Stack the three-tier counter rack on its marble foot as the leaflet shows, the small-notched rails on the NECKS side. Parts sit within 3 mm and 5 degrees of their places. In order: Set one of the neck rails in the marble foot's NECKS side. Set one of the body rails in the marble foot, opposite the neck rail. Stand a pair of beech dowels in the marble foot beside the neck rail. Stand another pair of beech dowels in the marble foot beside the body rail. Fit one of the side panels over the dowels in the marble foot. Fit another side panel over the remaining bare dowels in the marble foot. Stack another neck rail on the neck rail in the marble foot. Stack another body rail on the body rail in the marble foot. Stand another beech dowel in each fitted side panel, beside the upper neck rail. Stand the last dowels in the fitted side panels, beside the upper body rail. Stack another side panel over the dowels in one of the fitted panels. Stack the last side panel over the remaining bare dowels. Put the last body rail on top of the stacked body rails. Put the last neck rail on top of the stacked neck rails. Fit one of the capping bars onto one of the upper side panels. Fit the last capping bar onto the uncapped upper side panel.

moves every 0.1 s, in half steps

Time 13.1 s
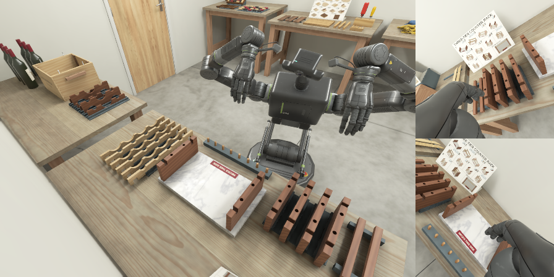C542 R536614445500600500460500408096t515488623i521606624m504606625r487607622l472604602e499612511 L617618398500600500540500592096t515512623i521394624m504394625r487393622l472396602e696609416

R501498502 L501498502
R502500501 L502500501
hold
Re497494505 L500500500e504492501
Re497486512 Le508486502
R501498502e496482515 L501498502e511480505
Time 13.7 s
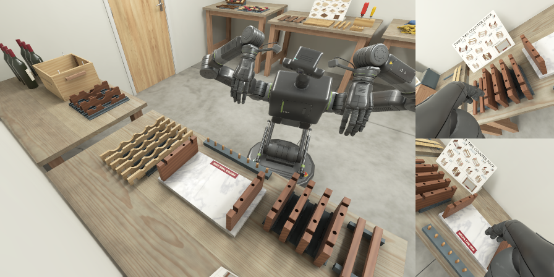C542 R536614445500600500460500408096t515488623i521606624m504606625r487607622l472604602e499610513 L617618397500600500540500592096t515512623i521394624m504394625r487393622l472396602e696608416

Re494484515 Le512482503
Re495480517 Le513478506
R500500500e496474522 Le514472508
Re496472522 Le514470508
Re496468524 L501500502e516468510
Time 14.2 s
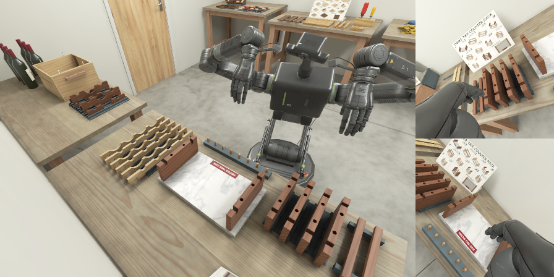C542 R536615445500600500460500408096t515488623i521606624m504606625r487607622l472604602e498604518 L617619397500600500540500592096t515512623i521394624m504394625r487393622l472396602e700601418

Re498468522 Le514468510
Re499470520 Le512468509
Re499470518 Le510470509
Re499470518 Le510470509
Re499470518 Le510470509
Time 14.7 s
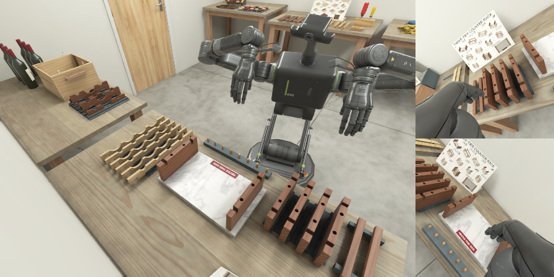C542 R536615445500600500460500408096t515488623i521606624m504606625r487607622l472604602e497596523 L617619397500600500540500592096t515512623i521394624m504394625r487393622l472396602e703593421

Re500468516 L501498502e510468509
Re502466517 Le508466510
R501496502e502468517 L501498502e508468508
Re502468515 L501498502e506470508
Re501468513 Le506468508
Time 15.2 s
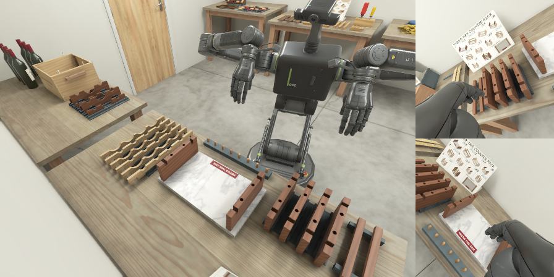C542 R536615445500600500460500408096t515488623i521606624m504606625r487607622l472604602e498588527 L617619398500600500540500592096t515512623i521394624m504394625r487393622l472396602e705585423

Re501470513 L502496501e506470508
R501498502e502476509 Le505478505
Re501486504
R502496501 L501498502
hold
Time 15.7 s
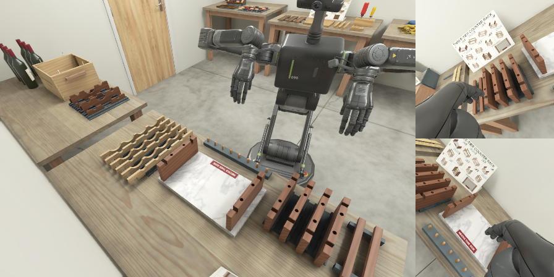C542 R536615445500600500460500408096t515488623i521606624m504606625r487607622l472604602e498583529 L617619397500600500540500592096t515512623i521394624m504394625r487393622l472396602e706580424

hold
hold
hold
hold
R501496502
hold
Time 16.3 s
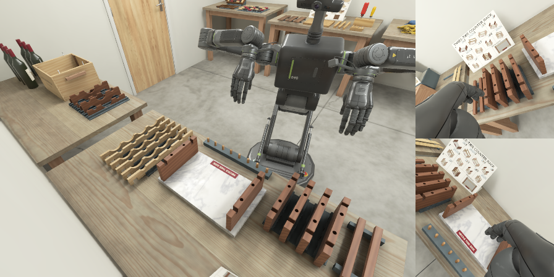C542 R536614445500600500460500408096t515488623i521606624m504606625r487607622l472604602e498583529 L617618398500600500540500592096t515512623i521394624m504394625r487393622l472396602e706580424

B505498496
B515493489
B527487480
B538482471
B547477464
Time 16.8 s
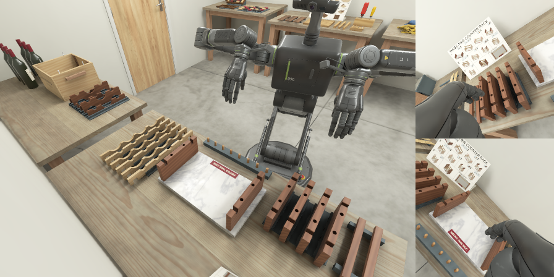C542 R528614445500600500456500410096t515488623i521606624m504606625r487607622l472604602e490583529 L607618393499600500544500590096t515512623i521394624m504394625r487393622l472396602e692580413

B554474459
B557472457
B557472457
B554473459
B549476462
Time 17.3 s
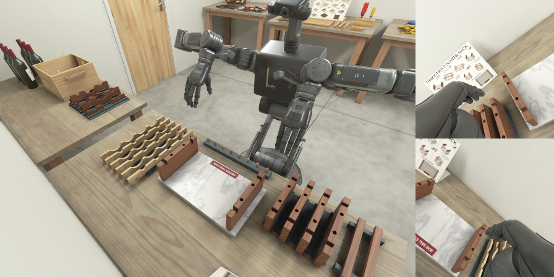C542 R486615440500600500442501418096t515488623i521606624m504606625r487607622l472604602e466583531 L556619377500600500558499582096t515512623i521394624m504394625r487393622l472396602e649580386

B542480468
B532485476
B520490485
hold
hold
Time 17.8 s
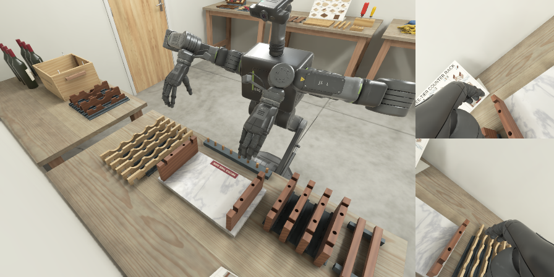C542 R467615442501600500436500423096t515488623i521606624m504606625r487607622l472604602e454583533 L531619373501600500564499577096t515512623i521394624m504394625r487393622l472396602e625580374

hold
hold
hold
hold
hold
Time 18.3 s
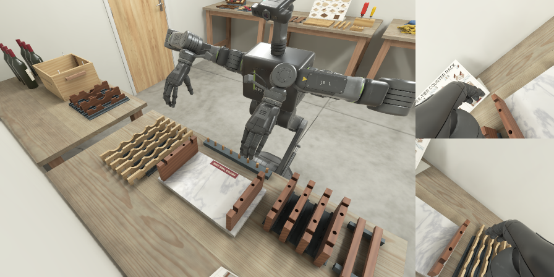C542 R468614442500600500436500423096t515488623i521606624m504606625r487607622l472604602e455583533 L533618373500600500564500577096t515512623i521394624m504394625r487393622l472396602e625580375

hold
hold
hold
hold
hold
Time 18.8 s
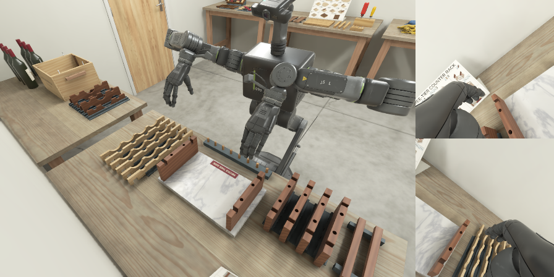C542 R468614442500600500436500423096t515488623i521606624m504606625r487607622l472604602e455583533 L533618374500600500564500577096t515512623i521394624m504394625r487393622l472396602e625580375

R504500501501500498500
R509504505502502494500
R515510506501502488500
R521518508503504482500
R527524509505504474500
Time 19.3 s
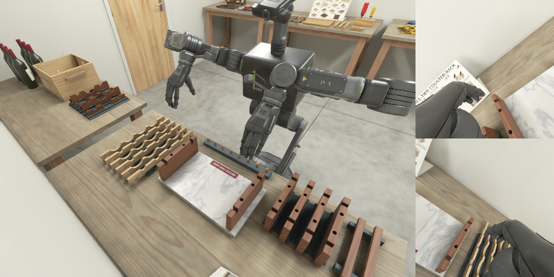C542 R470616443506600501435505424096t515488623i521606624m504606625r487607622l472604602e454584533 L533618373500600500564500577096t515512623i521394624m504394625r487393622l472396602e625580375

R534528511508506469500e491526495
R541528515510508463500e490530499
R549530519511510458500e491530502
R555526519511512451500e493530504
R563518513509512444500e493532504
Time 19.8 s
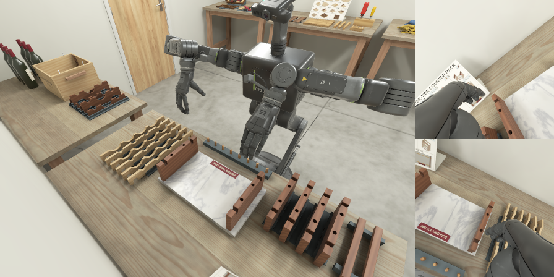C542 R481623446536593507436530430096t515488623i521606624m504606625r487607622l472604602e453591533 L532618373500600500564500577096t515512623i521394624m504394625r487393622l472396602e625580375

R572504501502510438500e493532502
R579482484495510432500
R581460470489514425500
R573438460485518417500
R559420456485524411500
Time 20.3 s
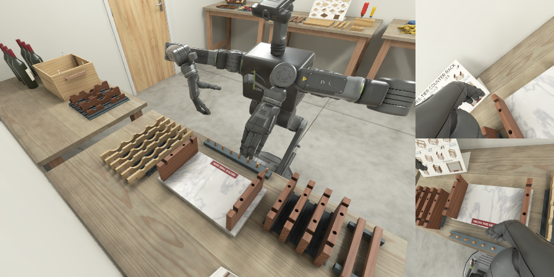C542 R503617441586551497460563434096t515488623i521606624m504606625r487607622l472604602e451599533 L533618373500600500564500577096t515512623i521394624m504394625r487393622l472396602e625580375

R542404453488530406500
R517392451492534400500e498530506
R487386447495538397500e499526510
R452388446499542394500e501526513
R419396447505546389500
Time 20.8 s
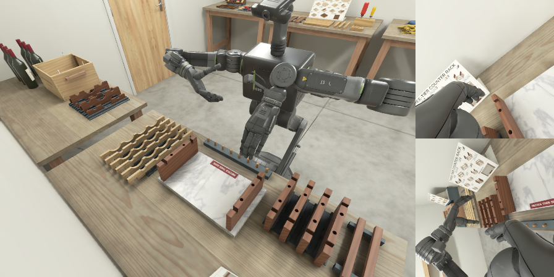C542 R505588427589469467503576435096t515488623i521606624m504606625r487607622l472604602e451606535 L533618373500600500564500577096t515512623i521394624m504394625r487393622l472396602e626580375

R385414448510548387500
R356440451515550384500
R332472455519550383500e503530513
R329510458525550383500
R346548456534546383500
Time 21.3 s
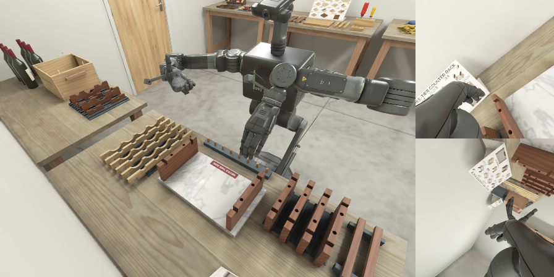C542 R465574414507423436546560434096t515488623i521606624m504606625r487607622l472604602e451613538 L532618373500600500564500577096t515512623i521394624m504394625r487393622l472396602e626580375

R373580456539542384500
R388598462539542393500
R378604475539550403500e495500472
R359600493540556413500e495500465
R361598510542556422500e495496464
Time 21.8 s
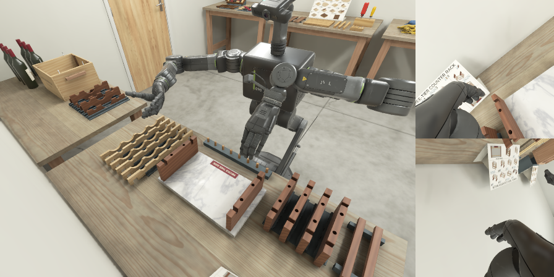C542 R429600406428477434559531425096t515488623i521606624m504606625r487607622l472604602e450614532 L533618373500600500564500577096t515512623i521394624m504394625r487393622l472396602e625580375

R382594524542550428500e496490462
R415594533542542430500e497490464
R448592540542534430500e498492468
R476584541541526432500
R501576542540518434500
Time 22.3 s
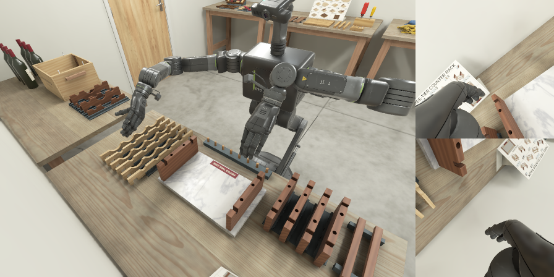C542 R408627416418546467549527417096t515488623i521606624m504606625r487607622l472604602e450612524 L532618374500600500564500577096t515512623i521394624m504394625r487393622l472396602e626580375

R521562539538512436500
R536546537533506438500
R547530533528500441500
R554518531525496445500
R552506529522494450500e501490473
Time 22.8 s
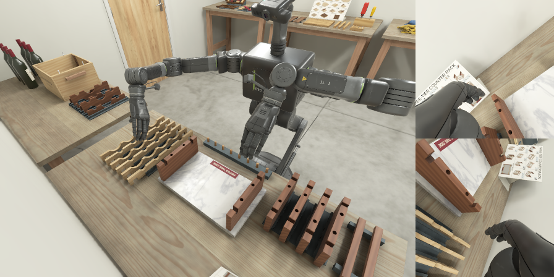C542 R417640425449585487558523422096t515488623i521606624m504606625r487607622l472604602e450611517 L532618374500600500564500577096t515512623i521394624m504394625r487393622l472396602e626580375

R551496526518492455500e500488475
R548490523515490459500e502490478
R544486520512488464500e502494478
R538484519509488467500e501494480
R533482517507490473500
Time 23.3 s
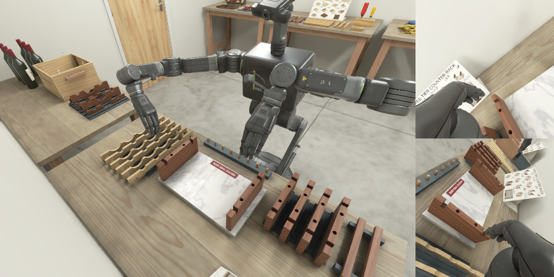C542 R431639431487599497572508431096t515488623i521606624m504606625r487607622l472604602e450609513 L532618374500600500564500577096t515512623i521394624m504394625r487393622l472396602e626580375

R525482513506492479500
R520484510504492485500
R515488506503494490500
R509492505502498494500
R505496503
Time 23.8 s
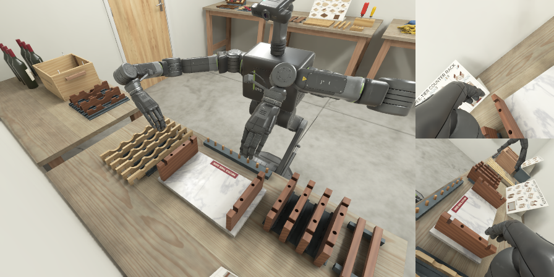C542 R435636433500600500576500435096t515488623i521606624m504606625r487607622l472604602e450609511 L532618373500600500564500577096t515512623i521394624m504394625r487393622l472396602e626580375

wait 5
R504496501
hold
hold
hold
R501520502t500503501i500497501m500497500r500497500l500498501 L522508502500506500500t500497501i500503501m500503500r500503500l500502501
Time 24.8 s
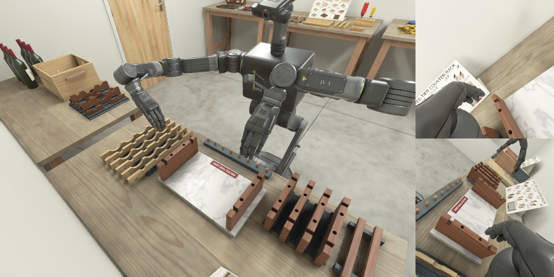C542 R436636434500600500576500435096t515488623i521606624m504606625r487607622l472604602e450609511 L533618374500600500564500577096t515512623i521394624m504394625r487393622l472396602e626580375

R501546502t500508501i500492501m500491500r500491500l500494503 L546520504500512500500t500492501i500508501m500509500r500509500l500506503
R504574501t500512501i500489501m500488500r500488500l500492504 L573534505500520500500t500488501i500511501m500512500r500512500l500508504
R504590499t500512500i500488500m500488500r500488500e499536510 L590542505500526500500t500488500i500512500m500512500r500512500
R504604501t500511500i500489500m500488500r500488500l501496502e501538511 L598548506500528500500t500489500i500511500m500512500r500512500l500505502
R501604502t500512500i500489500m500488500r500488500l501493503 L600548506500528500500t500488500i500511500m500512500r500512500l501507503
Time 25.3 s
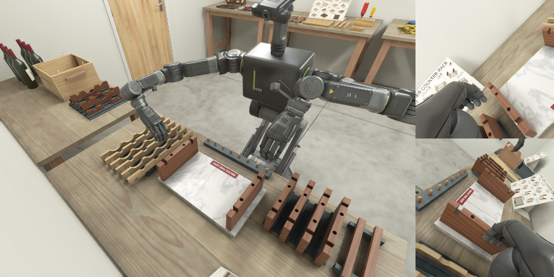C542 R436658434500600500576500435069t515505624i521588626m504589625r488589622l472596607e450616514 L552628375500600500578500563069t515495624i521412626m504411625r488411622l472405607e646590376

R499604502t500514500i500488500m500488500r500488500l500488503 L599548508500530500500t500486500i500511500m500512500r500512500l501511503
R499600502t500512500i500489500m500488500r500488500l500491502 L599548508502530501500t500488500i500511500m500512500r500512500l500515502
R502582501t500510500i500488500m500488500r500488500l500490500 L598548506502528501500t500490500i500512500m500512500r500512500l500513500
R502560501t500509500i500488500m500488500r500489500l500489500 L598548506500528500500t500491500i500512500m500512500r500511500l500510499
R502532501t500509500i500494500m500495500r500495500l500489500 L597548508501530498500t500491500i500506500m500505500r500505500l500509500
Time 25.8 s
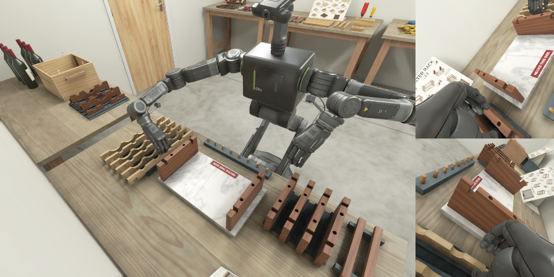C542 R436679434500600500576500435033t515522624i521570626m504570625r488570622l472577609e452626514 L577641376499600500591501541033t515478625i521430626m504430625r488430622l473425609e674606391

Rt500502500i500496500m500496500r500496500l500494500 L593546508501528498500t500497500i500504500m500504500r500504500l500505500
Rt500503500l500496500 L577538506500522500500t500497500i500502500l500504500
Rt500502499i500497499l500496500 L559528503500518500500t500497499i500504499m500503499e536530557
Rt500508498i500495499m500497499l500497500e498494499 L532512503t500498500i500501500m500501500e517520529
Rt500501500i500499500m500499500
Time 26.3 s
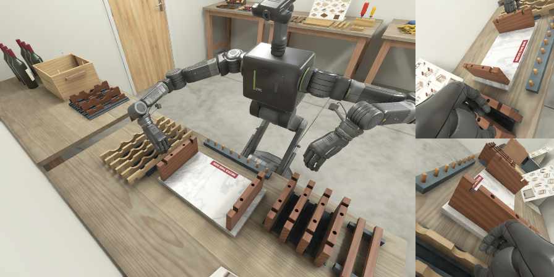C542 R436679434500600500576500435022t515529623i521565625m504566625r488568622l472570609e452627513 L592648377500600500596500527025t515473624i521433625m504433625r488432622l472430609e687615408

Ri500502501 L499498502
Rm500501500
Rm500501500
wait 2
R499498502 L501496502
hold
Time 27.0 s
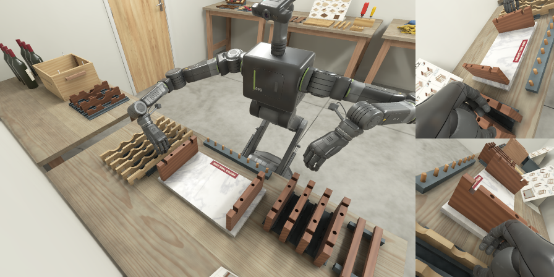C542 R436679434500600500576500435026t515526624i521567626m504567625r488568622l472570609e452626513 L592648377500600500596500527026t515474624i521433626m504433625r488432622l472430609e687615408

hold
hold
R499518502
R499538502
R499552502
R500544500
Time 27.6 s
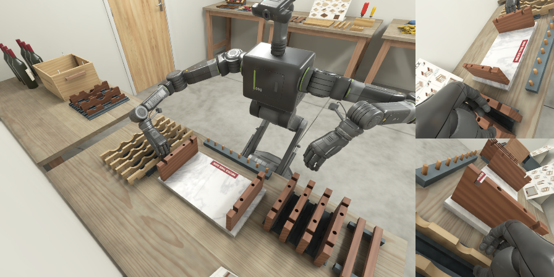C542 R436687434500600500576500435026t515526624i521567626m504567625r488568622l472570609e453629513 L592648377500600500596500527026t515474624i521433626m504433625r488432622l472430609e687615408

R502528501
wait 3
R499498502
hold
R498498501
hold
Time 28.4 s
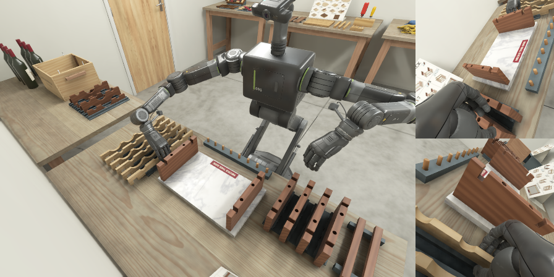C542 R436689434500600500576500435026t515526624i521567626m504567625r488568622l472570609e453631512 L592648377500600500596500527026t515474624i521433626m504433625r488432622l472430609e687615408

R499498502
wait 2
Rt501514499i501494500m500492499
Ri501491498m500491498
Rt501514499i500490498m500491498
Rt501510499i499490497m500491497
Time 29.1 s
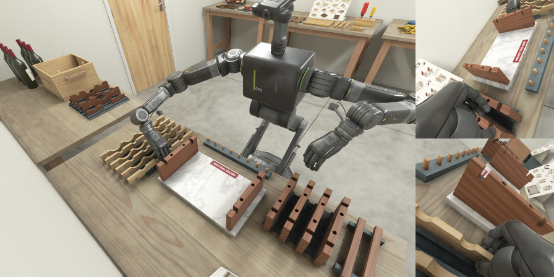C542 R436689434500600500576500435009t516536624i522560625m504561624r488568622l472570609e453631512 L592648377500600500596500527026t515474624i521433626m504433625r488432622l472430609e687615408

Rt502516497i499491498m500490497
Rt502521494i499491498m500490496
Rt502524492m501489495
Rt501523492i499491497m501489494
Rt501521492
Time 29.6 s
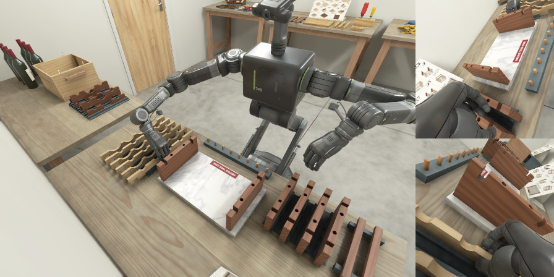C542 R436689434500600500576500435006t515537626i521559625m504559625r488568622l472570609e453631512 L592648377500600500596500527026t515474624i521433626m504433625r488432622l472430609e687615408

Rt500520493
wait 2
R500480500
R500462500
R500446500498500499500
R502440501
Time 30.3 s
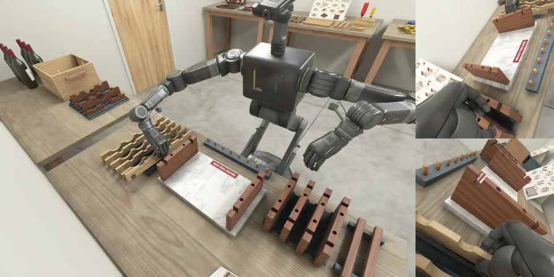C542 R435685434500600500576500435007t515537626i521559625m503559624r488568622l472570609e452629513 L592648377500600500596500527026t515474624i521433626m504433625r488432622l472430609e687615408

R506422500501504498500e491464510
R511408497500508500500e490458514
R525394492500516500500e490456522
R541396486502524501500e492462523
R553408481502532501500e494466523
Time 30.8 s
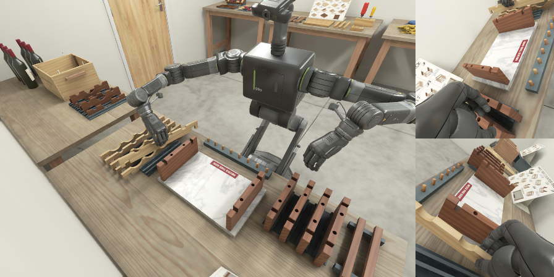C542 R439664432500600500571500429006t515537626i521559625m503558624r488568622l472570609e450619517 L592648377500600500596500527026t515474624i521433626m504433625r488432622l472430609e687615408

R560426477502536501500e497470520
R563442475502538499500
R564456476502540499500
R563468475501540498500
R563476475500538500500
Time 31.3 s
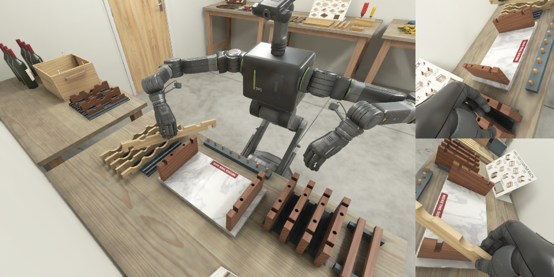C542 R454648426500600503545502411006t515537626i521559625m503558624r488568622l472570609e450614520 L592648377500600500596500527026t515474624i521433626m504433625r488432622l472430609e687615408

R563480475502538501500
R564486476502538499500
R563490475501540498500
R563494475501540498500e501480471
R563496475502540499500
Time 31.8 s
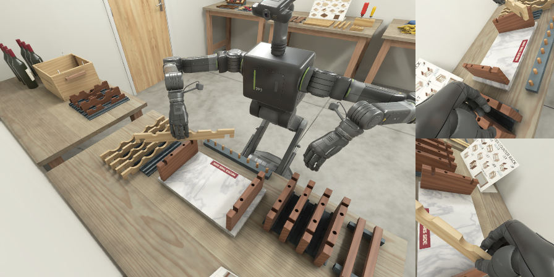C542 R471645419501600504509503400006t515537626i521559625m503558624r488568622l472570609e450610516 L592648377500600500596500527026t515474624i521433626m504433625r488432622l472430609e687615408

R563500475502538499500
R563502475501538498500
R563506475501540498500
R563508475502540499500
R564512478502540499500
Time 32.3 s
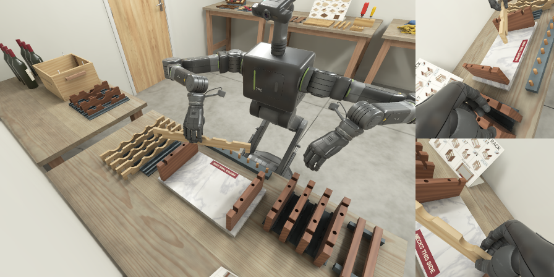C542 R487646412504600505476505403006t515537626i521559625m503558624r488568622l472570609e452607502 L592648377500600500596500527026t515474624i521433626m504433625r488432622l472430609e687615408

R562514477502540499500
R562518477501540498500e529492423
R560522477501538498500
R558524478501536498500
R548528482501530498500
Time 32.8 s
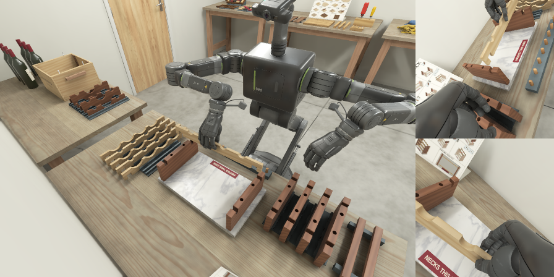C542 R501651406507600504448507415006t515537626i521559625m503558624r488568622l472570609e459607483 L592649377500600500596500527026t515474624i521433626m504433625r488432622l472430609e687615408

R534528488500522500500
R518518496500512500500
hold
hold
R499498502500500500500
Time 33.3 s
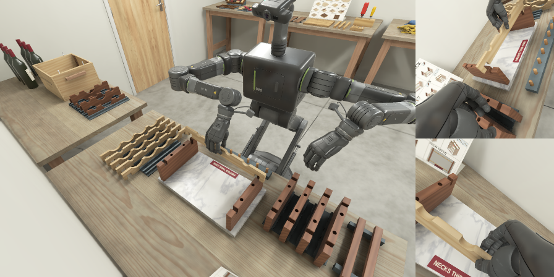C542 R508656404507600503437507423006t515537626i521559625m503558624r488568622l472570609e463609477 L592648377500600500596500527026t515474624i521433626m504433625r488432622l472430609e687615408

hold
R499498502500498500500
R499498502499496498500
R499500502499492498500
R501502502499492498500
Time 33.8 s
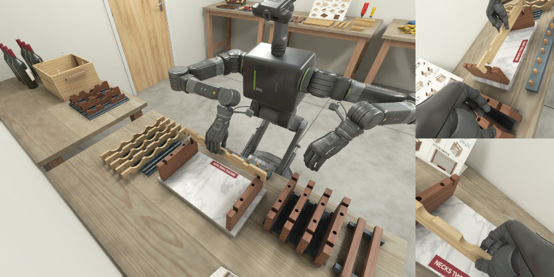C542 R508656404508600503440508421006t515537626i521559625m503558624r488568622l472570609e462609478 L592648377500600500596500527026t515474624i521433626m504433625r488432622l472430609e687615408

R501508502499494498500
R499520502
R499530504
R499532504
R499522502
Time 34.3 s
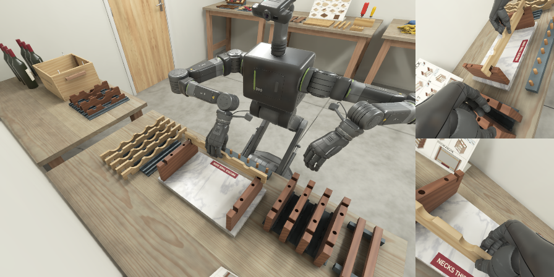C542 R508663404509600503441508420006t515537626i521559625m503558624r488568622l472570609e462613479 L592648377500600500596500527026t515474624i521433626m504433625r488432622l472430609e687615408

R499510502
hold
hold
R499498504500498500500
hold
R499506504
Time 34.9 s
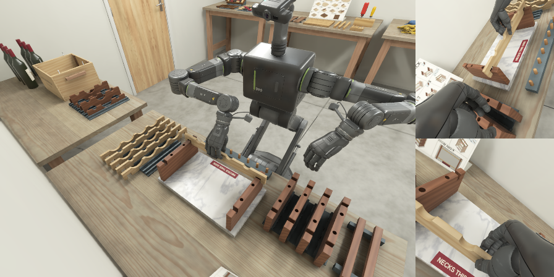C542 R508663404509600503442508419006t515537626i521559625m503558624r488568622l472570609e462614479 L592648377500600500596500527026t515474624i521433626m504433625r488432622l472430609e687615408

R499514502
R499522502e500506500
R499524502
R499524502
R499520502
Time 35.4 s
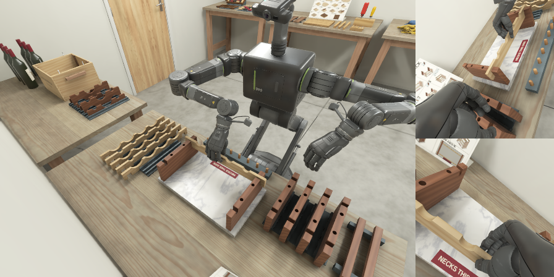C542 R508669404509600503442508419006t515537626i521559625m503558624r488568622l472570609e462616480 L592648377500600500596500527026t515474624i521433626m504433625r488432622l472430609e687615408

R499510502
hold
hold
Rt499504499i500495499m501495498
Rt500499500i500499500m500499500
R499498502i500501500m500501500r500501500l500501500
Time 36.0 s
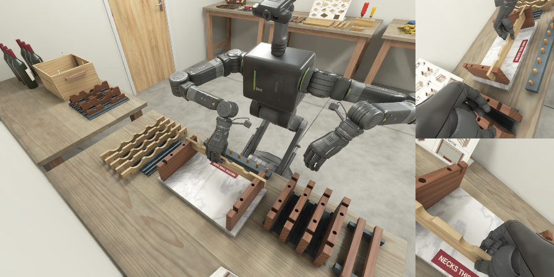C542 R508670404509600503442508419009t516535626i521559626m503558624r488568622l472570609e462617480 L592648377500600500596500527026t515474624i521433626m504433625r488432622l472430609e687615408

R499496502t500499500i500502500m500502500r500502500l500502500
R499492502i500503500m500503500r500503500l500503500
R499486502t500498500i500503500m500503500r500504500l500504500
R499470502t500490499i500508500m500509501r500508500l500508500
R497452503t500491498m500509501
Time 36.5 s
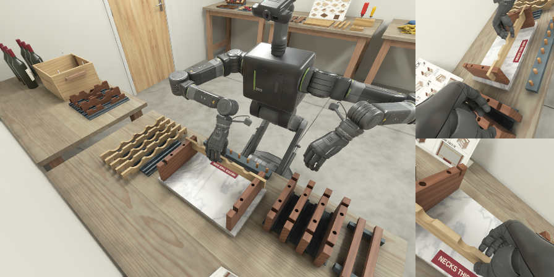C542 R508667404509600503442508419021t516529626i521566626m503566624r488575622l472577610e462616480 L592648377500600500596500527026t515474624i521433626m504433625r488432622l472430609e687615408

R485440508500492500500t499494499i500504500m500506501r500503500l500503500
R469438516500484500500i500500499m500500501r500499500l500499500
R448448525499472502500i500499500r500497500l500497500e467470562
R433464534499464502500t500501499r500496500l500496500e464478579
R424478537498460501500r500495500l500495500
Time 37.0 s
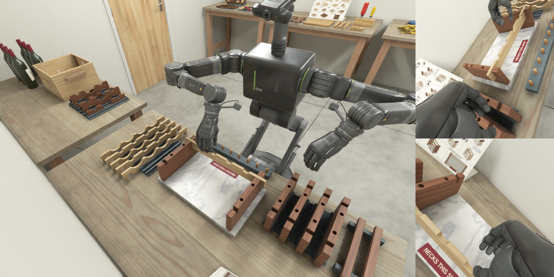C542 R498655408507600505456507410027t515526625i521568626m503568626r488574622l472576609e456609491 L592648377500600500596500527026t515474624i521433626m504433625r488432622l472430609e687615408

R424484537498460501500r500495500l500495500
R424490536498460501500m501500500r500495500l500496500
R422492535498460501500r500497500l500497500
R422498537498460501500
R422500537498460501500
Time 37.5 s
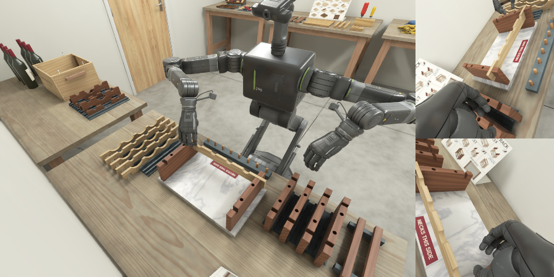C542 R477653418504600505493505400026t515526624i521567626m504568626r488568622l472570609e450610512 L592648377500600500596500527026t515474624i521433626m504433625r488432622l472430609e687615408

R422504537498460501500
R424504536498460501500e498504547
R424508537497458503500
R424510536497458503500
R424516537498460501500
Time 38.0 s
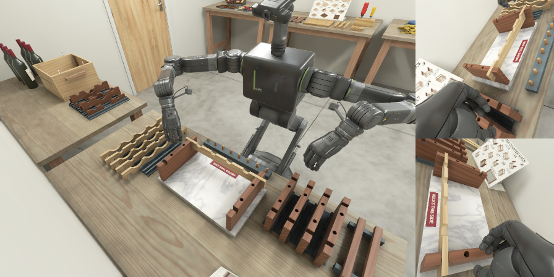C542 R458655427501600503528503404026t515526624i521567626m504568626r488568622l472570609e450613524 L592648377500600500596500527026t515474624i521433626m504433625r488432622l472430609e687615408

R422518537498460501500
R424524537498458501500
R424526536498458501500 L500498500
R424536536498458501500
R424544536498460501500e501514473
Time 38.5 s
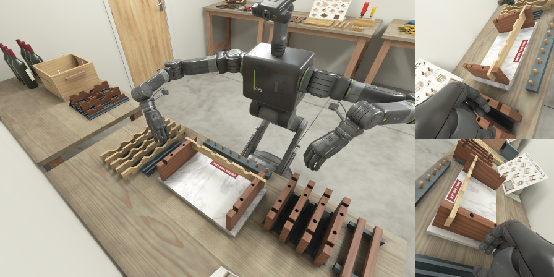C542 R439663436500600501560501420026t515526624i521567626m504568626r488568622l472570609e450618524 L592648377500600500596500527026t515474624i521433626m504433625r488432622l472430609e687615408

R427560534498462499500e502518461
R434572530498464499500e506524454
R455576521498474501500e507528460
R476564512499486502500
R490536506
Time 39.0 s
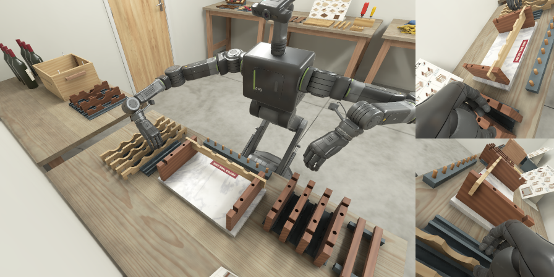C542 R427679441501600500576500435026t515526624i521567626m504568626r488568622l472570609e451623515 L592648377500600500596500527026t515474624i521433626m504433625r488432622l472430609e687615408

hold
R499498502
hold
hold
R499520502
R499540502
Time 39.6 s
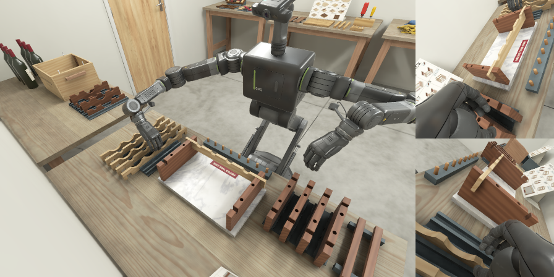C542 R426681441500600500576500435026t515526624i521567626m504568626r488568622l472570609e451625514 L592648377500600500596500527026t515474624i521433626m504433625r488432622l472430609e687615408

R502550501
R502542501
R502526501
hold
hold
R499498502
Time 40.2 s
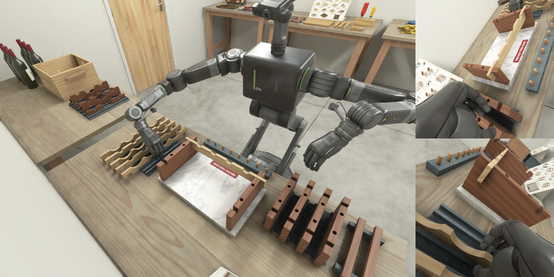C542 R426690441500600500576500435026t515526624i521567626m504568626r488568622l472570609e453629513 L592648377500600500596500527026t515474624i521433626m504433625r488432622l472430609e687615408

hold
hold
Rt501512500i501494500m499493500
Rt501513500i501491499m500490498
Rt501514499i500491498m500490497
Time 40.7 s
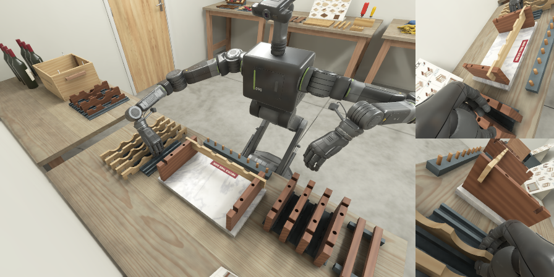C542 R426690441500600500576500435010t516536624i522561625m504561625r488568622l472570609e453629513 L592648377500600500596500527026t515474624i521433626m504433625r488432622l472430609e687615408

Rt501510499i499490498m501489496
Rt502515496i499490497m500489495
Rt502522493i499490497m500488494
Rt502524492
Rt501524492
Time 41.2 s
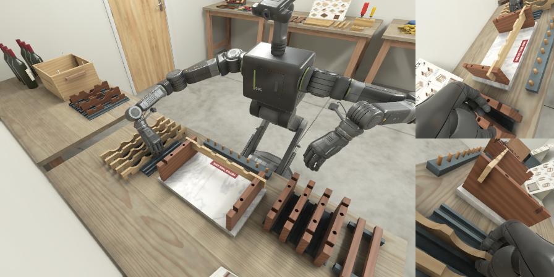C542 R426690442500600500576500435006t515536626i521558625m503558624r488568622l472570609e453629513 L592648377500600500596500527026t515474624i521433626m504433625r488432622l472430609e687615408

Rt501525491
hold
hold
R502480501
R502460501
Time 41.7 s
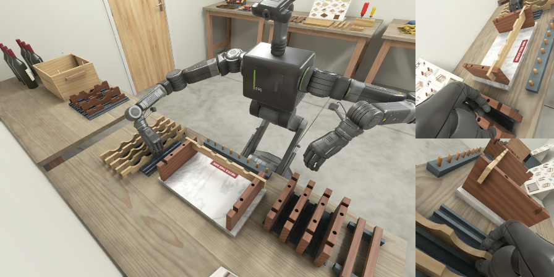C542 R426688442500600501576500435006t515537626i521558625m503558624r488568622l472570609e452628513 L592648377500600500596500527026t515474624i521433626m504433625r488432622l472430609e687615408

R500444500
R502440501
R505426497500502500500e492466512
R509410490500506500500e491458510
R518398478500516500500
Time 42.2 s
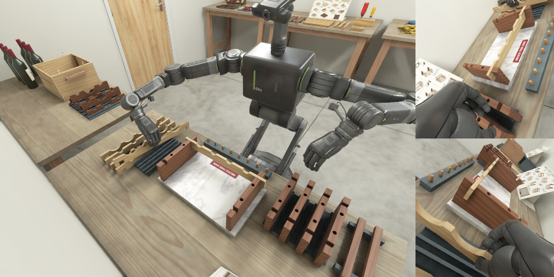C542 R427670440500600500574500433006t516538626i521559625m503558624r488568622l472570609e451621516 L592648377500600500596500527026t515474624i521433626m504433625r488432622l472430609e687615408

R530398465500524500500
R537408454502530501500
R544422444502536501500
R550440439502538501500
R550454439500540500500e499474489
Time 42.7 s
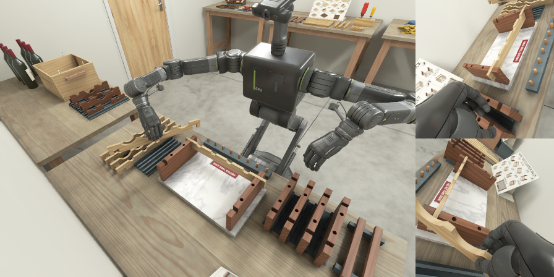C542 R436652428499600502555502416006t516538626i521559625m503558624r488568622l472570609e450614516 L592648377500600500596500527026t515474624i521433626m504433625r488432622l472430609e687615408

R547466440501540498500e500474484
R547474440501540498500
R549480441502538501500
R549486441502538501500
R550490439500540500500
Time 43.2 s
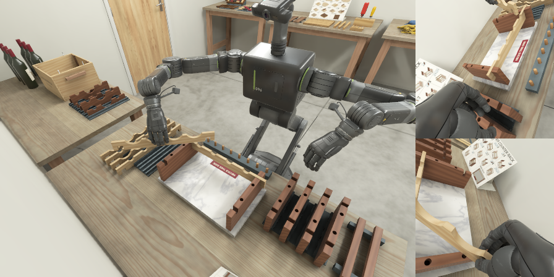C542 R448646413500600504524504403006t516538626i521559625m503558624r488568622l472570609e451608510 L592648377500600500596500527026t515474624i521433626m504433625r488432622l472430609e687615408

R547494440501540498500
R547496440501540498500
R547500440502540499500e515478444
R549504441502540501500e519476445
R547504440500540500500e523480438
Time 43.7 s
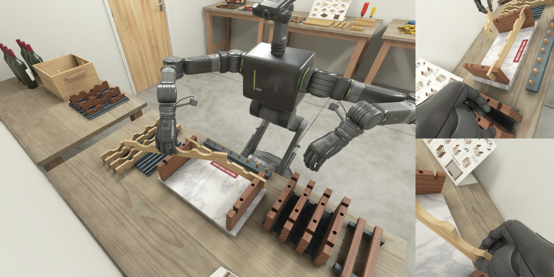C542 R462646395503600505486505401006t516538626i521559625m503558624r488568622l472570609e454604497 L592648377500600500596500527026t515474624i521433626m504433625r488432622l472430609e687615408

R547508442501538498500e526488433
R547512442501540498500e531490430
R547514442501540498500
R547514440500540500500
R546522444501538498500
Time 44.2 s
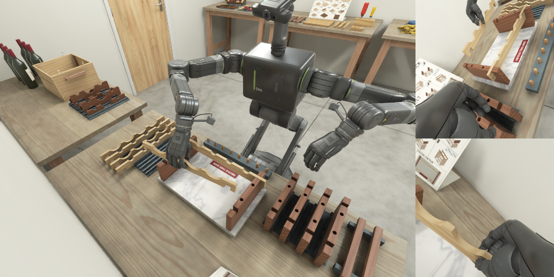C542 R474650380506600504453507412006t516538626i521560625m503558624r488568622l472570609e462602479 L592648377500600500596500527026t515474624i521433626m504433625r488432622l472430609e687615408

R546526446501536498500
R537530456501530498500
R527528468500522500500
R512516485500512500500
R505504497
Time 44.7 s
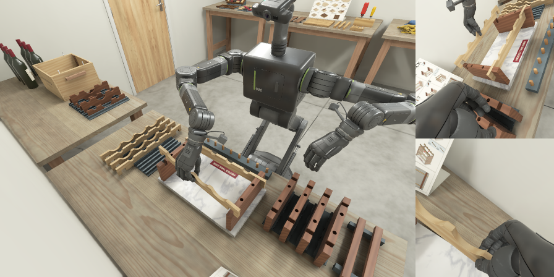C542 R481656371508600504437508423006t516538626i521560625m503558624r488568622l472570609e472604466 L592649377500600500596500527026t515474624i521433626m504433625r488432622l472430609e687615408

hold
R499498504498500501500
R499498502
R501498502500500500500
R501498502500498500500
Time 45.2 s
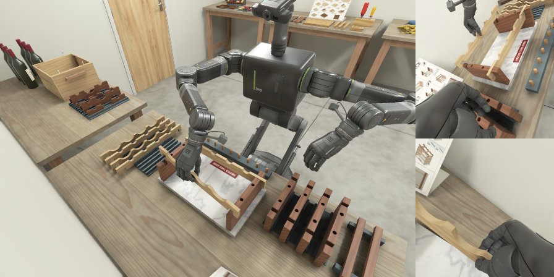C542 R481657371508600503437507423006t516538626i521560625m503558624r488568622l472570609e472604466 L592648377500600500596500527026t515474624i521433626m504433625r488432622l472430609e687615408

R501498504498496499500
R499498504498494499500
R499498504499492498500
R501500504497492497500e494498507
R500500506496492499500
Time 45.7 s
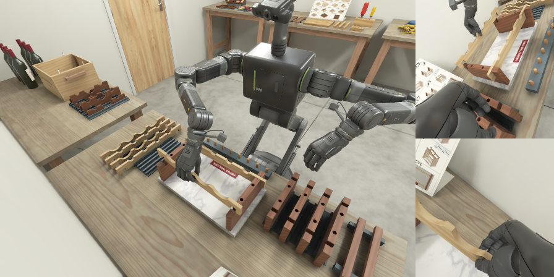C542 R481657371509600502441507419006t516538626i521560625m503558624r488568622l472570609e471605467 L592648377500600500596500527026t515474624i521433626m504433625r488432622l472430609e687615408

R498506506498494499500
R499520504
R501530502
R501530502
R501522502
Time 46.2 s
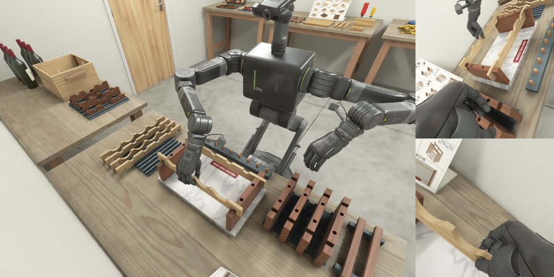C542 R481663371509600502443507418006t516538626i521560625m503558624r488568622l472570609e470608468 L592649377500600500596500527026t515474624i521433626m504433625r488432622l472430609e687615408

hold
hold
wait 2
R499496502498498499500
R498498501
R499504502
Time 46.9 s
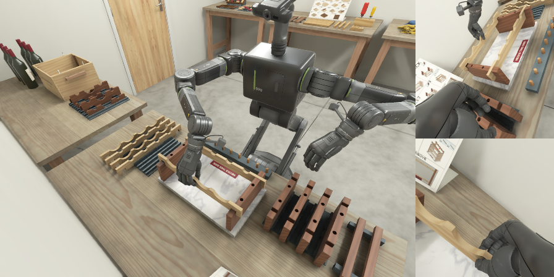C542 R481664371509600501444506418006t516538626i521560625m503558624r488568622l472570609e470609468 L592648377500600500596500527026t515474624i521433626m504433625r488432622l472430609e687615408

R499512502
R501520502
R499526504
R499526504
R499520502
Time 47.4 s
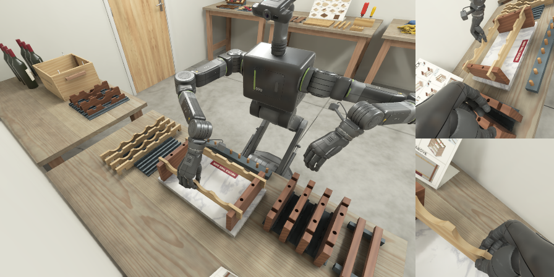C542 R481670371509600501444506418006t516538626i521560625m503558624r488568622l472570609e470612468 L592648377500600500596500527026t515474624i521433626m504433625r488432622l472430609e687615408

R499510502
hold
hold
Rt499503499i500495499m501494498 L481508516500504500500
R499498502t500499500i500499500m500499500 L463518529500508500500
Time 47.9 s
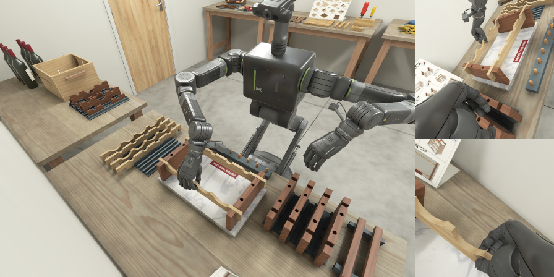C542 R481671371509600501444506418007t516537626i521560625m503558624r488568622l472570609e470613468 L591649377500600500597500526026t515474624i521433626m504433625r488432622l472430609e687614407

Ri500501500m500501500r500501500l500501500 L442530546500514500500
R499496502t500500499i500502500m500502500r500502500l500502500 L432538554500516500500
R501492504t500499500i500503500m500503500r500503500l500503500 L424544560500518500500
R499486502t500498500i500503500m500503500r500504500l500504500 L421548562500518500500
R499470502t499490499i500508499m500509500r500508500l500508500e500478500 L423550562499518502500
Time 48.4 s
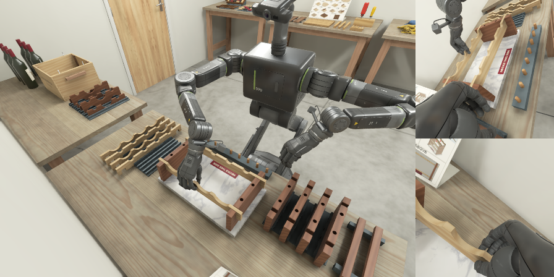C542 R481670371509600501444506418012t516534626i521562626m503561624r488570622l472572609e470612468 L576658389501600501599499514026t515474624i521433626m504433625r488432622l472430609e676609393

R501454504t499491499i500507500m500509501 L426552561499518502500
R505438512499496502500t499494499i500504500m501505501r500503500l501503500 L436560553499514502500
R515436523499492502500i500499501m501500501r500498500l501498500 L449568542499512502500e425500449
R530440550499484502500i500498500r500496500l500496500 L470566525e451508468
R548452575499474502500i500499500r500496500l500495500 L489552510
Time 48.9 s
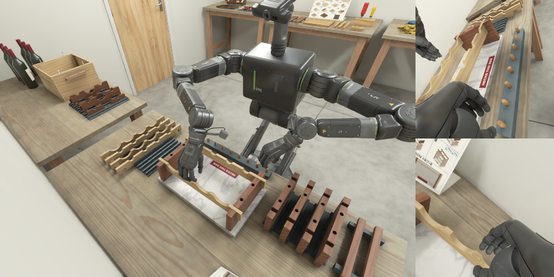C542 R483658374508600501447505416027t515526625i521568626m504568625r488575622l473578610e467605472 L560674401500600501600500501026t515474624i521433626m504433625r488432622l472430609e657608379

R558464592499468502500r500496500l500496500e458478565 L499530504
R561478597499466504500r500496500l500496500e462482562
R562488600499464502500r500496500l500496500e467488562
R562496600499464502500
R564504600499464502500
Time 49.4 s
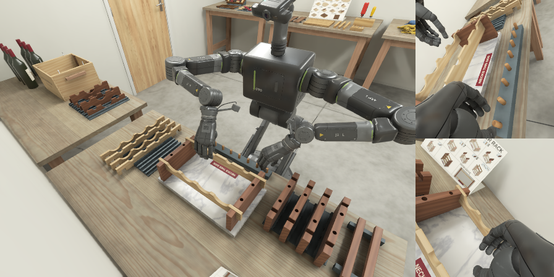C542 R499652399504600501475502403026t515526625i521567626m504567625r488569622l472571610e457601488 L560679402500600500600500501026t515474624i521433626m504433625r488432622l472430609e656610378

R564512600499464502500
R562520600499464502500e483506547
R561530597499466502500
R559544590499468502500
R552560582499470502500
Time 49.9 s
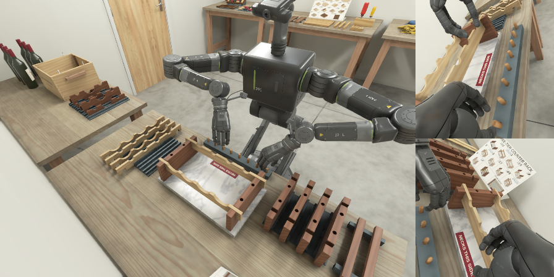C542 R514658423501600501504501400026t515526625i521567626m504567625r488568622l472570610e453604499 L560679402500600500600500501026t515474624i521433626m504433625r488432622l472430609e656610378

R540578567499476502500
R530588550500484500500
R519580530500490500500e500552506
R510562515e501538502
R503536505
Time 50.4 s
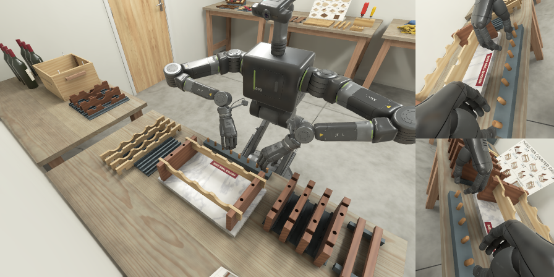C542 R521677433500600500518500402026t515526625i521567626m504567625r488568622l472570610e452617503 L559679402500600500600500501026t515474624i521433626m504433625r488432622l472430609e656610378

hold
hold
hold
R499514502 L502514501
R499530502498498499500 L504532501499502498500
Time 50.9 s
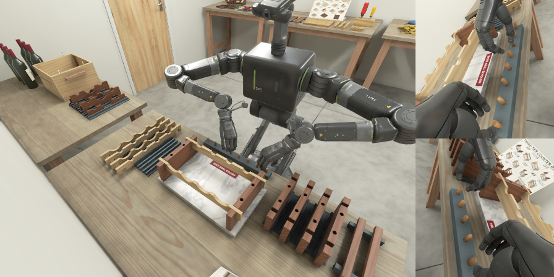C542 R521680433500600500518500402026t515526625i521567626m504567625r488568622l472570610e453619503 L560680402500600500600500501026t515474624i521433626m504433625r488432622l472430609e656610378

R499540502 L504542501
R499534502 L499536502
R499522502 L499522502
R501508502
hold
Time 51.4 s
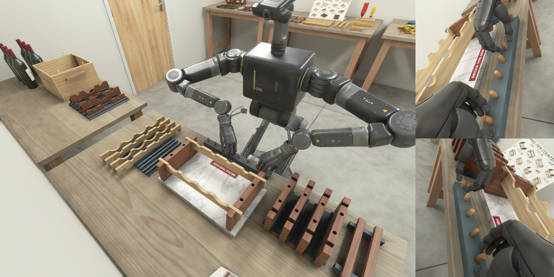C542 R521688433500600500519500402026t515526625i521567626m504567625r488568622l472570610e453624504 L560688401501600500600499500026t515474624i521433626m504433625r488432622l472430609e654613377

hold
hold
Rt500506500i500494500m500495500r500494500l500495500 Lt500495500i500506500m500505500r500505500l500505500
hold
Ri500494500m500495500r500494500l500494500 Lt500495500i500506500m500505500r500505500l500505500
Rt500505500i500494500m500495500r500494500l500494500 Lt500495500i500506500m500505500r500505500l500505500
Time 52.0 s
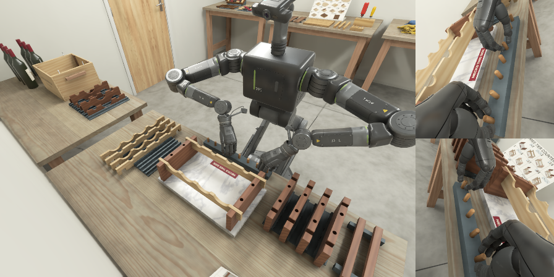C542 R521688433500600500519500402015t515532625i521561626m504562625r488562622l472564610e453624504 L560688401501600500600499500015t515468625i521439626m504438625r488438622l472435609e654613377

Rt500505500i500494500m500495500r500494500l500494500 Lt500495500i500506500m500505500r500505500l500505500
Rt500505500i500494500m500495500r500494500l500494500 Lt500495500i500507500m500505500r500505500l500505500
Rt500506500i500493500m500495500r500494500l500494500 Lt500495500i500507500m500506500r500505500l500505500
Rt500501499i500499499m500495500r500494500l501494500 Lt500500499i500501499m500505500r500505500l500505500
Rt500500499m500495500 Lt500500499m500506499r500505500l500505500
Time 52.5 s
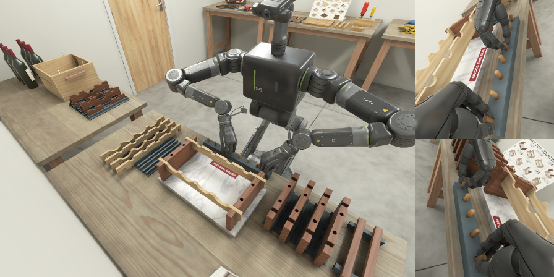C542 R521687433500600500519500402005t514535625i521556627m504554626r487552622l472555610e453624503 L560687401501600500600499500006t515466625i521444626m504446626r488446622l472443609e654613377

Rt501506498i500493498m500500499r500494499l500494499 Lt501493498i500507498m500500499r500508500l500508500
Rt501511497i500491498m500500499 Lt501490497i500508498
Lt501491499m500498500
R499488502t502509498r500499500 L499488502t501493499i499507498l501501500
R499472502i498492497 L499470502m500501499
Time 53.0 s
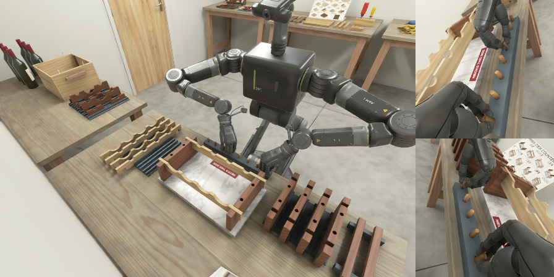C542 R521686433500600500519500402003t514537624i522555627m504554625r487547621l472550609e453624504 L560686401501600500600499500004t514464625i522445627m504445625r488453622l472450609e654613377

R499454502 L499452502
R499446502e495458497 L501444502
R492434500 L501442502t502493498
R478418498 L500438500m500501500
R460410495 L493426494
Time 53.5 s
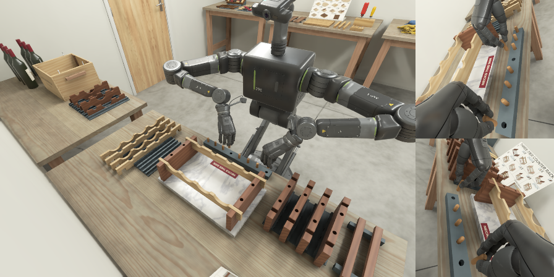C542 R519672433500600499519500402003t514537625i521556627m504554625r487547621l472550609e452613505 L560674401501600500600499500003t515463625i522446627m504445625r488453622l473450609e657608379

R440412492 L484408481
R424424490 L473404464e491460495
R412436489 L458412441
R404448489 L446432423
R398458487 L439454411
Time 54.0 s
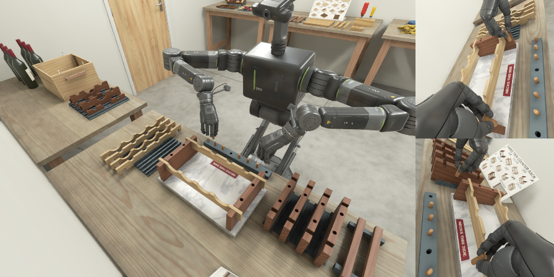C542 R497653430500600500519499402003t514537625i521556627m504554625r487547621l472550609e450602519 L550652387501600500600499500003t515463625i522445627m504445625r488453622l473450609e653600377

R396470485t504509497m500499499 L436478406
R395480484i500491497 L434496406i499508497e434490476
R394490486e501500521 L444514417t502492497e439496480
R393502488t503509498 L458528439
R412514489 L478528465t503492497
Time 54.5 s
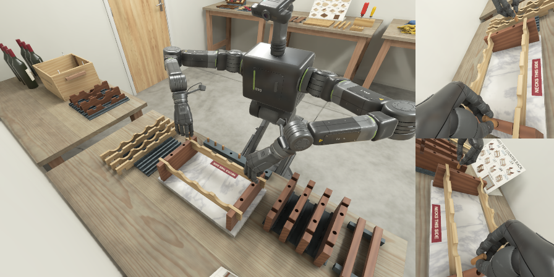C542 R470651426500600500519500402003t515537625i522556627m504554624r487547621l472550609e450602526 L536654367501600501600499500003t515463624i522446626m504445625r488453622l473450609e638598372

R439528494 Lt503492498
R468526497 L501502498
R487514501 L501498502
hold
hold
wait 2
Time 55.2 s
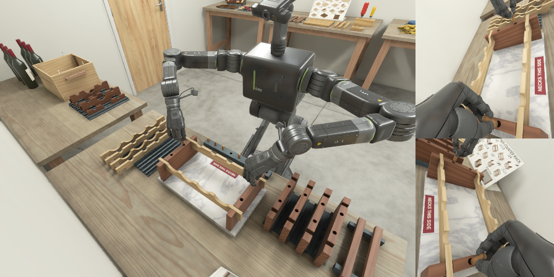C542 R464655425500600500519500402003t515537625i522556627m504554624r487547621l472550609e450605526 L536655366501600500600499500003t515463625i522446626m504446625r488453622l473450609e637599372

R504498501
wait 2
R502496501
hold
Rt504509497i498490497
hold
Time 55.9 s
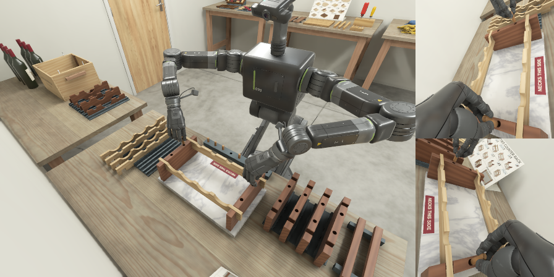C542 R465655425500600500519500402003t515537625i522556627m504554624r487547621l472550609e450605526 L536655366501600500600499500003t515463625i522446626m504446625r488453622l473450609e637599372

R501502502493500502500 L503500503500500506500
R501506504489500503500 L505504503501500513500
R503512505491500502500 L506512502501500511500
R503516503 L503518503
R501522502 L502522501
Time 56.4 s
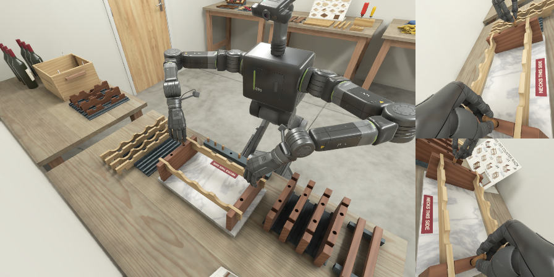C542 R465658425499600494519495402003t515537625i522556627m504553624r487547621l472550609e450607529 L536658367495600500600505500003t515463625i522446626m504446625r488453622l473450609e640602372

R499524502 L502526501
R499524502 L502524501
R499520502 L501518502499500502500
R501510502 L501510502
hold
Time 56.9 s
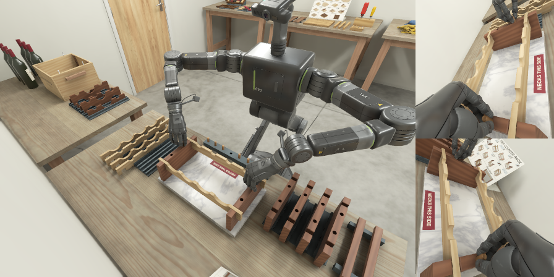C542 R465663425499600494519495402003t515537625i522556627m504553624r487547621l472550609e450609529 L536663367494600501600506500003t515463625i522446626m504446625r488453622l473450609e640604372

hold
hold
R500500500
hold
Rt501504499i499495498 Lt502496499i499504499
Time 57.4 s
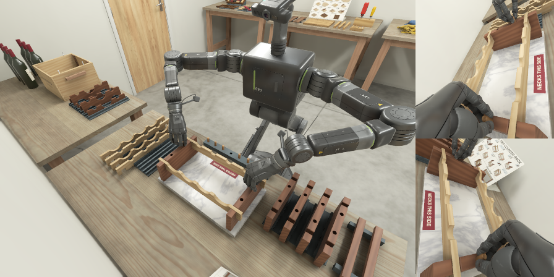C542 R465663425499600494519495402003t515537625i522556627m504553624r487547621l472550609e450609529 L536663367494600501600506500003t515463625i522446626m504446625r488453622l473450609e640604372

R501498502t500501500i500501500 L499498502t500499500i500501500m500501500
R501496502t500499500m500501500r500501500l500501500 Lt500501500i500499500m500499500r500499500l500499500
Rt500499500i500502500m500502500r500502500l500502500 L502496501t500502500i500499500m500498500r500498500l500498500
R500494500t500498500i500502500m500503500r500503500l500503500 L502494501t500502500i500497500m500497500r500497500l500497500
R500490500t501497500i500503500m500504500r500504500l500504500 L502490501t500503500m500496500r500496500l500496500
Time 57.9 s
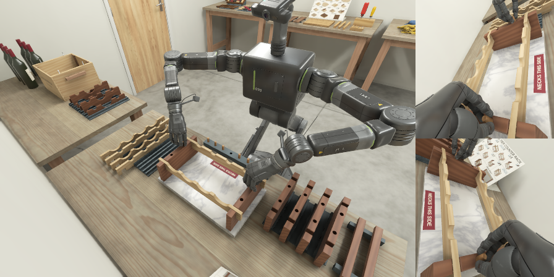C542 R465663426499600495519495402007t515535625i521559627m504555624r487549621l472551609e450609529 L536663367494600501600506500007t515466625i522444627m504444625r488451622l473448609e640604372

R502478501t501492500i500509499m500509501r500511500l500512500 L501478502t500507500i500487500m500491500r500489500l500488500
R505460503t500491500i500510499m500511501r500514500l500516500e501480504 L501462502t500509499i499487499m500490500r500486500l500486500
R525452509t500494500i500507499m500508501 L505448520t500506499i499492498l500490500
R557456519502500501500i500502499r500509500l501508500 L516446550501500498500t500503500i499498499r500491500l500492500
R589472530 L525458577499500496500e518474509
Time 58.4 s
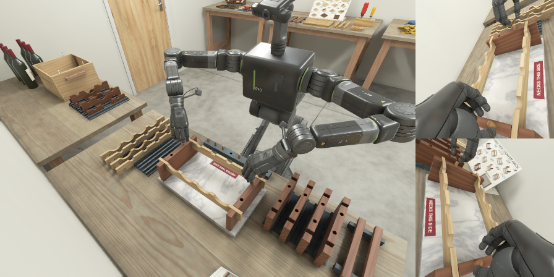C542 R469655427499600495519495402026t515526625i522568626m504567625r487564621l472568609e450605530 L537654371494600501600506500027t515474624i521432625m504433625r488436622l472434609e642601373

R604486536504500499500 L532480598499500496500e522480510
R609504540 L534504606499500496500e521492508
R608518537504500499500 L534524606501500496500e511500505
R606536537504500499500 L531542600501500496500
R599550533505500497500 L527558590501500496500
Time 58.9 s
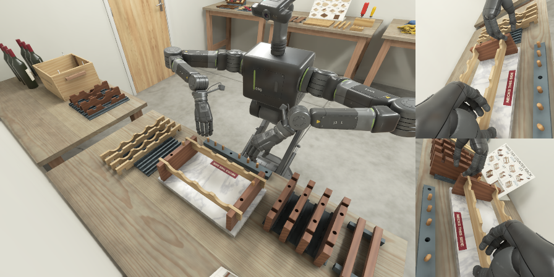C542 R496657436499600498518498402026t515526625i522568625m504567625r487567621l473570609e450604528 L546656396498600500600502500027t515474625i521432626m504433625r488433622l472431609e646599375

R585568529 L524574579501500496500
R570584525502500499500e499544458 L518588563
R547586517e501550465 L513586543
R528576510e502546478 L508574525
R511550505 L504548509
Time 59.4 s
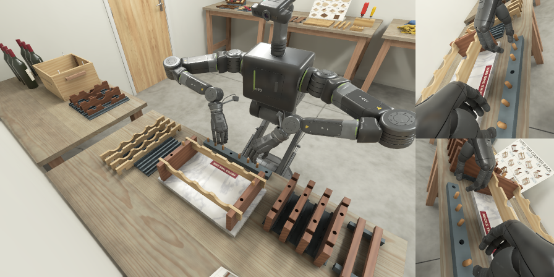C542 R511676441500600500518500402026t515526625i522568625m504567625r487567621l473570609e450615519 L550676409500600500600500500027t515474625i521432626m504433625r488433622l472431609e642609372

R503524503 L501522502
hold
hold
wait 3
R498498501
hold
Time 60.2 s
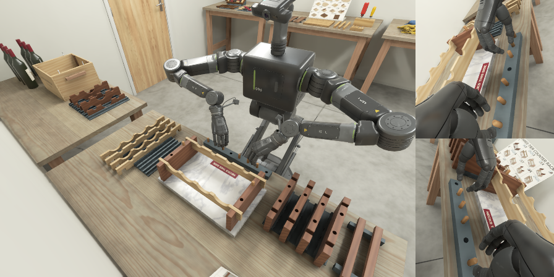C542 R512679441500600500518500402026t515526625i522568625m504567625r487567621l473570609e450617519 L550679409500600500600500500027t515474625i521432626m504433625r488433622l472431609e641611372

hold
hold
R501514502 L500516500
R501530502501502498500 L502534501499498498500
R501540502 L501542502
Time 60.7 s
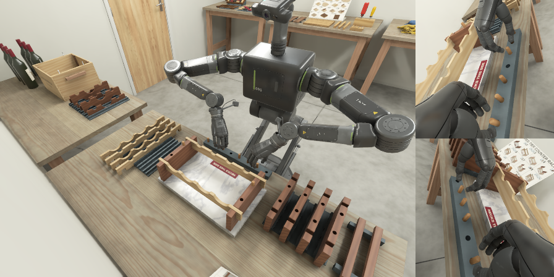C542 R511683441501600500518500402026t515526625i522568625m504567625r487567621l473570609e450619519 L550684409501600500600499501027t515474625i521432626m504433625r488433622l472431609e641612372

R500536500 L501536502
R502522501 L499522502
L501508502
R501498502499500502500
hold
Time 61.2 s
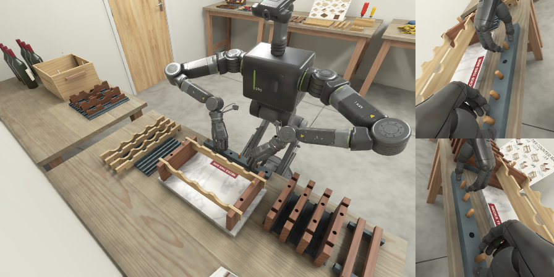C542 R511688441500600500518500402026t515526625i522568625m504567625r487567621l473570609e451622519 L550688409501600500600499501027t515474625i521432626m504433625r488433622l472431609e640616372

hold
Rt500507499i499496500m500495500r500496500l500495500 Lt500494500i500506500m500505500r500505500l500505500
hold
Rt500506500i500495500m500495500r500496500l500495500 Lt500494500i500506500m500505500r500505500l500505500
Rt500504500i500495500m500495500r500496500l500496500 Lt500495500i500506500m500505500r500505500l500505500
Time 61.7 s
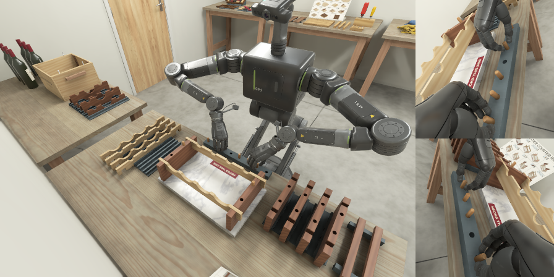C542 R511688442500600500518500402015t515532624i521563625m504561625r487563621l473564609e451622519 L550688410501600500600499501015t515468625i521439626m504438625r488438622l472436609e640616372

Rt500503500i500495500m500495500r500496500l500496500 Lt500495500i500506500m500505500r500505500l500505500
Rt500504500i500495500m500495500r500496500l500496500 Lt500495500i500506500m500505500r500505500l500506500
Rt500504500i500495500m500495500r500496500l500496500 Lt500495500i500506500m500505500r500505500l500506500
Rt499504500i500495500m500495500r500496500l500496500 Lt500500499i500502499m500505500r500505500l500506500
Rt500499500i500500499m500495500r500496500l500496500 Lt500500499i500501499m500505500r500506500l501505500
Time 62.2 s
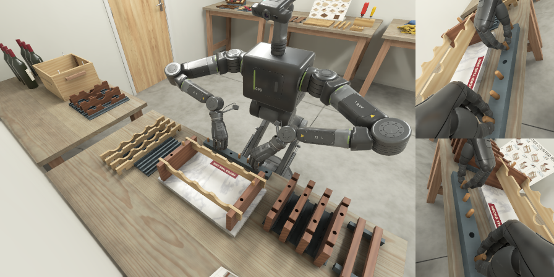C542 R512687442500600500518500402005t515536625i521558626m504554625r487557621l472558609e451622519 L550688410501600500600499501006t515465625i521444626m504446626r487446622l472445609e640616372

Rt500504498i500497498m500500499r500493500l500494500 Lt501495499i500505499m500500499r500506500l501505500
Rt501509497i500496498m500500499 Lt501490498i499507499m500499499r500505500
Rt501508498m500501499 Lt501491498
R500490500t501504499i500497500 L502490501i499506498m500501500
R500472500i499496499 L500472500e502478499
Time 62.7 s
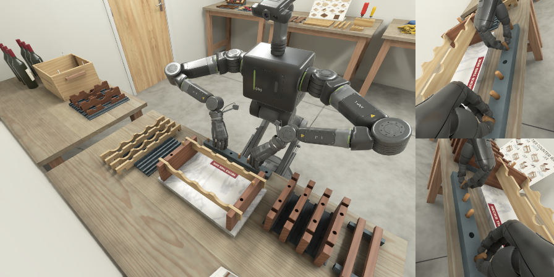C542 R511686441500600500518500402004t515537624i522558626m504554625r487551621l472553609e451622519 L550687409501600500600499501004t514463625i521444627m504445625r487452622l473449609e640615372

R500454500i499495499 L500454500e504468499
R499444502t501504499 L500444500e508466500
R492432498 L499432496e514462502
R478416490 L493414488e514452504
R462408479 L487404472i500507497e515444506
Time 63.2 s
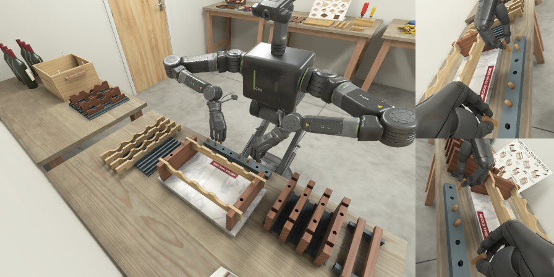C542 R508670440500600500518500402004t515537624i521558626m504554624r487550621l472553609e450612520 L549670407500600500600500501004t514463625i521444627m503445625r487452622l473449609e642606372

R446410471 L479406455e511444507
R431420465 L471416438t501493498m501502499
R422430458 L464426426i499505499
R415442454 L461440415
R411452453 L458452410t502492498
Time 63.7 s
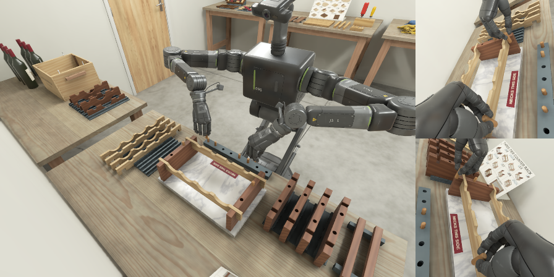C542 R490652430500600500518500402004t515537624i521558626m504554624r487550621l472553609e450602524 L541651390501600500600499501003t514463624i522445626m504445625r487452622l473449609e642596373

R407458452t502506499i500495498e501488490 L457462406i499506498
R404466449t502507498i500494498m500499500e501488480 L456472403e463492490
R404476449l500499500e501494471 L456482401e458498489
R404486449r500499500e501504465 L454490401e451502489
R405504452i499493498e501512459 L456506403e445510489
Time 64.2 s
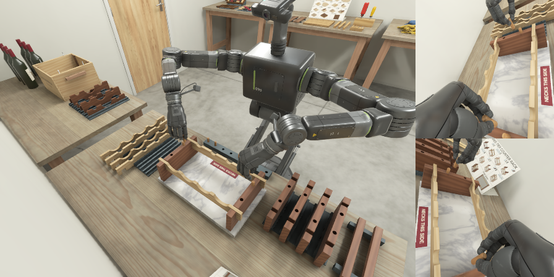C542 R465646417501600500518500402003t515538624i522558626m504553625r487550621l472552609e450600519 L529646365501600500600499501003t515463625i522445626m504445625r487452622l473449609e632595371

R407520452e502518455 L458520408e443518489
R425536463 L468536425e453524491
R454544477 L481544454
R482536491 L493536479
R496518499 L499518496
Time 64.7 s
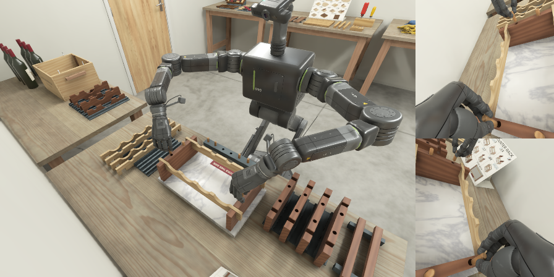C542 R452655410501600500518500402003t515537624i521558626m504553625r487550621l472552609e450605511 L523655351501600500600499501003t515463625i522445626m504445625r487452622l473449609e622600369

R499502502 Lt502494498i499505498
hold
hold
hold
hold
R504498501
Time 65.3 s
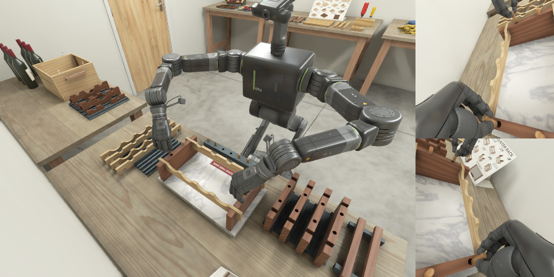C542 R451655410500600500518500402003t515537624i521558626m504553625r487550621l472552609e450606511 L523656351501600500600499501003t515463624i521445626m504445625r487452622l473449609e622601369

hold
hold
hold
R503500505492500498500 L505500503502500509500
R504504507486500496500t503506499 L509504505504500516500
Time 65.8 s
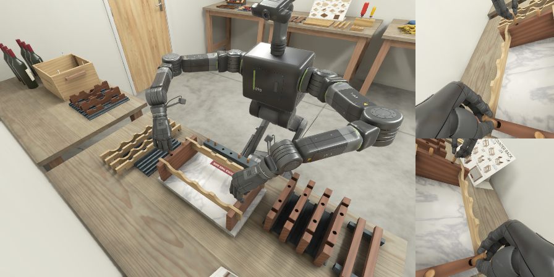C542 R452656410500600498518498402003t515537624i521558626m504553625r487550621l472552609e450606512 L523656351499600500600501501003t515463624i521445626m504445625r487452622l473449609e623601369

R502510507488500497500 L509512505505500514500
R501514502 L503516503
R502522501498500499500 L499522502
R502526501 L500524500
R501524502 L501524502
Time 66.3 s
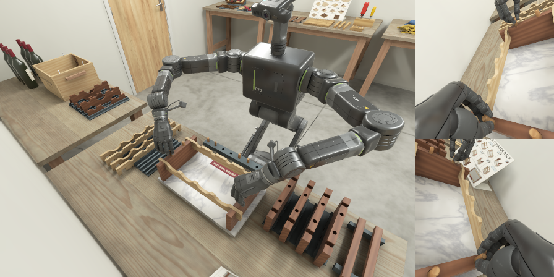C542 R452660410502600493517493402003t516537625i521557626m504553625r487550621l472552609e450610514 L524661351493600502600507501003t515463624i521445626m504445625r487452622l473449609e626605369

R501518502 L501518502
L501510502
R502502501 Lt500494499
hold
hold
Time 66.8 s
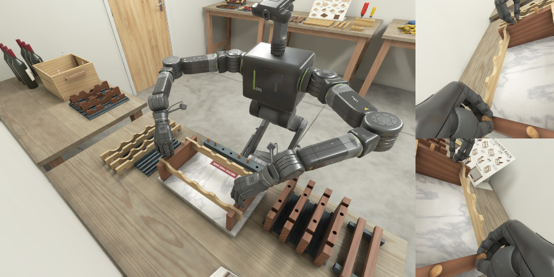C542 R452663410502600493517493402003t516537625i521557626m504553625r487550621l472552609e450611514 L524663351493600502600507501003t515463625i521445626m504445625r487452622l473449609e625607369

hold
R501498502t501504499i500497499 L502498501t501497499i500503499m500501500
Rt500499500i500499500 Lt500500499i500501500m500501500
R502496501i500501500m500501500r500501500l500501500 L502496501t500501500i500499500m500499500r500499500l500499500
R502494501t500498500i500502500m500502500r500502500l500502500 L501494502t500502500i500498500m500498500r500498500l500498500
R502492501t500498500i500502500m500503500r500503500l500503500 L501492502t500502500i500497500m500497500r500497500l500497500
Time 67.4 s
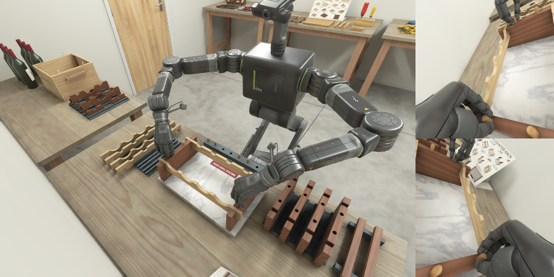C542 R452663410502600493518493402006t516535625i521559626m504554625r487550621l472552609e450611514 L524663351493600502600507501006t515465625i522444626m504444625r487451622l473448609e626607369

R501486502t500497500i500503500m500504500r500504500l500504500 L501486502t500503500i500497500m500497500r500496500l500496500
R499468502t500493500i500507500m500510501r500511500l500509500 L501472502t500507500i499491500m500492500r500490500l500489500
R497452505500498500500t500492499i500508499m500511500r500515500l500513500 L505456503498502501500t500511500i499487499m500487500r500485500l499484500e504478501
R479446523500488500500i500505499m500509500e499480512 L523454506494510500500t500511500i500487499m500487500r500481500l500482500
R460458547502476501500l500508500 L545460510488520499500i500492499m500492500r500488500l500489500
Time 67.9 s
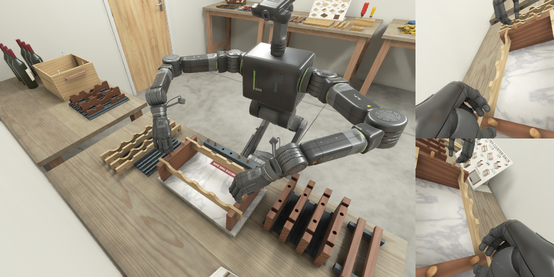C542 R451655412502600494521493402024t516527624i521567625m504566625r487566621l472566609e450608515 L525656352493600501600507498030t515476625i521431626m504431625r487435622l472431610e628603369

R443484567503468503500t499499500 L560472514484528498500i500497500r500492500l500494500
R436516576504462501500 L564482517484532498500r500497500
R429538578504460501500 L568492518484534500500
R429548578504460501500 L568498516484532500500
R431554579503460503500e501520498 L571500515483532502500
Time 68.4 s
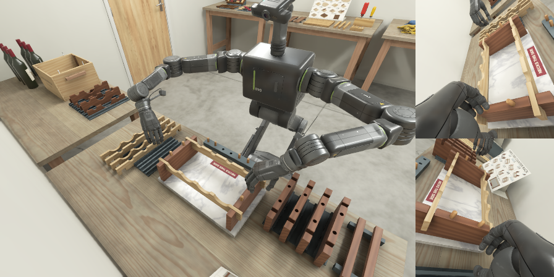C542 R436658428502600496547496412026t515526624i521567625m504568625r487567621l472570609e450613521 L539652355492599489596505474037t514479625i521428626m504428625r487427622l472426610e642604373

R434558577503462503500 L570504517483532502500
R437564572503462505500 L570510517482532504500
R443570565503466503500 L570516517484532504500
R455564550503474503500 L571526515486532505500
R473552532501484502500 L567536514486530505500
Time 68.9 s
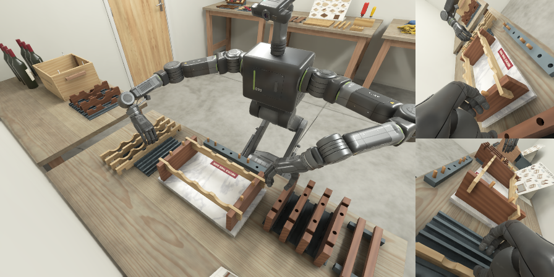C542 R420674446501600499572498431026t515526624i521567625m504568625r487567621l472570609e450619516 L556655358484596477585502448037t514479625i521428626m504428625r487427622l472426610e658608379

R490528516501490502500 L549544511489522503500
R496510507 L531542508493514502500
L513528506
R500498500 L506512502500502500500
hold
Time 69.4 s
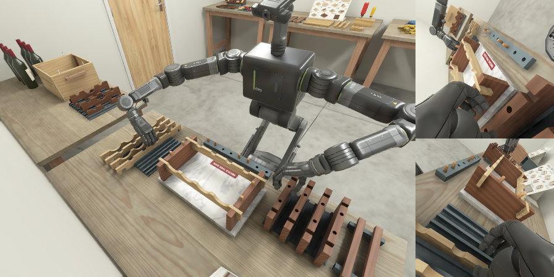C542 R417679449500600500576500435026t515526624i521567625m504568625r487567621l472570609e451621514 L565664360478594474577500436037t514479625i521428626m504428625r487427622l472426610e663610383

hold
hold
L501516502
L503536503
L503552503e495504497
L501552502
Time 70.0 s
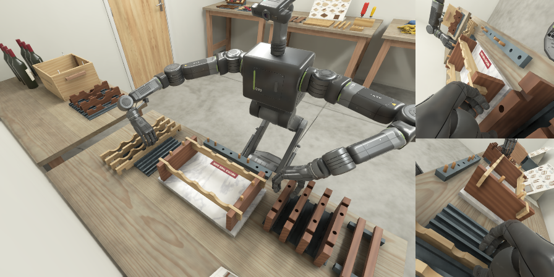C542 R417679449500600500576500435026t515526624i521567625m504568625r487567621l472570609e451621514 L565669360479594474577500436037t514479625i521428626m504428625r487427622l472426610e663611382

L502548501
L502542501
L502526501
hold
hold
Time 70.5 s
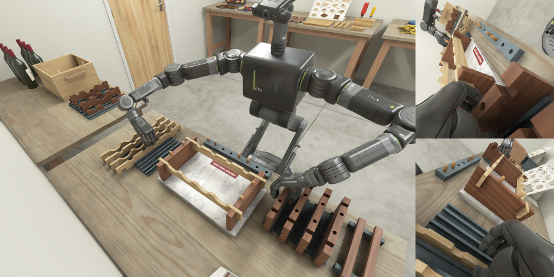C542 R417679449500600500576500435026t515526624i521567625m504568625r487567621l472570609e451621514 L566679360479594474577500436037t514479625i521428626m504428625r487427622l472426610e662613382

hold
Lt501493500i500506500m500505500r500506500l500504500
hold
Lt500493500i500506500m500505500r500506500l500504500
Lt500494500i500506500m500505500r500506500l500505500
Lt500495500i500506500m500505500r500506500l500506500
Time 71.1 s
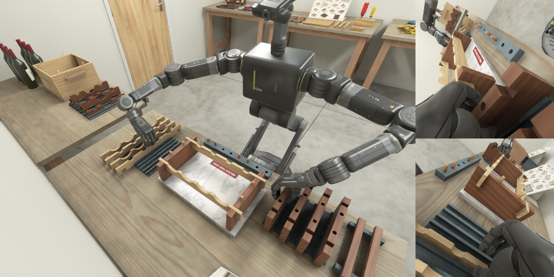C542 R417679449500600500576500435026t515526624i521567625m504568625r487567621l472570609e451621514 L566679360479594474577500436022t515472625i521435626m504434625r487434622l472431610e662613382

Lt500499500i500506500m500505500r500506500l500506500
Lt500500499i500501499m500505500r500501500l501506500
Lt500493498i500503499m500501499r500502499l501507500
Lt501484496i500505498m500500499r500502499
Lt502479494i500509497m500502498
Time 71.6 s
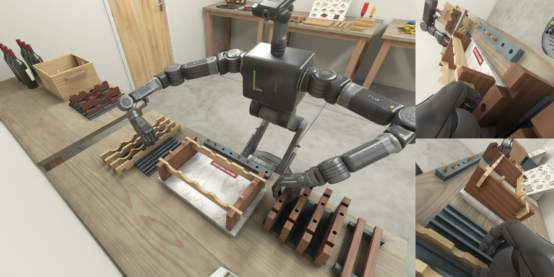C542 R417679449500600500576500435026t515526624i521567625m504568625r487567621l472570609e451621514 L566679360479594474577500436019t515472625i521438625m504438625r487438622l473439610e662613382

L501488502t502478493i500509497l500502499
L501470502m500504499r501503499
L499450502499500502500t501480494
L499438504
L495424505i499510497
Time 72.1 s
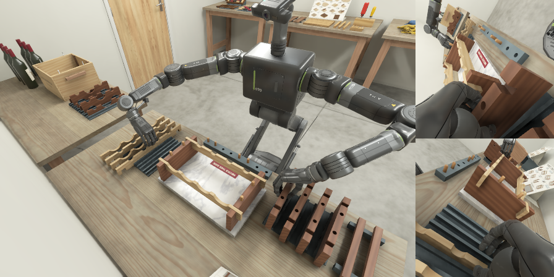C542 R418679449500600500576500435026t515526624i521567625m504568625r487567621l472570609e451621514 L565671360478594474577500436017t516470625i522437625m504438625r488439622l472440609e663611383

L490408508
L475396514
L461396523e472472482
L446404531e461466477
L436412539
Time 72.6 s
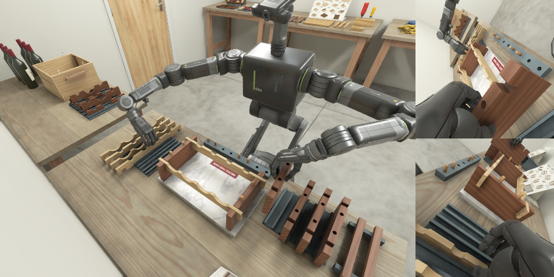C542 R418679449500600500576500435026t515526624i521567625m504568625r487567621l472570609e451621514 L558648364478594474577500436017t517469625i521437626m504438625r488439622l472441609e659606380

L424424544498502499500
L417438548t498481494i499512496l501501500
L410448550
L407458554500500500500e412464474
L404466555e402460480
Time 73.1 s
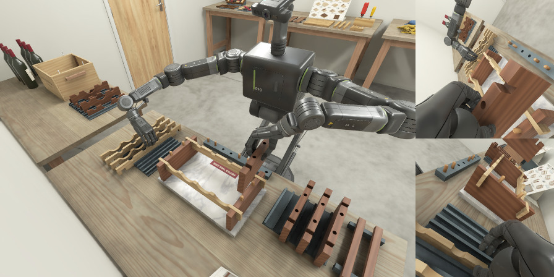C542 R417680449500600500576500435026t515526624i521567625m504568625r487567621l472570609e451621514 L539634374479594473576499436017t516469625i521437626m504438625r488439622l473441609e640598373

L404474555498502499500e400462486
L402480556498502499500e399466491
L402488556
L402490556
L402494556
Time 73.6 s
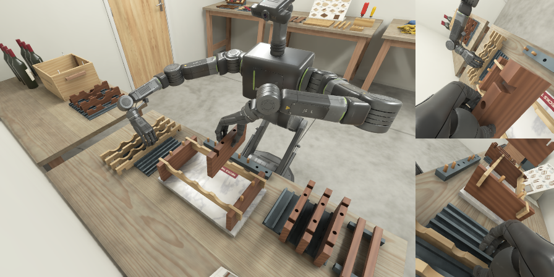C542 R417680449500600500576500435026t515526624i521567625m504568625r487567621l472570609e451621515 L514630388480594473576497435017t516469625i520437626m504438625r488439622l473441609e614590371

L404500555e396482518
L404504555498502499500e396482526
L405506553e394490532
L404510555e395502536
L405514553e397504543
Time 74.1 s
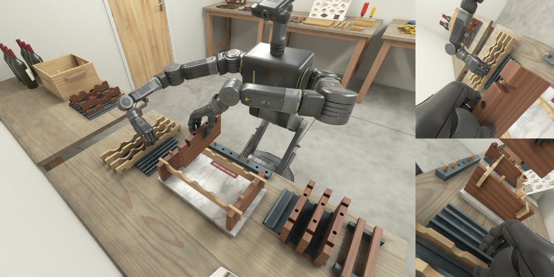C542 R417679449500600500576500435026t515526624i521567625m504568625r487567621l472570609e451621515 L489631402481594472575496434017t516469625i520437626m504438625r488439622l473441609e587587378

L405516553t497481494m501504498
L407522554498502501500
L409528552
L422528545e418522559
L442528532500500500500e438530547
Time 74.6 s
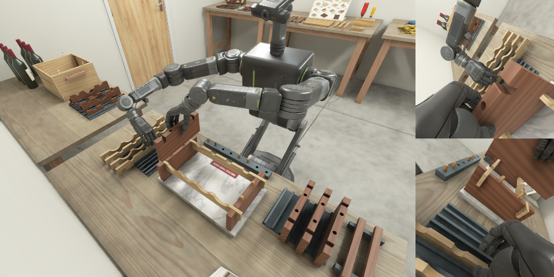C542 R417680449500600500576500435026t515526624i521567625m504568625r487567621l472570609e451621515 L463638417481594472575495434017t515469625i520437626m504438625r488439622l473441609e563591392

L468522518
L490510508
L500498500
hold
hold
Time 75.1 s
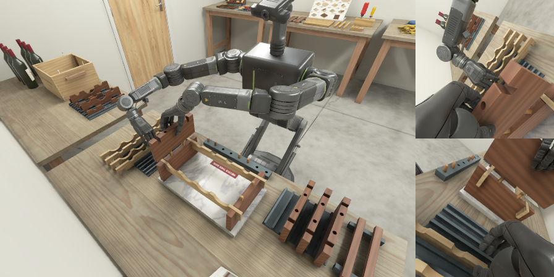C542 R417679449500600500576500435026t515526624i521567625m504568625r487567621l472570609e451621515 L458641419481594472575495434017t515469625i520437626m504438625r488439622l473441609e559594395

hold
hold
hold
L506496500
hold
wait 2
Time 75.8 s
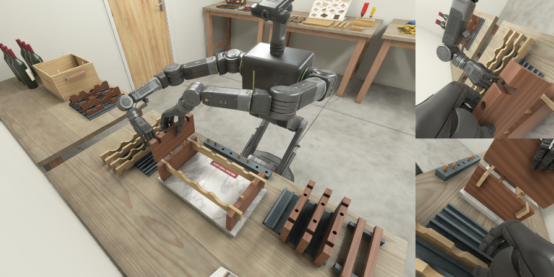C542 R417680449500600500576500435026t515526624i521567625m504568625r487567621l472570609e451621515 L458642419481594472575495434017t515469625i520437626m504438625r488439622l473441609e559594395

L507500498500504500500
L509502498500506500500
L509502498
hold
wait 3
L504496501502500501500
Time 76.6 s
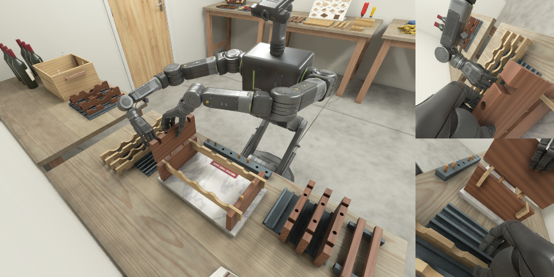C542 R417680449500600500576500435026t515526624i521567625m504568625r487567621l472570609e451621515 L459642419480594473573495432017t515469625i520437626m504438625r488439622l473441609e560595394

L504504501
L504512499
L504520501
L504522501
L504520501
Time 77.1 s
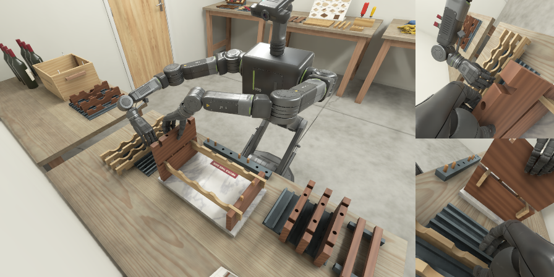C542 R417680449500600500576500435026t515526624i521567625m504568625r487567621l472570609e451621515 L459647419481594473573496432017t515469625i520437626m504438625r488439622l473441609e560598393

L504514501
L504506501
hold
L504500501
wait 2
Lt499490498i500506499m500502500r500501500
Lt501500500i501500500m500501500r500501500l500501500
Lt500501500i500499500m500499500r500499500l500499500
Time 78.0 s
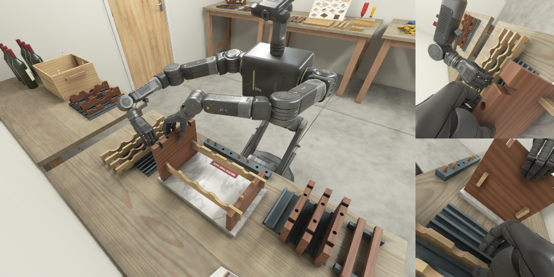C542 R417680449500600500576500435026t515526624i521567625m504568625r487567621l472570609e451621515 L459649419480594473573496432018t515470625i521437626m504438625r488439622l473441609e560599393

Lt500501500i500498500m500498500r500498500l500498500
Lt500501500i499498500m500497500r500497500l500497500
Lt500502500i500497500m500497500r500497500l500496500
Lt500508499i500492500m500492500r500491500l499488500
Lr500491500l500488500
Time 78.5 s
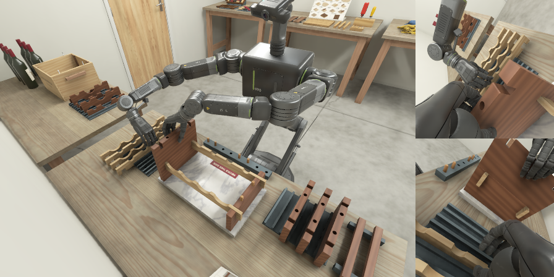C542 R417680449500600500576500435026t515526624i521567625m504568625r487567621l472570609e451621515 L459649419480594473573496432031t515476625i520430626m504431625r488432622l472432610e560599393

L502496501t500505499l500491500
Li500499500
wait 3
L504494499
L504492499
L504490501
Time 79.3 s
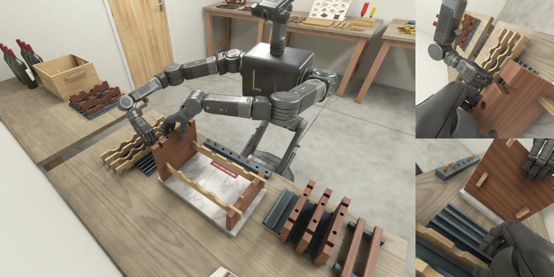C542 R417680449500600500576500435026t515526624i521567625m504568625r487567621l472570609e451621515 L459649419480594473573496432037t515479624i520428626m504428625r488427622l472426610e560599393

L502480501
L502462501
L502446501
L504438501
L516438494
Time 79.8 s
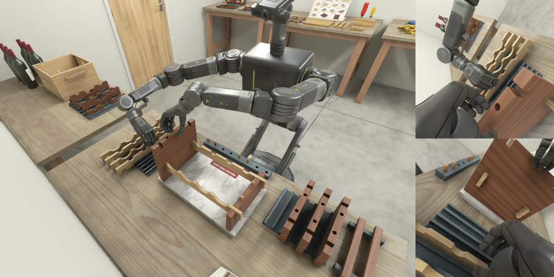C542 R417679449500600500576500435026t515526624i521567625m504568625r487567621l472570609e451621515 L459641419480594473573496432037t515479624i520428626m504428625r488427622l472426610e560595394

L536442481
L563458465
L586480451
L600500444500498500500e594498436
L602512443502498501500e597502441
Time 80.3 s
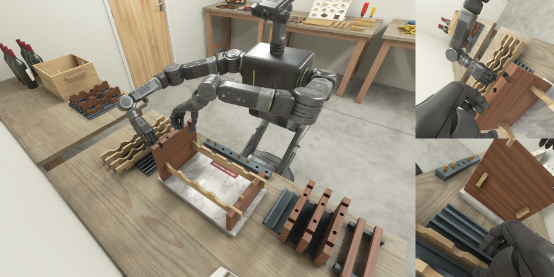C542 R417679449500600500576500435026t515526624i521567625m504568625r487567621l472570609e451621515 L475631409480594473573496432037t515479624i520428626m504428625r488427622l472426610e575591383

L602516445502498501500
L602520443
L603522441500498500500
L602522443e601524469
L602522445e601520478
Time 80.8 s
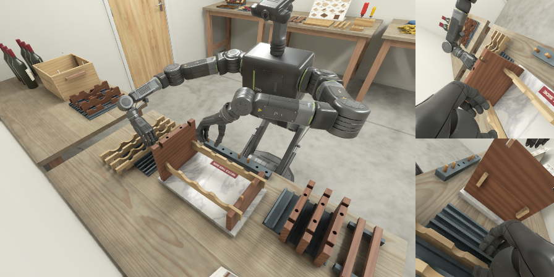C542 R417679449500600500576500435026t515526624i521567625m504568625r487567621l472570609e451621515 L497636396479594473574497433037t515479624i520428626m504428625r488427622l472426610e601596371

L602524445502498501500e606520485
L602526443
L600524442
L598524444
L600528444500498500500
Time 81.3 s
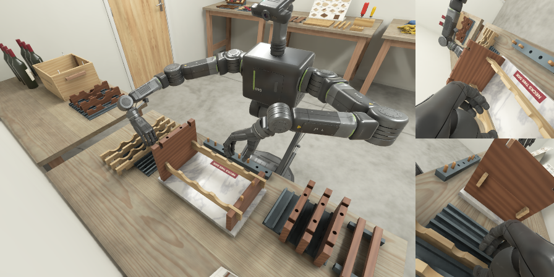C542 R417679449500600500576500435026t515526624i521567625m504568625r487567621l472570609e451621515 L525643380479594474575499434037t515479624i520428626m504428625r488427622l472426610e628602370

L600528444e594520519
L600528444500498500500
L598528444
L600530444502498501500
L598532444
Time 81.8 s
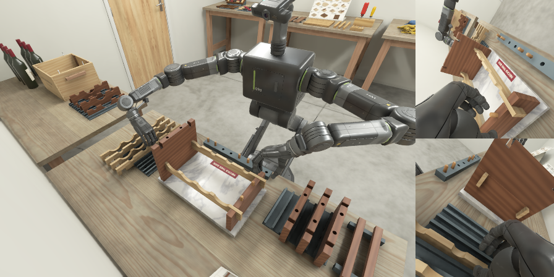C542 R417679449500600500576500435026t515526624i521567625m504568625r487567621l472570609e451621514 L547650367478594473576499435037t515479624i520428626m504428625r488427622l472426610e652608376

L598532444500498500500
L595534447
L593538448500498500500
L582540456
L563538465
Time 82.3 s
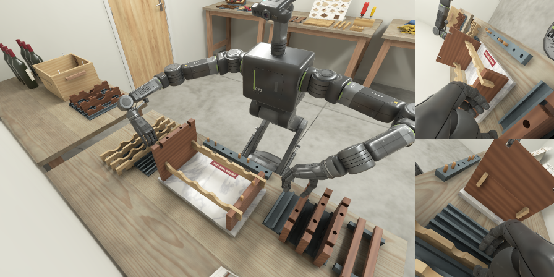C542 R418679449500600500576500435026t515526624i521567625m504568625r487567621l472570609e451621514 L571659354478594474577500436037t515479624i520428626m504428625r488427622l472426610e667611385

L537526479
L517512492
hold
hold
L499498502
hold
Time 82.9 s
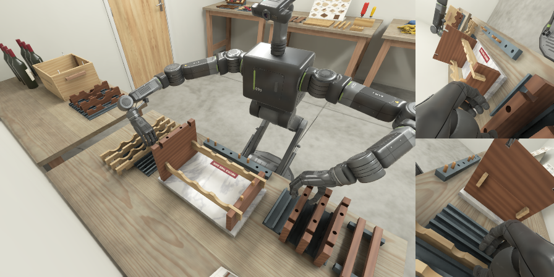C542 R418679449500600500576500435026t515526624i521567625m504568625r487567621l472570609e451621514 L578664350478594474577500436037t515479624i520428626m504428625r488427622l472426610e668611386

hold
L499498502
L498498501
hold
L499498502
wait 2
L503516503
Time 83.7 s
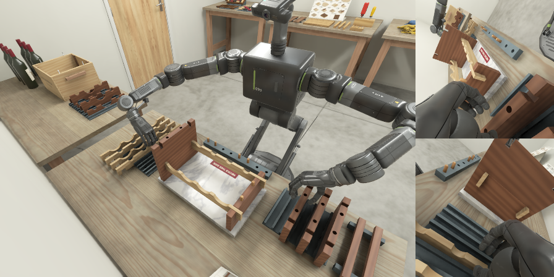C542 R418679449500600500576500435026t515526624i521567625m504568625r487567621l472570609e451621514 L577664350478594474577500436037t515479624i520428626m504428625r488427622l472426610e668612386

L503536503
L504550501
L502552501e493500494
L501550502e491502494
L499540502
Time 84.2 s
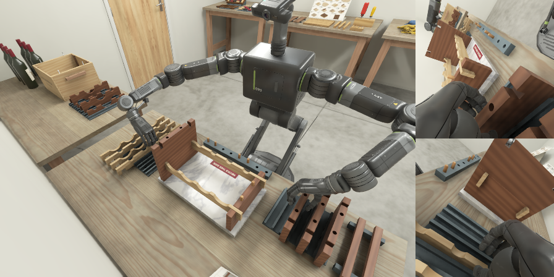C542 R418679449500600500576500435026t515526624i521567625m504568625r487567621l472570609e451621514 L577676350478594474577500436037t515479624i520428626m504428625r488427622l472426610e667612385

L501524502
L502508501
hold
L501498502
hold
Lt500495500i501507499m500505500r500505500l500504500
hold
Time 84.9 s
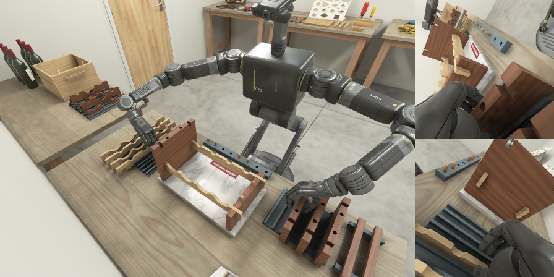C542 R417679449500600500576500435026t515526624i521567625m504568625r487567621l472570609e451621514 L577679350478594474577500436035t515478624i521429626m504429625r488428622l472426610e667613385

Li500506500m500505500r500505500l500504500
Lt500496500i500504500m500505500r500505500l500505500
Li500504500m500505500r500505500l500506500
Lt500497500i500505500m500505500r500505500l501506500
Lt500496500i500505500m500505500r500505500l501506500
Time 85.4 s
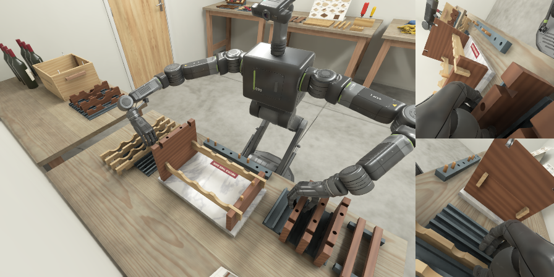C542 R418679449500600500576500435026t515526624i521567625m504568625r487567621l472570609e451621514 L577679350478594474577500436021t515473624i521437625m504436625r488436622l472434610e667613385

Lt500501500i500499500m500505500r500505500l500506500
Lt500494499i500503499m500501499r500505500
Lt501487497i499505498m500501499r500502499
Lt501480494i499509497m500502498r500503499
Lt501482495
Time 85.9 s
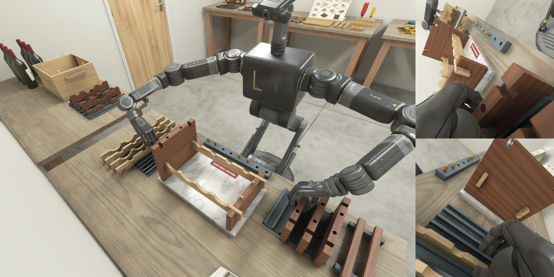C542 R418679449500600500576500435026t515526624i521567625m504568625r487567621l472570609e451621514 L577679350478594474577500436018t515472624i521439625m504439625r488440622l472440610e667613385

L499488502t501482494i500509497m500505498r500503499l501503499
L499472502t501482495
L499454502
L498442501m500504499l500502500
L484432506
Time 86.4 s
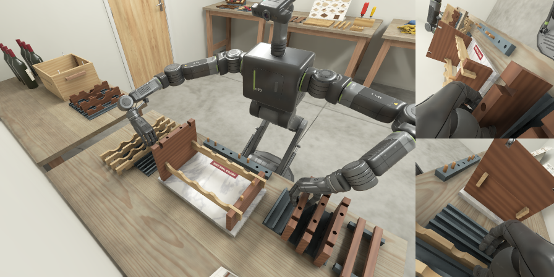C542 R418679449500600500576500435026t515526624i521567625m504568625r487567621l472570609e451621514 L577674350478594474577500436017t516471624i521439625m504439625r487440622l472442609e668612386

L462424510
L438422514498502499500
L425424517
L418430519499502498500
L414434520e430478460
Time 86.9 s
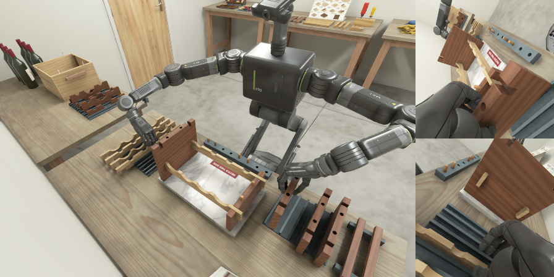C542 R417679449500600500576500435026t515526624i521567625m504568625r487567621l472570609e451621514 L562654353479594473576499435017t516471624i521439625m504439625r487441622l472442610e659610380

L409440521499502498500e427472464
L407444523496502499500
L405448522496502499500t498482494i499510497
L405456522498502499500
L416470519498502499500
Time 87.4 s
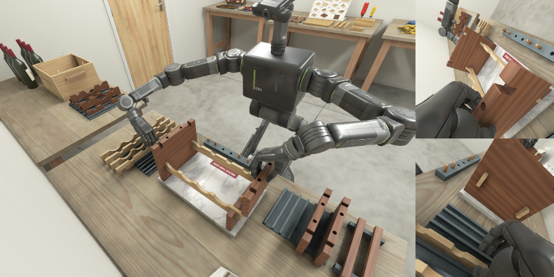C542 R417679449500600500576500435026t515526624i521567625m504568625r487567621l472570609e451621514 L539641358480594472575496434017t516471624i520438625m504439625r487441622l472442610e638604372

L438494516498502499500
L464506511
hold
hold
L504496501
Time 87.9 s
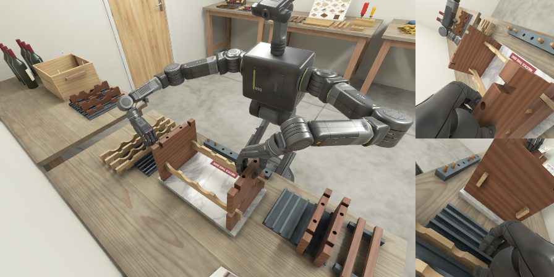C542 R417679449500600500576500435026t515526624i521567625m504568625r487567621l472570609e451620514 L529641360480594472574495433017t516471624i520438625m504439625r487441622l472442610e630603370

hold
hold
Lt497483494
hold
L504496501
hold
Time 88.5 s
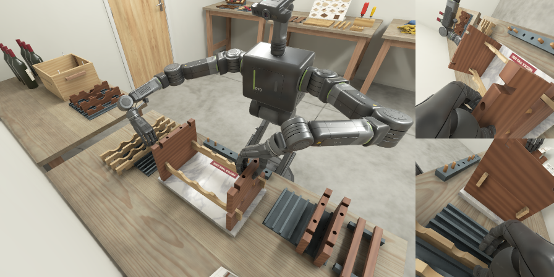C542 R417679449500600500576500435026t515526624i521567625m504568625r487567621l472570609e451620514 L529641360480594472574495433017t516471624i520438625m504439625r487441622l472442610e630603370

hold
hold
L504498501500502500500
L504500501502504501500
L506500500502506501500
L504500499e498496499
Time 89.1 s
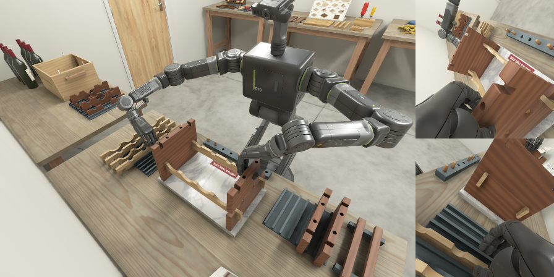C542 R417679449500600500576500435026t515526624i521567625m504568625r487567621l472570609e451620514 L530642360480594473573496431017t516471624i520438625m504439625r487441622l472442610e630604370

L504498501500504500500
hold
hold
hold
R501518502 L501498502500498500500
R501538502 L501500502
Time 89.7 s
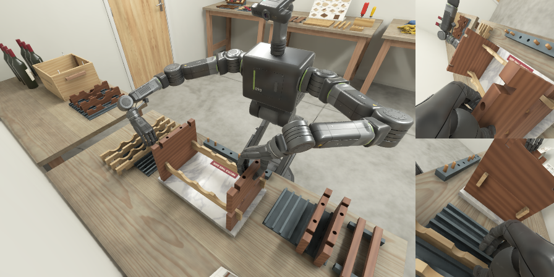C542 R417680449500600500576500435026t515526624i521567625m504568625r487567621l472570609e451621514 L530642360479594473572496430017t516471624i520439625m504439625r487441622l472442610e630603370

R501550502 L501506502t496483495i500511497
R502544501 L502512501
R502528501 L502520501
L502522501
L502520501
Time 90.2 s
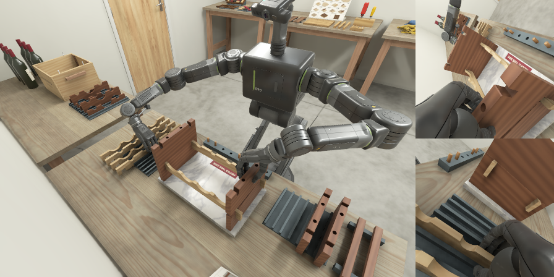C542 R417690449500600500576500435026t515526624i521567625m504568625r487567621l472570609e452626512 L530647360480594474572496431017t515472624i521440626m504439625r487440622l472442610e630605370

L502516501499500502500
L503510503
hold
hold
L502500501
hold
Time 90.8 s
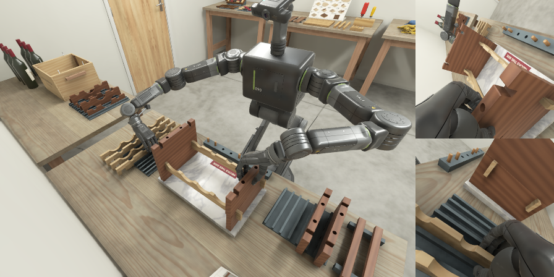C542 R417690449500600500576500435026t515526624i521567625m504568625r487567621l472570609e452626512 L530649360479594473572497431017t514472624i521439626m504439625r487440622l472442610e631606370

Rt501513500i500494500m500493500
Ri500493500m500491499
Rt502515499i500492499m500491498
Rt501510498i500491498m501490497 Lt499482495i500509497l500501500
Rt502514496i500490497m501490496
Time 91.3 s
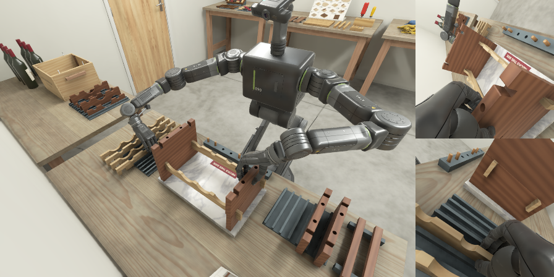C542 R417690449500600500576500435008t516536625i522559625m504559624r487567621l472570609e452626512 L530649360479594473572497431017t514472624i521439626m504439625r487440622l471442610e631606370

Rt502520493i500490497
Rt502524491i499489496
hold
Rt501524491
Rt500524491
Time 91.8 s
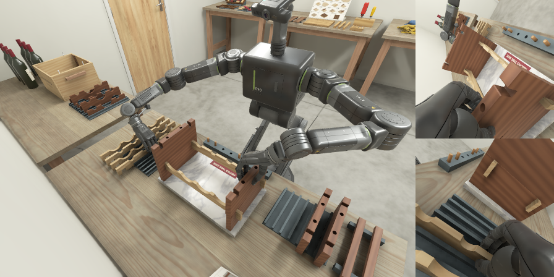C542 R417690449500600500576500435006t516537625i522559625m504559624r487567621l472570609e452626512 L530649360479594473572497431017t514472624i521439626m504439625r487440622l471442610e631606370

hold
hold
R502478501 Lt499491498i500505499m500502500r500501500l500500499
R502458501e495476511 Lt500501500i500501500m500501500r500501500l500501500
R502442499e494468513 L502498501i500499500m500499500r500499500l500499500
R504434501500502500500 L502496501t500501500i500498500m500498500r500498500l500498500
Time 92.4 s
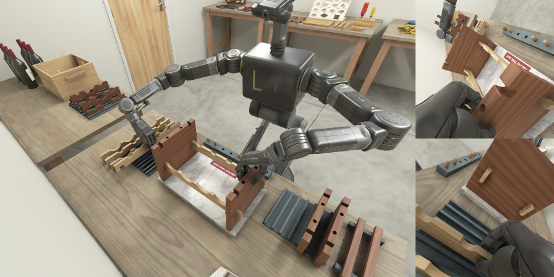C542 R417682449500600500576500435006t515538625i522559625m504559624r487567621l472570609e451622514 L530649360479594473572496431020t515474625i521438626m504439626r487440622l471442610e631607370

R506418500 L502492501t500501500i500497500m500497500r500497500l500497500
R509402498500504500500 L502486501t500502500i500497500m500497500r500497500l500496500
R516390494500506500500 L502470501t500507500i500491500m500491500r500490500l502491500
R521384491500510500500e496450522 L502454501t500506500m500491500r500490500l500488500
R533384486500516500500 L502442501t500503500r500492500l500491500e494474500
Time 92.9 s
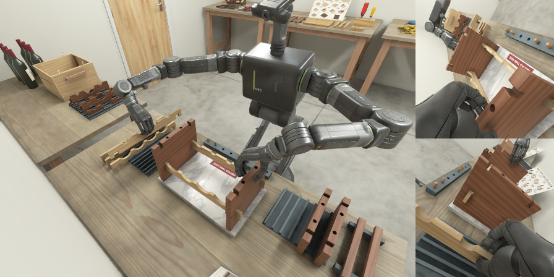C542 R420657448500600500572500431006t515538625i522559625m504560624r487567621l472570609e450612519 L530642360479594473572497431036t514480625i521429626m504429626r487429622l472430610e630605370

R543386480502520501500 L506438502l500493499e498472501
R557394474502526501500 L519434507502492499500e509470505
R565402468502530501500 L536436512505482497500
R573412466500536500500 L556450515507474496500
R583424462501538498500 L570474519510468494500
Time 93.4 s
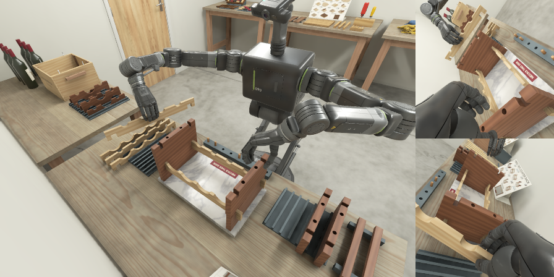C542 R433634441499600501555502417006t515538625i522559625m504560624r487567621l472570609e450602526 L536629362483595474579497438037t514479625i521428626m504428626r487427622l472425609e635598371

R585438461502540499500 L575494520512464493500
R584450458502540499500 L577504521512462495500
R584460458502540499500e504468493 L577510521512462495500
R583466460501540498500 L577514521512462495500
R583472462500540500500 L575516520513464497500
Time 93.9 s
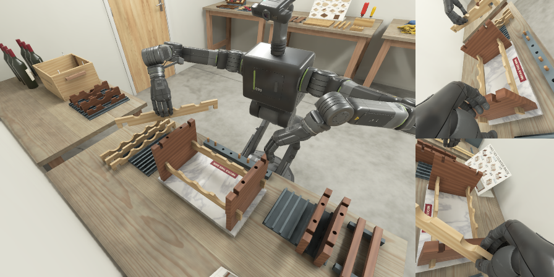C542 R454623431501600503523503403006t515538625i522559625m504560624r487567621l472570609e451595526 L556630367495598480594498467037t514479625i521428626m504428626r487427622l472425609e654600378

R583478460500540500500 L575520520513464499500
R583482460502542499500 L575524520513464499500
R583486460502540499500e512456456 L577526523513462499500
R583490462501540498500 L577528521513462499500
R583492462501540498500 L575532522513464499500
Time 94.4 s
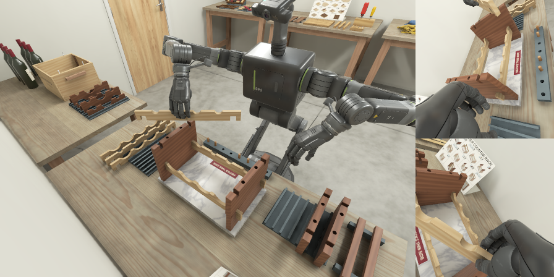C542 R475619420502600504489504401006t515538625i522559625m504560624r487567621l472570609e453585516 L575637372500600491600500499037t514479625i521428626m504428626r487427622l472425609e673606390

R581498462501542498500 L575536522512464501500
R581502460501542498500 L573540522512466501500
R581506462501540498500e535458424 L560540516510472503500e551526565
R583512462501540498500e545456417 L542538511506480502500e534522551
R578522463501540498500 L521522508502490501500
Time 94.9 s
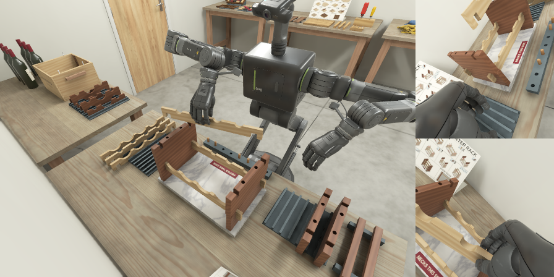C542 R498621409505600504452506412006t515538625i522559625m504560624r487567621l472570609e461575497 L592648377500600500597500526037t514479625i521428626m504428626r487427622l472425609e687613407

R574532464501538498500
R555540473501530498500
R538544483501518498500 L498498501500500500500
R516530494501508498500
hold
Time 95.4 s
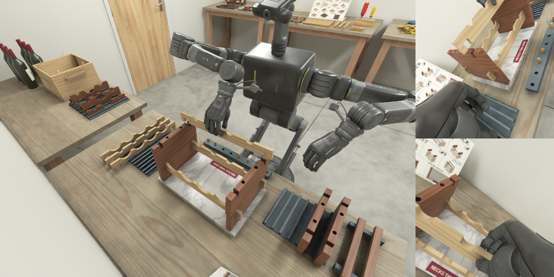C542 R508630403507600503437507423006t515538625i522559625m504560624r487567621l472570609e469574482 L592649377500600500596500526037t514479625i521428626m504428626r487427622l472425609e687613408

hold
hold
hold
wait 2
R499498504500502500500
L497498503
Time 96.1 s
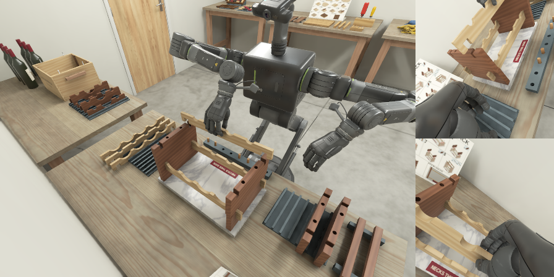C542 R508630403507600503436507423006t515538625i522559625m504560624r487567621l472570609e469574482 L592648377500600500596500526037t514479625i521428626m504428626r487427622l472425609e688613408

hold
hold
hold
R499498502499500504500
R499500504496500507500
R499502504495502509500
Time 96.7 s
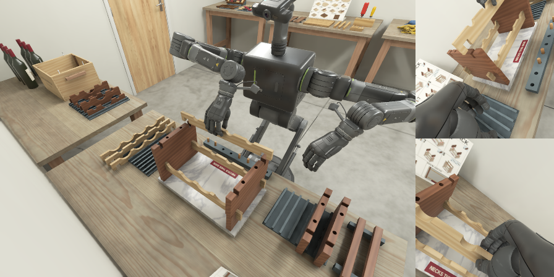C542 R508630403506600503436506423006t515538625i522559625m504560624r487567621l472570609e470574482 L592649377500600500596500526037t514479625i521428626m504428626r487427622l472425609e687613408

R499504504496502507500
R499514504
R499526504e502504494
R499532504
R499528502
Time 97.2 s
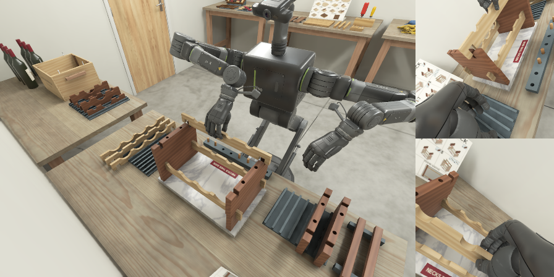C542 R508634404502600501435502424006t515538625i522559625m504559624r487567621l472570609e470574481 L592648377500600500596500526037t514479625i521428626m504428626r487427622l472425609e687613408

R499518502
hold
hold
hold
R501498504
hold
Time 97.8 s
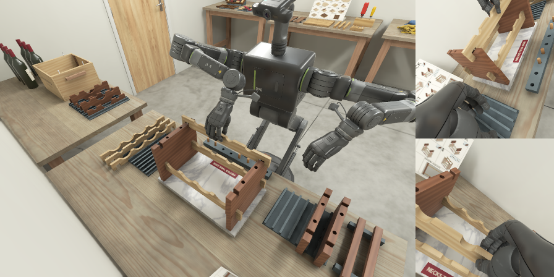C542 R508638404502600501435502424006t515538625i522559625m504560624r487567621l472570609e470575480 L592649377500600500596500526037t514479625i521428626m504428626r487427622l472425609e687613408

R501506502
R499514502
R499522504501500498500
R499524504
R499526504
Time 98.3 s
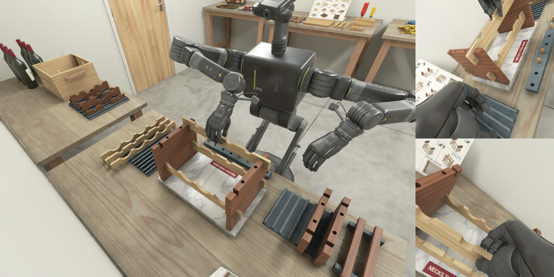C542 R508642404502600501435502424006t515538625i522559625m504560624r487567621l472570609e469578480 L592649377500600500596500526037t514479625i521428626m504428626r487427622l472425609e687613408

R499520504
R499512502
hold
hold
hold
Rt498505498i499491497m500493497
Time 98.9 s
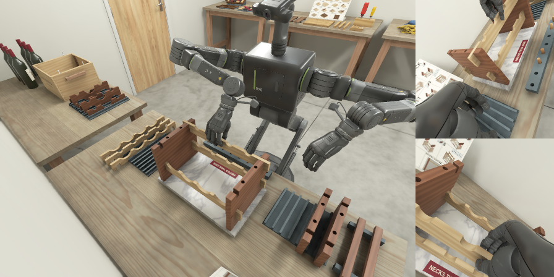C542 R508644404502600501435502424006t515538625i522559625m504560624r487567621l472570609e469579479 L592649377500600500596500526037t514479625i521428626m504428626r487427622l472425609e687613408

R499498504t499502499i500497499m500498499
Rt500500499i500501500m500501500
R501496504t501500500i500502500m500502500r500502500l500502500 L499496502
R501492504t500499500i500502500m500502500r500503500l500503500
R499486502t500498500i500502500m500502500r500504500l500504500
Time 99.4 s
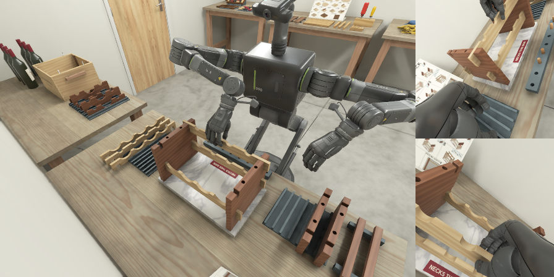C542 R508644404503600501435502424011t516535625i522562625m504562625r487569621l472571609e469579479 L592648377500600500596500526037t514479625i521428626m504428626r487427622l472425609e687613408

R499470502t500494500i500506500m500506500r500506500l500506500
R497454503t500490499i500509500m500509500r500507500l500507500e508476508
R485438508498506499500t500492499i499506500m500506500r500504500l500504500e504466522
R469434516500514500500i499501500m500501500r500501500l501500500
R444442531500526500500t500499500m500498501r500497500l500497500
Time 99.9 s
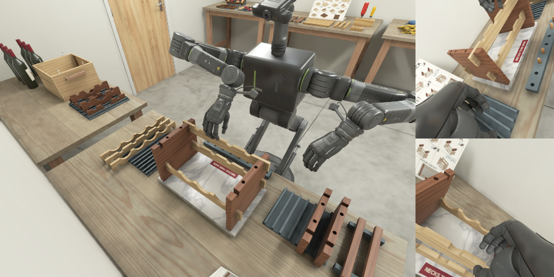C542 R506633405503600500432502426028t515526624i521569625m504570625r487576621l472578609e469573483 L592648377500600500596500526037t514479625i521428626m504428626r487427622l472425609e687613408

R425458542499534502500i500498500r500496500l500496500
R413474547499538502500r500495500l500495500
R411484546500538500500r500496500l500495500e481494549
R411494546502540501500r500496500l500496500e482498545
R411498544499540502500e482502543
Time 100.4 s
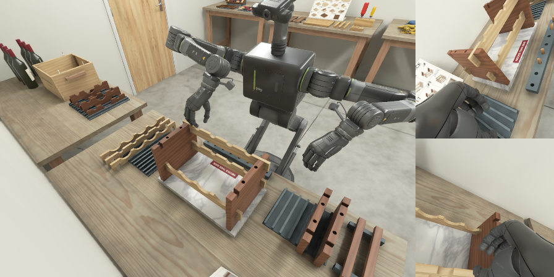C542 R485626416502600499413502452026t515526624i521567625m504568626r487570621l472571609e464571496 L592648377500600500596500526037t514479625i521428626m504428626r487427622l472425609e687613408

R413504545501540502500e483506539
R413506547502540501500e483508541
R411510546502540501500e481514538
R411514546499538502500e484514535
R413520547499538502500
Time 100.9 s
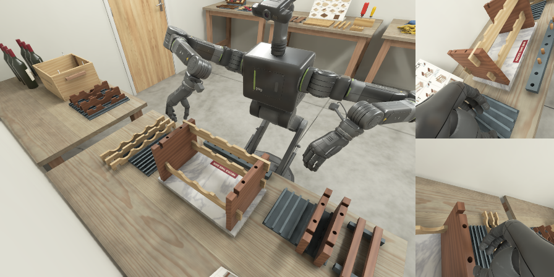C542 R465628426502600499402502481026t515526624i521567625m504568626r487568621l472570609e459574506 L592648377500600500596500526037t514479625i521428626m504428626r487427622l472425609e687613408

R411522546499540502500
R411526546502540501500
R411530544502540501500
R411536546502540501500e488522520
R413542547499540502500e490522516
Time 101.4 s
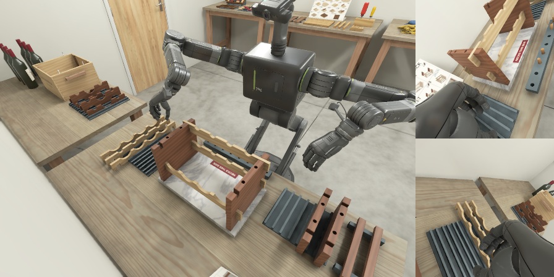C542 R441636439501600500402501519026t515526624i521567625m504568626r487568621l472570609e456580513 L592648377500600500596500526037t514479625i521428626m504428626r487427622l472425609e687613408

R413548547499540502500e490524516
R415554546499538502500
R416564544502538501500
R419572540502536501500
R426582538500532500500
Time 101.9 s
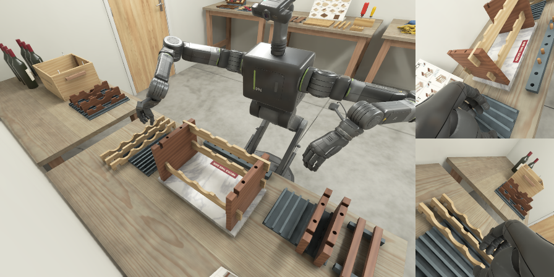C542 R419651450501600500413501550026t515526624i521567625m504568626r487568621l472570609e453588514 L592648377500600500596500526037t514479625i521428626m504428626r487427622l472425609e687613408

R437590535499528502500e492542485
R451598528499522502500e494542484
R466600520499516502500e496544478
R480588511499510502500
R490566506
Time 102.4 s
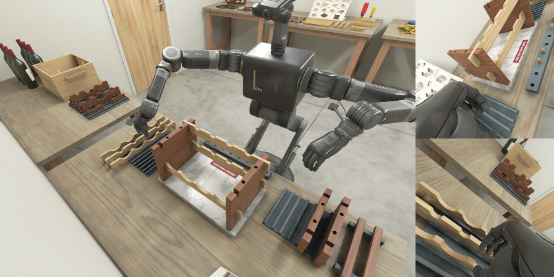C542 R408675456500600500424500565026t515526624i521567625m504568626r487568621l472570609e451600510 L592648377500600500596500526037t514479625i521428626m504428626r487427622l472425609e687613408

R497536503
R499512502500500500500
hold
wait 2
R501498502
R501502502
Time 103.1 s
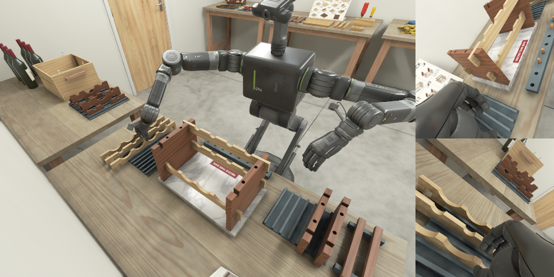C542 R407680456500600500424500565026t515526624i521567625m504568626r487568621l472570609e451602509 L592648377500600500596500526037t514479625i521428626m504428626r487427622l472425609e687613408

R499518502
R499536502
R499546502
R500542500
R500526500
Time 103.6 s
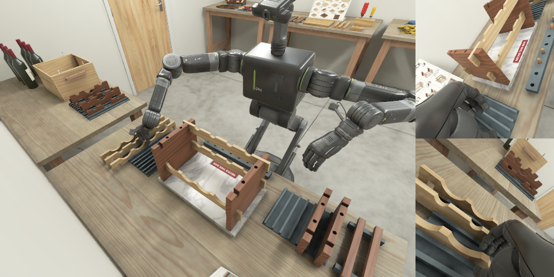C542 R407688456500600500424500565026t515526624i521567625m504568626r487568621l472570609e451607507 L592648377500600500596500526037t514479625i521428626m504428626r487427622l472425609e687613408

hold
hold
hold
Rt501515499i501494500
Ri501493499m500492499
Rt501514499i500492499m500490498
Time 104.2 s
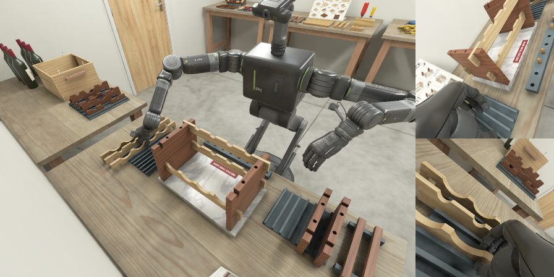C542 R407690456500600500424500565018t516533624i522564625m504567625r487568621l472570609e451608506 L592648377500600500596500526037t514479625i521428626m504428626r487427622l472425609e687613408

Rt501509499i499491499
Rt501513497
Rt502519494i499491498
Rt502522492i499490496
Rt501522492
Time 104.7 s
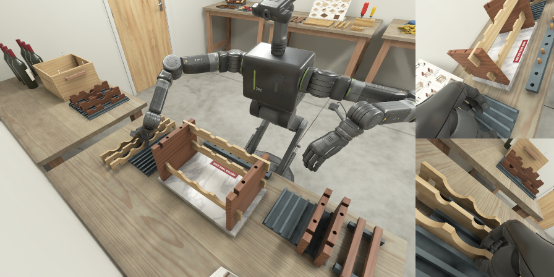C542 R407690456500600500424500565007t516538625i521560626m503561625r487568621l472570609e451608506 L592648377500600500596500526037t514479625i521428626m504428626r487427622l472425609e687613408

Rt500522492
R499500504
R499500504
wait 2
R499480504
R499462504
R499444502e500468515
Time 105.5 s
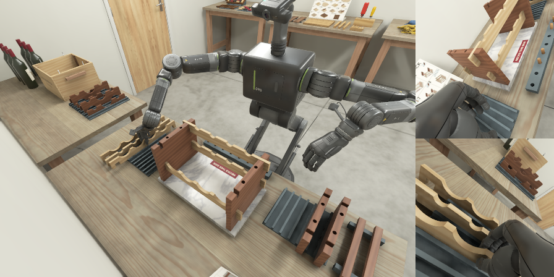C542 R407687456500600500424500565007t515540625i521561626m503562626r487568621l472570609e451606508 L592648377500600500596500526037t514479625i521428626m504428626r487427622l472425609e687613408

R499436502e501462511
R503420497
R508404494500496500500
R514390485498492499500
R520386479498488499500e507450512
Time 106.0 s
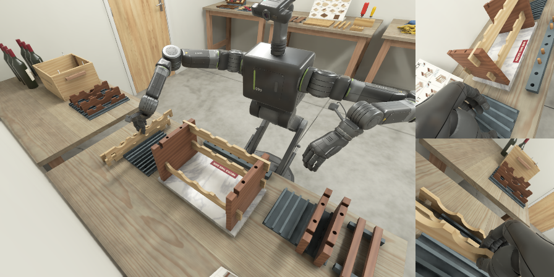C542 R408666455500600499423500563007t515540625i521561626m503563626r487568621l472570609e451596511 L592648377500600500596500526037t514479625i521428626m504428626r487427622l472425609e687613408

R529388469500482500500e508446500
R536392460500476500500e512450493
R547402448501472498500e516452488
R553410442499468498500
R559424435499464498500
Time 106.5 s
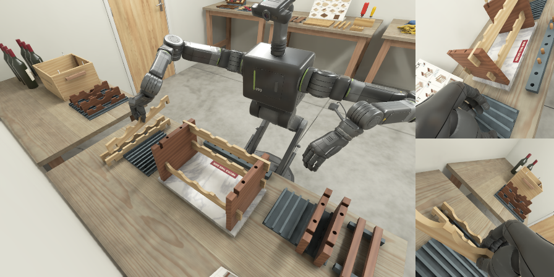C542 R417643445501600499413501548007t515540625i521561626m503563626r487568621l472570609e455584510 L592648377500600500596500526037t514479625i521428626m504428626r487427622l472425609e687613408

R560432431498462499500
R562446430498460499500
R563454428499460498500e519472468
R565462428499460498500
R565468428499460498500
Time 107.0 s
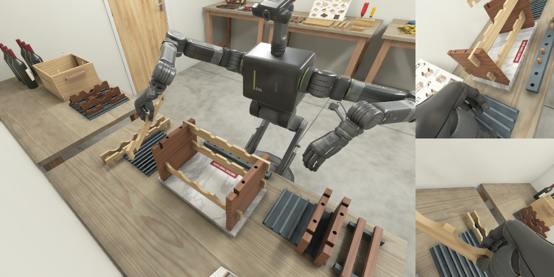C542 R432628427502600499401502516007t515540625i521561626m503563626r487568621l472570609e459577502 L592648377500600500596500526037t514479625i521428626m504428626r487427622l472425609e687613408

R564476430499460498500
R563480428499460498500
R563486428499460498500e519494460
R563488428499460498500e522492456
R562492430498462499500
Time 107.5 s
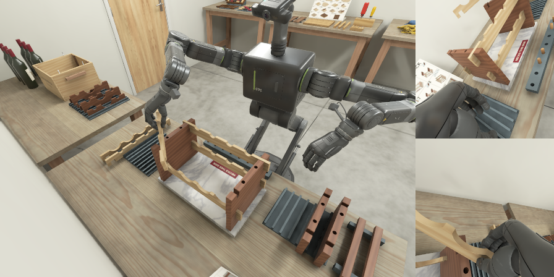C542 R450623406505600500403504478007t515540625i521561626m503563626r487568621l472570609e464575491 L592648377500600500596500526037t514479625i521428626m504428626r487427622l472425609e687613408

R564496430499460498500
R562500432499460498500
R562502430499460498500
R562506430499462498500e528510451
R562510430499460498500e530510450
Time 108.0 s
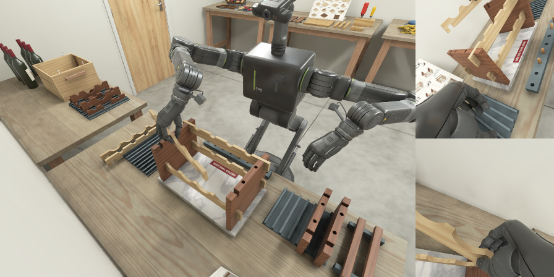C542 R466624388506600502416506446007t515540625i521561626m503563626r487568621l472570609e469578479 L592648377500600500596500526037t514479625i521428626m504428626r487427622l472425609e687613408

R562514430499460498500
R561518434499462498500
R549526447498470499500
R535526462498478499500
R518516480498488499500
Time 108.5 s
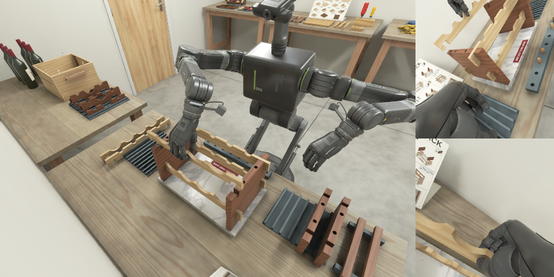C542 R480629372507600504435507424007t515540625i521561626m503563626r487568621l472570609e476583468 L592649377500600500596500526037t514479625i521428626m504428626r487427622l472425609e687613408

hold
hold
hold
hold
R501498504498502501500
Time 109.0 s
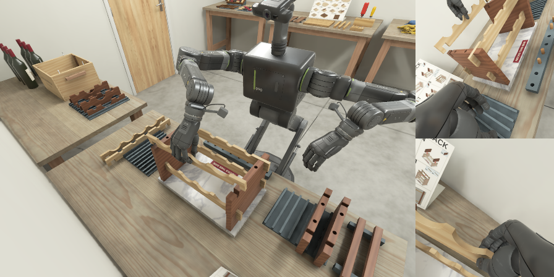C542 R480630371507600503437507423007t515540625i521561626m503563626r487568621l472570609e476584467 L592648377500600500596500526037t514479625i521428626m504428626r487427622l472425609e687613408

R503498505497502505500
R503498505496504507500
R503498505496504507500
R503498505496504507500
R502498507494502507500
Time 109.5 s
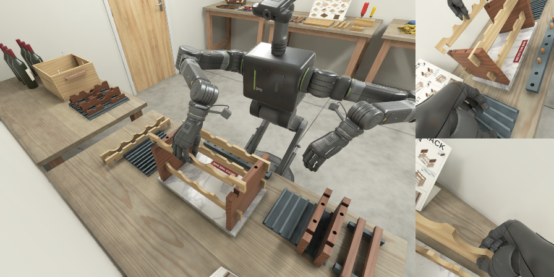C542 R481631371502600500434501425007t515540625i521561626m503563626r487568621l472570609e476583468 L592648377500600500596500526037t514479625i521428626m504428626r487427622l472425609e687613408

R502498507495502505500
R503500505497504505500
R503500505496504507500e506488502
R503502505496502507500
R501510504
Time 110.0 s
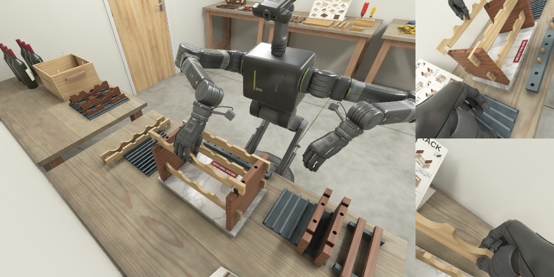C542 R481631372496600496433494426007t515540625i521561626m503563626r487568621l472570609e476581469 L592649377500600500596500526037t514479625i521428626m504428626r487427622l472425609e687613408

R501522504
R499530504500502500500
R499528502
R501516502
R501506502
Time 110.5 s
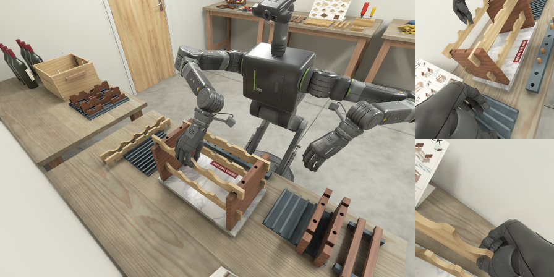C542 R481637372495600496432494427007t515540625i521561626m503563626r487568621l472570609e475584468 L592648377500600500596500526037t514479625i521428626m504428626r487427622l472425609e687613408

hold
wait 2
R499498502500498500500
R499504502
R499512502
R501522502
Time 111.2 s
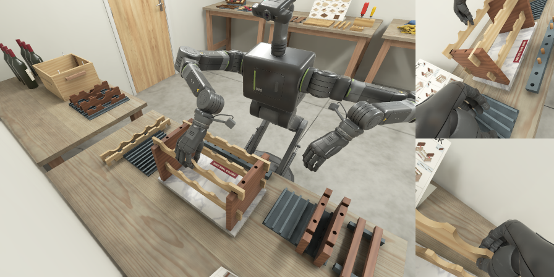C542 R482639372495600496433494426007t515540625i521561626m503563626r487568621l472570609e475585468 L592648377500600500596500526037t514479625i521428626m504428626r487427622l472425609e687613408

R501526502
R501526504
R499520504
R499510504
hold
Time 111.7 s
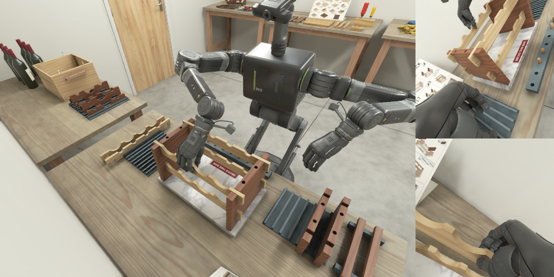C542 R482645372495600496433494426007t515540625i521561626m503563626r487568621l472570609e474588467 L592648377500600500596500526037t514479625i521428626m504428626r487427622l472425609e687613408

hold
hold
R499500502t499502499i500494498m500497499 L481494518500502500500t501497500i500502500m500502500r500505500l500505500
Rt500501500i500500501m500499500 L460488533500506500500t501492499i500505499m500502499
R499498502t500499500i500501500m500501500r500501500l500501500 L435482551500510500500t500496500m500503500r500503500l500502500
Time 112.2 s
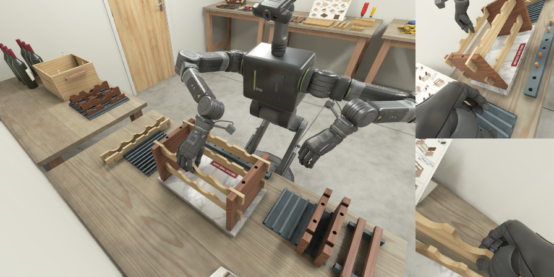C542 R482645372495600496433494426009t514538625i521562626m503563626r487568621l472570609e474588467 L587647381500600500597500524030t515475624i521431625m504429625r487432622l472429609e686612405

R499496504i500502500m500502500r500502500l500502500 L421480562500512500500t500496499r500501500l500502500
R499492504t500499499i500502499m500503499r500503500l500503500e504490499 L412480572500512500500t500492498i500505499m500503499
R499486502t500498500i500503500m500503500r500504500l500504500 L412482572500512500500t500499500i500499500m500501500
R501468502t500487499i500507500m500508500r500508500l500508500 L412486574500512500500t500495499i500502500m500502499
R502452507i500506500m501505500l500506500 L412494574500512500500t500504501i500498501m500501501e400464423
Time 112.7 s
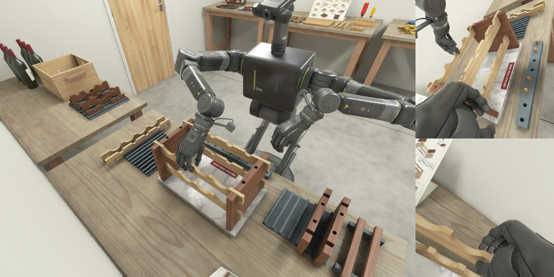C542 R482641372495600496433494426022t514531625i521568626m503570626r487575621l472577609e475586467 L565644398501600500599499514021t515469623i521434625m504432625r487432622l472430609e668605386

R504440524500494500500t501491500i500502500m501502500r500503500l500502500 L412504572499514502500e387462434
R510440546500486500500i500498500m501497500r500498500l500498500 L412514572499514502500e377470442
R517446575501474498500m500496500r500496500l500496500 L420534567500512500500
R525454600502466499500t500501500r500496500l501496500 L428554561500510500500
R527466615502462499500r500496500l501496500e448478600 L444578547499508502500
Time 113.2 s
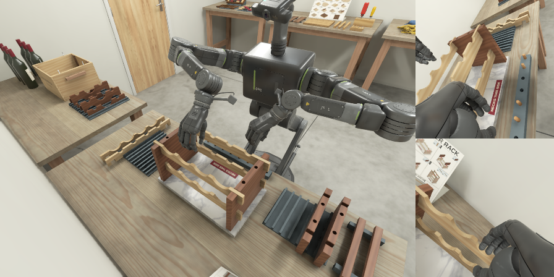C542 R486628388496600496448495415026t515526625i521567626m504567625r487573621l472575609e468578481 L545652414501600500600499503025t515473624i521433626m504433626r487432622l472430609e637600372

R529474616502462499500r500496500l500496500 L460594533499506502500
R530480618503460497500r500496500l500496500 L478606519
R531488616505460497500r500496500 L491604510
R530498618505460497500r500498500e466516603 L497588503e490554499
R530506618504460499500e473522600 L500564500
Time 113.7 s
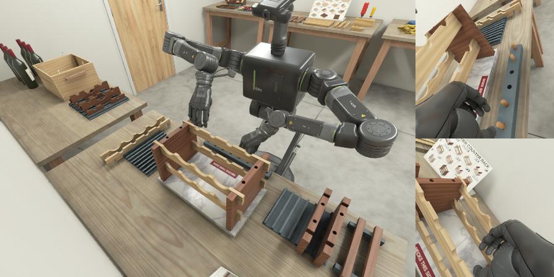C542 R493626417499600497479497402026t515526625i521567626m504567625r487568621l473570609e457579507 L540676417500600500600500501025t515473624i521433626m504433626r487432622l472430609e626614369

R531518616504460499500e475532601 L502536501
R528534611504462499500e480540596
R526556602505464497500e485550587
R524574589505470497500e490550576
R521592570502476499500
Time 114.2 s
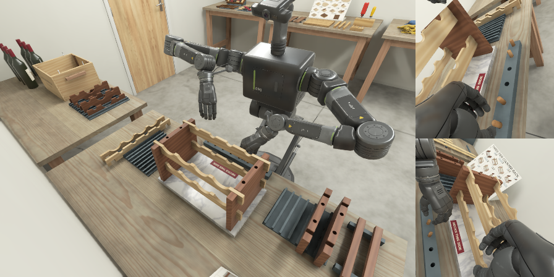C542 R500638442500600499509499400026t515527625i521567626m504567625r487568621l473570609e453589530 L540680418500600500600500501025t515473624i521433626m504433626r487432622l472430609e626617369

R516604554502482499500
R511612536502486499500
R508616525
R505616514500496500500
R504612509e497550489
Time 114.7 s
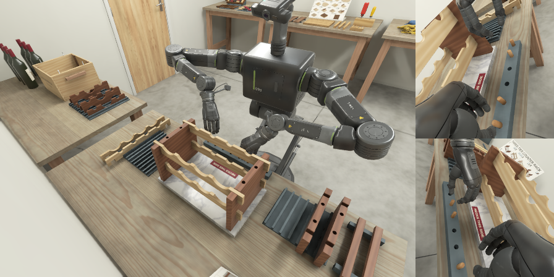C542 R502667449500600500517500402026t515527625i521567626m504567625r487568621l473570609e451604536 L540679418500600500600500501025t515473624i521433626m504433626r487432622l472430609e626617369

R503594505500498500500
R503570503
R502538501
R500512500
hold
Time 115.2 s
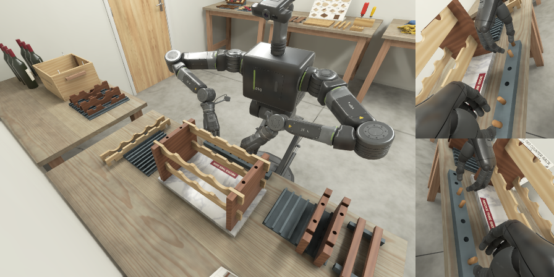C542 R502680450500600500518500402026t515527625i521567626m504567625r487568621l473570609e450611534 L540679417500600500600500501025t515473624i521433626m504433626r487432622l472430609e626617369

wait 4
R502496501
hold
hold
hold
R504516499499500502500 L502516501
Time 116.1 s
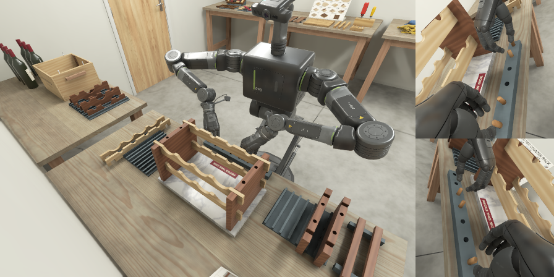C542 R502680450500600500518500402026t515527625i521567626m504567625r487568621l473570609e450611534 L540680418500600500600500501025t515473624i521433626m504433626r487432622l472430609e626617369

R504532499 L502532499500502500500
R504542501 L502542499
R500536500 L500536500
R500524500 L501522502
L501508502
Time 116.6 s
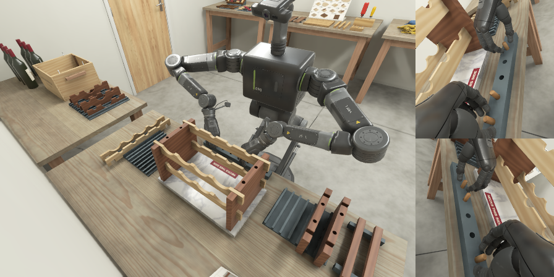C542 R502688449500600500518500402026t515527625i521567626m504567625r487568621l473570609e450616532 L540688417500600500600500500025t515473624i521433626m504433626r487432622l472430609e626622370

hold
L502498501
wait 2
Rt500504500i500496500m500497500r500498500l500497500 Lt500498500i500503500m500504499r500504500l500503500
Rt500506500i500493500m500495500r500495500l500495500 Lt500496500i500506500m500506499r500506500l500505500
Rm500495500l500495500 Lt500496500m500506500r500506500l500505500
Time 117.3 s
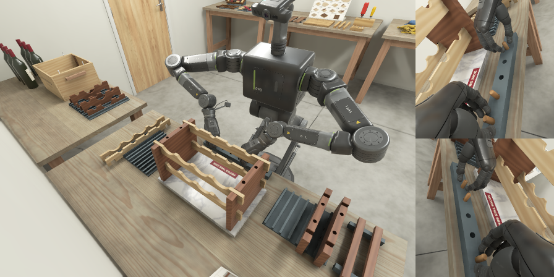C542 R502688449500600500518500402017t515531625i521563626m504564625r487565621l472566609e450616532 L540688417500600500600500500019t515471624i521437626m504437625r487436622l472434609e626622370

Rt500506500i500493500m500495500r500495500l500495500 Lt500496500i500506500m500505500r500506500l500505500
Rt500505500i500493500m500495500r500495500l500495500 Lt500496500i500506500m500505500r500506500l500505500
Rt500505500i500493500m500495500r500495500l500495500 Lt500496500i500506500m500505500r500506500l500504500
Rt500506500i500492500m500495500r500495500l500495500 Lt500496500i500506500m500505500r500506499l500504500
R501498502t500501499i499498499m500494500r500495500l500495500 Lt500496500i500505500m500505500r500506499l500504500
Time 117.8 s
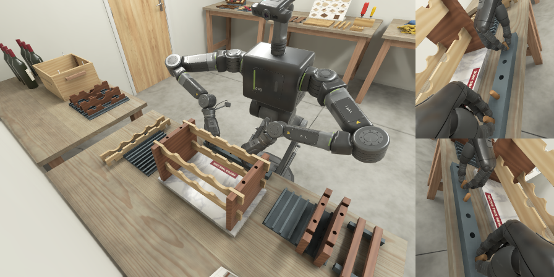C542 R502688449500600500518500402006t515535625i522556627m504557626r487558621l472560609e450616532 L540688417500600500600500500008t515466624i521444626m504444625r487444622l472440609e626622370

Rm500494500r500495500l500495500 Lt500501500i500501499m500505500l500504500
Rt501507498i499495498m500500499r500494500l500493500 Lt500496499i500505498m500500499r500505500l500508500
Rt501512497i500492498m500501499r500493500l500493500 Lt501492497i500506497m500500499
Lm500499499
R502494501t500508498m500499499 L502496501t502492498i499506498
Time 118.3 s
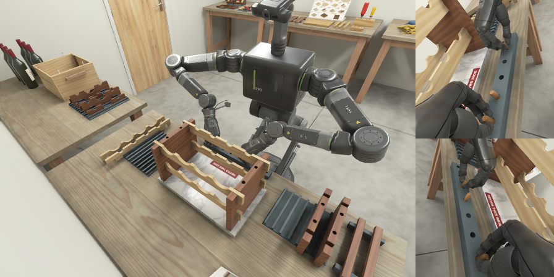C542 R502688450500600500518500402003t514538625i522555626m504556626r487549622l472550609e450616532 L540688417500600500600500500004t514464624i522445626m504447624r487451621l472449609e626622370

R502480501m501497499 L502480501
R500460500t501507499 L500460500i499507498m500501500
R500446500e498466508 L500442500
R502438501e498460508 L502432501
R502420501t503508497i499495498 L502416501e503442497
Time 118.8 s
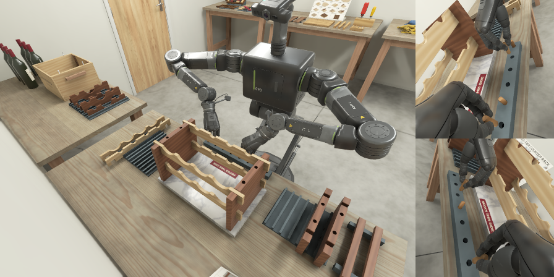C542 R502677449500600500518500402003t514537625i522554626m504556626r487548622l472549609e450610533 L540676417500600500600500500004t515464624i521445626m504447625r487451621l472449609e627616369

R500400500 L501396498e507430498
R496388499 L500384494e512424501
R493386496 L501382488e517428507
R486384490t502509498i499493498m500497498 L500384477e522434510
R479386484 L499388467e526448511
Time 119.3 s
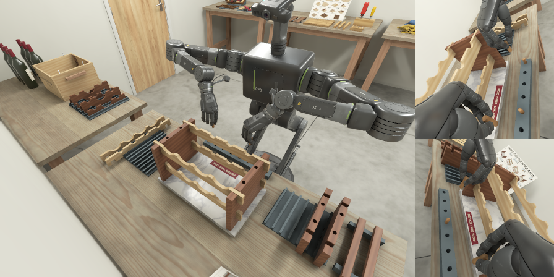C542 R500649448499600500518500402003t515537625i522555626m504555625r487548622l472549609e452597537 L540648414500600500600500500004t515464624i521445626m504447625r487451621l472449609e630599370

R469392477i499492498 L497396449e528460512
R458398470i499493498 L495406432e528472510
R442414462t501508498m500497499 L494424415
R430426454t501507498 L491438402
R419446447 L492456392
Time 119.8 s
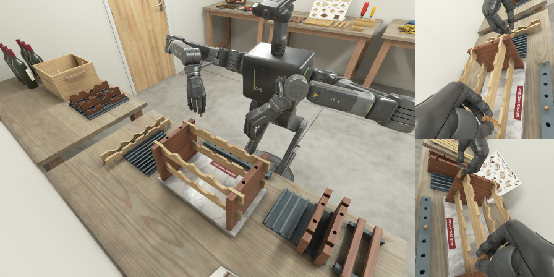C542 R486627439500600500518500402002t514537625i522554627m504555625r487548622l472549609e453589536 L538628394500600500600500500004t515464624i521445626m504447625r487451621l472449609e637593373

R412462443t502508498 L491470388
R408484440t502509498e496496460 L491488386e499506498
R413504446t502510497i499493497 L492502392
R436524460 L496516416t503493498
R463536477 L498524446
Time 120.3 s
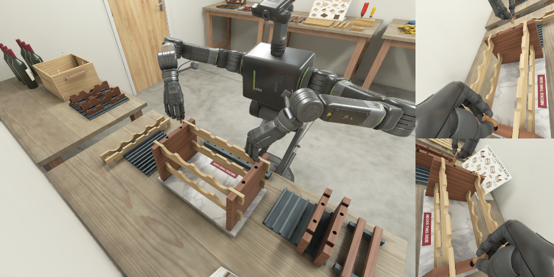C542 R466627426500600501518501402002t515538625i522554626m504555625r487548622l472549609e452590526 L536628368500600501600500500004t515465624i521445626m504447625r487451621l472449609e636595372

R486526492 L500518475
Rt501507498i499494498 L502506492
R501500502
R501500502
Ri499493498 L499498502
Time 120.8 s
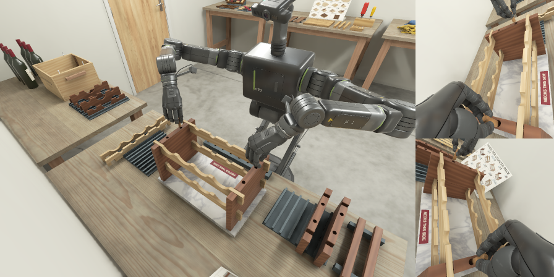C542 R465629425500600500518500402002t515537625i522555626m504555625r487548622l472549609e452591525 L536629366500600500600500500004t515464624i521445626m504447625r487451621l472449609e636597372

hold
hold
R503500503 L501500504499500504500
R505504505 L503504505500500508500
R505510505 L503512503
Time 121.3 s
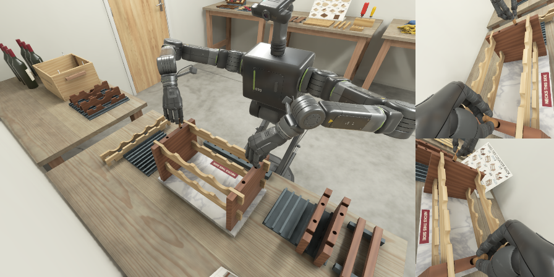C542 R465630425500600500518500402002t514537625i522554627m504555625r487548622l472549609e452591526 L536630366497600500600503500004t515464624i521445626m504447625r487451621l472449609e637598372

R503516503 L502516501
R502522501 L499522502
R499526502 L501526502
R501524502 L501524502
R501518502 L502518501
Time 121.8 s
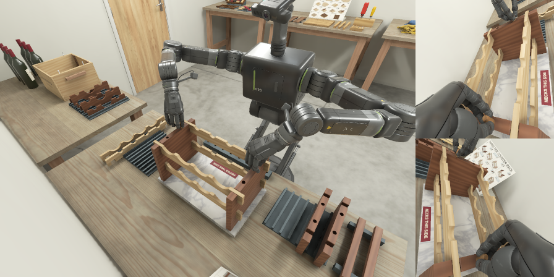C542 R465636426500600500518500402002t514537625i522554627m504555625r487548622l472549609e451594526 L536636366497600500600503500004t515464624i521445626m504447625r487451621l472449609e638600372

R501508502 L502510501
hold
hold
hold
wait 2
R499500502
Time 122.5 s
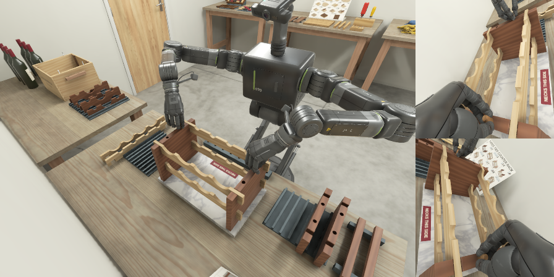C542 R465637426500600500518500402002t514537625i522554627m504555625r487548622l472549609e451594526 L536637366497600500600503500004t515464624i521445626m504447625r487451621l472449609e638601372

Lt503494499
hold
Rt502508498
Rt502509498
Rt502510497i499492497
R501500502t501505499i499496499m500499500 Lt502497499i499504499
Rt500499500i500499500m500499500 L499498502t500500499i500501500
Ri500501500m500501500r500501500l500501500 Lt500501500i500499500m500499500r500499500l500499500
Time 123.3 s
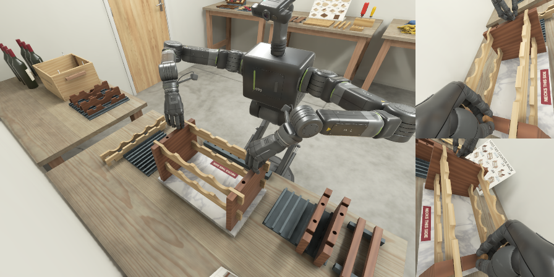C542 R465637426500600500518500402003t514537625i522555627m504556626r487548622l472549609e451595526 L536637366497600500600503500004t515465624i521444626m504447625r487451621l472449609e638601372

Rt500498500i500502500m500502500r500502500l500502500 Lt500502500i500498500m500498500r500498500l500498500
Rt500497500i500506501m500503500r500503500l500503500 Lt500502500i500497499m500497500r500497500l500497500
Rt500497500i500505500m500503500r500504500l500504500 Lt500503500i500497499m500496500r500496500l500496500
Rt501492499i500513499m500508499r500511500l500510500 Lt500509500i500491499m500490500r500489500l500490500
Rt501486499i500516498m500510500r500516501l500516500 Lt500512500i500490500m500489501r500484501l500487500
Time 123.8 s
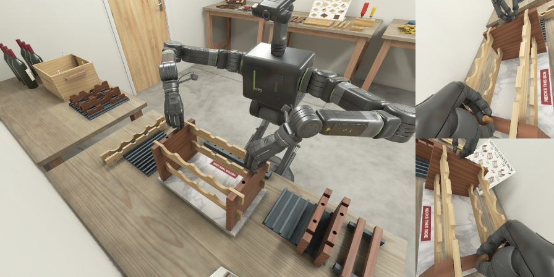C542 R465637426500600500518500402010t514534625i521558628m504560625r487554621l472555609e451595526 L536637366497600500600503500014t515469624i521439625m504442624r487446621l472444609e638601372

Rt501488499i499518496m500507500r500512500l500513500 Li500493500r500487500
Rt500496500i500508498r500508500l500508500 Lt500501500l500491500
R502496501t500502500i500498500m500502500l500504500 Lt500497500m500498500
Ri500494501 Lt500496500m500499500
hold
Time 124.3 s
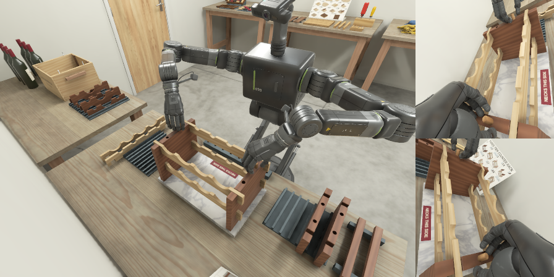C542 R465637426500600500518500402028t515526624i521570625m504568625r487568622l472569609e451595526 L536637366497600500600503500027t515475624i521432625m504433625r487433621l472430609e638601372

hold
L501496502
R501496502
R501494502 L501492502
R501490502 L502490501
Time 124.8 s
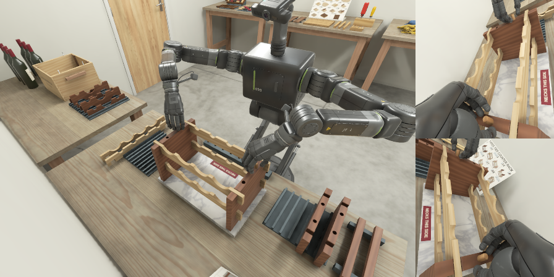C542 R465637426500600500518500402026t515526624i521568625m504568625r487568622l472570609e451594526 L536636366497600500600503500026t515474624i521432625m504433625r487433621l472430609e638601372

R502480501e501488498 L501480502
R502464501e505482497 L501464502
R511450513e505480503 L498452522
R528446534e506482524 L496452555e493472502
R548456559e506488545 L493464589e491470502
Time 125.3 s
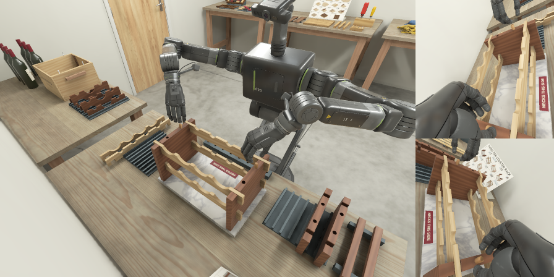C542 R468627430500600500518500402026t515526624i521568625m504568625r487568622l472570609e452591528 L535628373497600500600503500026t515474624i521432625m504433625r487433621l472430609e637597372

R562476577e509496560 L491478609
R570502585 L491496618501500498500
R571522583 L490508615501500496500
R566540578 L491518611
R562554570 L491530609501500498500
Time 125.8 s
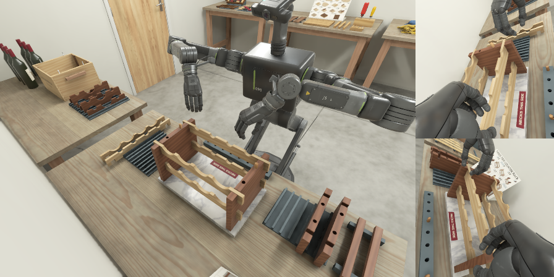C542 R484630448499600500518500402026t515526624i521568625m504568625r487568622l472570609e454594545 L533628398498600500600502500026t515474624i521432625m504433625r487433621l472430609e631591372

R552572560 L492546606501500498500e447484496
R540586544 L493562595
R526590528 L493578579
R513580514 L495592563
R503570503 L498602545501500498500
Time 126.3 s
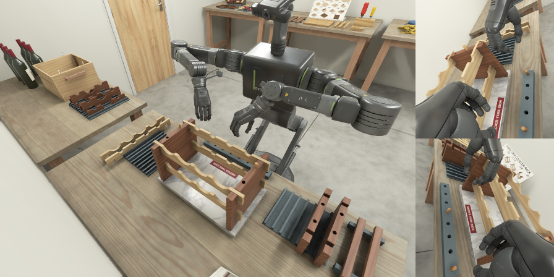C542 R492650458500600500518500402026t515526624i521568625m504568625r487568622l472570609e456602553 L531645421499600500600501500026t515474624i521432625m504433625r487433621l472430609e617593370

R502568499e498514499 L500608531e455558492
R502566499e497512495 L501610519e466568495
R502566501e498514493 L501612511e478576496
R502566501500500500500 L502600507e488572497
R502566501 L501578502
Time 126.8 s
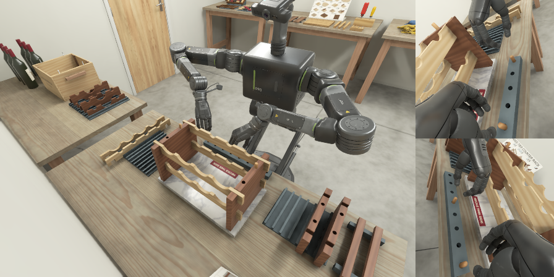C542 R492669458500600500518500402026t515526624i521568625m504568625r487568622l472570609e455606551 L531675426501600500600499500026t515474624i521432625m504433625r487433621l472430609e609610369

R502562501 L502550501
R502556501 L502522499
R502540501
R502520501
L502498501
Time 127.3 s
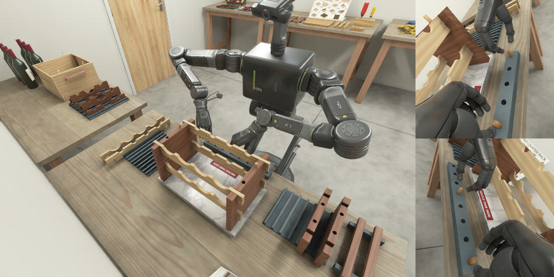C542 R492680458500600500518500402026t515526624i521568625m504568625r487568622l472570609e454610549 L531679425500600500600500500026t515474624i521432625m504433625r487433621l472430609e609615369

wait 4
R502496501 L502498499
hold
hold
hold
R502514499 L504516501
R502532499 L504532499
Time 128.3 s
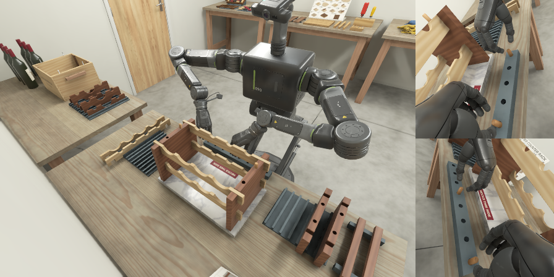C542 R492682457500600500518500402026t515526624i521568625m504568625r487568622l472570609e454611549 L531682425500600500600500500026t515474624i521432625m504433625r487433621l472430609e609616369

R502540499 L504542499502498501500
R502534499 L502536501
R502520501 L504522501
R502508501 L502508501
hold
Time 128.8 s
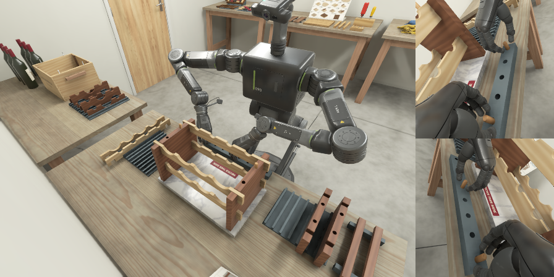C542 R492688457500600500518500402026t515526624i521568625m504568625r487568622l472570609e454614547 L531688425500600501600500501026t515474624i521432625m504433625r487433621l472430609e610622370

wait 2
Rt500504500i500495500m500495500r500495500l501495500 Lt500495500i500505500m500505500r500505500l500505500
hold
Rt500504500i500495500m500495500r500495500l500495500 Li500505500m500505500l500505500
Rt500504500i500495500m500495500r500495500l500495500 Lt500496500i500505500m500505500r500505500l500505500
Ri500495500m500495500r500495500l500495500 Li500505500m500505500l500505500
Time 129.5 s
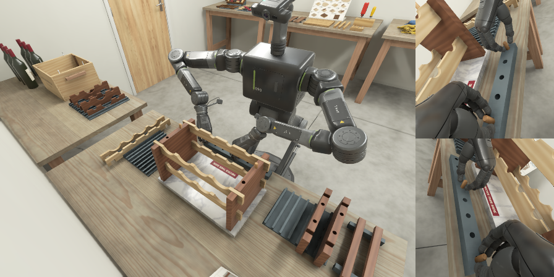C542 R492688457500600500518500402016t515531624i521562625m504562625r487562622l472564609e454614547 L531688425500600501600500501015t515469624i521438625m504439625r487438621l472436609e610622370

Rt500503500i500495500m500495500r500494500l500495500 Lt500496500i500505500m500505500r500505500l500505500
Rt500504500i500495500m500495500r500494500l500495500 Lt500496500i500506500m500505500r501505500l500505500
Ri500495500m500495500r500494500l500495500 Lt500496500i500505500m500505500r500505500l500505500
Rt500502500m500495500r500495500l500495500 Lt500501500i499501500m500506500r500505500l500505500
Rt500501500i500498499m500497500r500496500l500495500 Lt500497499i499503499m500500499r500506500l500506500
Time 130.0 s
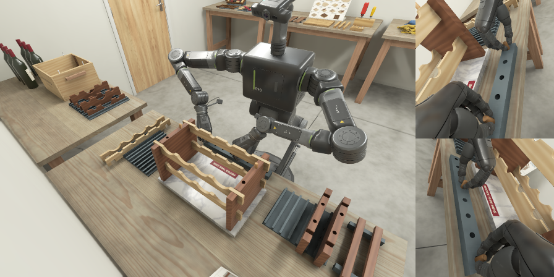C542 R492688457500600500518500402006t515534625i521556626m504554625r487553622l472555609e453614547 L531688425500600501600500501006t515466625i521444626m504447626r487446622l472444609e610622370

Rt500505498i500497498m500500499r500497500 Lt501492498i499505498m500500499
Rt501509497i500496498 Lt501492498i500504498m500499499
R502488501t501508498 L502488501t501494499i500505499
R502468501i499494499m500499500l500499500 L502468501r500501500l500501500e499474498
R502452501r500499500 L502448501i500506498m500501500e499460496
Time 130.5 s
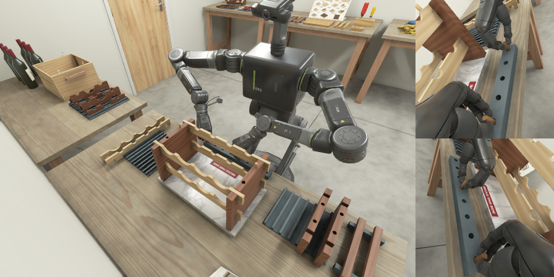C542 R492687457500600500518500402004t515536624i522557626m504554624r487550622l472552609e454613547 L531687425500600501600500501004t515464624i521443626m504446625r488451622l472449609e610620370

R502446501i499493498 L502438501e499452496
R502446501 L502424501e501444496
R502444501 L501402498e507428498
R502444501 L502386494e514418502
R502444501 L503380490e519414507
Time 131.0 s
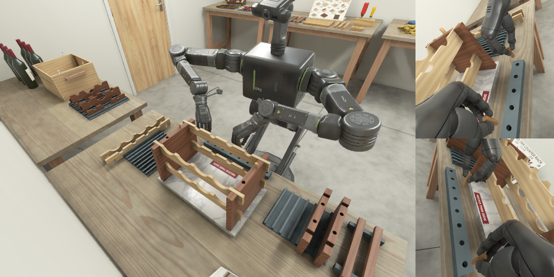C542 R492672457500600500518500402003t515536624i521556626m504553625r487549622l472551609e455608551 L531665425500600500600500501004t515464625i522444626m504447625r487451622l472449609e611604369

R502444501 L500380484
R504444501 L499382473t501494498
R502446501 L496390460t502493498
R502444499 L497394443
R502444499e501480504 L495408426
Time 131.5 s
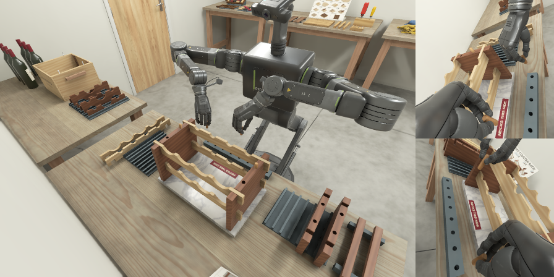C542 R492659457500600500518500402003t515536624i521556626m504553625r487549622l472551609e456605552 L530636416500600500600500501004t515464624i522444626m504447625r487451622l472449609e620589371

R502444499 L493424411i499506498
R500442500 L492442398
R501438498t503506498 L490460390t502493498
R494426492 L490474383
R485410479e498464483 L490486381e506512500
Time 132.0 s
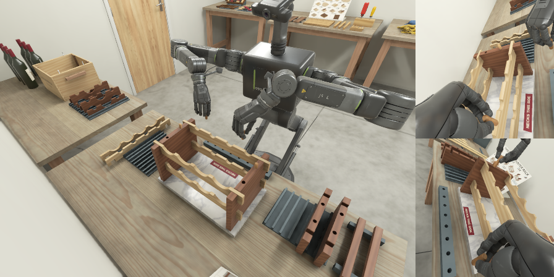C542 R492645457500600500518500402003t515536624i521556626m504553625r487549622l472551609e456600552 L528623394500600501600500501004t515464624i522444626m504447625r487451622l472449609e626589372

R471402463 L490494381e499508496
R456408447 L490500381
R444424431 L490508381
R434446420 L489520385
R430462415 L491528402
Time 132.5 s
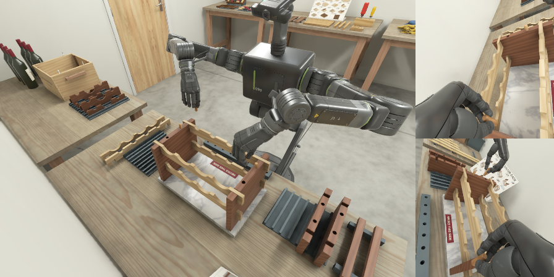C542 R480623443500600500518500402003t515536624i521556626m504553625r487549622l472551609e454590539 L524624361500600501600500501004t515464624i522444626m504447625r487451622l472449609e623594370

R426474414e493480426 L494532430
R426486414e496484422 L498526460
R424494411e498492417 L500512484
R426508412e500500417
R428520414
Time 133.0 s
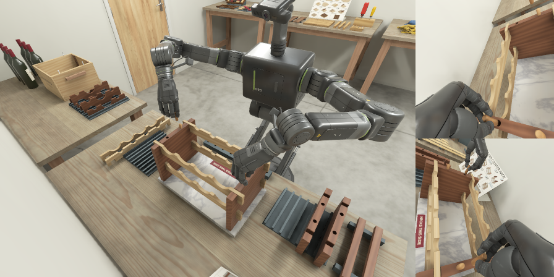C542 R461620420501600501518501402003t515536624i521556626m504553625r487549622l472551609e453587519 L523629350500600501600500501004t515464624i522444626m504447625r487451622l472449609e620597370

R440536432
R462550457
R482542481
R495522497
hold
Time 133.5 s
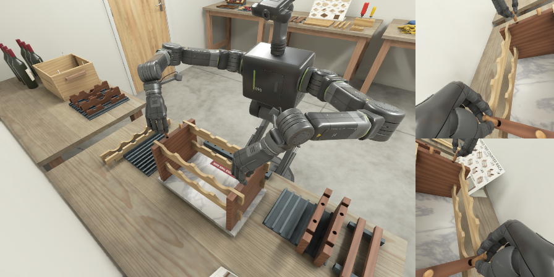C542 R452629409500600501518500402003t516536624i521556626m504553625r487549622l472551609e453591509 L523629350500600501600500501004t515464624i522444626m504447625r487451622l472449609e621596370

hold
hold
R501500502492500498500 L499502502
R503504505485500496500 L499506502
R502512507 L501512504
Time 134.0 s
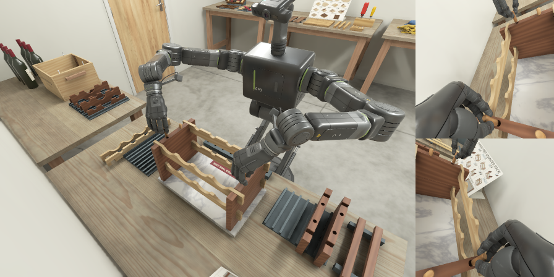C542 R452630410501600495518495402003t516536624i521556626m504553625r487549622l472551609e452593512 L523630350500600501600500501004t515464624i522444626m504447625r487451622l472449609e620597370

R503518505 L501516504
R502522501 L503522503
R502524501e499506498 L502526501
R502522501e499504502 L502524501
R501518502 L501520502
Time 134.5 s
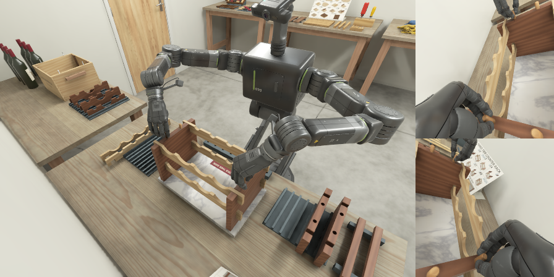C542 R452636410502600494518493402003t516536624i521556626m504553625r487549622l472551609e451595513 L523636351500600501600500501004t515464624i522444626m504447625r487451622l472449609e621600369

R501510502 L503508503
hold
hold
hold
hold
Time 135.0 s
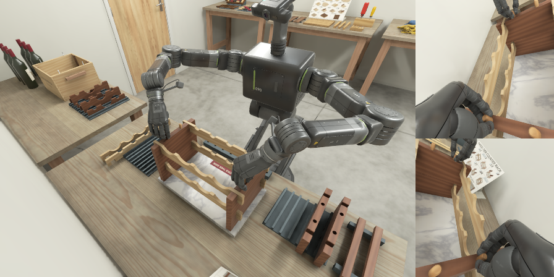C542 R452637410502600494518493402003t516536624i521556626m504553625r487549622l472551609e451596514 L523637351500600501600500501004t515464624i522444626m504447625r487451622l472449609e622600369

Rt501504499i500495498 Lt502495498i499505498
Rt500501500i500498500 L500498500t501498500i500502500
R502496501t500499500i500501500m500501500r500501500l500501500 L500496500t500501500i500499500m500499500r500499500l500499500
R501494502t500498500i500501500m500502500r500502500l500502500 L502494501t500501500i500499500m500498500r500498500l500498500
R501492502t500498500i500502500m500503500r500503500l500503500 L501492502t500502500i500498500m500497500r500497500l500497500
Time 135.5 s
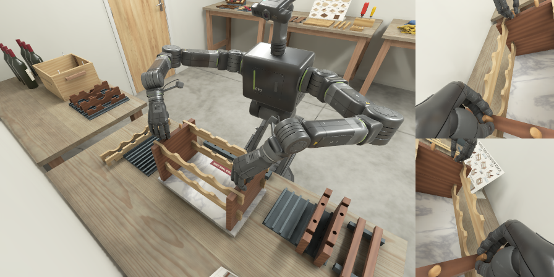C542 R452637410502600494518493402007t515534624i521557626m504554625r487550622l472553609e451596513 L523637351500600501600500501007t515465624i522442626m504445625r487450621l472448609e621600369

R501486502t500498500i500503500m500503500r500503500l500503500 L501486502t500502500i500497500m500497500r500497500l500497500
R501468502t500495500i500507499m500507500r500507500l500506500 L501470502t500505500i500494500m500493500r500493500l500494500e496484501
R499452504498502499500t500492500i500510499m500511500r500512500l500515500 L506454502t500510500i500490499m500488500r500484500l500484500e497474503
R491446512500514500500t500494500i500507499r501510500 L525442499496508501500t500512500i500488499m500486500r500480500l499485501
R479450523500526500500t500497500m500506501r500509500 L551440495491516502500l499486500
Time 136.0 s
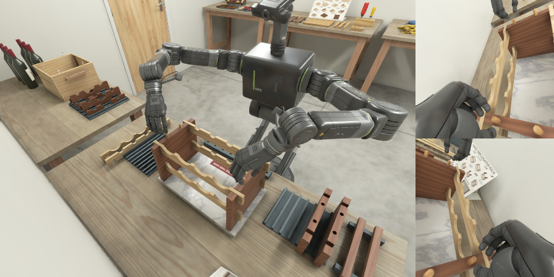C542 R450628411501600493512493401025t515526624i521567625m504566625r488562622l472568609e452593514 L526627350499600499600501498031t515476625i522430625m504431625r487431622l472432610e622596370

R470474533502536501500r500507500l501504500 L581472491487524501500t500504500i499495500m500494500l500492500
R468490535502540501500 L599506487485528500500
R466504534502540501500r500502500e503486536 L606534485485532500500l501498500
R465512536502540501500 L603544486485532502500
R465516536500540500500 L599550487486530505500
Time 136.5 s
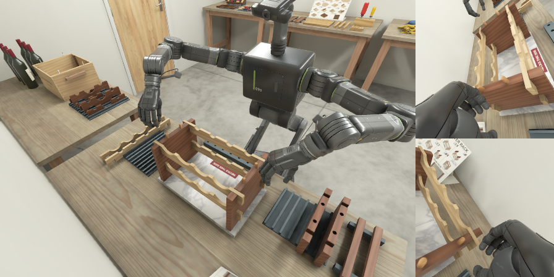C542 R443627419499600494482494402026t515526624i521567625m504567625r487568622l473570609e452589523 L548631346497599487597500475037t515479625i521427625m504427625r487427621l472425609e641601373

R465518536500540500500 L598556489486530505500
R463520536502540501500 L596560489487530503500
R465520536502540501500 L594562488486528505500
R465522536502540501500 L592566488488528505500
R465524536502540501500 L590568489490528506500
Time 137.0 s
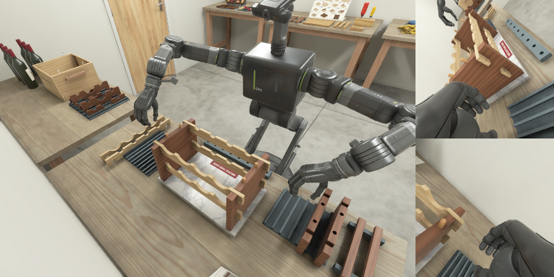C542 R433633429498600496446495416026t515526624i521567625m504567625r487568622l473570609e452590530 L574648342487596477586500450037t515479625i521427625m504427625r487427621l473425609e661609381

R463526536500542500500 L586570488490526506500
R465528536501540498500e501500511 L580570488490524506500
R465530536502540499500 L560562491492518506500
R463528536502540501500 L540548496495512503500
R463530536500540500500 L519528499498506501500
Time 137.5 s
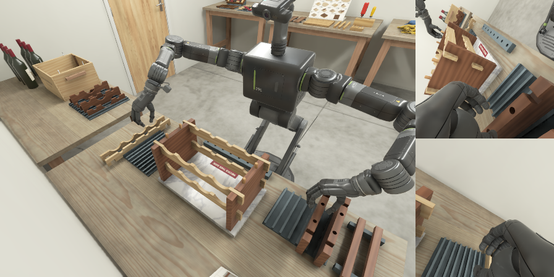C542 R425640436497600497422496437026t515526624i521567625m504567625r487568622l473570609e452591533 L588663340478594474578501437037t515479625i521427625m504427625r487427621l473425609e670611388

R463532538500540500500
R465532538501540498500
R465532538502540499500
R463532536502542501500
R465532536502540501500e500502492
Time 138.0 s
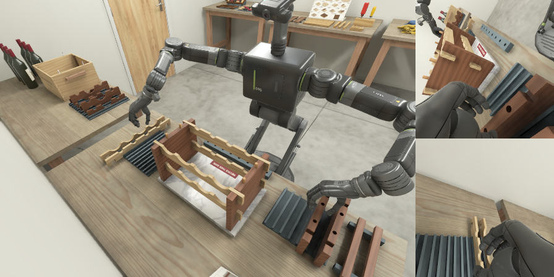C542 R414649446497600499404497472026t515526624i521567625m504567625r487568622l473570609e452594533 L589664340478594474577500436037t515479625i521427625m504427625r487427621l473425609e670612388

R465534536500540500500
R465532536500540500500
R465534536501540498500 L501496502
R463536536501540498500
R463536536500540500500
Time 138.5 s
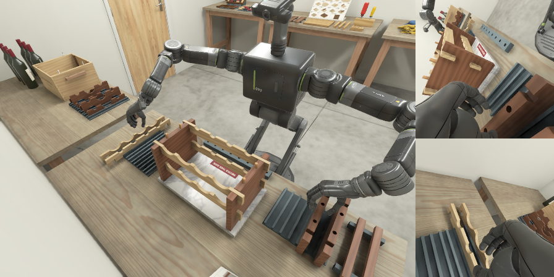C542 R405659455499600500400499507026t515526624i521567625m504567625r487568622l473570609e451596530 L589664340478594474577500436037t515479625i521427625m504427625r487427621l473425609e670612388

R465538536500540500500
R465538536500540500500
R465540536501540498500e498508477
R465540538501542498500
R463540536500540500500
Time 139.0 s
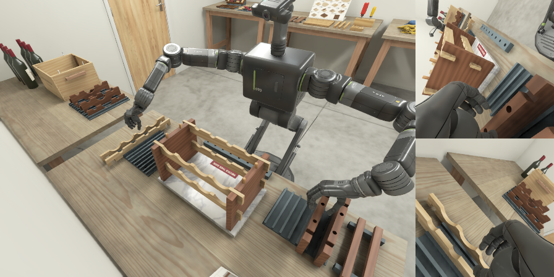C542 R396669464500600500409500541026t515526624i521567625m504567625r487568622l473570609e450599525 L589664340478594474577500436037t515479625i521427625m504427625r487427621l473425609e670612388

R465544536500540500500
R466544534500538500500
R473542530500532500500
R480536521500524500500
R491522512
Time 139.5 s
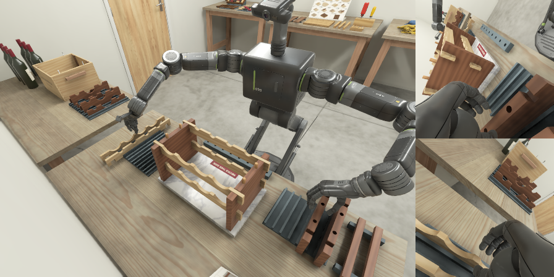C542 R389680471500600500424500565026t515526624i521567625m504567625r487568622l473570609e450606518 L589664340478594474577500436037t515479625i521427625m504427625r487427621l473425609e670612388

hold
R499498502499500502500
hold
hold
L501518502
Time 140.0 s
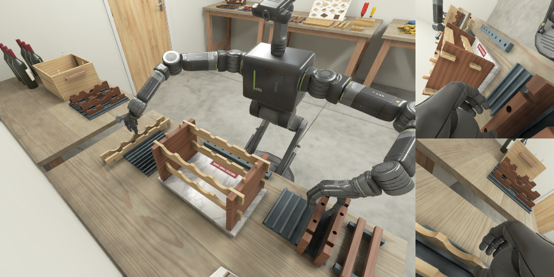C542 R389680471500600500424500565026t515526624i521567625m504567625r487568622l473570609e450606518 L589664340478594474577500436037t515479625i521427625m504427625r487427621l473425609e670612388

L501536502498500499500
L503552503
L501552502e493502494
L501550502
L499540502
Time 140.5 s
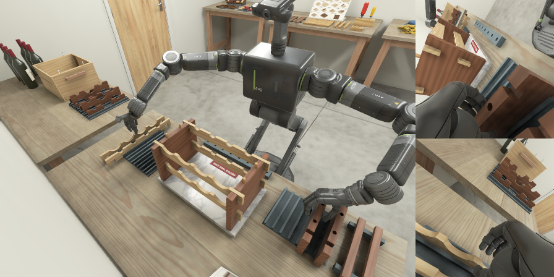C542 R389680471500600500424500565026t515526624i521567625m504567625r487568622l473570609e450606518 L589676340478594473577500436037t515479625i521427625m504427625r487427621l473425609e669613387

L501526502
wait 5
L499498502
hold
hold
Lt500494500i500505500m500504500r500505500l500504500
hold
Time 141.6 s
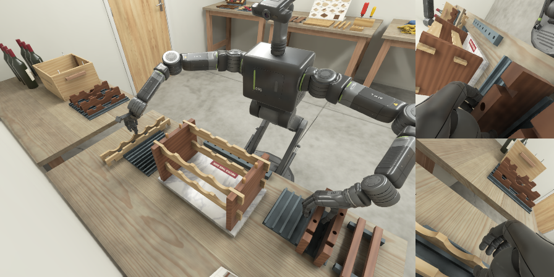C542 R389680471500600500424500565026t515526624i521567625m504567625r487568622l473570609e450606518 L589679340478594473577500436036t515479625i521427625m504427625r487427621l473425609e669614387

Lt500494500i500505500m500504500r500505500l500505500
Lt500495500i500505500m500504500r500505500l500505500
Lt500495500i500505500m500504500r500505500l500505500
Lt500500499i500505500m500504501r500505500l500505500
Lt500502500i500505500m500504501r500505500l500506500
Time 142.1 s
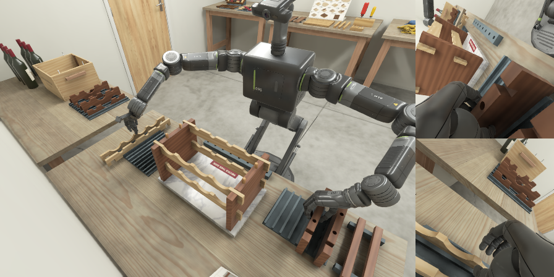C542 R389680471500600500424500565026t515526624i521567625m504567625r487568622l473570609e450606518 L589679340478594473577500436021t515471625i521436626m504435625r487436622l472434609e669614387

Li501500500m500505500r500505500l500506500
Li500499500m500506500r500499500l500506500
Lm500506500r500498500l500506500
Lt500495499i500502499m500501499r500501500l500502500
L501498502t501487497i500506498m500501498r500501500
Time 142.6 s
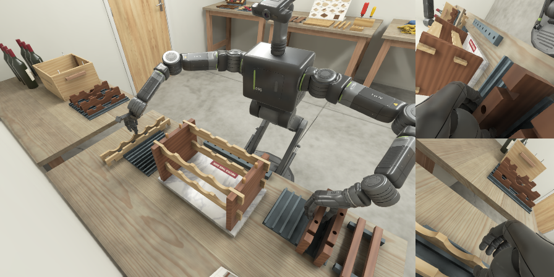C542 R389680471500600500424500565026t515526624i521567625m504567625r487568622l473570609e450606518 L589679340478594473577500436021t515475625i521437625m504440626r487438622l472442610e669613387

Lt502480495i500509498m500502498r500502499
Lt502480494i499508498m501505498r500503499
L501486502m501506498r500502499l501503499
L501468502
L499448502i500509498
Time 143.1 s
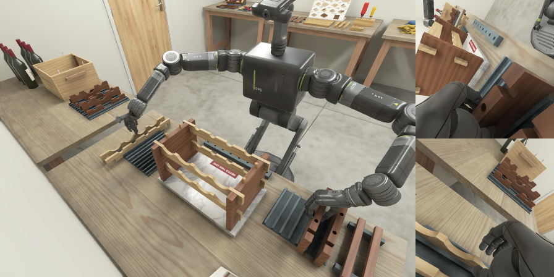C542 R389680471500600500424500565026t515526624i521567625m504567625r487568622l473570609e450606518 L590677340478594473577499436017t515471624i520439625m504439625r487439621l472441610e669613387

L498434501
L495420505
L492400506t499483495i500511496
L485388510
L477384517
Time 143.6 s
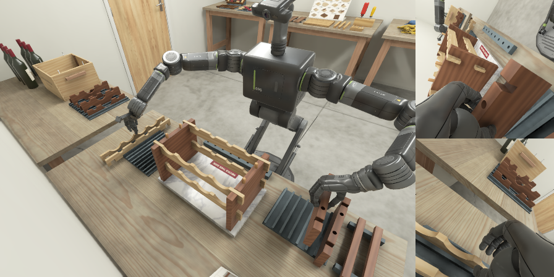C542 R389680471500600500424500565026t515526624i521567625m504567625r487568622l473570609e450606518 L588656341478594473577500436017t517471624i521439626m504440626r487440621l473442609e671610388

L465386524
L455390529e473478476
L445398535500502500500
L435404541t498483495
L428414545
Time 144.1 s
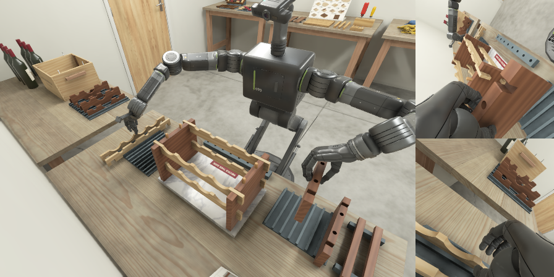C542 R389680471500600500424500565026t515526624i521567625m504567625r487568622l473570609e450606518 L576630348478594473577500436017t517471624i522439625m504440626r487440621l473442609e664606383

L421422549498500499500
L418432552
L412438557
L408446558500502500500e429462473
L403454559
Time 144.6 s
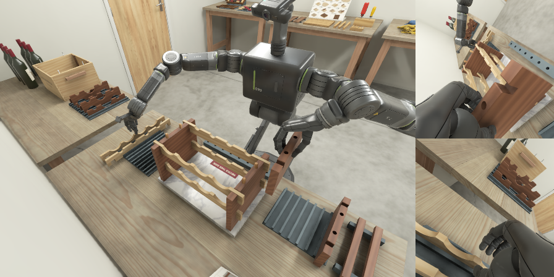C542 R389680471500600500424500565026t515526624i521567625m504567625r487568622l473570609e450606518 L554614361479594473576498435017t516471624i522439625m504440626r487440621l473442609e648599375

L403462561
L403470561498500499500t497483495
L402472563e409466486
L400476562e408466494
L400482562e407466500
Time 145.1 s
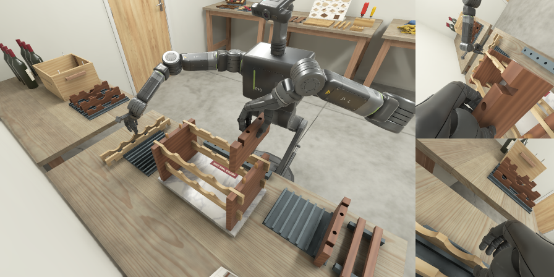C542 R389680471500600500424500565026t515526624i521567625m504567625r487568622l473570609e450606518 L529607376480594472576497435017t516471625i522439625m504440626r487440621l473442609e626590371

L400484562500502500500e401470505
L402490563e400474510
L402494563e400476517
L400498562498500501500e401478523
L401500560e399484529
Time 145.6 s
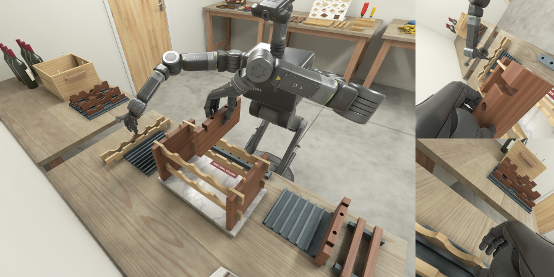C542 R389680471500600500424500565026t515526624i521567625m504567625r487568622l473570609e450606518 L506605390481594473575496434017t515471625i522439625m504440626r487440621l473442609e601583375

L402502563e401484536
L403508561500502500500e404488542
L403510561
L403514561
L403518559498500501500
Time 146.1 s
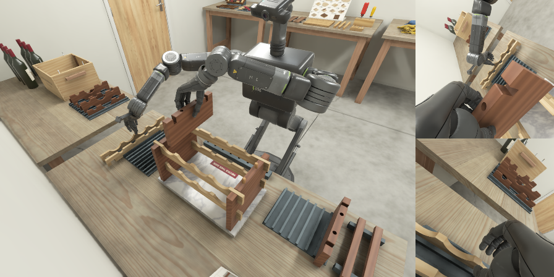C542 R389680471500600500424500565026t515526624i521567625m504567625r487568622l473570609e450606518 L477608408481594472575496434017t515471625i522439625m504440626r487440621l473442609e576581386

L406522557e409506569
L418526552
L440526540
L465520522
L488508507
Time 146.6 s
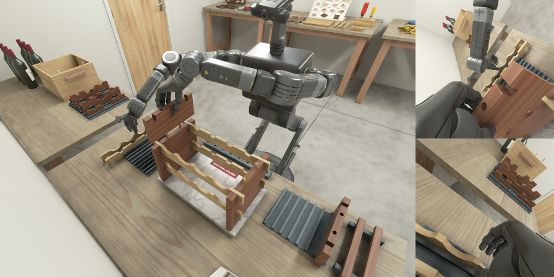C542 R389680471500600500424500565026t515526624i521567625m504567625r487568622l473570609e450606518 L458615419481594471575495434017t515471625i522439625m504440626r487440621l473442609e558584400

hold
hold
L504496501
hold
hold
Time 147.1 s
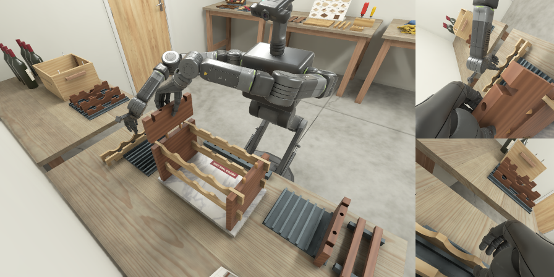C542 R389680471500600500424500565026t515526624i521567625m504567625r487568622l473570609e450606518 L458615419481594471575495434017t515471625i522439625m504440626r487440621l473442609e558584400

hold
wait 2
L507500498502504499500
L509502496504504499500
L509500496504504499500
L506496500
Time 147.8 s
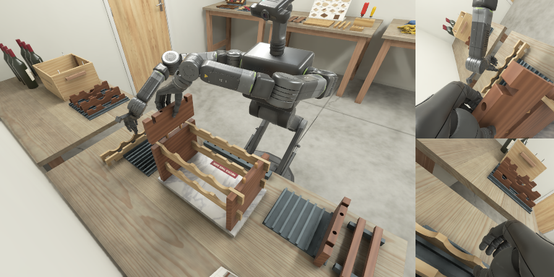C542 R389680471500600500424500565026t515526624i521567625m504567625r487568622l473570609e450606518 L459616419481595474573496432017t515471625i522439625m504440626r487440621l473442609e559585399

hold
Lt497483495i499510496m500505498r501501500l501500500
hold
L504498501
L504500501500498500500
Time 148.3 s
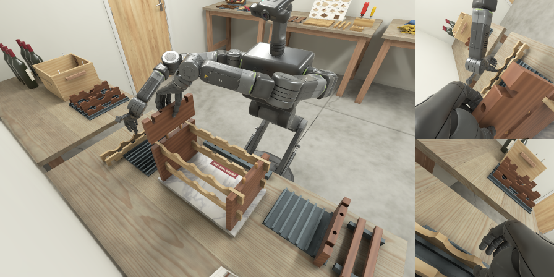C542 R389680471500600500424500565026t515526624i521567625m504567625r487568622l473570609e450606518 L459616419481595474573496432017t515472625i521440625m504440626r488440621l473441609e558585399

L504504501
L504510501
L504516501
L504520501
L504520501
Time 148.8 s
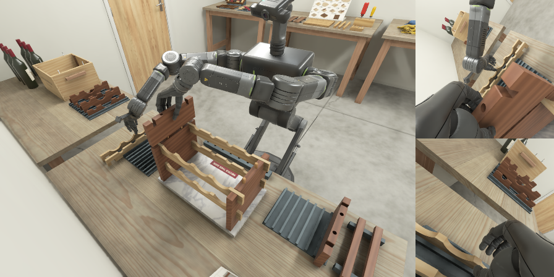C542 R389680471500600500424500565026t515526624i521567625m504567625r487568622l473570609e450606518 L459620419481595474574496433017t514472625i521440625m504440626r488440621l473441609e559587398

L504518501
L504512501
hold
hold
hold
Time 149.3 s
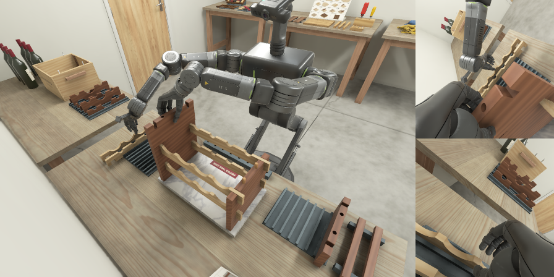C542 R389680471500600500424500565026t515526624i521567625m504567625r487568622l473570609e450606518 L459623419481595474574496433017t514472625i521440625m504440625r488440621l473441609e559589397

hold
Lt499482495l499501500
hold
L502500499t500490497i500505498m500502499
Lt500499500i500501500m500501500r500501500l501500500
Lt500501500i500499500m500499500r500499500l501499500
Lt500501500i500498500m500498500r500498500l500498500
Lt500501500i500498500m500497500r500497500l500497500
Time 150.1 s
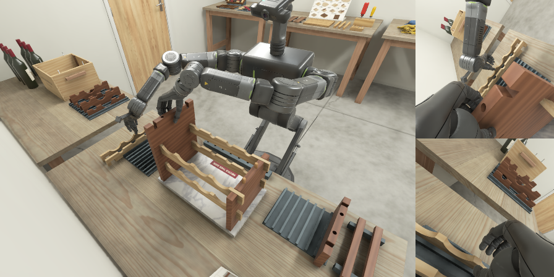C542 R389680471500600500424500565026t515526624i521567625m504567625r487568622l473570609e450606518 L459623419481595474574496432021t514474625i521438625m504438626r488439621l473441610e559589397

Lt500502500i500497500m500497500r500496500l500496500
L504496501t500506499i500492500m500491500r500491500l500492500
Li500492501m500491500r500491500l499487500
Lt500503500
Li500497500r499497500
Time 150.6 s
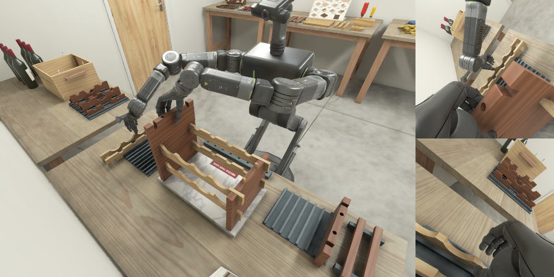C542 R389680471500600500424500565026t515526624i521567625m504567625r487568622l473570609e450606518 L459623419481595474574496432036t514479624i521429626m504428626r488429621l472427610e559589397

hold
Lt501499500
hold
L504494501
L504492501
L504490501
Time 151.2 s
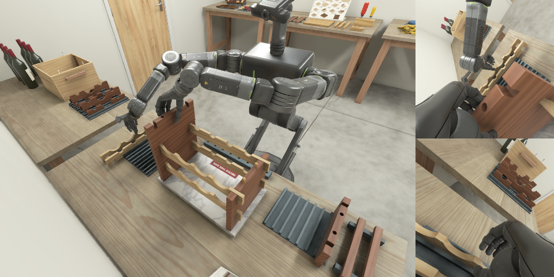C542 R389680471500600500424500565026t515526624i521567625m504567625r487568622l473570609e450606518 L459622419481595474574496433036t515479624i521428625m504428626r487428621l472425610e559589397

L504482501
L504464501e496478514
L504446501
L502436501
L514438493
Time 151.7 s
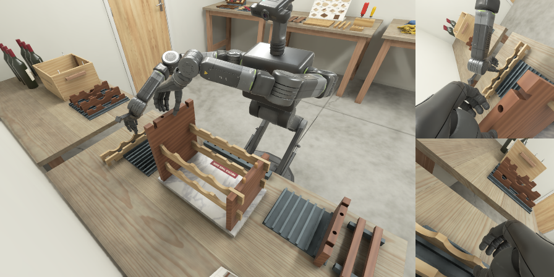C542 R389680471500600500424500565026t515526624i521567625m504567625r487568622l473570609e450606518 L459613419481595474574496433036t515479624i521428625m504428626r487428621l472425610e558584400

L539442479499500502500
L567456458
L591474446e580486434
L602494438500498500500
L606504437
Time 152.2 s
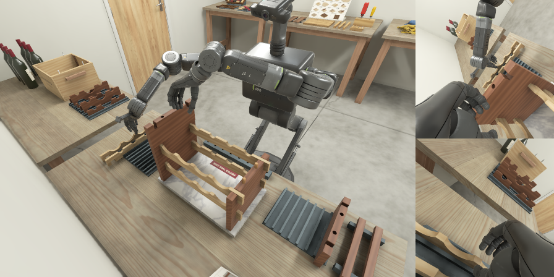C542 R389680471500600500424500565026t515526624i521567625m504567625r487568622l473570609e450606518 L477605407480594473574497433036t515479624i521428625m504428626r487428621l472425610e573579388

L603510439
L603516439502500501500e598520445
L606520437
L606522437502498501500
L603524439
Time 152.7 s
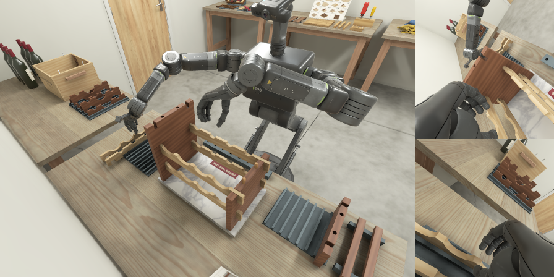C542 R389680471500600500424500565026t515526624i521567625m504567625r487568622l473570609e450606518 L500609393479594474575498434036t515479624i521428625m504428626r487428621l472425610e599585374

L602526438e597530477
L602526438
L602528438
L601528440500498500500
L601532440
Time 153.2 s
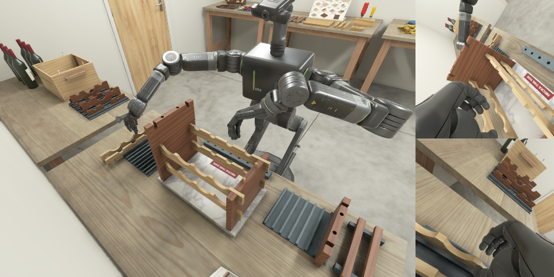C542 R389680471500600500424500565026t515526624i521567625m504567625r487568622l473570609e450606518 L526616377479594474575498434036t515479624i521428625m504428626r487428621l472425610e625595370

L601532440e594532511
L601534440e588524518
L601536440500498500500
L599538442
L599542440
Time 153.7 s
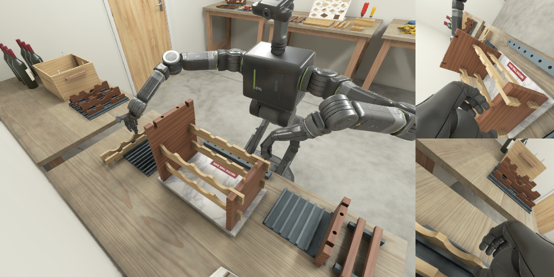C542 R389680471500600500424500565026t515526624i521567625m504567625r487568622l473570609e450606518 L553626360479594473576499435036t515479624i521428625m504428626r487428621l472425610e648602375

L597540441
L596542443
L594544443502498501500
L594548443
L594552444
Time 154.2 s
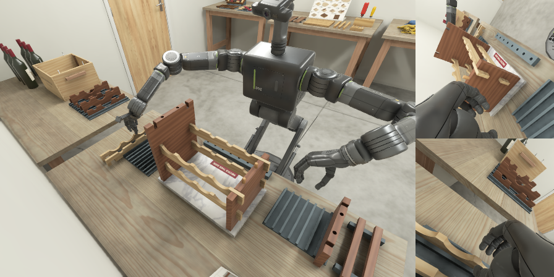C542 R389680471500600500424500565026t515526624i521567625m504567625r487568622l473570609e450606517 L574637347478594474577500436036t515479624i521428625m504428626r487428621l472425610e663608383

L591554448
L587560447
L582566450
L578574455500498500500
L564576463
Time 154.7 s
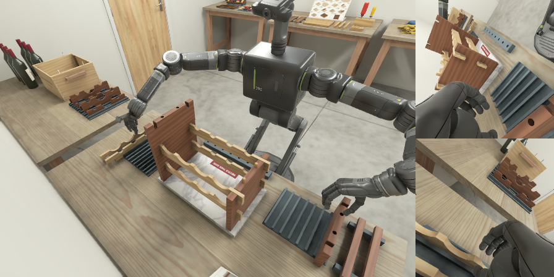C542 R389680471500600500424500565026t515526624i521567625m504567625r487568622l473570609e450606517 L596653333478594474577500436036t515479624i521428625m504428626r487428621l472425610e670610387

L541568478
L520550489498500499500
L507524498
hold
hold
hold
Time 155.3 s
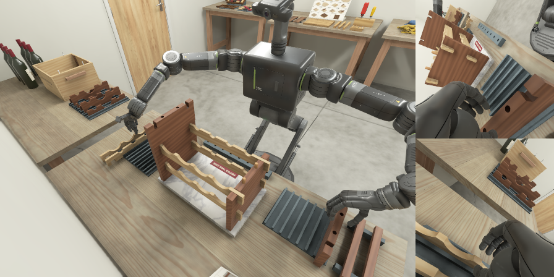C542 R389680471500600500424500565026t515526624i521567625m504567625r487568622l473570609e450606517 L602664330478594474577500436036t515479624i521428625m504428626r487428621l472425610e670612388

hold
hold
L497496503
hold
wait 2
L500516500
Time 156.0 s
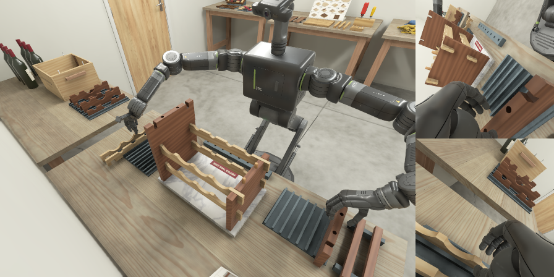C542 R389680471500600500424500565026t515526624i521567625m504567625r487568622l473570609e450606517 L601664330478594474577500436036t515479624i521428625m504428626r487428621l472425610e670612388

L500536500
L501552502
L501554502
L501548502
L499540502
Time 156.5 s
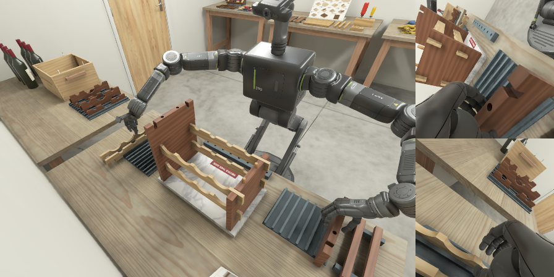C542 R389680471500600500424500565026t515526624i521567625m504567625r487568622l473570609e450606517 L601677330478594474577500436036t515479624i521428625m504428626r487428621l472425610e669614387

L501524502
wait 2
L499496502
hold
Lt500495500i500504500m500506500r500505500l500504500
hold
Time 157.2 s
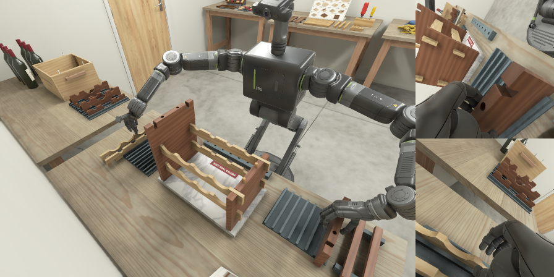C542 R389680471500600500424500565026t515526624i521567625m504567625r487568622l473570609e450606517 L601679330478594474577500436034t515478624i521429625m504429626r487429621l472426610e668615387

Lt500495500i500504500m500506500l500504500
Lt500495500i500504500m500506500r500504500l500505500
Lt500496500i500504500m500506500r500504500l500506500
Lt500496500i500504500m500506500r500504500l500506500
Lt500501499i500504500m500501499r500504500l500506500
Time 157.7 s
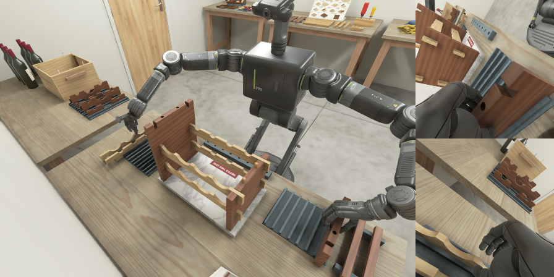C542 R389680471500600500424500565026t515526624i521567625m504567625r487568622l473570609e450606517 L601679330478594474577500436021t515472625i521436625m504437626r487436621l472435610e668615387

Li500504500r500504500l500506500
Li500504500m500500499r500504500l500506500
Li500505500r500505500l500506500
Lt500496500i500501500m500501500l500501499
Lt501488498i500503499m500502499r500501500
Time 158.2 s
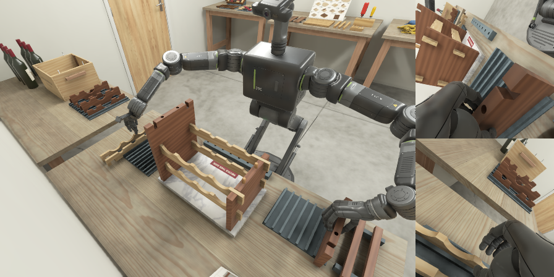C542 R389680471500600500424500565026t515526624i521567625m504567625r487568622l473570609e450606517 L601679330478594474577500436021t515475624i521440626m504438625r487441622l472442610e668615387

Lt501481495i499505497m500504498r501501500l500498500
Lt501481495i499507497r501502499
L499488502t501482495i499509497m500505499r501504499l501501500
L499470502l501503499
L497452503
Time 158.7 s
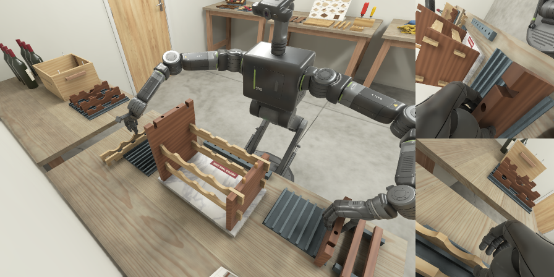C542 R389680471500600500424500565026t515526624i521567625m504567625r487568622l473570609e450606517 L601678330478594474577500436017t515472624i521439625m504439625r488440622l472440610e669614387

L492442506l500501500
L476432512
L455424521
L436418528498502499500
L425418534
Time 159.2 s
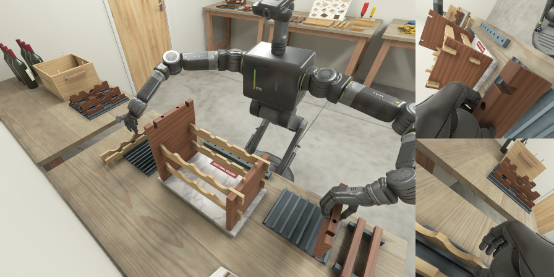C542 R389680471500600500424499565026t515526624i521567625m504567625r487568622l473570609e450606517 L595663333478594474577500436017t516472624i520439625m504440625r488441622l473442609e668612387

L423420533
L420420534500502500500e466486474
L422422535
L420422536498502499500
L420426536
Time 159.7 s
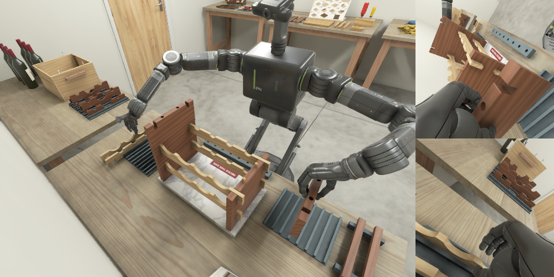C542 R389680471500600500424500565026t515526624i521567625m504567625r487568622l473570609e450606517 L573642342479594473576498435017t516472624i520439625m504440625r488441622l473442609e660609381

L418426536t499483495l500501500
L418426536498502499500
L417428538
L415430537e428470474
L415434539e423462477
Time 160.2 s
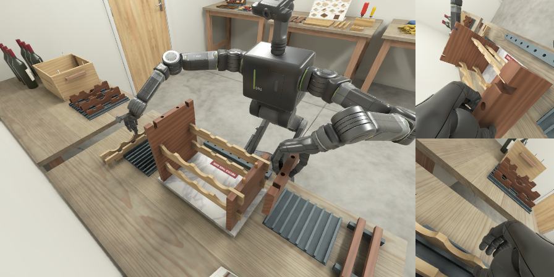C542 R389680471500600500424500565026t515526624i521567625m504567625r487568622l473570609e450606518 L552624350479594473575497434017t516472624i520439625m504440625r488441622l473442609e644605373

L413438539499502498500
L410444540t498483495i500509497l500501500
L420462534
L441490528
L466506518
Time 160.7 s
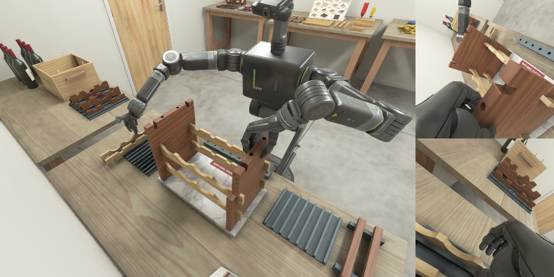C542 R389680471500600500424500565026t515526624i521567625m504567625r487568622l473570609e450606517 L533614359481594472574496433017t516472624i521439625m504440625r488441622l472443609e625598370

hold
hold
L504496501
hold
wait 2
L504498501
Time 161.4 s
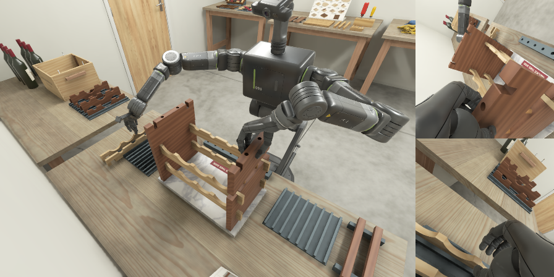C542 R389680471500600500424500565026t515526624i521567625m504567625r487568622l473570609e450606518 L529615360480594472574496433017t516472624i521439625m504440625r488441622l472443609e624598370

L504498501498500499500t497483495i500509497
hold
hold
hold
R502518501 L504500501500504500500
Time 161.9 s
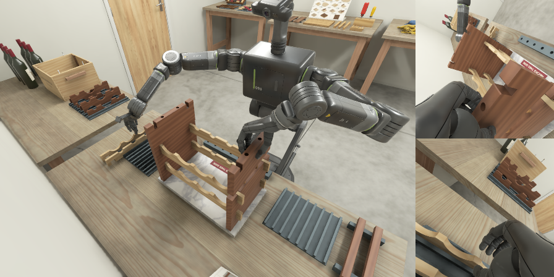C542 R389680471500600500424500565026t515526624i521567625m504567625r487568622l473570609e450606518 L530615360481594471574495433017t516472624i521439625m504440625r488441622l472443610e624598370

R501538502498502499500 L506504500500508500500
R501548502 L504510499
R500542500 L502514501
R502526501 L501518502
L503522503
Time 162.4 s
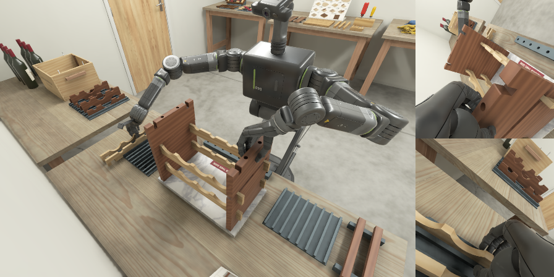C542 R389690471500600499425500566026t515526624i521567625m504567625r487568622l473570609e450611515 L530620360480594472572495431017t516472624i521439625m504440625r488441622l472443610e624600370

L503520503
L503518503
L502508501
Lt497483495m501504498r500504498l501500500
L502500501
hold
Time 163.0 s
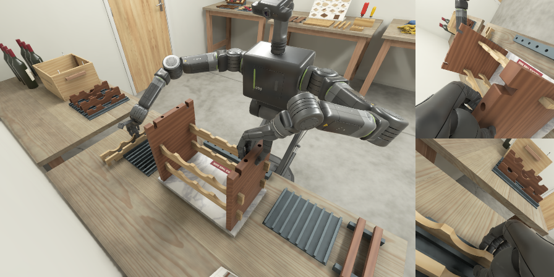C542 R389690471500600499425500566026t515526624i521567625m504567625r487568622l473570609e450611515 L530623360479594472572495431017t515472624i521439625m504440625r487442622l473442610e625602370

hold
Rt501513500i500494500m500492499 Lr500502499l499501499
Ri500493500m500490498
Rt501514499i500493499m501490497
Rt501511498i500491498m501490496
Rt502516496i499491498m501489495
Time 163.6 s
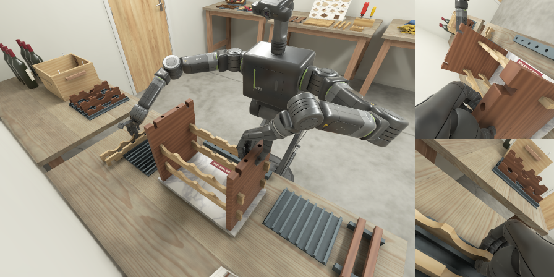C542 R389690471500600499425500566008t516536625i522560624m504559624r487568622l473570609e450611515 L530623360480594472572495431017t515472624i521439625m504440625r487441621l472443609e625602370

Rt502523492m501489494 Lt497483495l501500500
Rt502524492i499491498
Rt501524492i500490497
Rt500525491
hold
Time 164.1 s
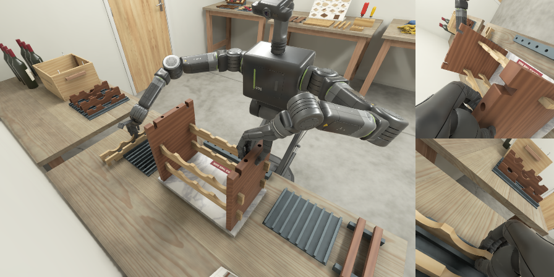C542 R389690471500600499424501566006t516537626i522559625m505559624r487568622l473570609e450611515 L530623360480594472572495431017t515472624i521439625m504440625r487441621l473442609e625602369

hold
R502480501 L502500501t498491498i500504499m500502500r500501499
R500460500 Lt500501500i500501500m500501500r500501500
R500442500 L502498501i500499500m500499500r500499500l500499500
R502436501 L502496501t500501500i500498500m500498500r500498500l500498500
R504422499500498500500e499462512 L502492501t500501500i500497500m500497500r500497500l500497500
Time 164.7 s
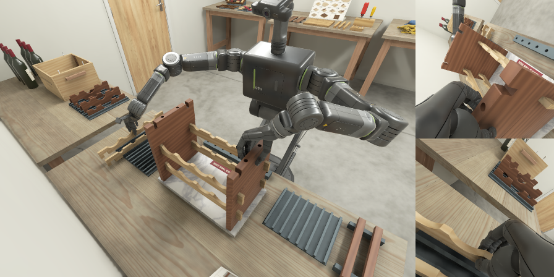C542 R389681471500600499425500566006t516538626i522559626m505559624r487568622l473570609e450607518 L530623360480594472572495431021t515474625i521438626m504439625r487440621l473442609e625602369

R507406496 L502486501t500502500i500497500m500497500r500497500l500496500e502490501
R511390490500494500500 L504470501t500507500i500491500m500491500r500490500l499488500e498480501
R517384484500492500500 L504452501m500491500r500489500l499487500
R525380478500490500500 L501440502t500503500l500489500
R531386471501488498500 L504438501
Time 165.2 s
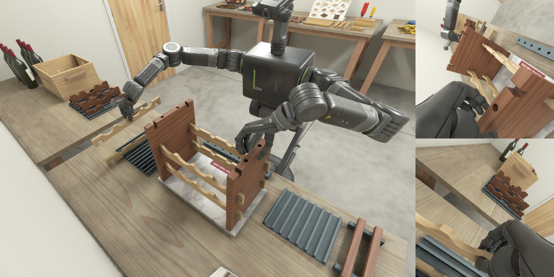C542 R392655468500600499421500562006t516538626i522559626m505559624r487568622l473570609e451596522 L530615360480594472572495431037t515480625i521429626m504429625r487428621l472427609e624598370

R535390462500482500500e510454494 L514428493499498502500t500499500e487484503
R541396457498480499500e509454490 L531428486e503470505
R548398451498478499500e511458489 L559456472502498501500e531482506
R553406448501476498500e512462480 L587496461502498501500e559504503
R557410441501472498500e513460475 L597532454e577528506
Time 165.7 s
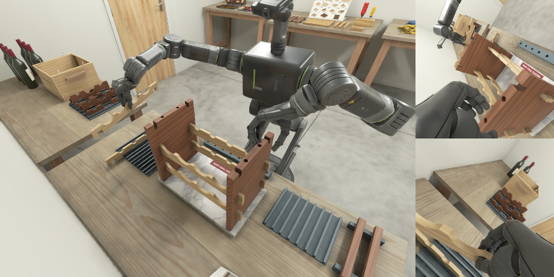C542 R400632459501600498413501549006t516538626i522559626m505559624r487568622l473570609e453585520 L538602356479594472573496431036t515479625i521428626m504428625r487427621l473425609e629594371

R561416436498470499500e514462473 L595552453502498501500
R566422433498468499500e515464469 L591562456
R568430431499468498500e516468463 L588566459500498500500
R569436429499468498500e519466460 L583570462500498500500
R570440426499466498500 L583572462
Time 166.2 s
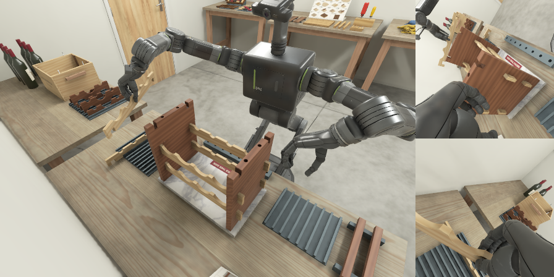C542 R418611439503600498402503521006t516538626i522559626m505559624r487568622l473570609e457576512 L563619344479594473574497433036t515479625i521428626m504428625r487427621l473425609e648603375

R572448424498464499500 L580574464502498501500
R575454421499462498500 L580576464
R576458419499462498500 L578578465499498502500
R576462419499462498500e529476446 L578578465500498500500
R576468419499462498500 L575578466500498500500
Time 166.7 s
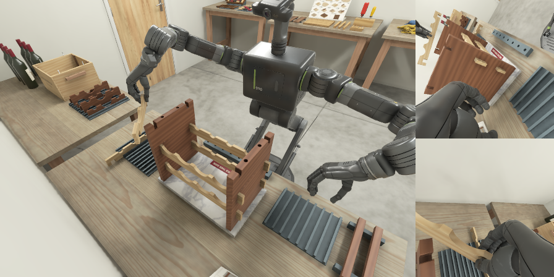C542 R437600419505600499401505489006t516538626i522559626m505559624r487568622l473570609e463570500 L583639334478594473575498434036t515479625i521428626m504428625r487427621l473425609e661609381

R578470419499460498500 L573578468502498501500
R578476417499460498500 L573580468
R578482417499462498500 L571580467500498500500
R578490417499462498500e539494438 L571582467500498500500
R578494417499460498500 L569584467500498500500
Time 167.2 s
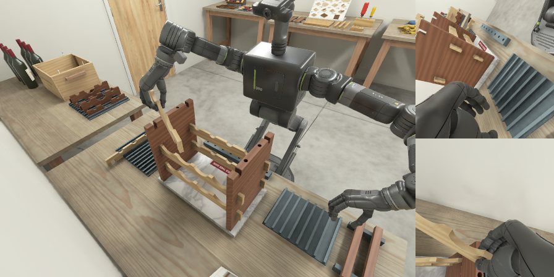C542 R457595397507600501410507456006t516538626i522559626m505559624r487568622l473570609e472568484 L601660325478594474576500435036t515479625i521428626m504428625r487427621l473425609e666613385

R578498417499460498500 L566586470500498500500
R578506417499462498500 L561582473500498500500
R576518419499462498500 L549570480e486514492
R572528426499464498500 L533554486
R554538446498472499500 L516528494
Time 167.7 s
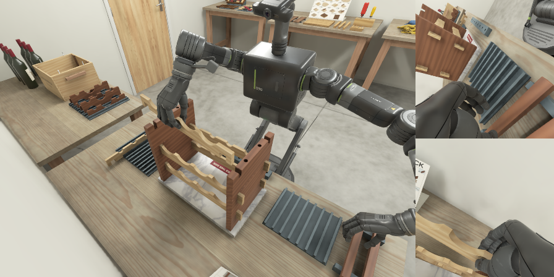C542 R474597377508600503428508431006t516538626i522559626m505559624r487568622l473570609e483572468 L614678318478594474577501436036t515479625i521428626m504428625r487427621l473425609e663617383

R531540469498484499500
R513526489
R504510499500498500500
hold
R501498504500500500500
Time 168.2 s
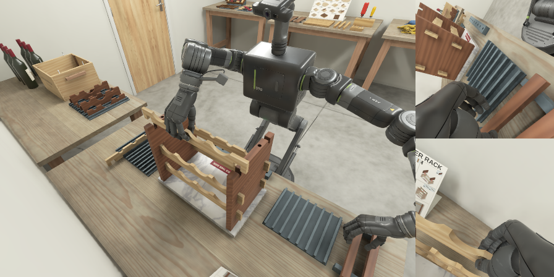C542 R480604371508600504436508423006t516538626i522559626m505559624r487568622l473570609e484575465 L615681318478594474577500436036t515479625i521428626m504428625r487427621l473425609e663617383

hold
R499496504
hold
hold
L497496503
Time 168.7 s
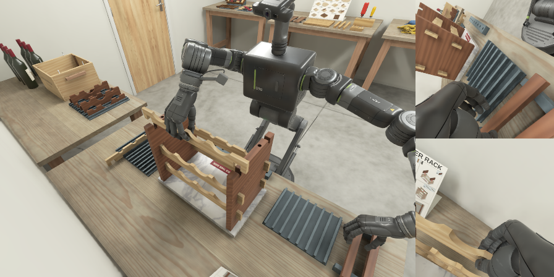C542 R480604371508600504436508424006t516538626i522559626m505559624r487568622l473570609e484575465 L615681318478594474577500436036t515479625i521428626m504428625r487427621l473425609e663617383

L497496505
hold
R499498504
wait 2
R501498504498500501500
R500500506496502501500e495494511
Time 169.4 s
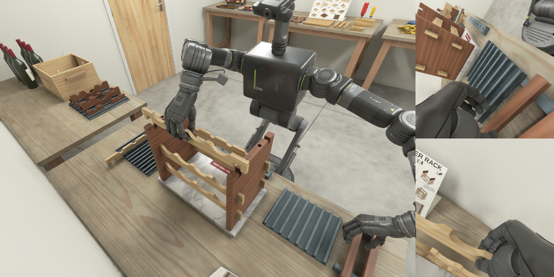C542 R481604371507600503436507424006t516538626i522559626m505559624r487568622l473570609e484575465 L615681318478594474577500436036t515479625i521428626m504428625r487427621l473425609e663617383

R500500508494502500500
R499502510494502500500
R500514506
R499528504 L499496502
R499534502
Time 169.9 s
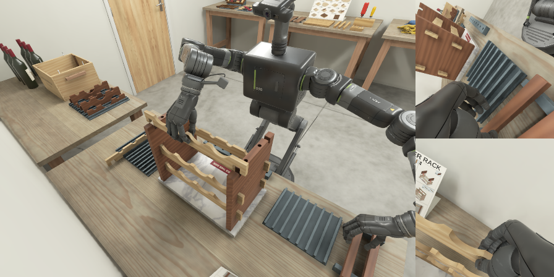C542 R480609372507600500435505424006t516538626i522559626m505559624r487568622l473570609e480575468 L615681318478594474577500436036t515479625i521428626m504428625r487427621l473425609e663617383

R499528504
R501516504
hold
hold
hold
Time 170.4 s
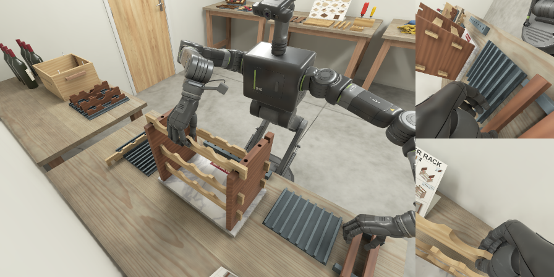C542 R481612372507600500435505424006t516538626i522559626m505559624r487568622l473570609e479577468 L615680318478594474577500436036t515479625i521428626m504428625r487427621l473425609e663617383

hold
hold
R498498506
hold
hold
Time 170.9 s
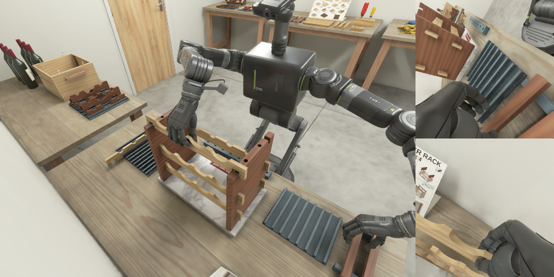C542 R480612372507600500435505424006t516538626i522559626m505559624r487568622l473570609e478577468 L615680318478594474577500436036t515479625i521428626m504428625r487427621l473425609e663617383

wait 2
R499498502
R499504502
R501512502
R501520502
R499524504
R499524504
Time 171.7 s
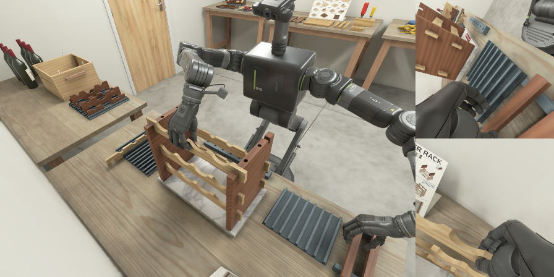C542 R480616372507600500435505424006t516538626i522559626m505559624r487568622l473570609e477579468 L615681318478594474577500436036t515479625i521428626m504428625r487427621l473425609e663617383

R499520502
R501512502
hold
hold
hold
R499500502t498503498i499495498m500494497
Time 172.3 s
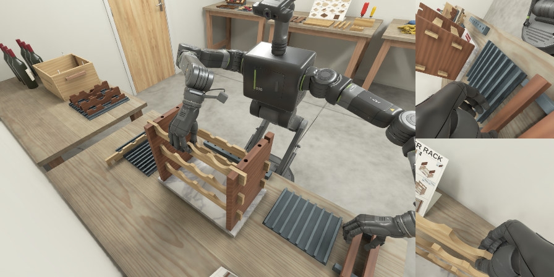C542 R480619372507600500435505424006t516537626i522559626m505559624r487568622l473570609e477580468 L615680318478594474577500436036t515479625i521428626m504428625r487427621l473425609e663617383

R499498502t500501500i500500501m500499500
Rt500499500i500501500m500501500r500501500l500501500
R501494504i500502500m500502500r500502500l500502500
R501492504t500499499i500503499m500503500r500503500l500503500
R501486504t500498500i500503500m500503500r500504500l500504500
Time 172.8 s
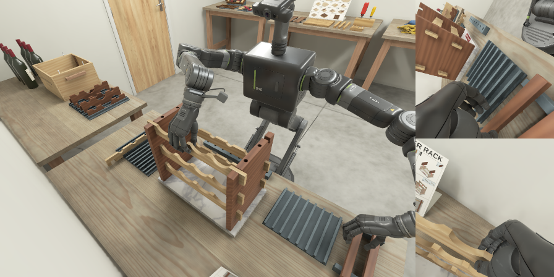C542 R480618372507600500435505424011t516535626i522561626m505561624r487570622l473572609e477580468 L615681318478594474577500436036t515479625i521428626m504428625r487427621l473425609e663617383

R499470504t500489499i500508500m500509501r500508500l500508500
R499454504t500491499i499506500m499509501e517474498
R490444514498506499500m499506501r500503500l500503500e512472503
R478442527499512502500t500499500i499500500m499500501r500498500l500499500e505472514
R455452550499524502500m500497500r500496500l500497500e488474530
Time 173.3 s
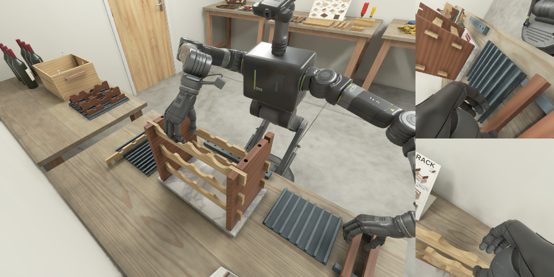C542 R478607375507600499431504428028t515526625i521568626m504570625r487575622l473578610e478575470 L615681318478594474577500436036t515479625i521428626m504428625r487427621l473425609e663617383

R440462569499532502500t500501500m500497500r500495500l500496500e475474545
R431478581500538500500r500495500l500495500e467480553
R430484583502538501500r500496500l500495500
R428490582501538502500r500496500l500496500
R431496581501538502500l500497500
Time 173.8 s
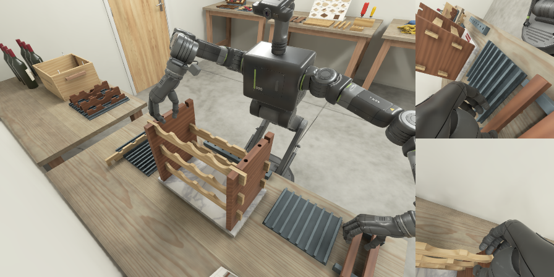C542 R460602394505600497411503454025t515527625i521567626m504567625r487569622l473571610e470570483 L615680318478594474577500436036t515479625i521428626m504428625r487427621l473425609e663617383

R429502580502540501500e474498549
R429504580502538501500e479494548
R428508582501538502500
R430512583501538502500
R430518583502540501500
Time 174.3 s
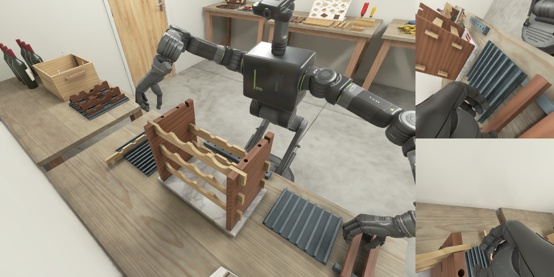C542 R443605414503600497401502486025t515527625i521567626m504567625r487568622l473570610e464571497 L615680318478594474577500436036t515479625i521428626m504428625r487427621l473425609e663617383

R431522579502538501500
R429528578504538501500e483512541
R429534580504538501500e484512537
R431538581502538501500e481520538
R431548581501538502500e479528538
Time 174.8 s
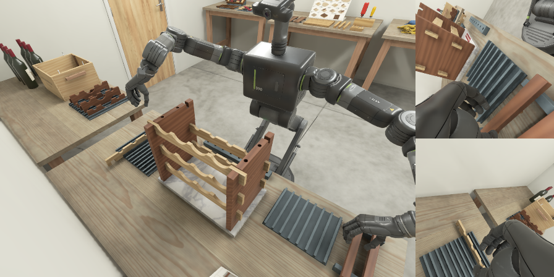C542 R425613434501600498402502519025t515527625i521567626m504567625r487568622l473570610e459575507 L615680318478594474577500436036t515479625i521428626m504428625r487427621l473425609e663617383

R434556577501538502500e482528535
R435564574502536501500e484528529
R440570569502534501500
R443574565502530501500
R448586563502528501500
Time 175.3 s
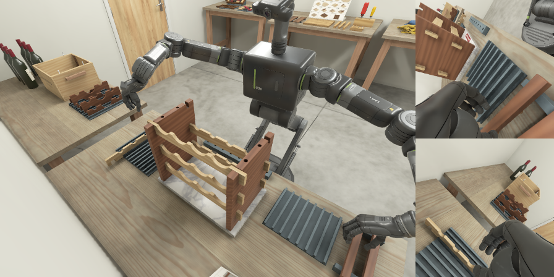C542 R409631451500600499412501547025t515527625i521567626m504567625r487568622l473570610e454583515 L615681318478594474577500436036t515479625i521428626m504428625r487427621l473425609e663617383

R452590555502526501500
R460596547500522500500
R464600540500520500500e491540504
R472604534500516500500e492538498
R478608527502512501500e494540492
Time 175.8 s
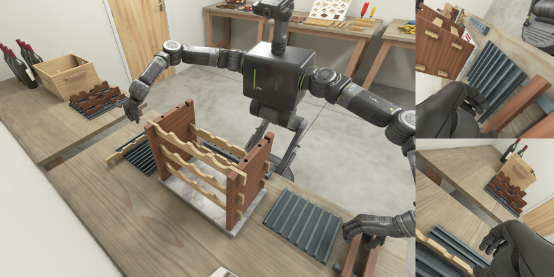C542 R400657461500600500422500562025t515527625i521567626m504567625r487568622l473570610e451593518 L615680318478594474577500436036t515479625i521428626m504428625r487427621l473425609e663617383

R484610521500508500500
R488604513499506502500
R494588509
R498566506500502500500
R501534502
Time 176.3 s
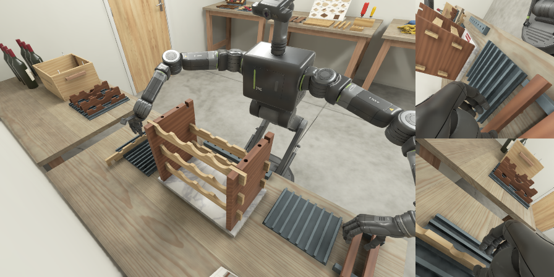C542 R398678464500600500424500565025t515527625i521567626m504567625r487568622l473570610e450604515 L615680318478594474577500436036t515479625i521428626m504428625r487427621l473425609e663617383

R501512502
hold
hold
R499518502
R498538499e502516486
R500550500e502518484
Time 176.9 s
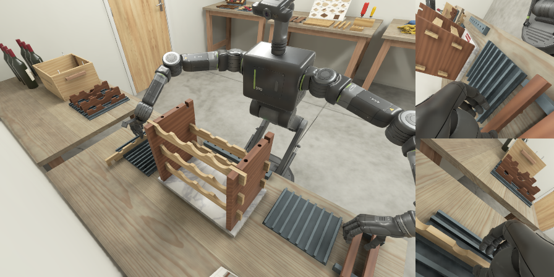C542 R398683464500600500424500565025t515527625i521567626m504567625r487568622l473570610e450607513 L615680318478594474577500436036t515479625i521428626m504428625r487427621l473425609e663617383

R499544502498500501500
R501528502
hold
hold
hold
hold
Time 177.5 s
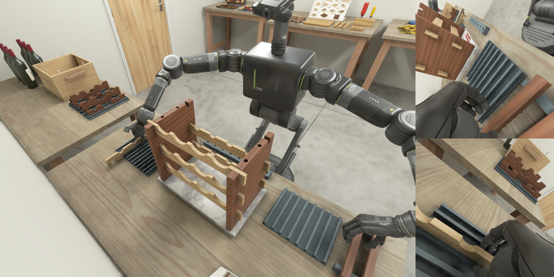C542 R398690463500600499424500565025t515527625i521567626m504567625r487568622l473570610e450609512 L615680318478594474577500436036t515479625i521428626m504428625r487427621l473425609e663617383

Rt501516499i501494500m500492500
Ri501491499m500491498
Ri500491498m500490497
Rt501510498i499490498m500489496
Rt501515495i499490497m500489495
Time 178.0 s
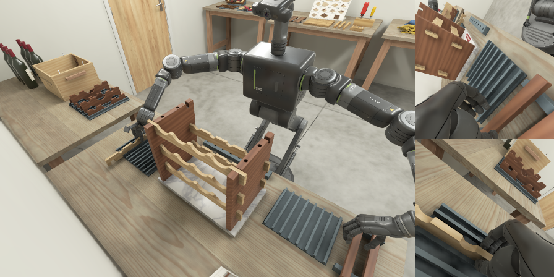C542 R398690463500600499424500565008t516536625i521559625m504559624r487568622l473570610e450609512 L615680318478594474577500436036t515479625i521428626m504428625r487427621l473425609e663617383

Rt501518494i499489496m500489494
Rt501520493m501489494
Rt501522492m501489494
Rt501524492i500491497
Rt500525491
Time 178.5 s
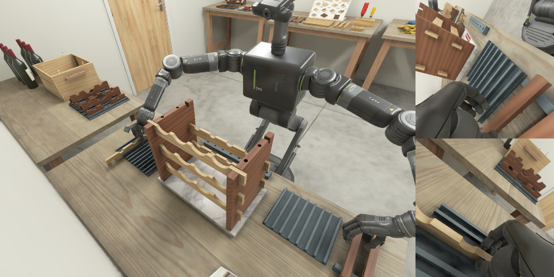C542 R398690463500600499424500565006t515536626i521558625m503558623r487568622l473570610e450609512 L615680318478594474577500436036t515479625i521428626m504428625r487427621l473425609e663617383

hold
hold
R499478502
R499458502
R499444502
R501436502
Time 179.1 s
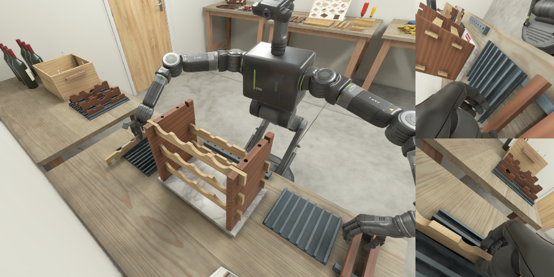C542 R398683463500600499424500565006t515537626i522558625m503558623r487568622l473570610e450607514 L615680318478594474577500436036t515479625i521428626m504428625r487427621l473425609e663617383

R502422501500498500500e501462513
R504404499
R509390496500496500500
R514382495500494500500
R519380493500492500500e507448512
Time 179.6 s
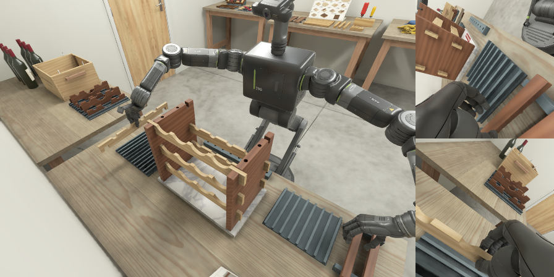C542 R400659463499600499422500563006t515537626i522558625m503558623r487568622l473570610e451596519 L615680318478594474577500436036t515479625i521428626m504428625r487427621l473425609e663617383

R526380488501490498500
R534384482501486498500
R539388479500484500500
R546390477498480499500e514452504
R553394473498478499500
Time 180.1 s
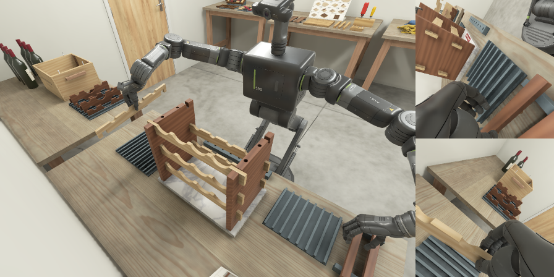C542 R408631458500600499415500553006t515537626i522558625m503558623r487568622l473570610e453584521 L615681318478594474577500436036t515479625i521428626m504428625r487427621l473425609e663617383

R562400471499476498500
R567408466501472498500
R574412462501468498500
R579420459499466498500e523450492
R586426457499464498500e528442487
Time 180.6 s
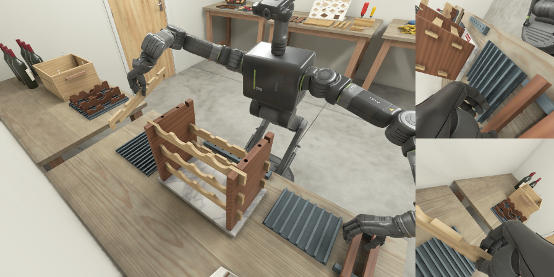C542 R426608448501600498405502530006t515537626i522558625m503558623r487568622l473570610e458574519 L615680318478594474577500436036t515479625i521428626m504428625r487427621l473425609e663617383

R589434456499464498500e527450484
R594444453499462498500e522464479
R594450451499460498500e521470477
R594458451499460498500e519474474
R596464451499460498500e518478472
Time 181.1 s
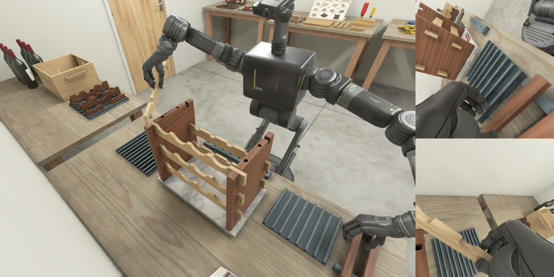C542 R449595435503600499400503497006t515537626i522558625m503558623r487568622l473570610e464564514 L615681318478594474577500436036t515479625i521428626m504428625r487427621l473425609e663617383

R596474451499460498500e519480468
R596480451499460498500e519482468
R596486451499460498500
R596490451499460498500
R596498451499460496500
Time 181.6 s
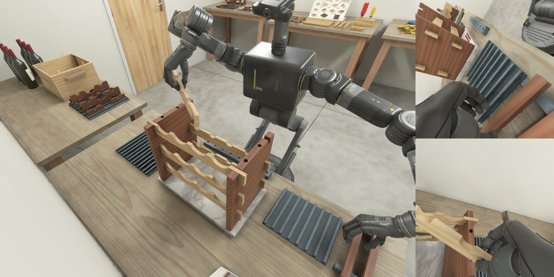C542 R474590422505600500407504463006t515537626i522558625m503558623r487568622l473570610e468560505 L615680318478594474577500436036t515479625i521428626m504428625r487427621l473425609e663617383

R594504451499460496500e521494454
R596510449499460496500e521496452
R596518451499460498500e521498452
R594530453499460498500e516510446
R586542457501464498500e511524443
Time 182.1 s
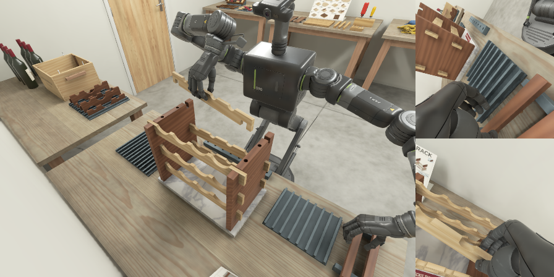C542 R498594409507600502426506433006t515537626i522558625m503558623r487568622l473570610e473559493 L615680318478594474577500436036t515479625i521428626m504428625r487427621l473425609e663617383

R565550468501472498500
R541548480499482498500
R518528495
hold
hold
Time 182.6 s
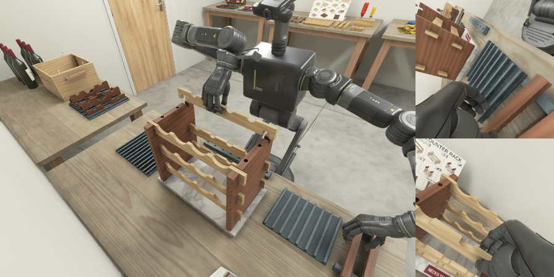C542 R508604403508600503437507423006t515537626i522558625m503558623r487568622l473570610e473564486 L615681318478594474577500436036t515479625i521428626m504428625r487427621l473425609e663617383

R499498504500500500500
R499498502
R499500502
R499502502501498496500
R501510502
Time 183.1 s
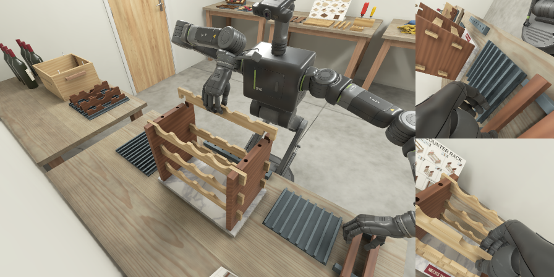C542 R508604403508600504437508423006t515537626i522558625m503558623r487568622l473570610e473565486 L615681318478594474577500436036t515479625i521428626m504428625r487427621l473425609e663617383

R501522502
R501532504
R499532504
R499522504
R499510504
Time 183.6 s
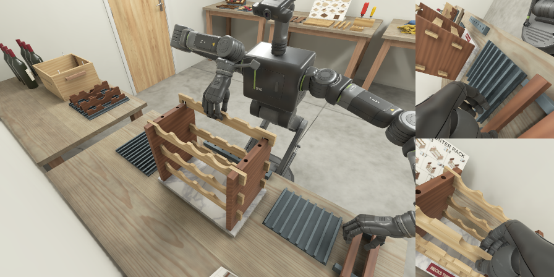C542 R508611403509599504437509423006t515537626i522558625m503558623r487568622l473570610e471568485 L615681318478594474577500436036t515479625i521428626m504428625r487427621l473425609e663617383

hold
hold
hold
L501516504
R501498502499498498500 L503534505
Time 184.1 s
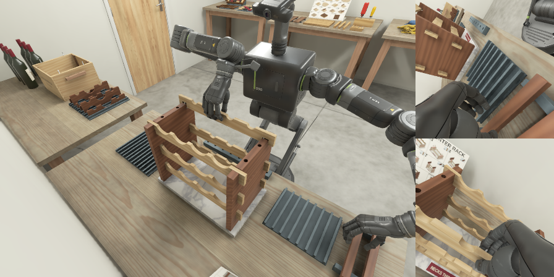C542 R508611404509599504437509423006t515537626i522558625m503558623r487568622l473570610e471568485 L615681318478594474577500436036t515479625i521428626m504428625r487427621l473425609e663618383

R501504502 L503542505
R501514502 L501536502498498501500
R499522504 L499522502
R499524504e499504498
R499524504
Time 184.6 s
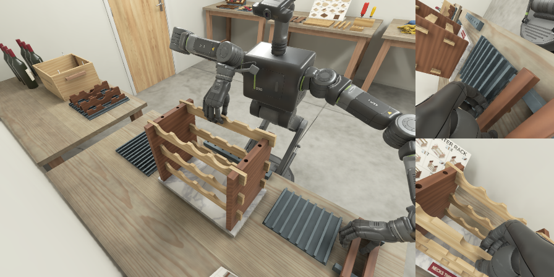C542 R508616404510599503438509422006t515537626i522558625m503558623r487568622l473570610e470570485 L615689318478594473577500437036t515479625i521428626m504428625r487427621l473425609e662620383

R499520504
R499512504
hold
hold
Rt499504498i500495498m501494497 Lt500494500i500506500m500505500r501505500l500505500
Rt499500500i500499500m500499500
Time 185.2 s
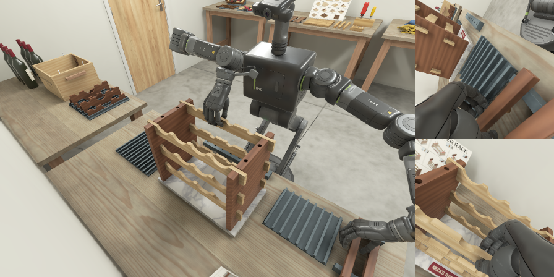C542 R508618404510599503438509422006t515537626i522558625m503558623r487568622l473570610e469571485 L615689318478594473577500437036t515479625i521428626m504428625r487427621l473426609e662620383

Rt500499500i500501500m500501500r500501500l500501500 Lt500494500i500506500r500505500l500505500
Ri500502500m500502500r500502500l500502500 Lt500495500i500506500m500505500r500505500l500505500
Rt500499500i500503500m500503500r500503500l500503500 Lt500495500i500506500r500505500l500505500
Rt500498499i500503500m500503500r500504500l500504500 Lt500495500i500506500m500505500r500505500l500505500
Rt500490499i500509500m500510501r500508500l500508500 Lt500500499i500501499m500505500r500505500l500505500
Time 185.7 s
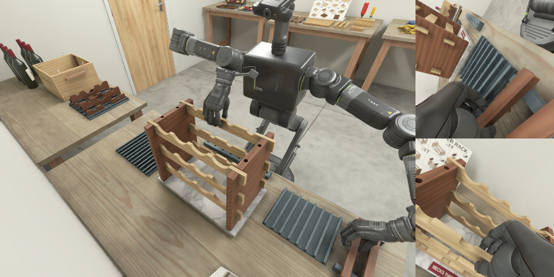C542 R508619404510599503438509422012t515534626i522561625m503560623r487570622l473572610e469571485 L615689318478594473577500437020t515471625i521437626m504436625r488436622l473434609e662620383

R499498502t500491499i499508500r500506500 Lt500500499m500505500r500502500l500505500
Rt500494499i499504500m500506501r500502500l500503500 Lt500491498i500506499m500500499l500506500
Rm501500501r500498500l500498500 Lt501483496i500509498m500500499r500502499l500504500
Rt500501500m501498501r500496500l500496500 Lt501478494i499511497m500502498
Rr500496500l500496500 Lt501480494
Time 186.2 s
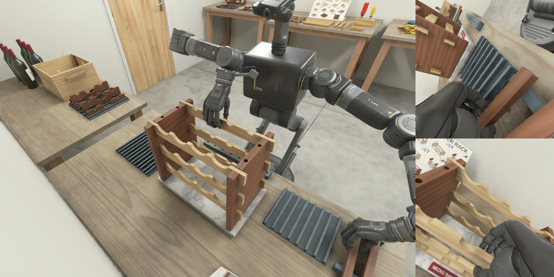C542 R508619404510599503438509422027t515525624i521568625m504568625r487574622l472577610e469571485 L615689318478594473577500437018t516470625i521439626m504438625r487438622l473442609e662620383

R499484504m500499500r500496500l500496500 L499486504t501481494i499511496
R499458502r500496500l500496500 L499468502i500512496
R495438509r500497500l500495500 L499450502500500500500
R489436524499496502500 L501438502
R474448549499490502500 L497424505
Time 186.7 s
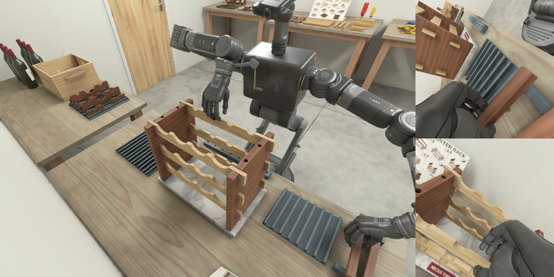C542 R507609405510599504439509421026t515526625i521567625m504567625r487569622l472570610e470567487 L615682318478594473577500436017t516470624i521438626m504438625r487438622l473442609e664618384

R459462576499484502500r500499500e465498577 L492402506
R447476596499480504500e453512599 L486390513
R443484603497478503500e454522608 L479384515
R443492605499478504500 L472386519
R443496603499478504500 L465388524
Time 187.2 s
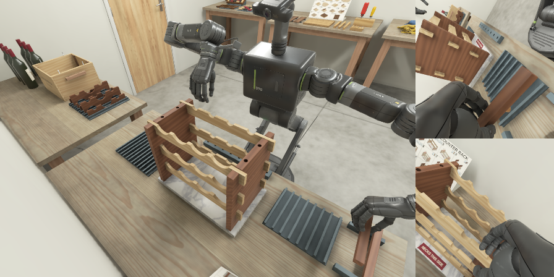C542 R495603427506600503452506412026t515526625i521567625m504567625r487568622l472570610e459571512 L611656321478594473577500437017t516470624i521438626m504438625r487438622l473442609e667612386

R446498601499478504500 L459392528500502500500
R445502603499478502500 L452398533e493478494
R445504603499478502500 L442402538
R443504603497478503500 L435408542
R443508603497478503500 L429416547
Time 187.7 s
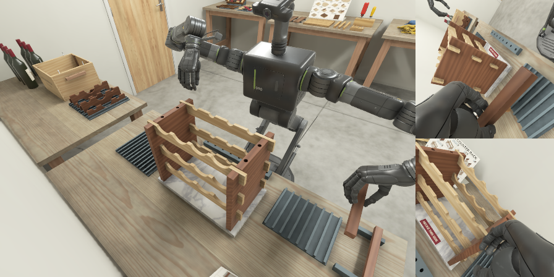C542 R483604450503600502468503405026t515526625i521567625m504567625r487568622l472570610e455586541 L600633328478594473577500436017t516470624i521438626m504438625r487438622l473442609e665607384

R443510603499478502500 L427422549500502500500
R446512601499478502500 L422428551
R446516599499478502500 L418432552
R451522588497480503500 L415440556
R464526565498486501500 L412446557500502500500e456474478
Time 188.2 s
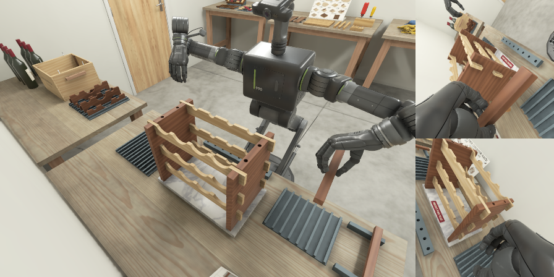C542 R467608477501600500488500401026t515526625i521567625m504567625r487568622l472570610e463602566 L579613342478594473576500435017t516470624i521438626m504438625r487438622l473442609e656604379

R479522540499492502500 L410452557
R491510516502496501500 L410456557
L408460558501502502500t500483495i499513496
R501498498 L407464560
L407470560
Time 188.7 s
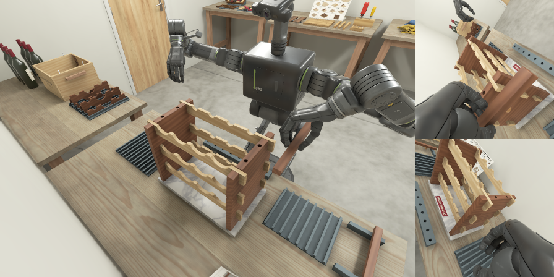C542 R465611482500600500492500400026t515526625i521567625m504567625r487568622l472570610e466605571 L558603355478594474575500434017t516470625i521438626m504438625r487438622l473442609e642598373

L405472561499502502500e431474486
L405476561e426466490
L404480563500502500500
L404480563
L407488562
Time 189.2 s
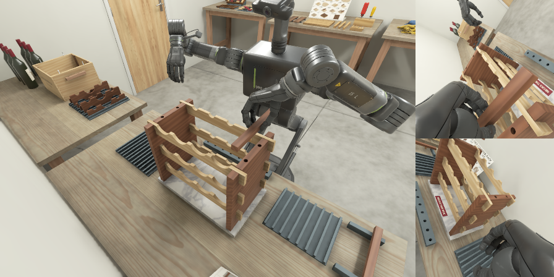C542 R464611482500600500492500400026t515526625i521567625m504567625r487568622l472570610e466604572 L533597371477594474574500433017t515470625i521438626m504438625r487438622l473442609e623591371

L404486563499502502500e418474505
L404490563e416472511
L405494561e415474516
L404494563499502502500e411476522
L406496564e408480527
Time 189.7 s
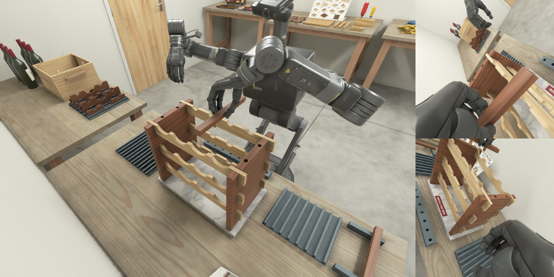C542 R464611482500600500492500400026t515526625i521567625m504567625r487568622l472570610e466605571 L506595388477594475574499432017t515470625i521438626m504438625r487438622l473442609e601584374

L406500564e411484532
L405504561499502502500e411484538
L407506562
L407510562
L407512562
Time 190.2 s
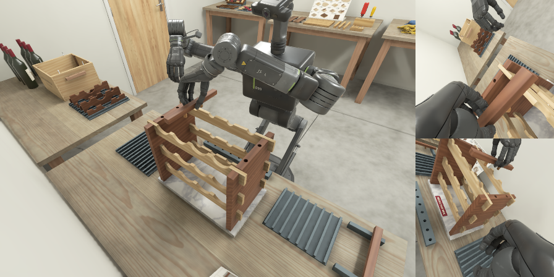C542 R464611482500600500492500400026t515526625i521567625m504567625r487568622l472570610e466605571 L484597402477594475573499431017t515470625i521438626m504438625r487438622l473442609e578581385

L409516560499502502500i499514495m500502500
L409520560e419496569
L421526553e430492566
L442528540e451490553
L467522522e475496531
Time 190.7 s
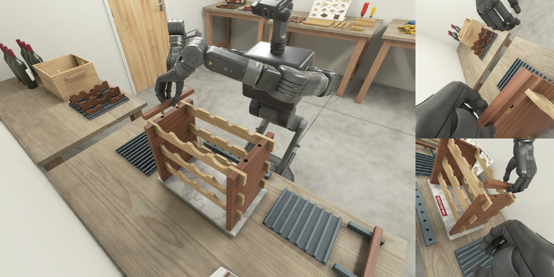C542 R464611482500600500492500400026t515526625i521567625m504567625r487568622l472570610e466605571 L460603418477594475572499431017t515470625i520439626m504438625r487438622l473442609e560580400

L490510508
hold
hold
hold
hold
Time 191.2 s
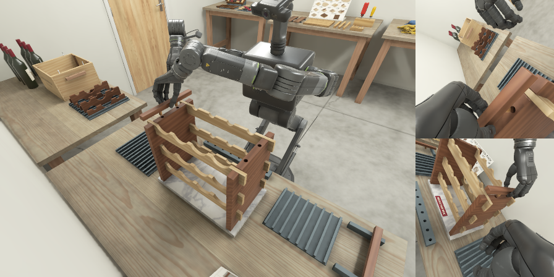C542 R464611482500600500492500400026t515526625i521567625m504567625r487568622l472570610e466605571 L458605419476594475572500431017t515470625i520439626m504438625r487438622l473442609e559580401

hold
R504498499 L504498499
L507498498
L507498498
R504498499
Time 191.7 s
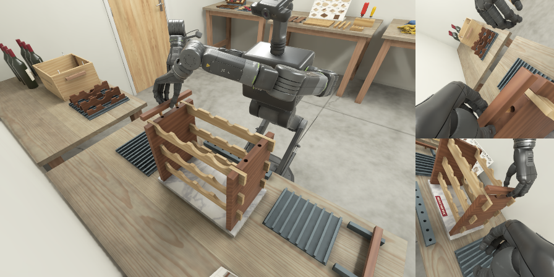C542 R464611482500600500492500400026t515526625i521567625m504567625r487568622l472570610e466605571 L459605419476594475572500431017t515470625i520439626m504438625r487438622l473442609e559580401

hold
hold
L504500501502498499500
L506504500502496499500
L506512500502496499500
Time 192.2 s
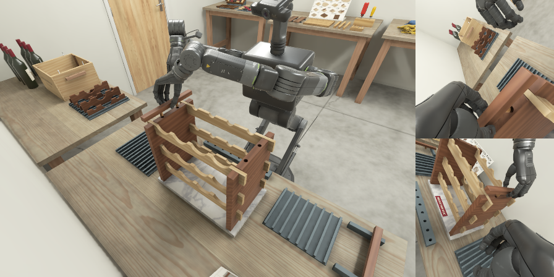C542 R465611482500600500492500400026t515526625i521567625m504567625r487568622l472570610e466605571 L459606419477594476573500432017t515470625i520439626m504438625r487438622l473442609e559580400

L504518499
L504522501
L504522501499498502500
L504518501
L504516501
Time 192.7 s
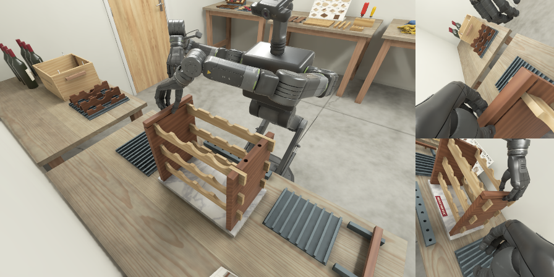C542 R465611482500600500492500400026t515526625i521567625m504567625r487568622l472570610e466605571 L459612419477594475574501433017t515470625i520439626m504438625r487438622l473442609e560583398

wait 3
Lt501487497i500511497m500502499r500501500
Lt500496499i500504499m500501500
Lt500501500i500499500m500499500r500499500l500499500
Lt500501500i500499500m500498500r500499500l500498500
Lt500501500i500498500m500497500r500498500l500497500
Lt500502500i500498500m500497500r500497500l500497500
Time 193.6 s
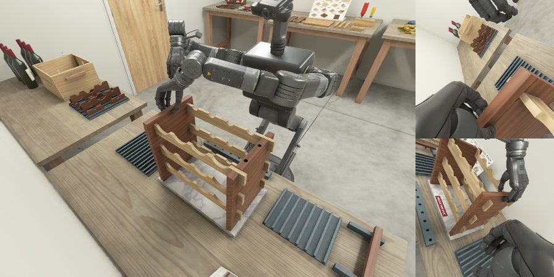C542 R465611482500600500492500400026t515526625i521567625m504567625r487568622l472570610e466605571 L459613419477594475574501433021t515472625i520436626m504436625r487437622l473440609e560583398

L502496501t500505499i500493499m500495500r500494500l500493500
Lt500507500i500491500m500493500r500491500l499487500
Lt500505500i500493500l500488500
hold
hold
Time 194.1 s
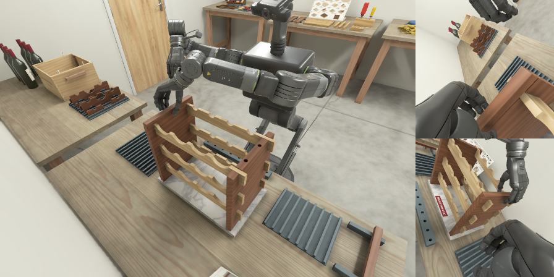C542 R465611482500600500492500400026t515526625i521567625m504567625r487568622l472570610e466605571 L459612419477594475574500433036t515479625i520428626m504428626r487427622l473426609e560583398

Li501500500l500499500
hold
L504496499
L504494499
L504492501
L504486501
L504470501
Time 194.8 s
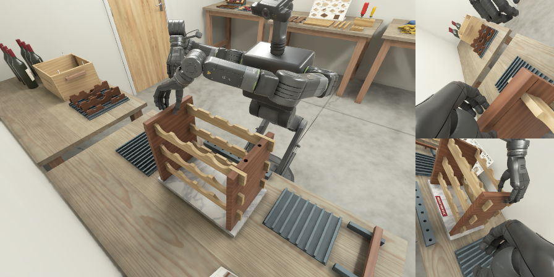C542 R465611482500600500492500400026t515526625i521567625m504567625r487568622l472570610e466605571 L459612419477594475574501433037t514479625i521428626m504428626r487427622l473425609e560583398

L507454498
L522442487e511468505
L542440474500498500500e534460488
L570448455e560464462
L590464443
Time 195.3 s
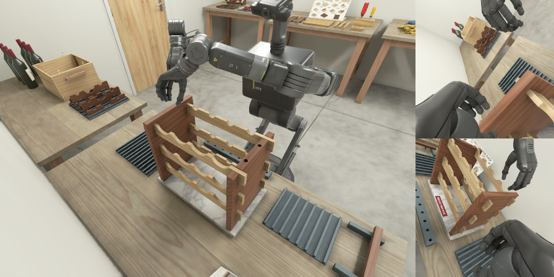C542 R465611482500600500492500400026t515526625i521567625m504567625r487568622l472570610e466605571 L466599414477594475575501433037t515479625i521428626m504428626r487427622l473425609e567575396

L600476436
L602482436
L600490438e588504449
L602492436e593506455
L602496436e591510460
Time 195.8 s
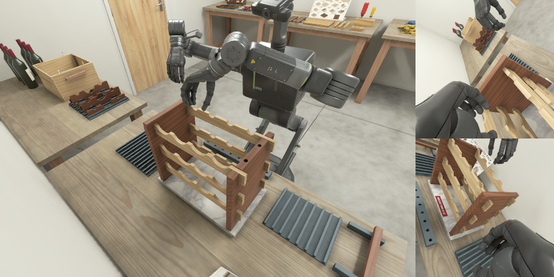C542 R465611482500600500492500400026t515526625i521567625m504567625r487568622l472570610e466605571 L491595398477594475575501434037t515479625i521428626m504428626r487427622l473425609e590576381

L602498436501498498500
L602502436
L602506436
L602508436e590522483
L600508436
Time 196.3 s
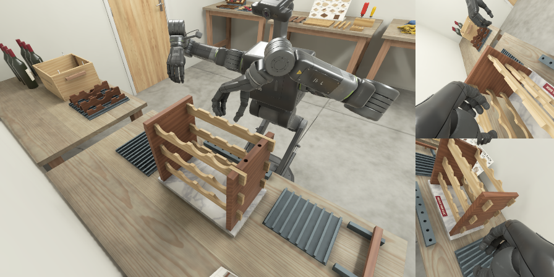C542 R465611482500600500492500400026t515526625i521567625m504567625r487568622l472570610e466605571 L516596382477594475575501434037t515479625i521428626m504428626r487427622l473425609e613582373

L602510436
L602512438500500500500
L600518436e581530501
L600518436e577528506
L600522438e574528510
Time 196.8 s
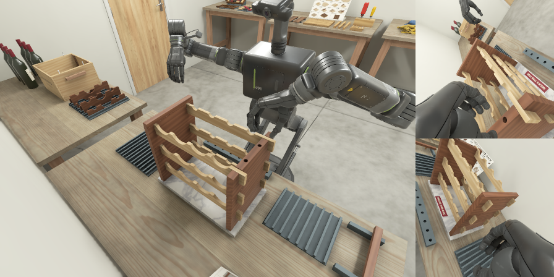C542 R465611482500600500492500400026t515526625i521567625m504567625r487568622l472570610e466604571 L541600365477594475575501434037t515479625i521428626m504428626r487427622l473425609e634589373

L598526437501498498500e569532512
L596524437e564524517
L598530437e561524519
L595532439
L595534441498498499500
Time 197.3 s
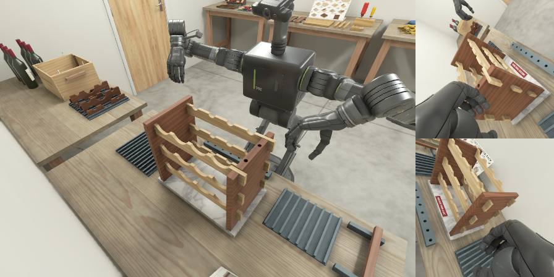C542 R465611482500600500492500400026t515526625i521567625m504567625r487568622l472570610e466605571 L565607349478594475576501435037t515479625i521428626m504428626r487427622l473425609e650596377

L595538441
L593542440
L590546441
L590550443
L585554444
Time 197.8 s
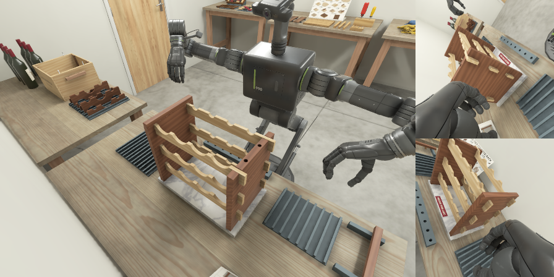C542 R465611482500600500492500400026t515526625i521567625m504567625r487568622l472570610e466605571 L588619334477594474576500435037t515479625i521428626m504428626r487427622l473425609e661603381

L583558446e520508512
L581562447
L579566451
L575576454
L570582455
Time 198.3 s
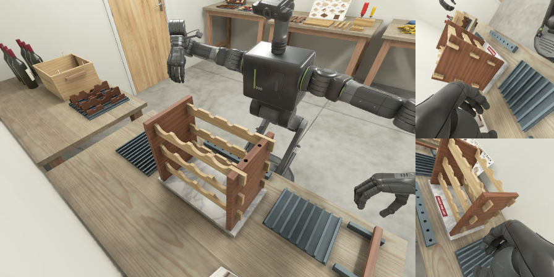C542 R465611482500600500492500400026t515526625i521567625m504567625r487568622l472570610e466605571 L609636321477594474576501435037t515479625i521428626m504428626r487427622l473425609e664606383

L563586459
L557594464
L548598469498498499500
L540604474
L530606481
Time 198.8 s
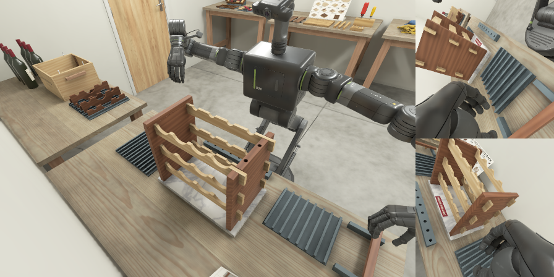C542 R465611482500600500492500400026t515526625i521567625m504567625r487568622l472570610e466605571 L623660312478594474577500436037t515479625i521428626m504428626r487427622l473425609e660612381

L522606487e469532483
L512590493e471528484
L505568495
L500534500
L501512502
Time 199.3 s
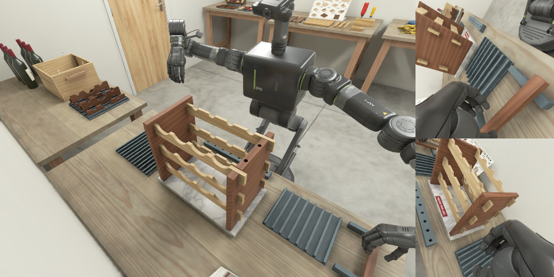C542 R465611482500600500492500400026t515526625i521567625m504567625r487568622l472570610e466605571 L626681310478594474577500436037t515479625i521428626m504428626r487427622l473425609e653619378

hold
hold
hold
hold
L498496499
L496496501
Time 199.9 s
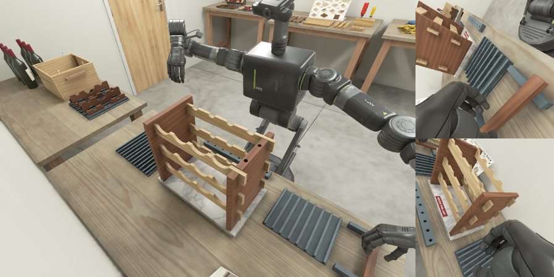C542 R465611482500600500492500400026t515526625i521567625m504567625r487568622l472570610e466605571 L626681310478594473577500436037t515479625i521428626m504428626r487427622l473425609e653619378

hold
L498498501
hold
hold
L498516501
L498534501
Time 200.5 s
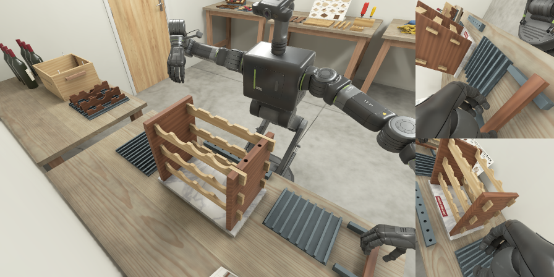C542 R465611482500600500492500400026t515526625i521567625m504567625r487568622l472570610e466605571 L625683310478594473577500436037t515479625i521428626m504428626r487427622l473425609e653619378

L499544502502500499500
L502538501
L500524500500500500500
hold
hold
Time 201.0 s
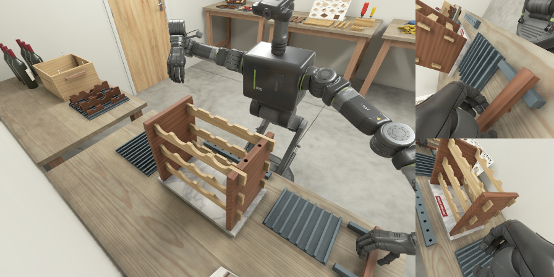C542 R465611482500600500492500400026t515526625i521567625m504567625r487568622l472570610e466605571 L625690310478594474577500436037t515479625i521428626m504428626r487427622l473425609e648624376

L499496502
hold
hold
Lt500494500i500507500m500506500r500506500l500505500
hold
Lt500494500i500507500m500506500r500506500l500505500
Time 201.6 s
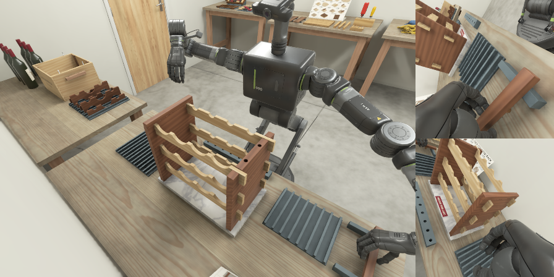C542 R465611482500600500492500400026t515526625i521567625m504567625r487568622l472570610e466605571 L625690310478594474577500436028t515475625i521433626m504432626r487432622l473429609e649623376

Lt500495500i500507500m500506500r500506500l500505500
Lt500495500i500507500m500506500r500506500l500505500
Lt500495500i500508500m500506500r500506500l500505500
Lt500498499i500504499m500501499r500507500l500506500
Lt501491498i499506498m500501499r500502499l500508500
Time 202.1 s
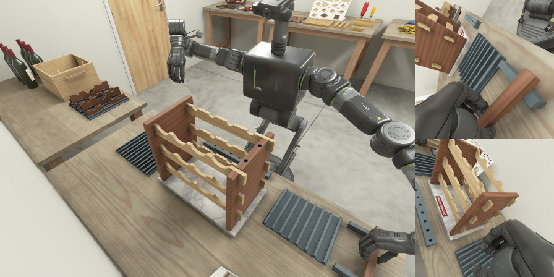C542 R465611482500600500492500400026t515526625i521567625m504567625r487568622l472570610e466605571 L625689310478594474577500436019t514473625i522439627m504439626r487439622l472437609e649623376

Lt502483495i499508497m500502498r501503499
Lt502479493i499510496m500504498r501503499
L499488502r501502499
L499468502t501481494i500512496m500505498r500503499l500502500
L495450503
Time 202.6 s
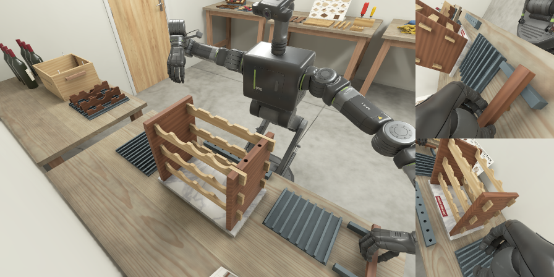C542 R465611482500600500492500400026t515526625i521567625m504567625r487568622l472570610e466605571 L625687310478594474577500436017t516470624i521438626m504439625r488440622l472443609e650622377

L485440508i499513496r500502499l500501500
L469432516
L450420526
L435412534500502500500
L427410540e531466515
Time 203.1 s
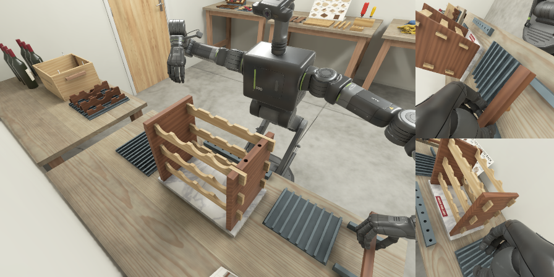C542 R465611482500600500492500400026t515526625i521567625m504567625r487568622l472570610e466605571 L616670314478594474577500436017t516470624i521439626m504439625r487440622l473444609e661614381

L425414540
L425416540501502502500
L423416539
L423416541t499482495
L420416543500502500500
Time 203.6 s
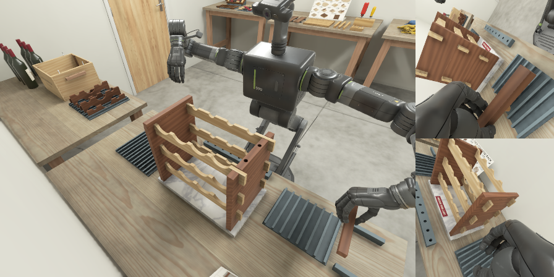C542 R465611482500600500492500400026t515526625i521567625m504567625r487568622l472570610e466605571 L597649325478594474576500435017t516471624i521439626m504439625r487440622l473444609e663609383

L421418541500504500500
L418420542
L420422543e471478484
L420422543499502502500e467472483
L418422542
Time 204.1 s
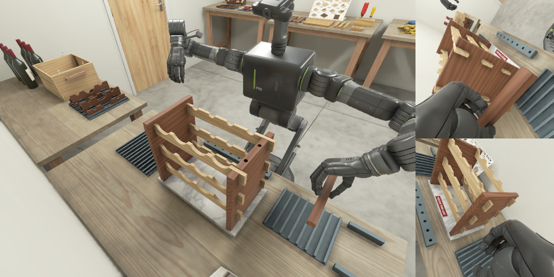C542 R465611482500600500492500400026t515526625i521567625m504567625r487568622l472570610e466605571 L577629335477594474575500433017t515471625i521439626m504439625r487440622l473444609e657604379

L418426544502502501500
L418426544502502501500
L416428544500504500500
L413428545e438462483
L413434547e437460487
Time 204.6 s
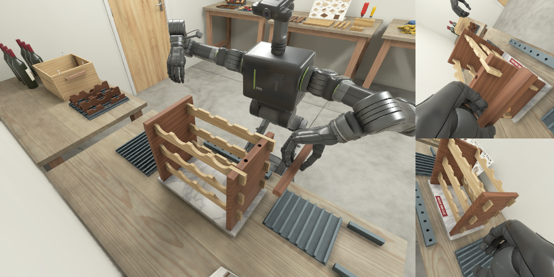C542 R465611482500600500492500400026t515526625i521567625m504567625r487568622l472570610e466605571 L556611346477594476573500432017t515471625i521439626m504439625r487440622l473444609e642596373

L413438547499502502500e431460488
L408450548e424468490
L405464551e425468494
L420490545500502500500
L449522530
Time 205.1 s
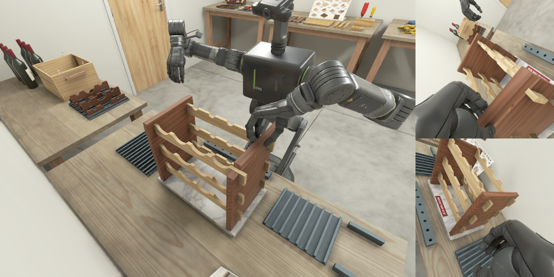C542 R465611482500600500492500400026t515526625i521567625m504567625r487568622l472570610e466605571 L533600358476594476572500431017t515471625i521439626m504439625r487440622l472444609e625588372

L478534513
L497522503
hold
L504498501
hold
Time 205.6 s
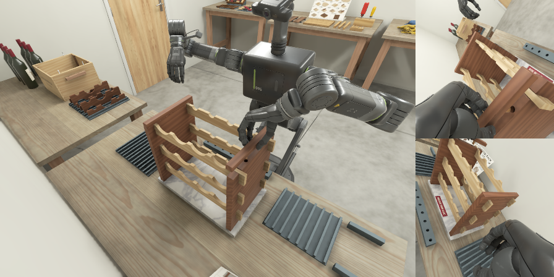C542 R465611482500600500492500400026t515526625i521567625m504567625r487568622l472570610e466605571 L530605360476594476572500430017t515471625i521439626m504439625r487440622l472444609e623590371

hold
hold
L504498499
L506498500
hold
hold
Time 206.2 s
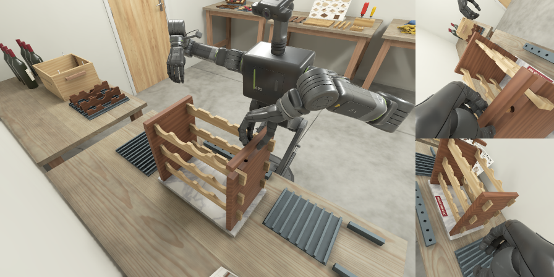C542 R465611482500600500492500400026t515526625i521567625m504567625r487568622l472570610e466605571 L530605360476594476572500430017t515471625i521439626m504439625r487440622l472444609e624590371

L502498501t499481494i500512496m501505499
hold
hold
L502500501501498498500
L502504501499496498500
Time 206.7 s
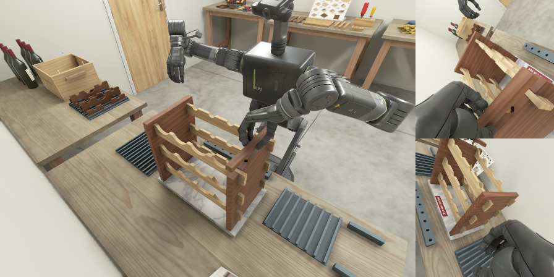C542 R465611482500600500492500400026t515526625i521567625m504567625r487568622l472570610e466605571 L530606360477594476572500431017t514471624i521439626m504439626r487439622l472444609e624590371

L504510501499496498500
L504518501
L504522501
L502524501500498500500
L502520501
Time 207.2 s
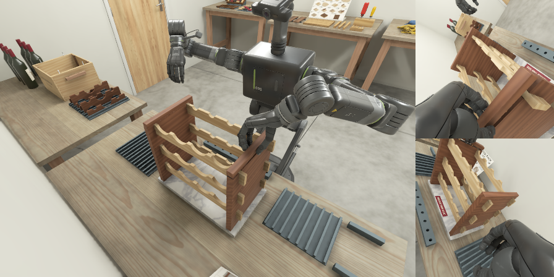C542 R465611482500600500492500400026t515526625i521567625m504567625r487568622l472570610e466605571 L530611360478594475574499433017t514471624i521439626m504439626r487439622l472444609e625592371

L501518502
hold
L502502501
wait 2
Lt500491498i500506498m500503499r500501500
Lt500499500i500501500m500501500r500501500
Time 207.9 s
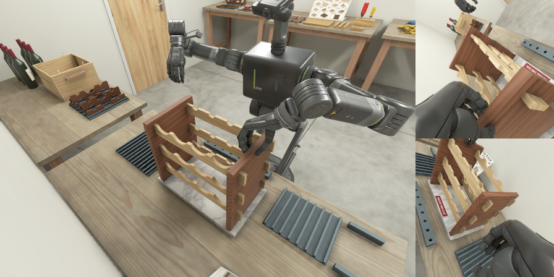C542 R465611482500600500492500400026t515526625i521567625m504567625r487568622l472570610e466605571 L530612360478594475574499433017t514471625i521439626m504439626r487439622l472444609e625593371

Lt500501500i500499500m500499500r500499500l500499500
Lt500501500i500498500m500498500r500498500l500498500
Lt500501500i500498500m500497500r500497500l500497500
Lt500502500i500497500m500497500r500496500l500496500
L502496501t500508499i500491499m500492499r500491500l501491500
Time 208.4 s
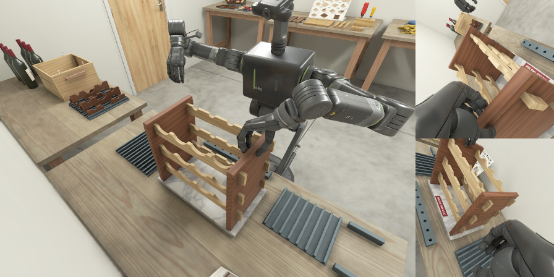C542 R465611482500600500492500400026t515526625i521567625m504567625r487568622l472570610e466605571 L530613360479594475574499433022t514474625i521437626m504436626r487437622l473442609e625593371

Li500491499m500492499r500491500l500488500
Lt501503500
Ll499491500
hold
L502496501
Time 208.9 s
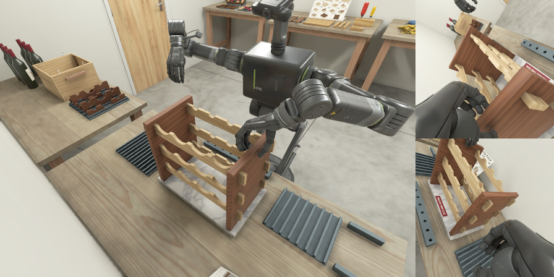C542 R465611482500600500492500400026t515526625i521567625m504567625r487568622l472570610e466605571 L530613360478594475574499433037t515479625i521427625m504428625r487427622l472426609e625593371

L502494501
L502490501
L502480501
L502466501e495476503
L514454504500496500500e503472505
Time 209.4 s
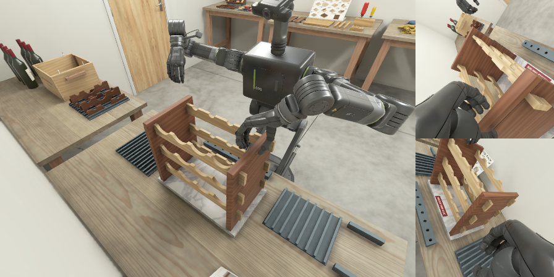C542 R465611482500600500492500400026t515526625i521567625m504567625r487568622l472570610e466605571 L530609360478594475574499433036t515479625i521427625m504428625r487427622l472425609e625591371

L531450508501490498500
L555454517502484499500
L583470524505476497500
L600484527505470497500
L608492529507468498500
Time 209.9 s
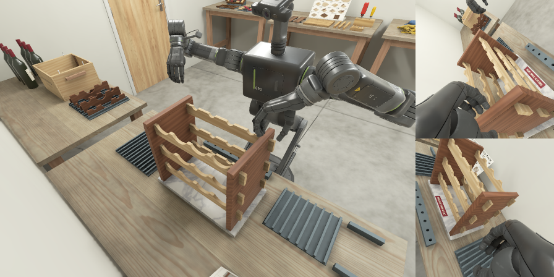C542 R465611482500600500492500400026t515526625i521567625m504567625r487568622l472570610e466605571 L545600364484595474584499446036t515479625i521427625m504428625r487427622l472425609e638589374

L606498531507468498500
L606500531507468496500e594518536
L604504530507470496500e590520541
L604506528507470498500
L604510528507470498500
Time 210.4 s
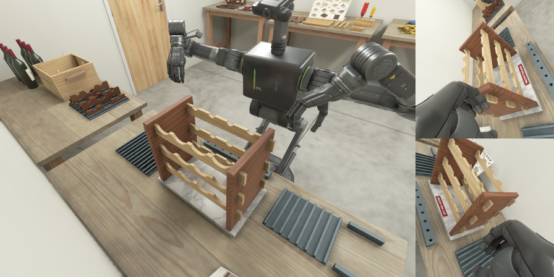C542 R465611482500600500492500400026t515526625i521567625m504567625r487568622l472570610e466605571 L572601371493597476596500470036t515479625i521427625m504428625r487427622l472425609e662594383

L600510527507470498500
L587514523507474498500
L568518518505480497500
L541516511504486499500
L517508505
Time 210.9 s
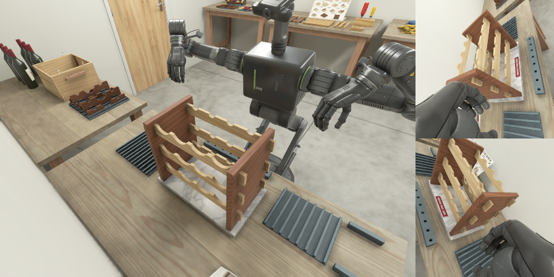C542 R465611482500600500492500400026t515526625i521567625m504567625r487568622l472570610e466605571 L591605377498598479599500490036t515479625i521427625m504428625r487427622l472425609e676603394

hold
hold
hold
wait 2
L498500499
L496500499
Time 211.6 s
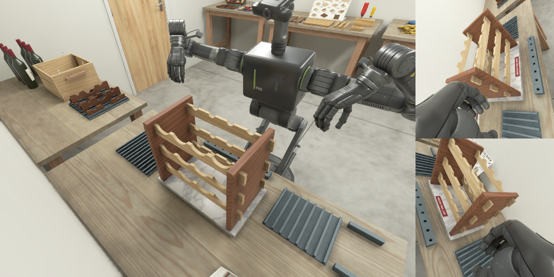C542 R465611482500600500492500400026t515526625i521567625m504567625r487568622l472570610e466605571 L592605377498598480600500491036t515479625i521427625m504428625r487427622l472425609e676604394

hold
hold
hold
hold
hold
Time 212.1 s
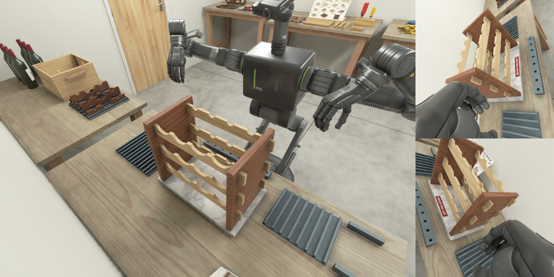C542 R465611482500600500492500400026t515526625i521567625m504567625r487568622l472570610e466605571 L592605377499598480600500491036t515479625i521427625m504428625r487427622l472425609e676604394

hold
hold
hold
hold
hold
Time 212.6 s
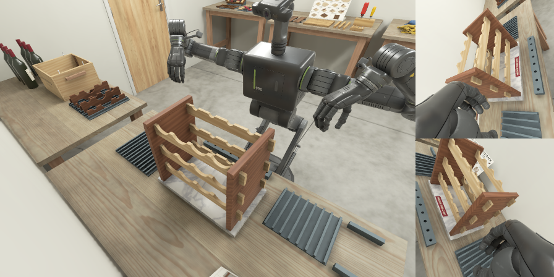C542 R465611482500600500492500400026t515526625i521567625m504567625r487568622l472570610e466605571 L592605377498598480600500491036t515479625i521427625m504428625r487427622l472425609e676604394

done
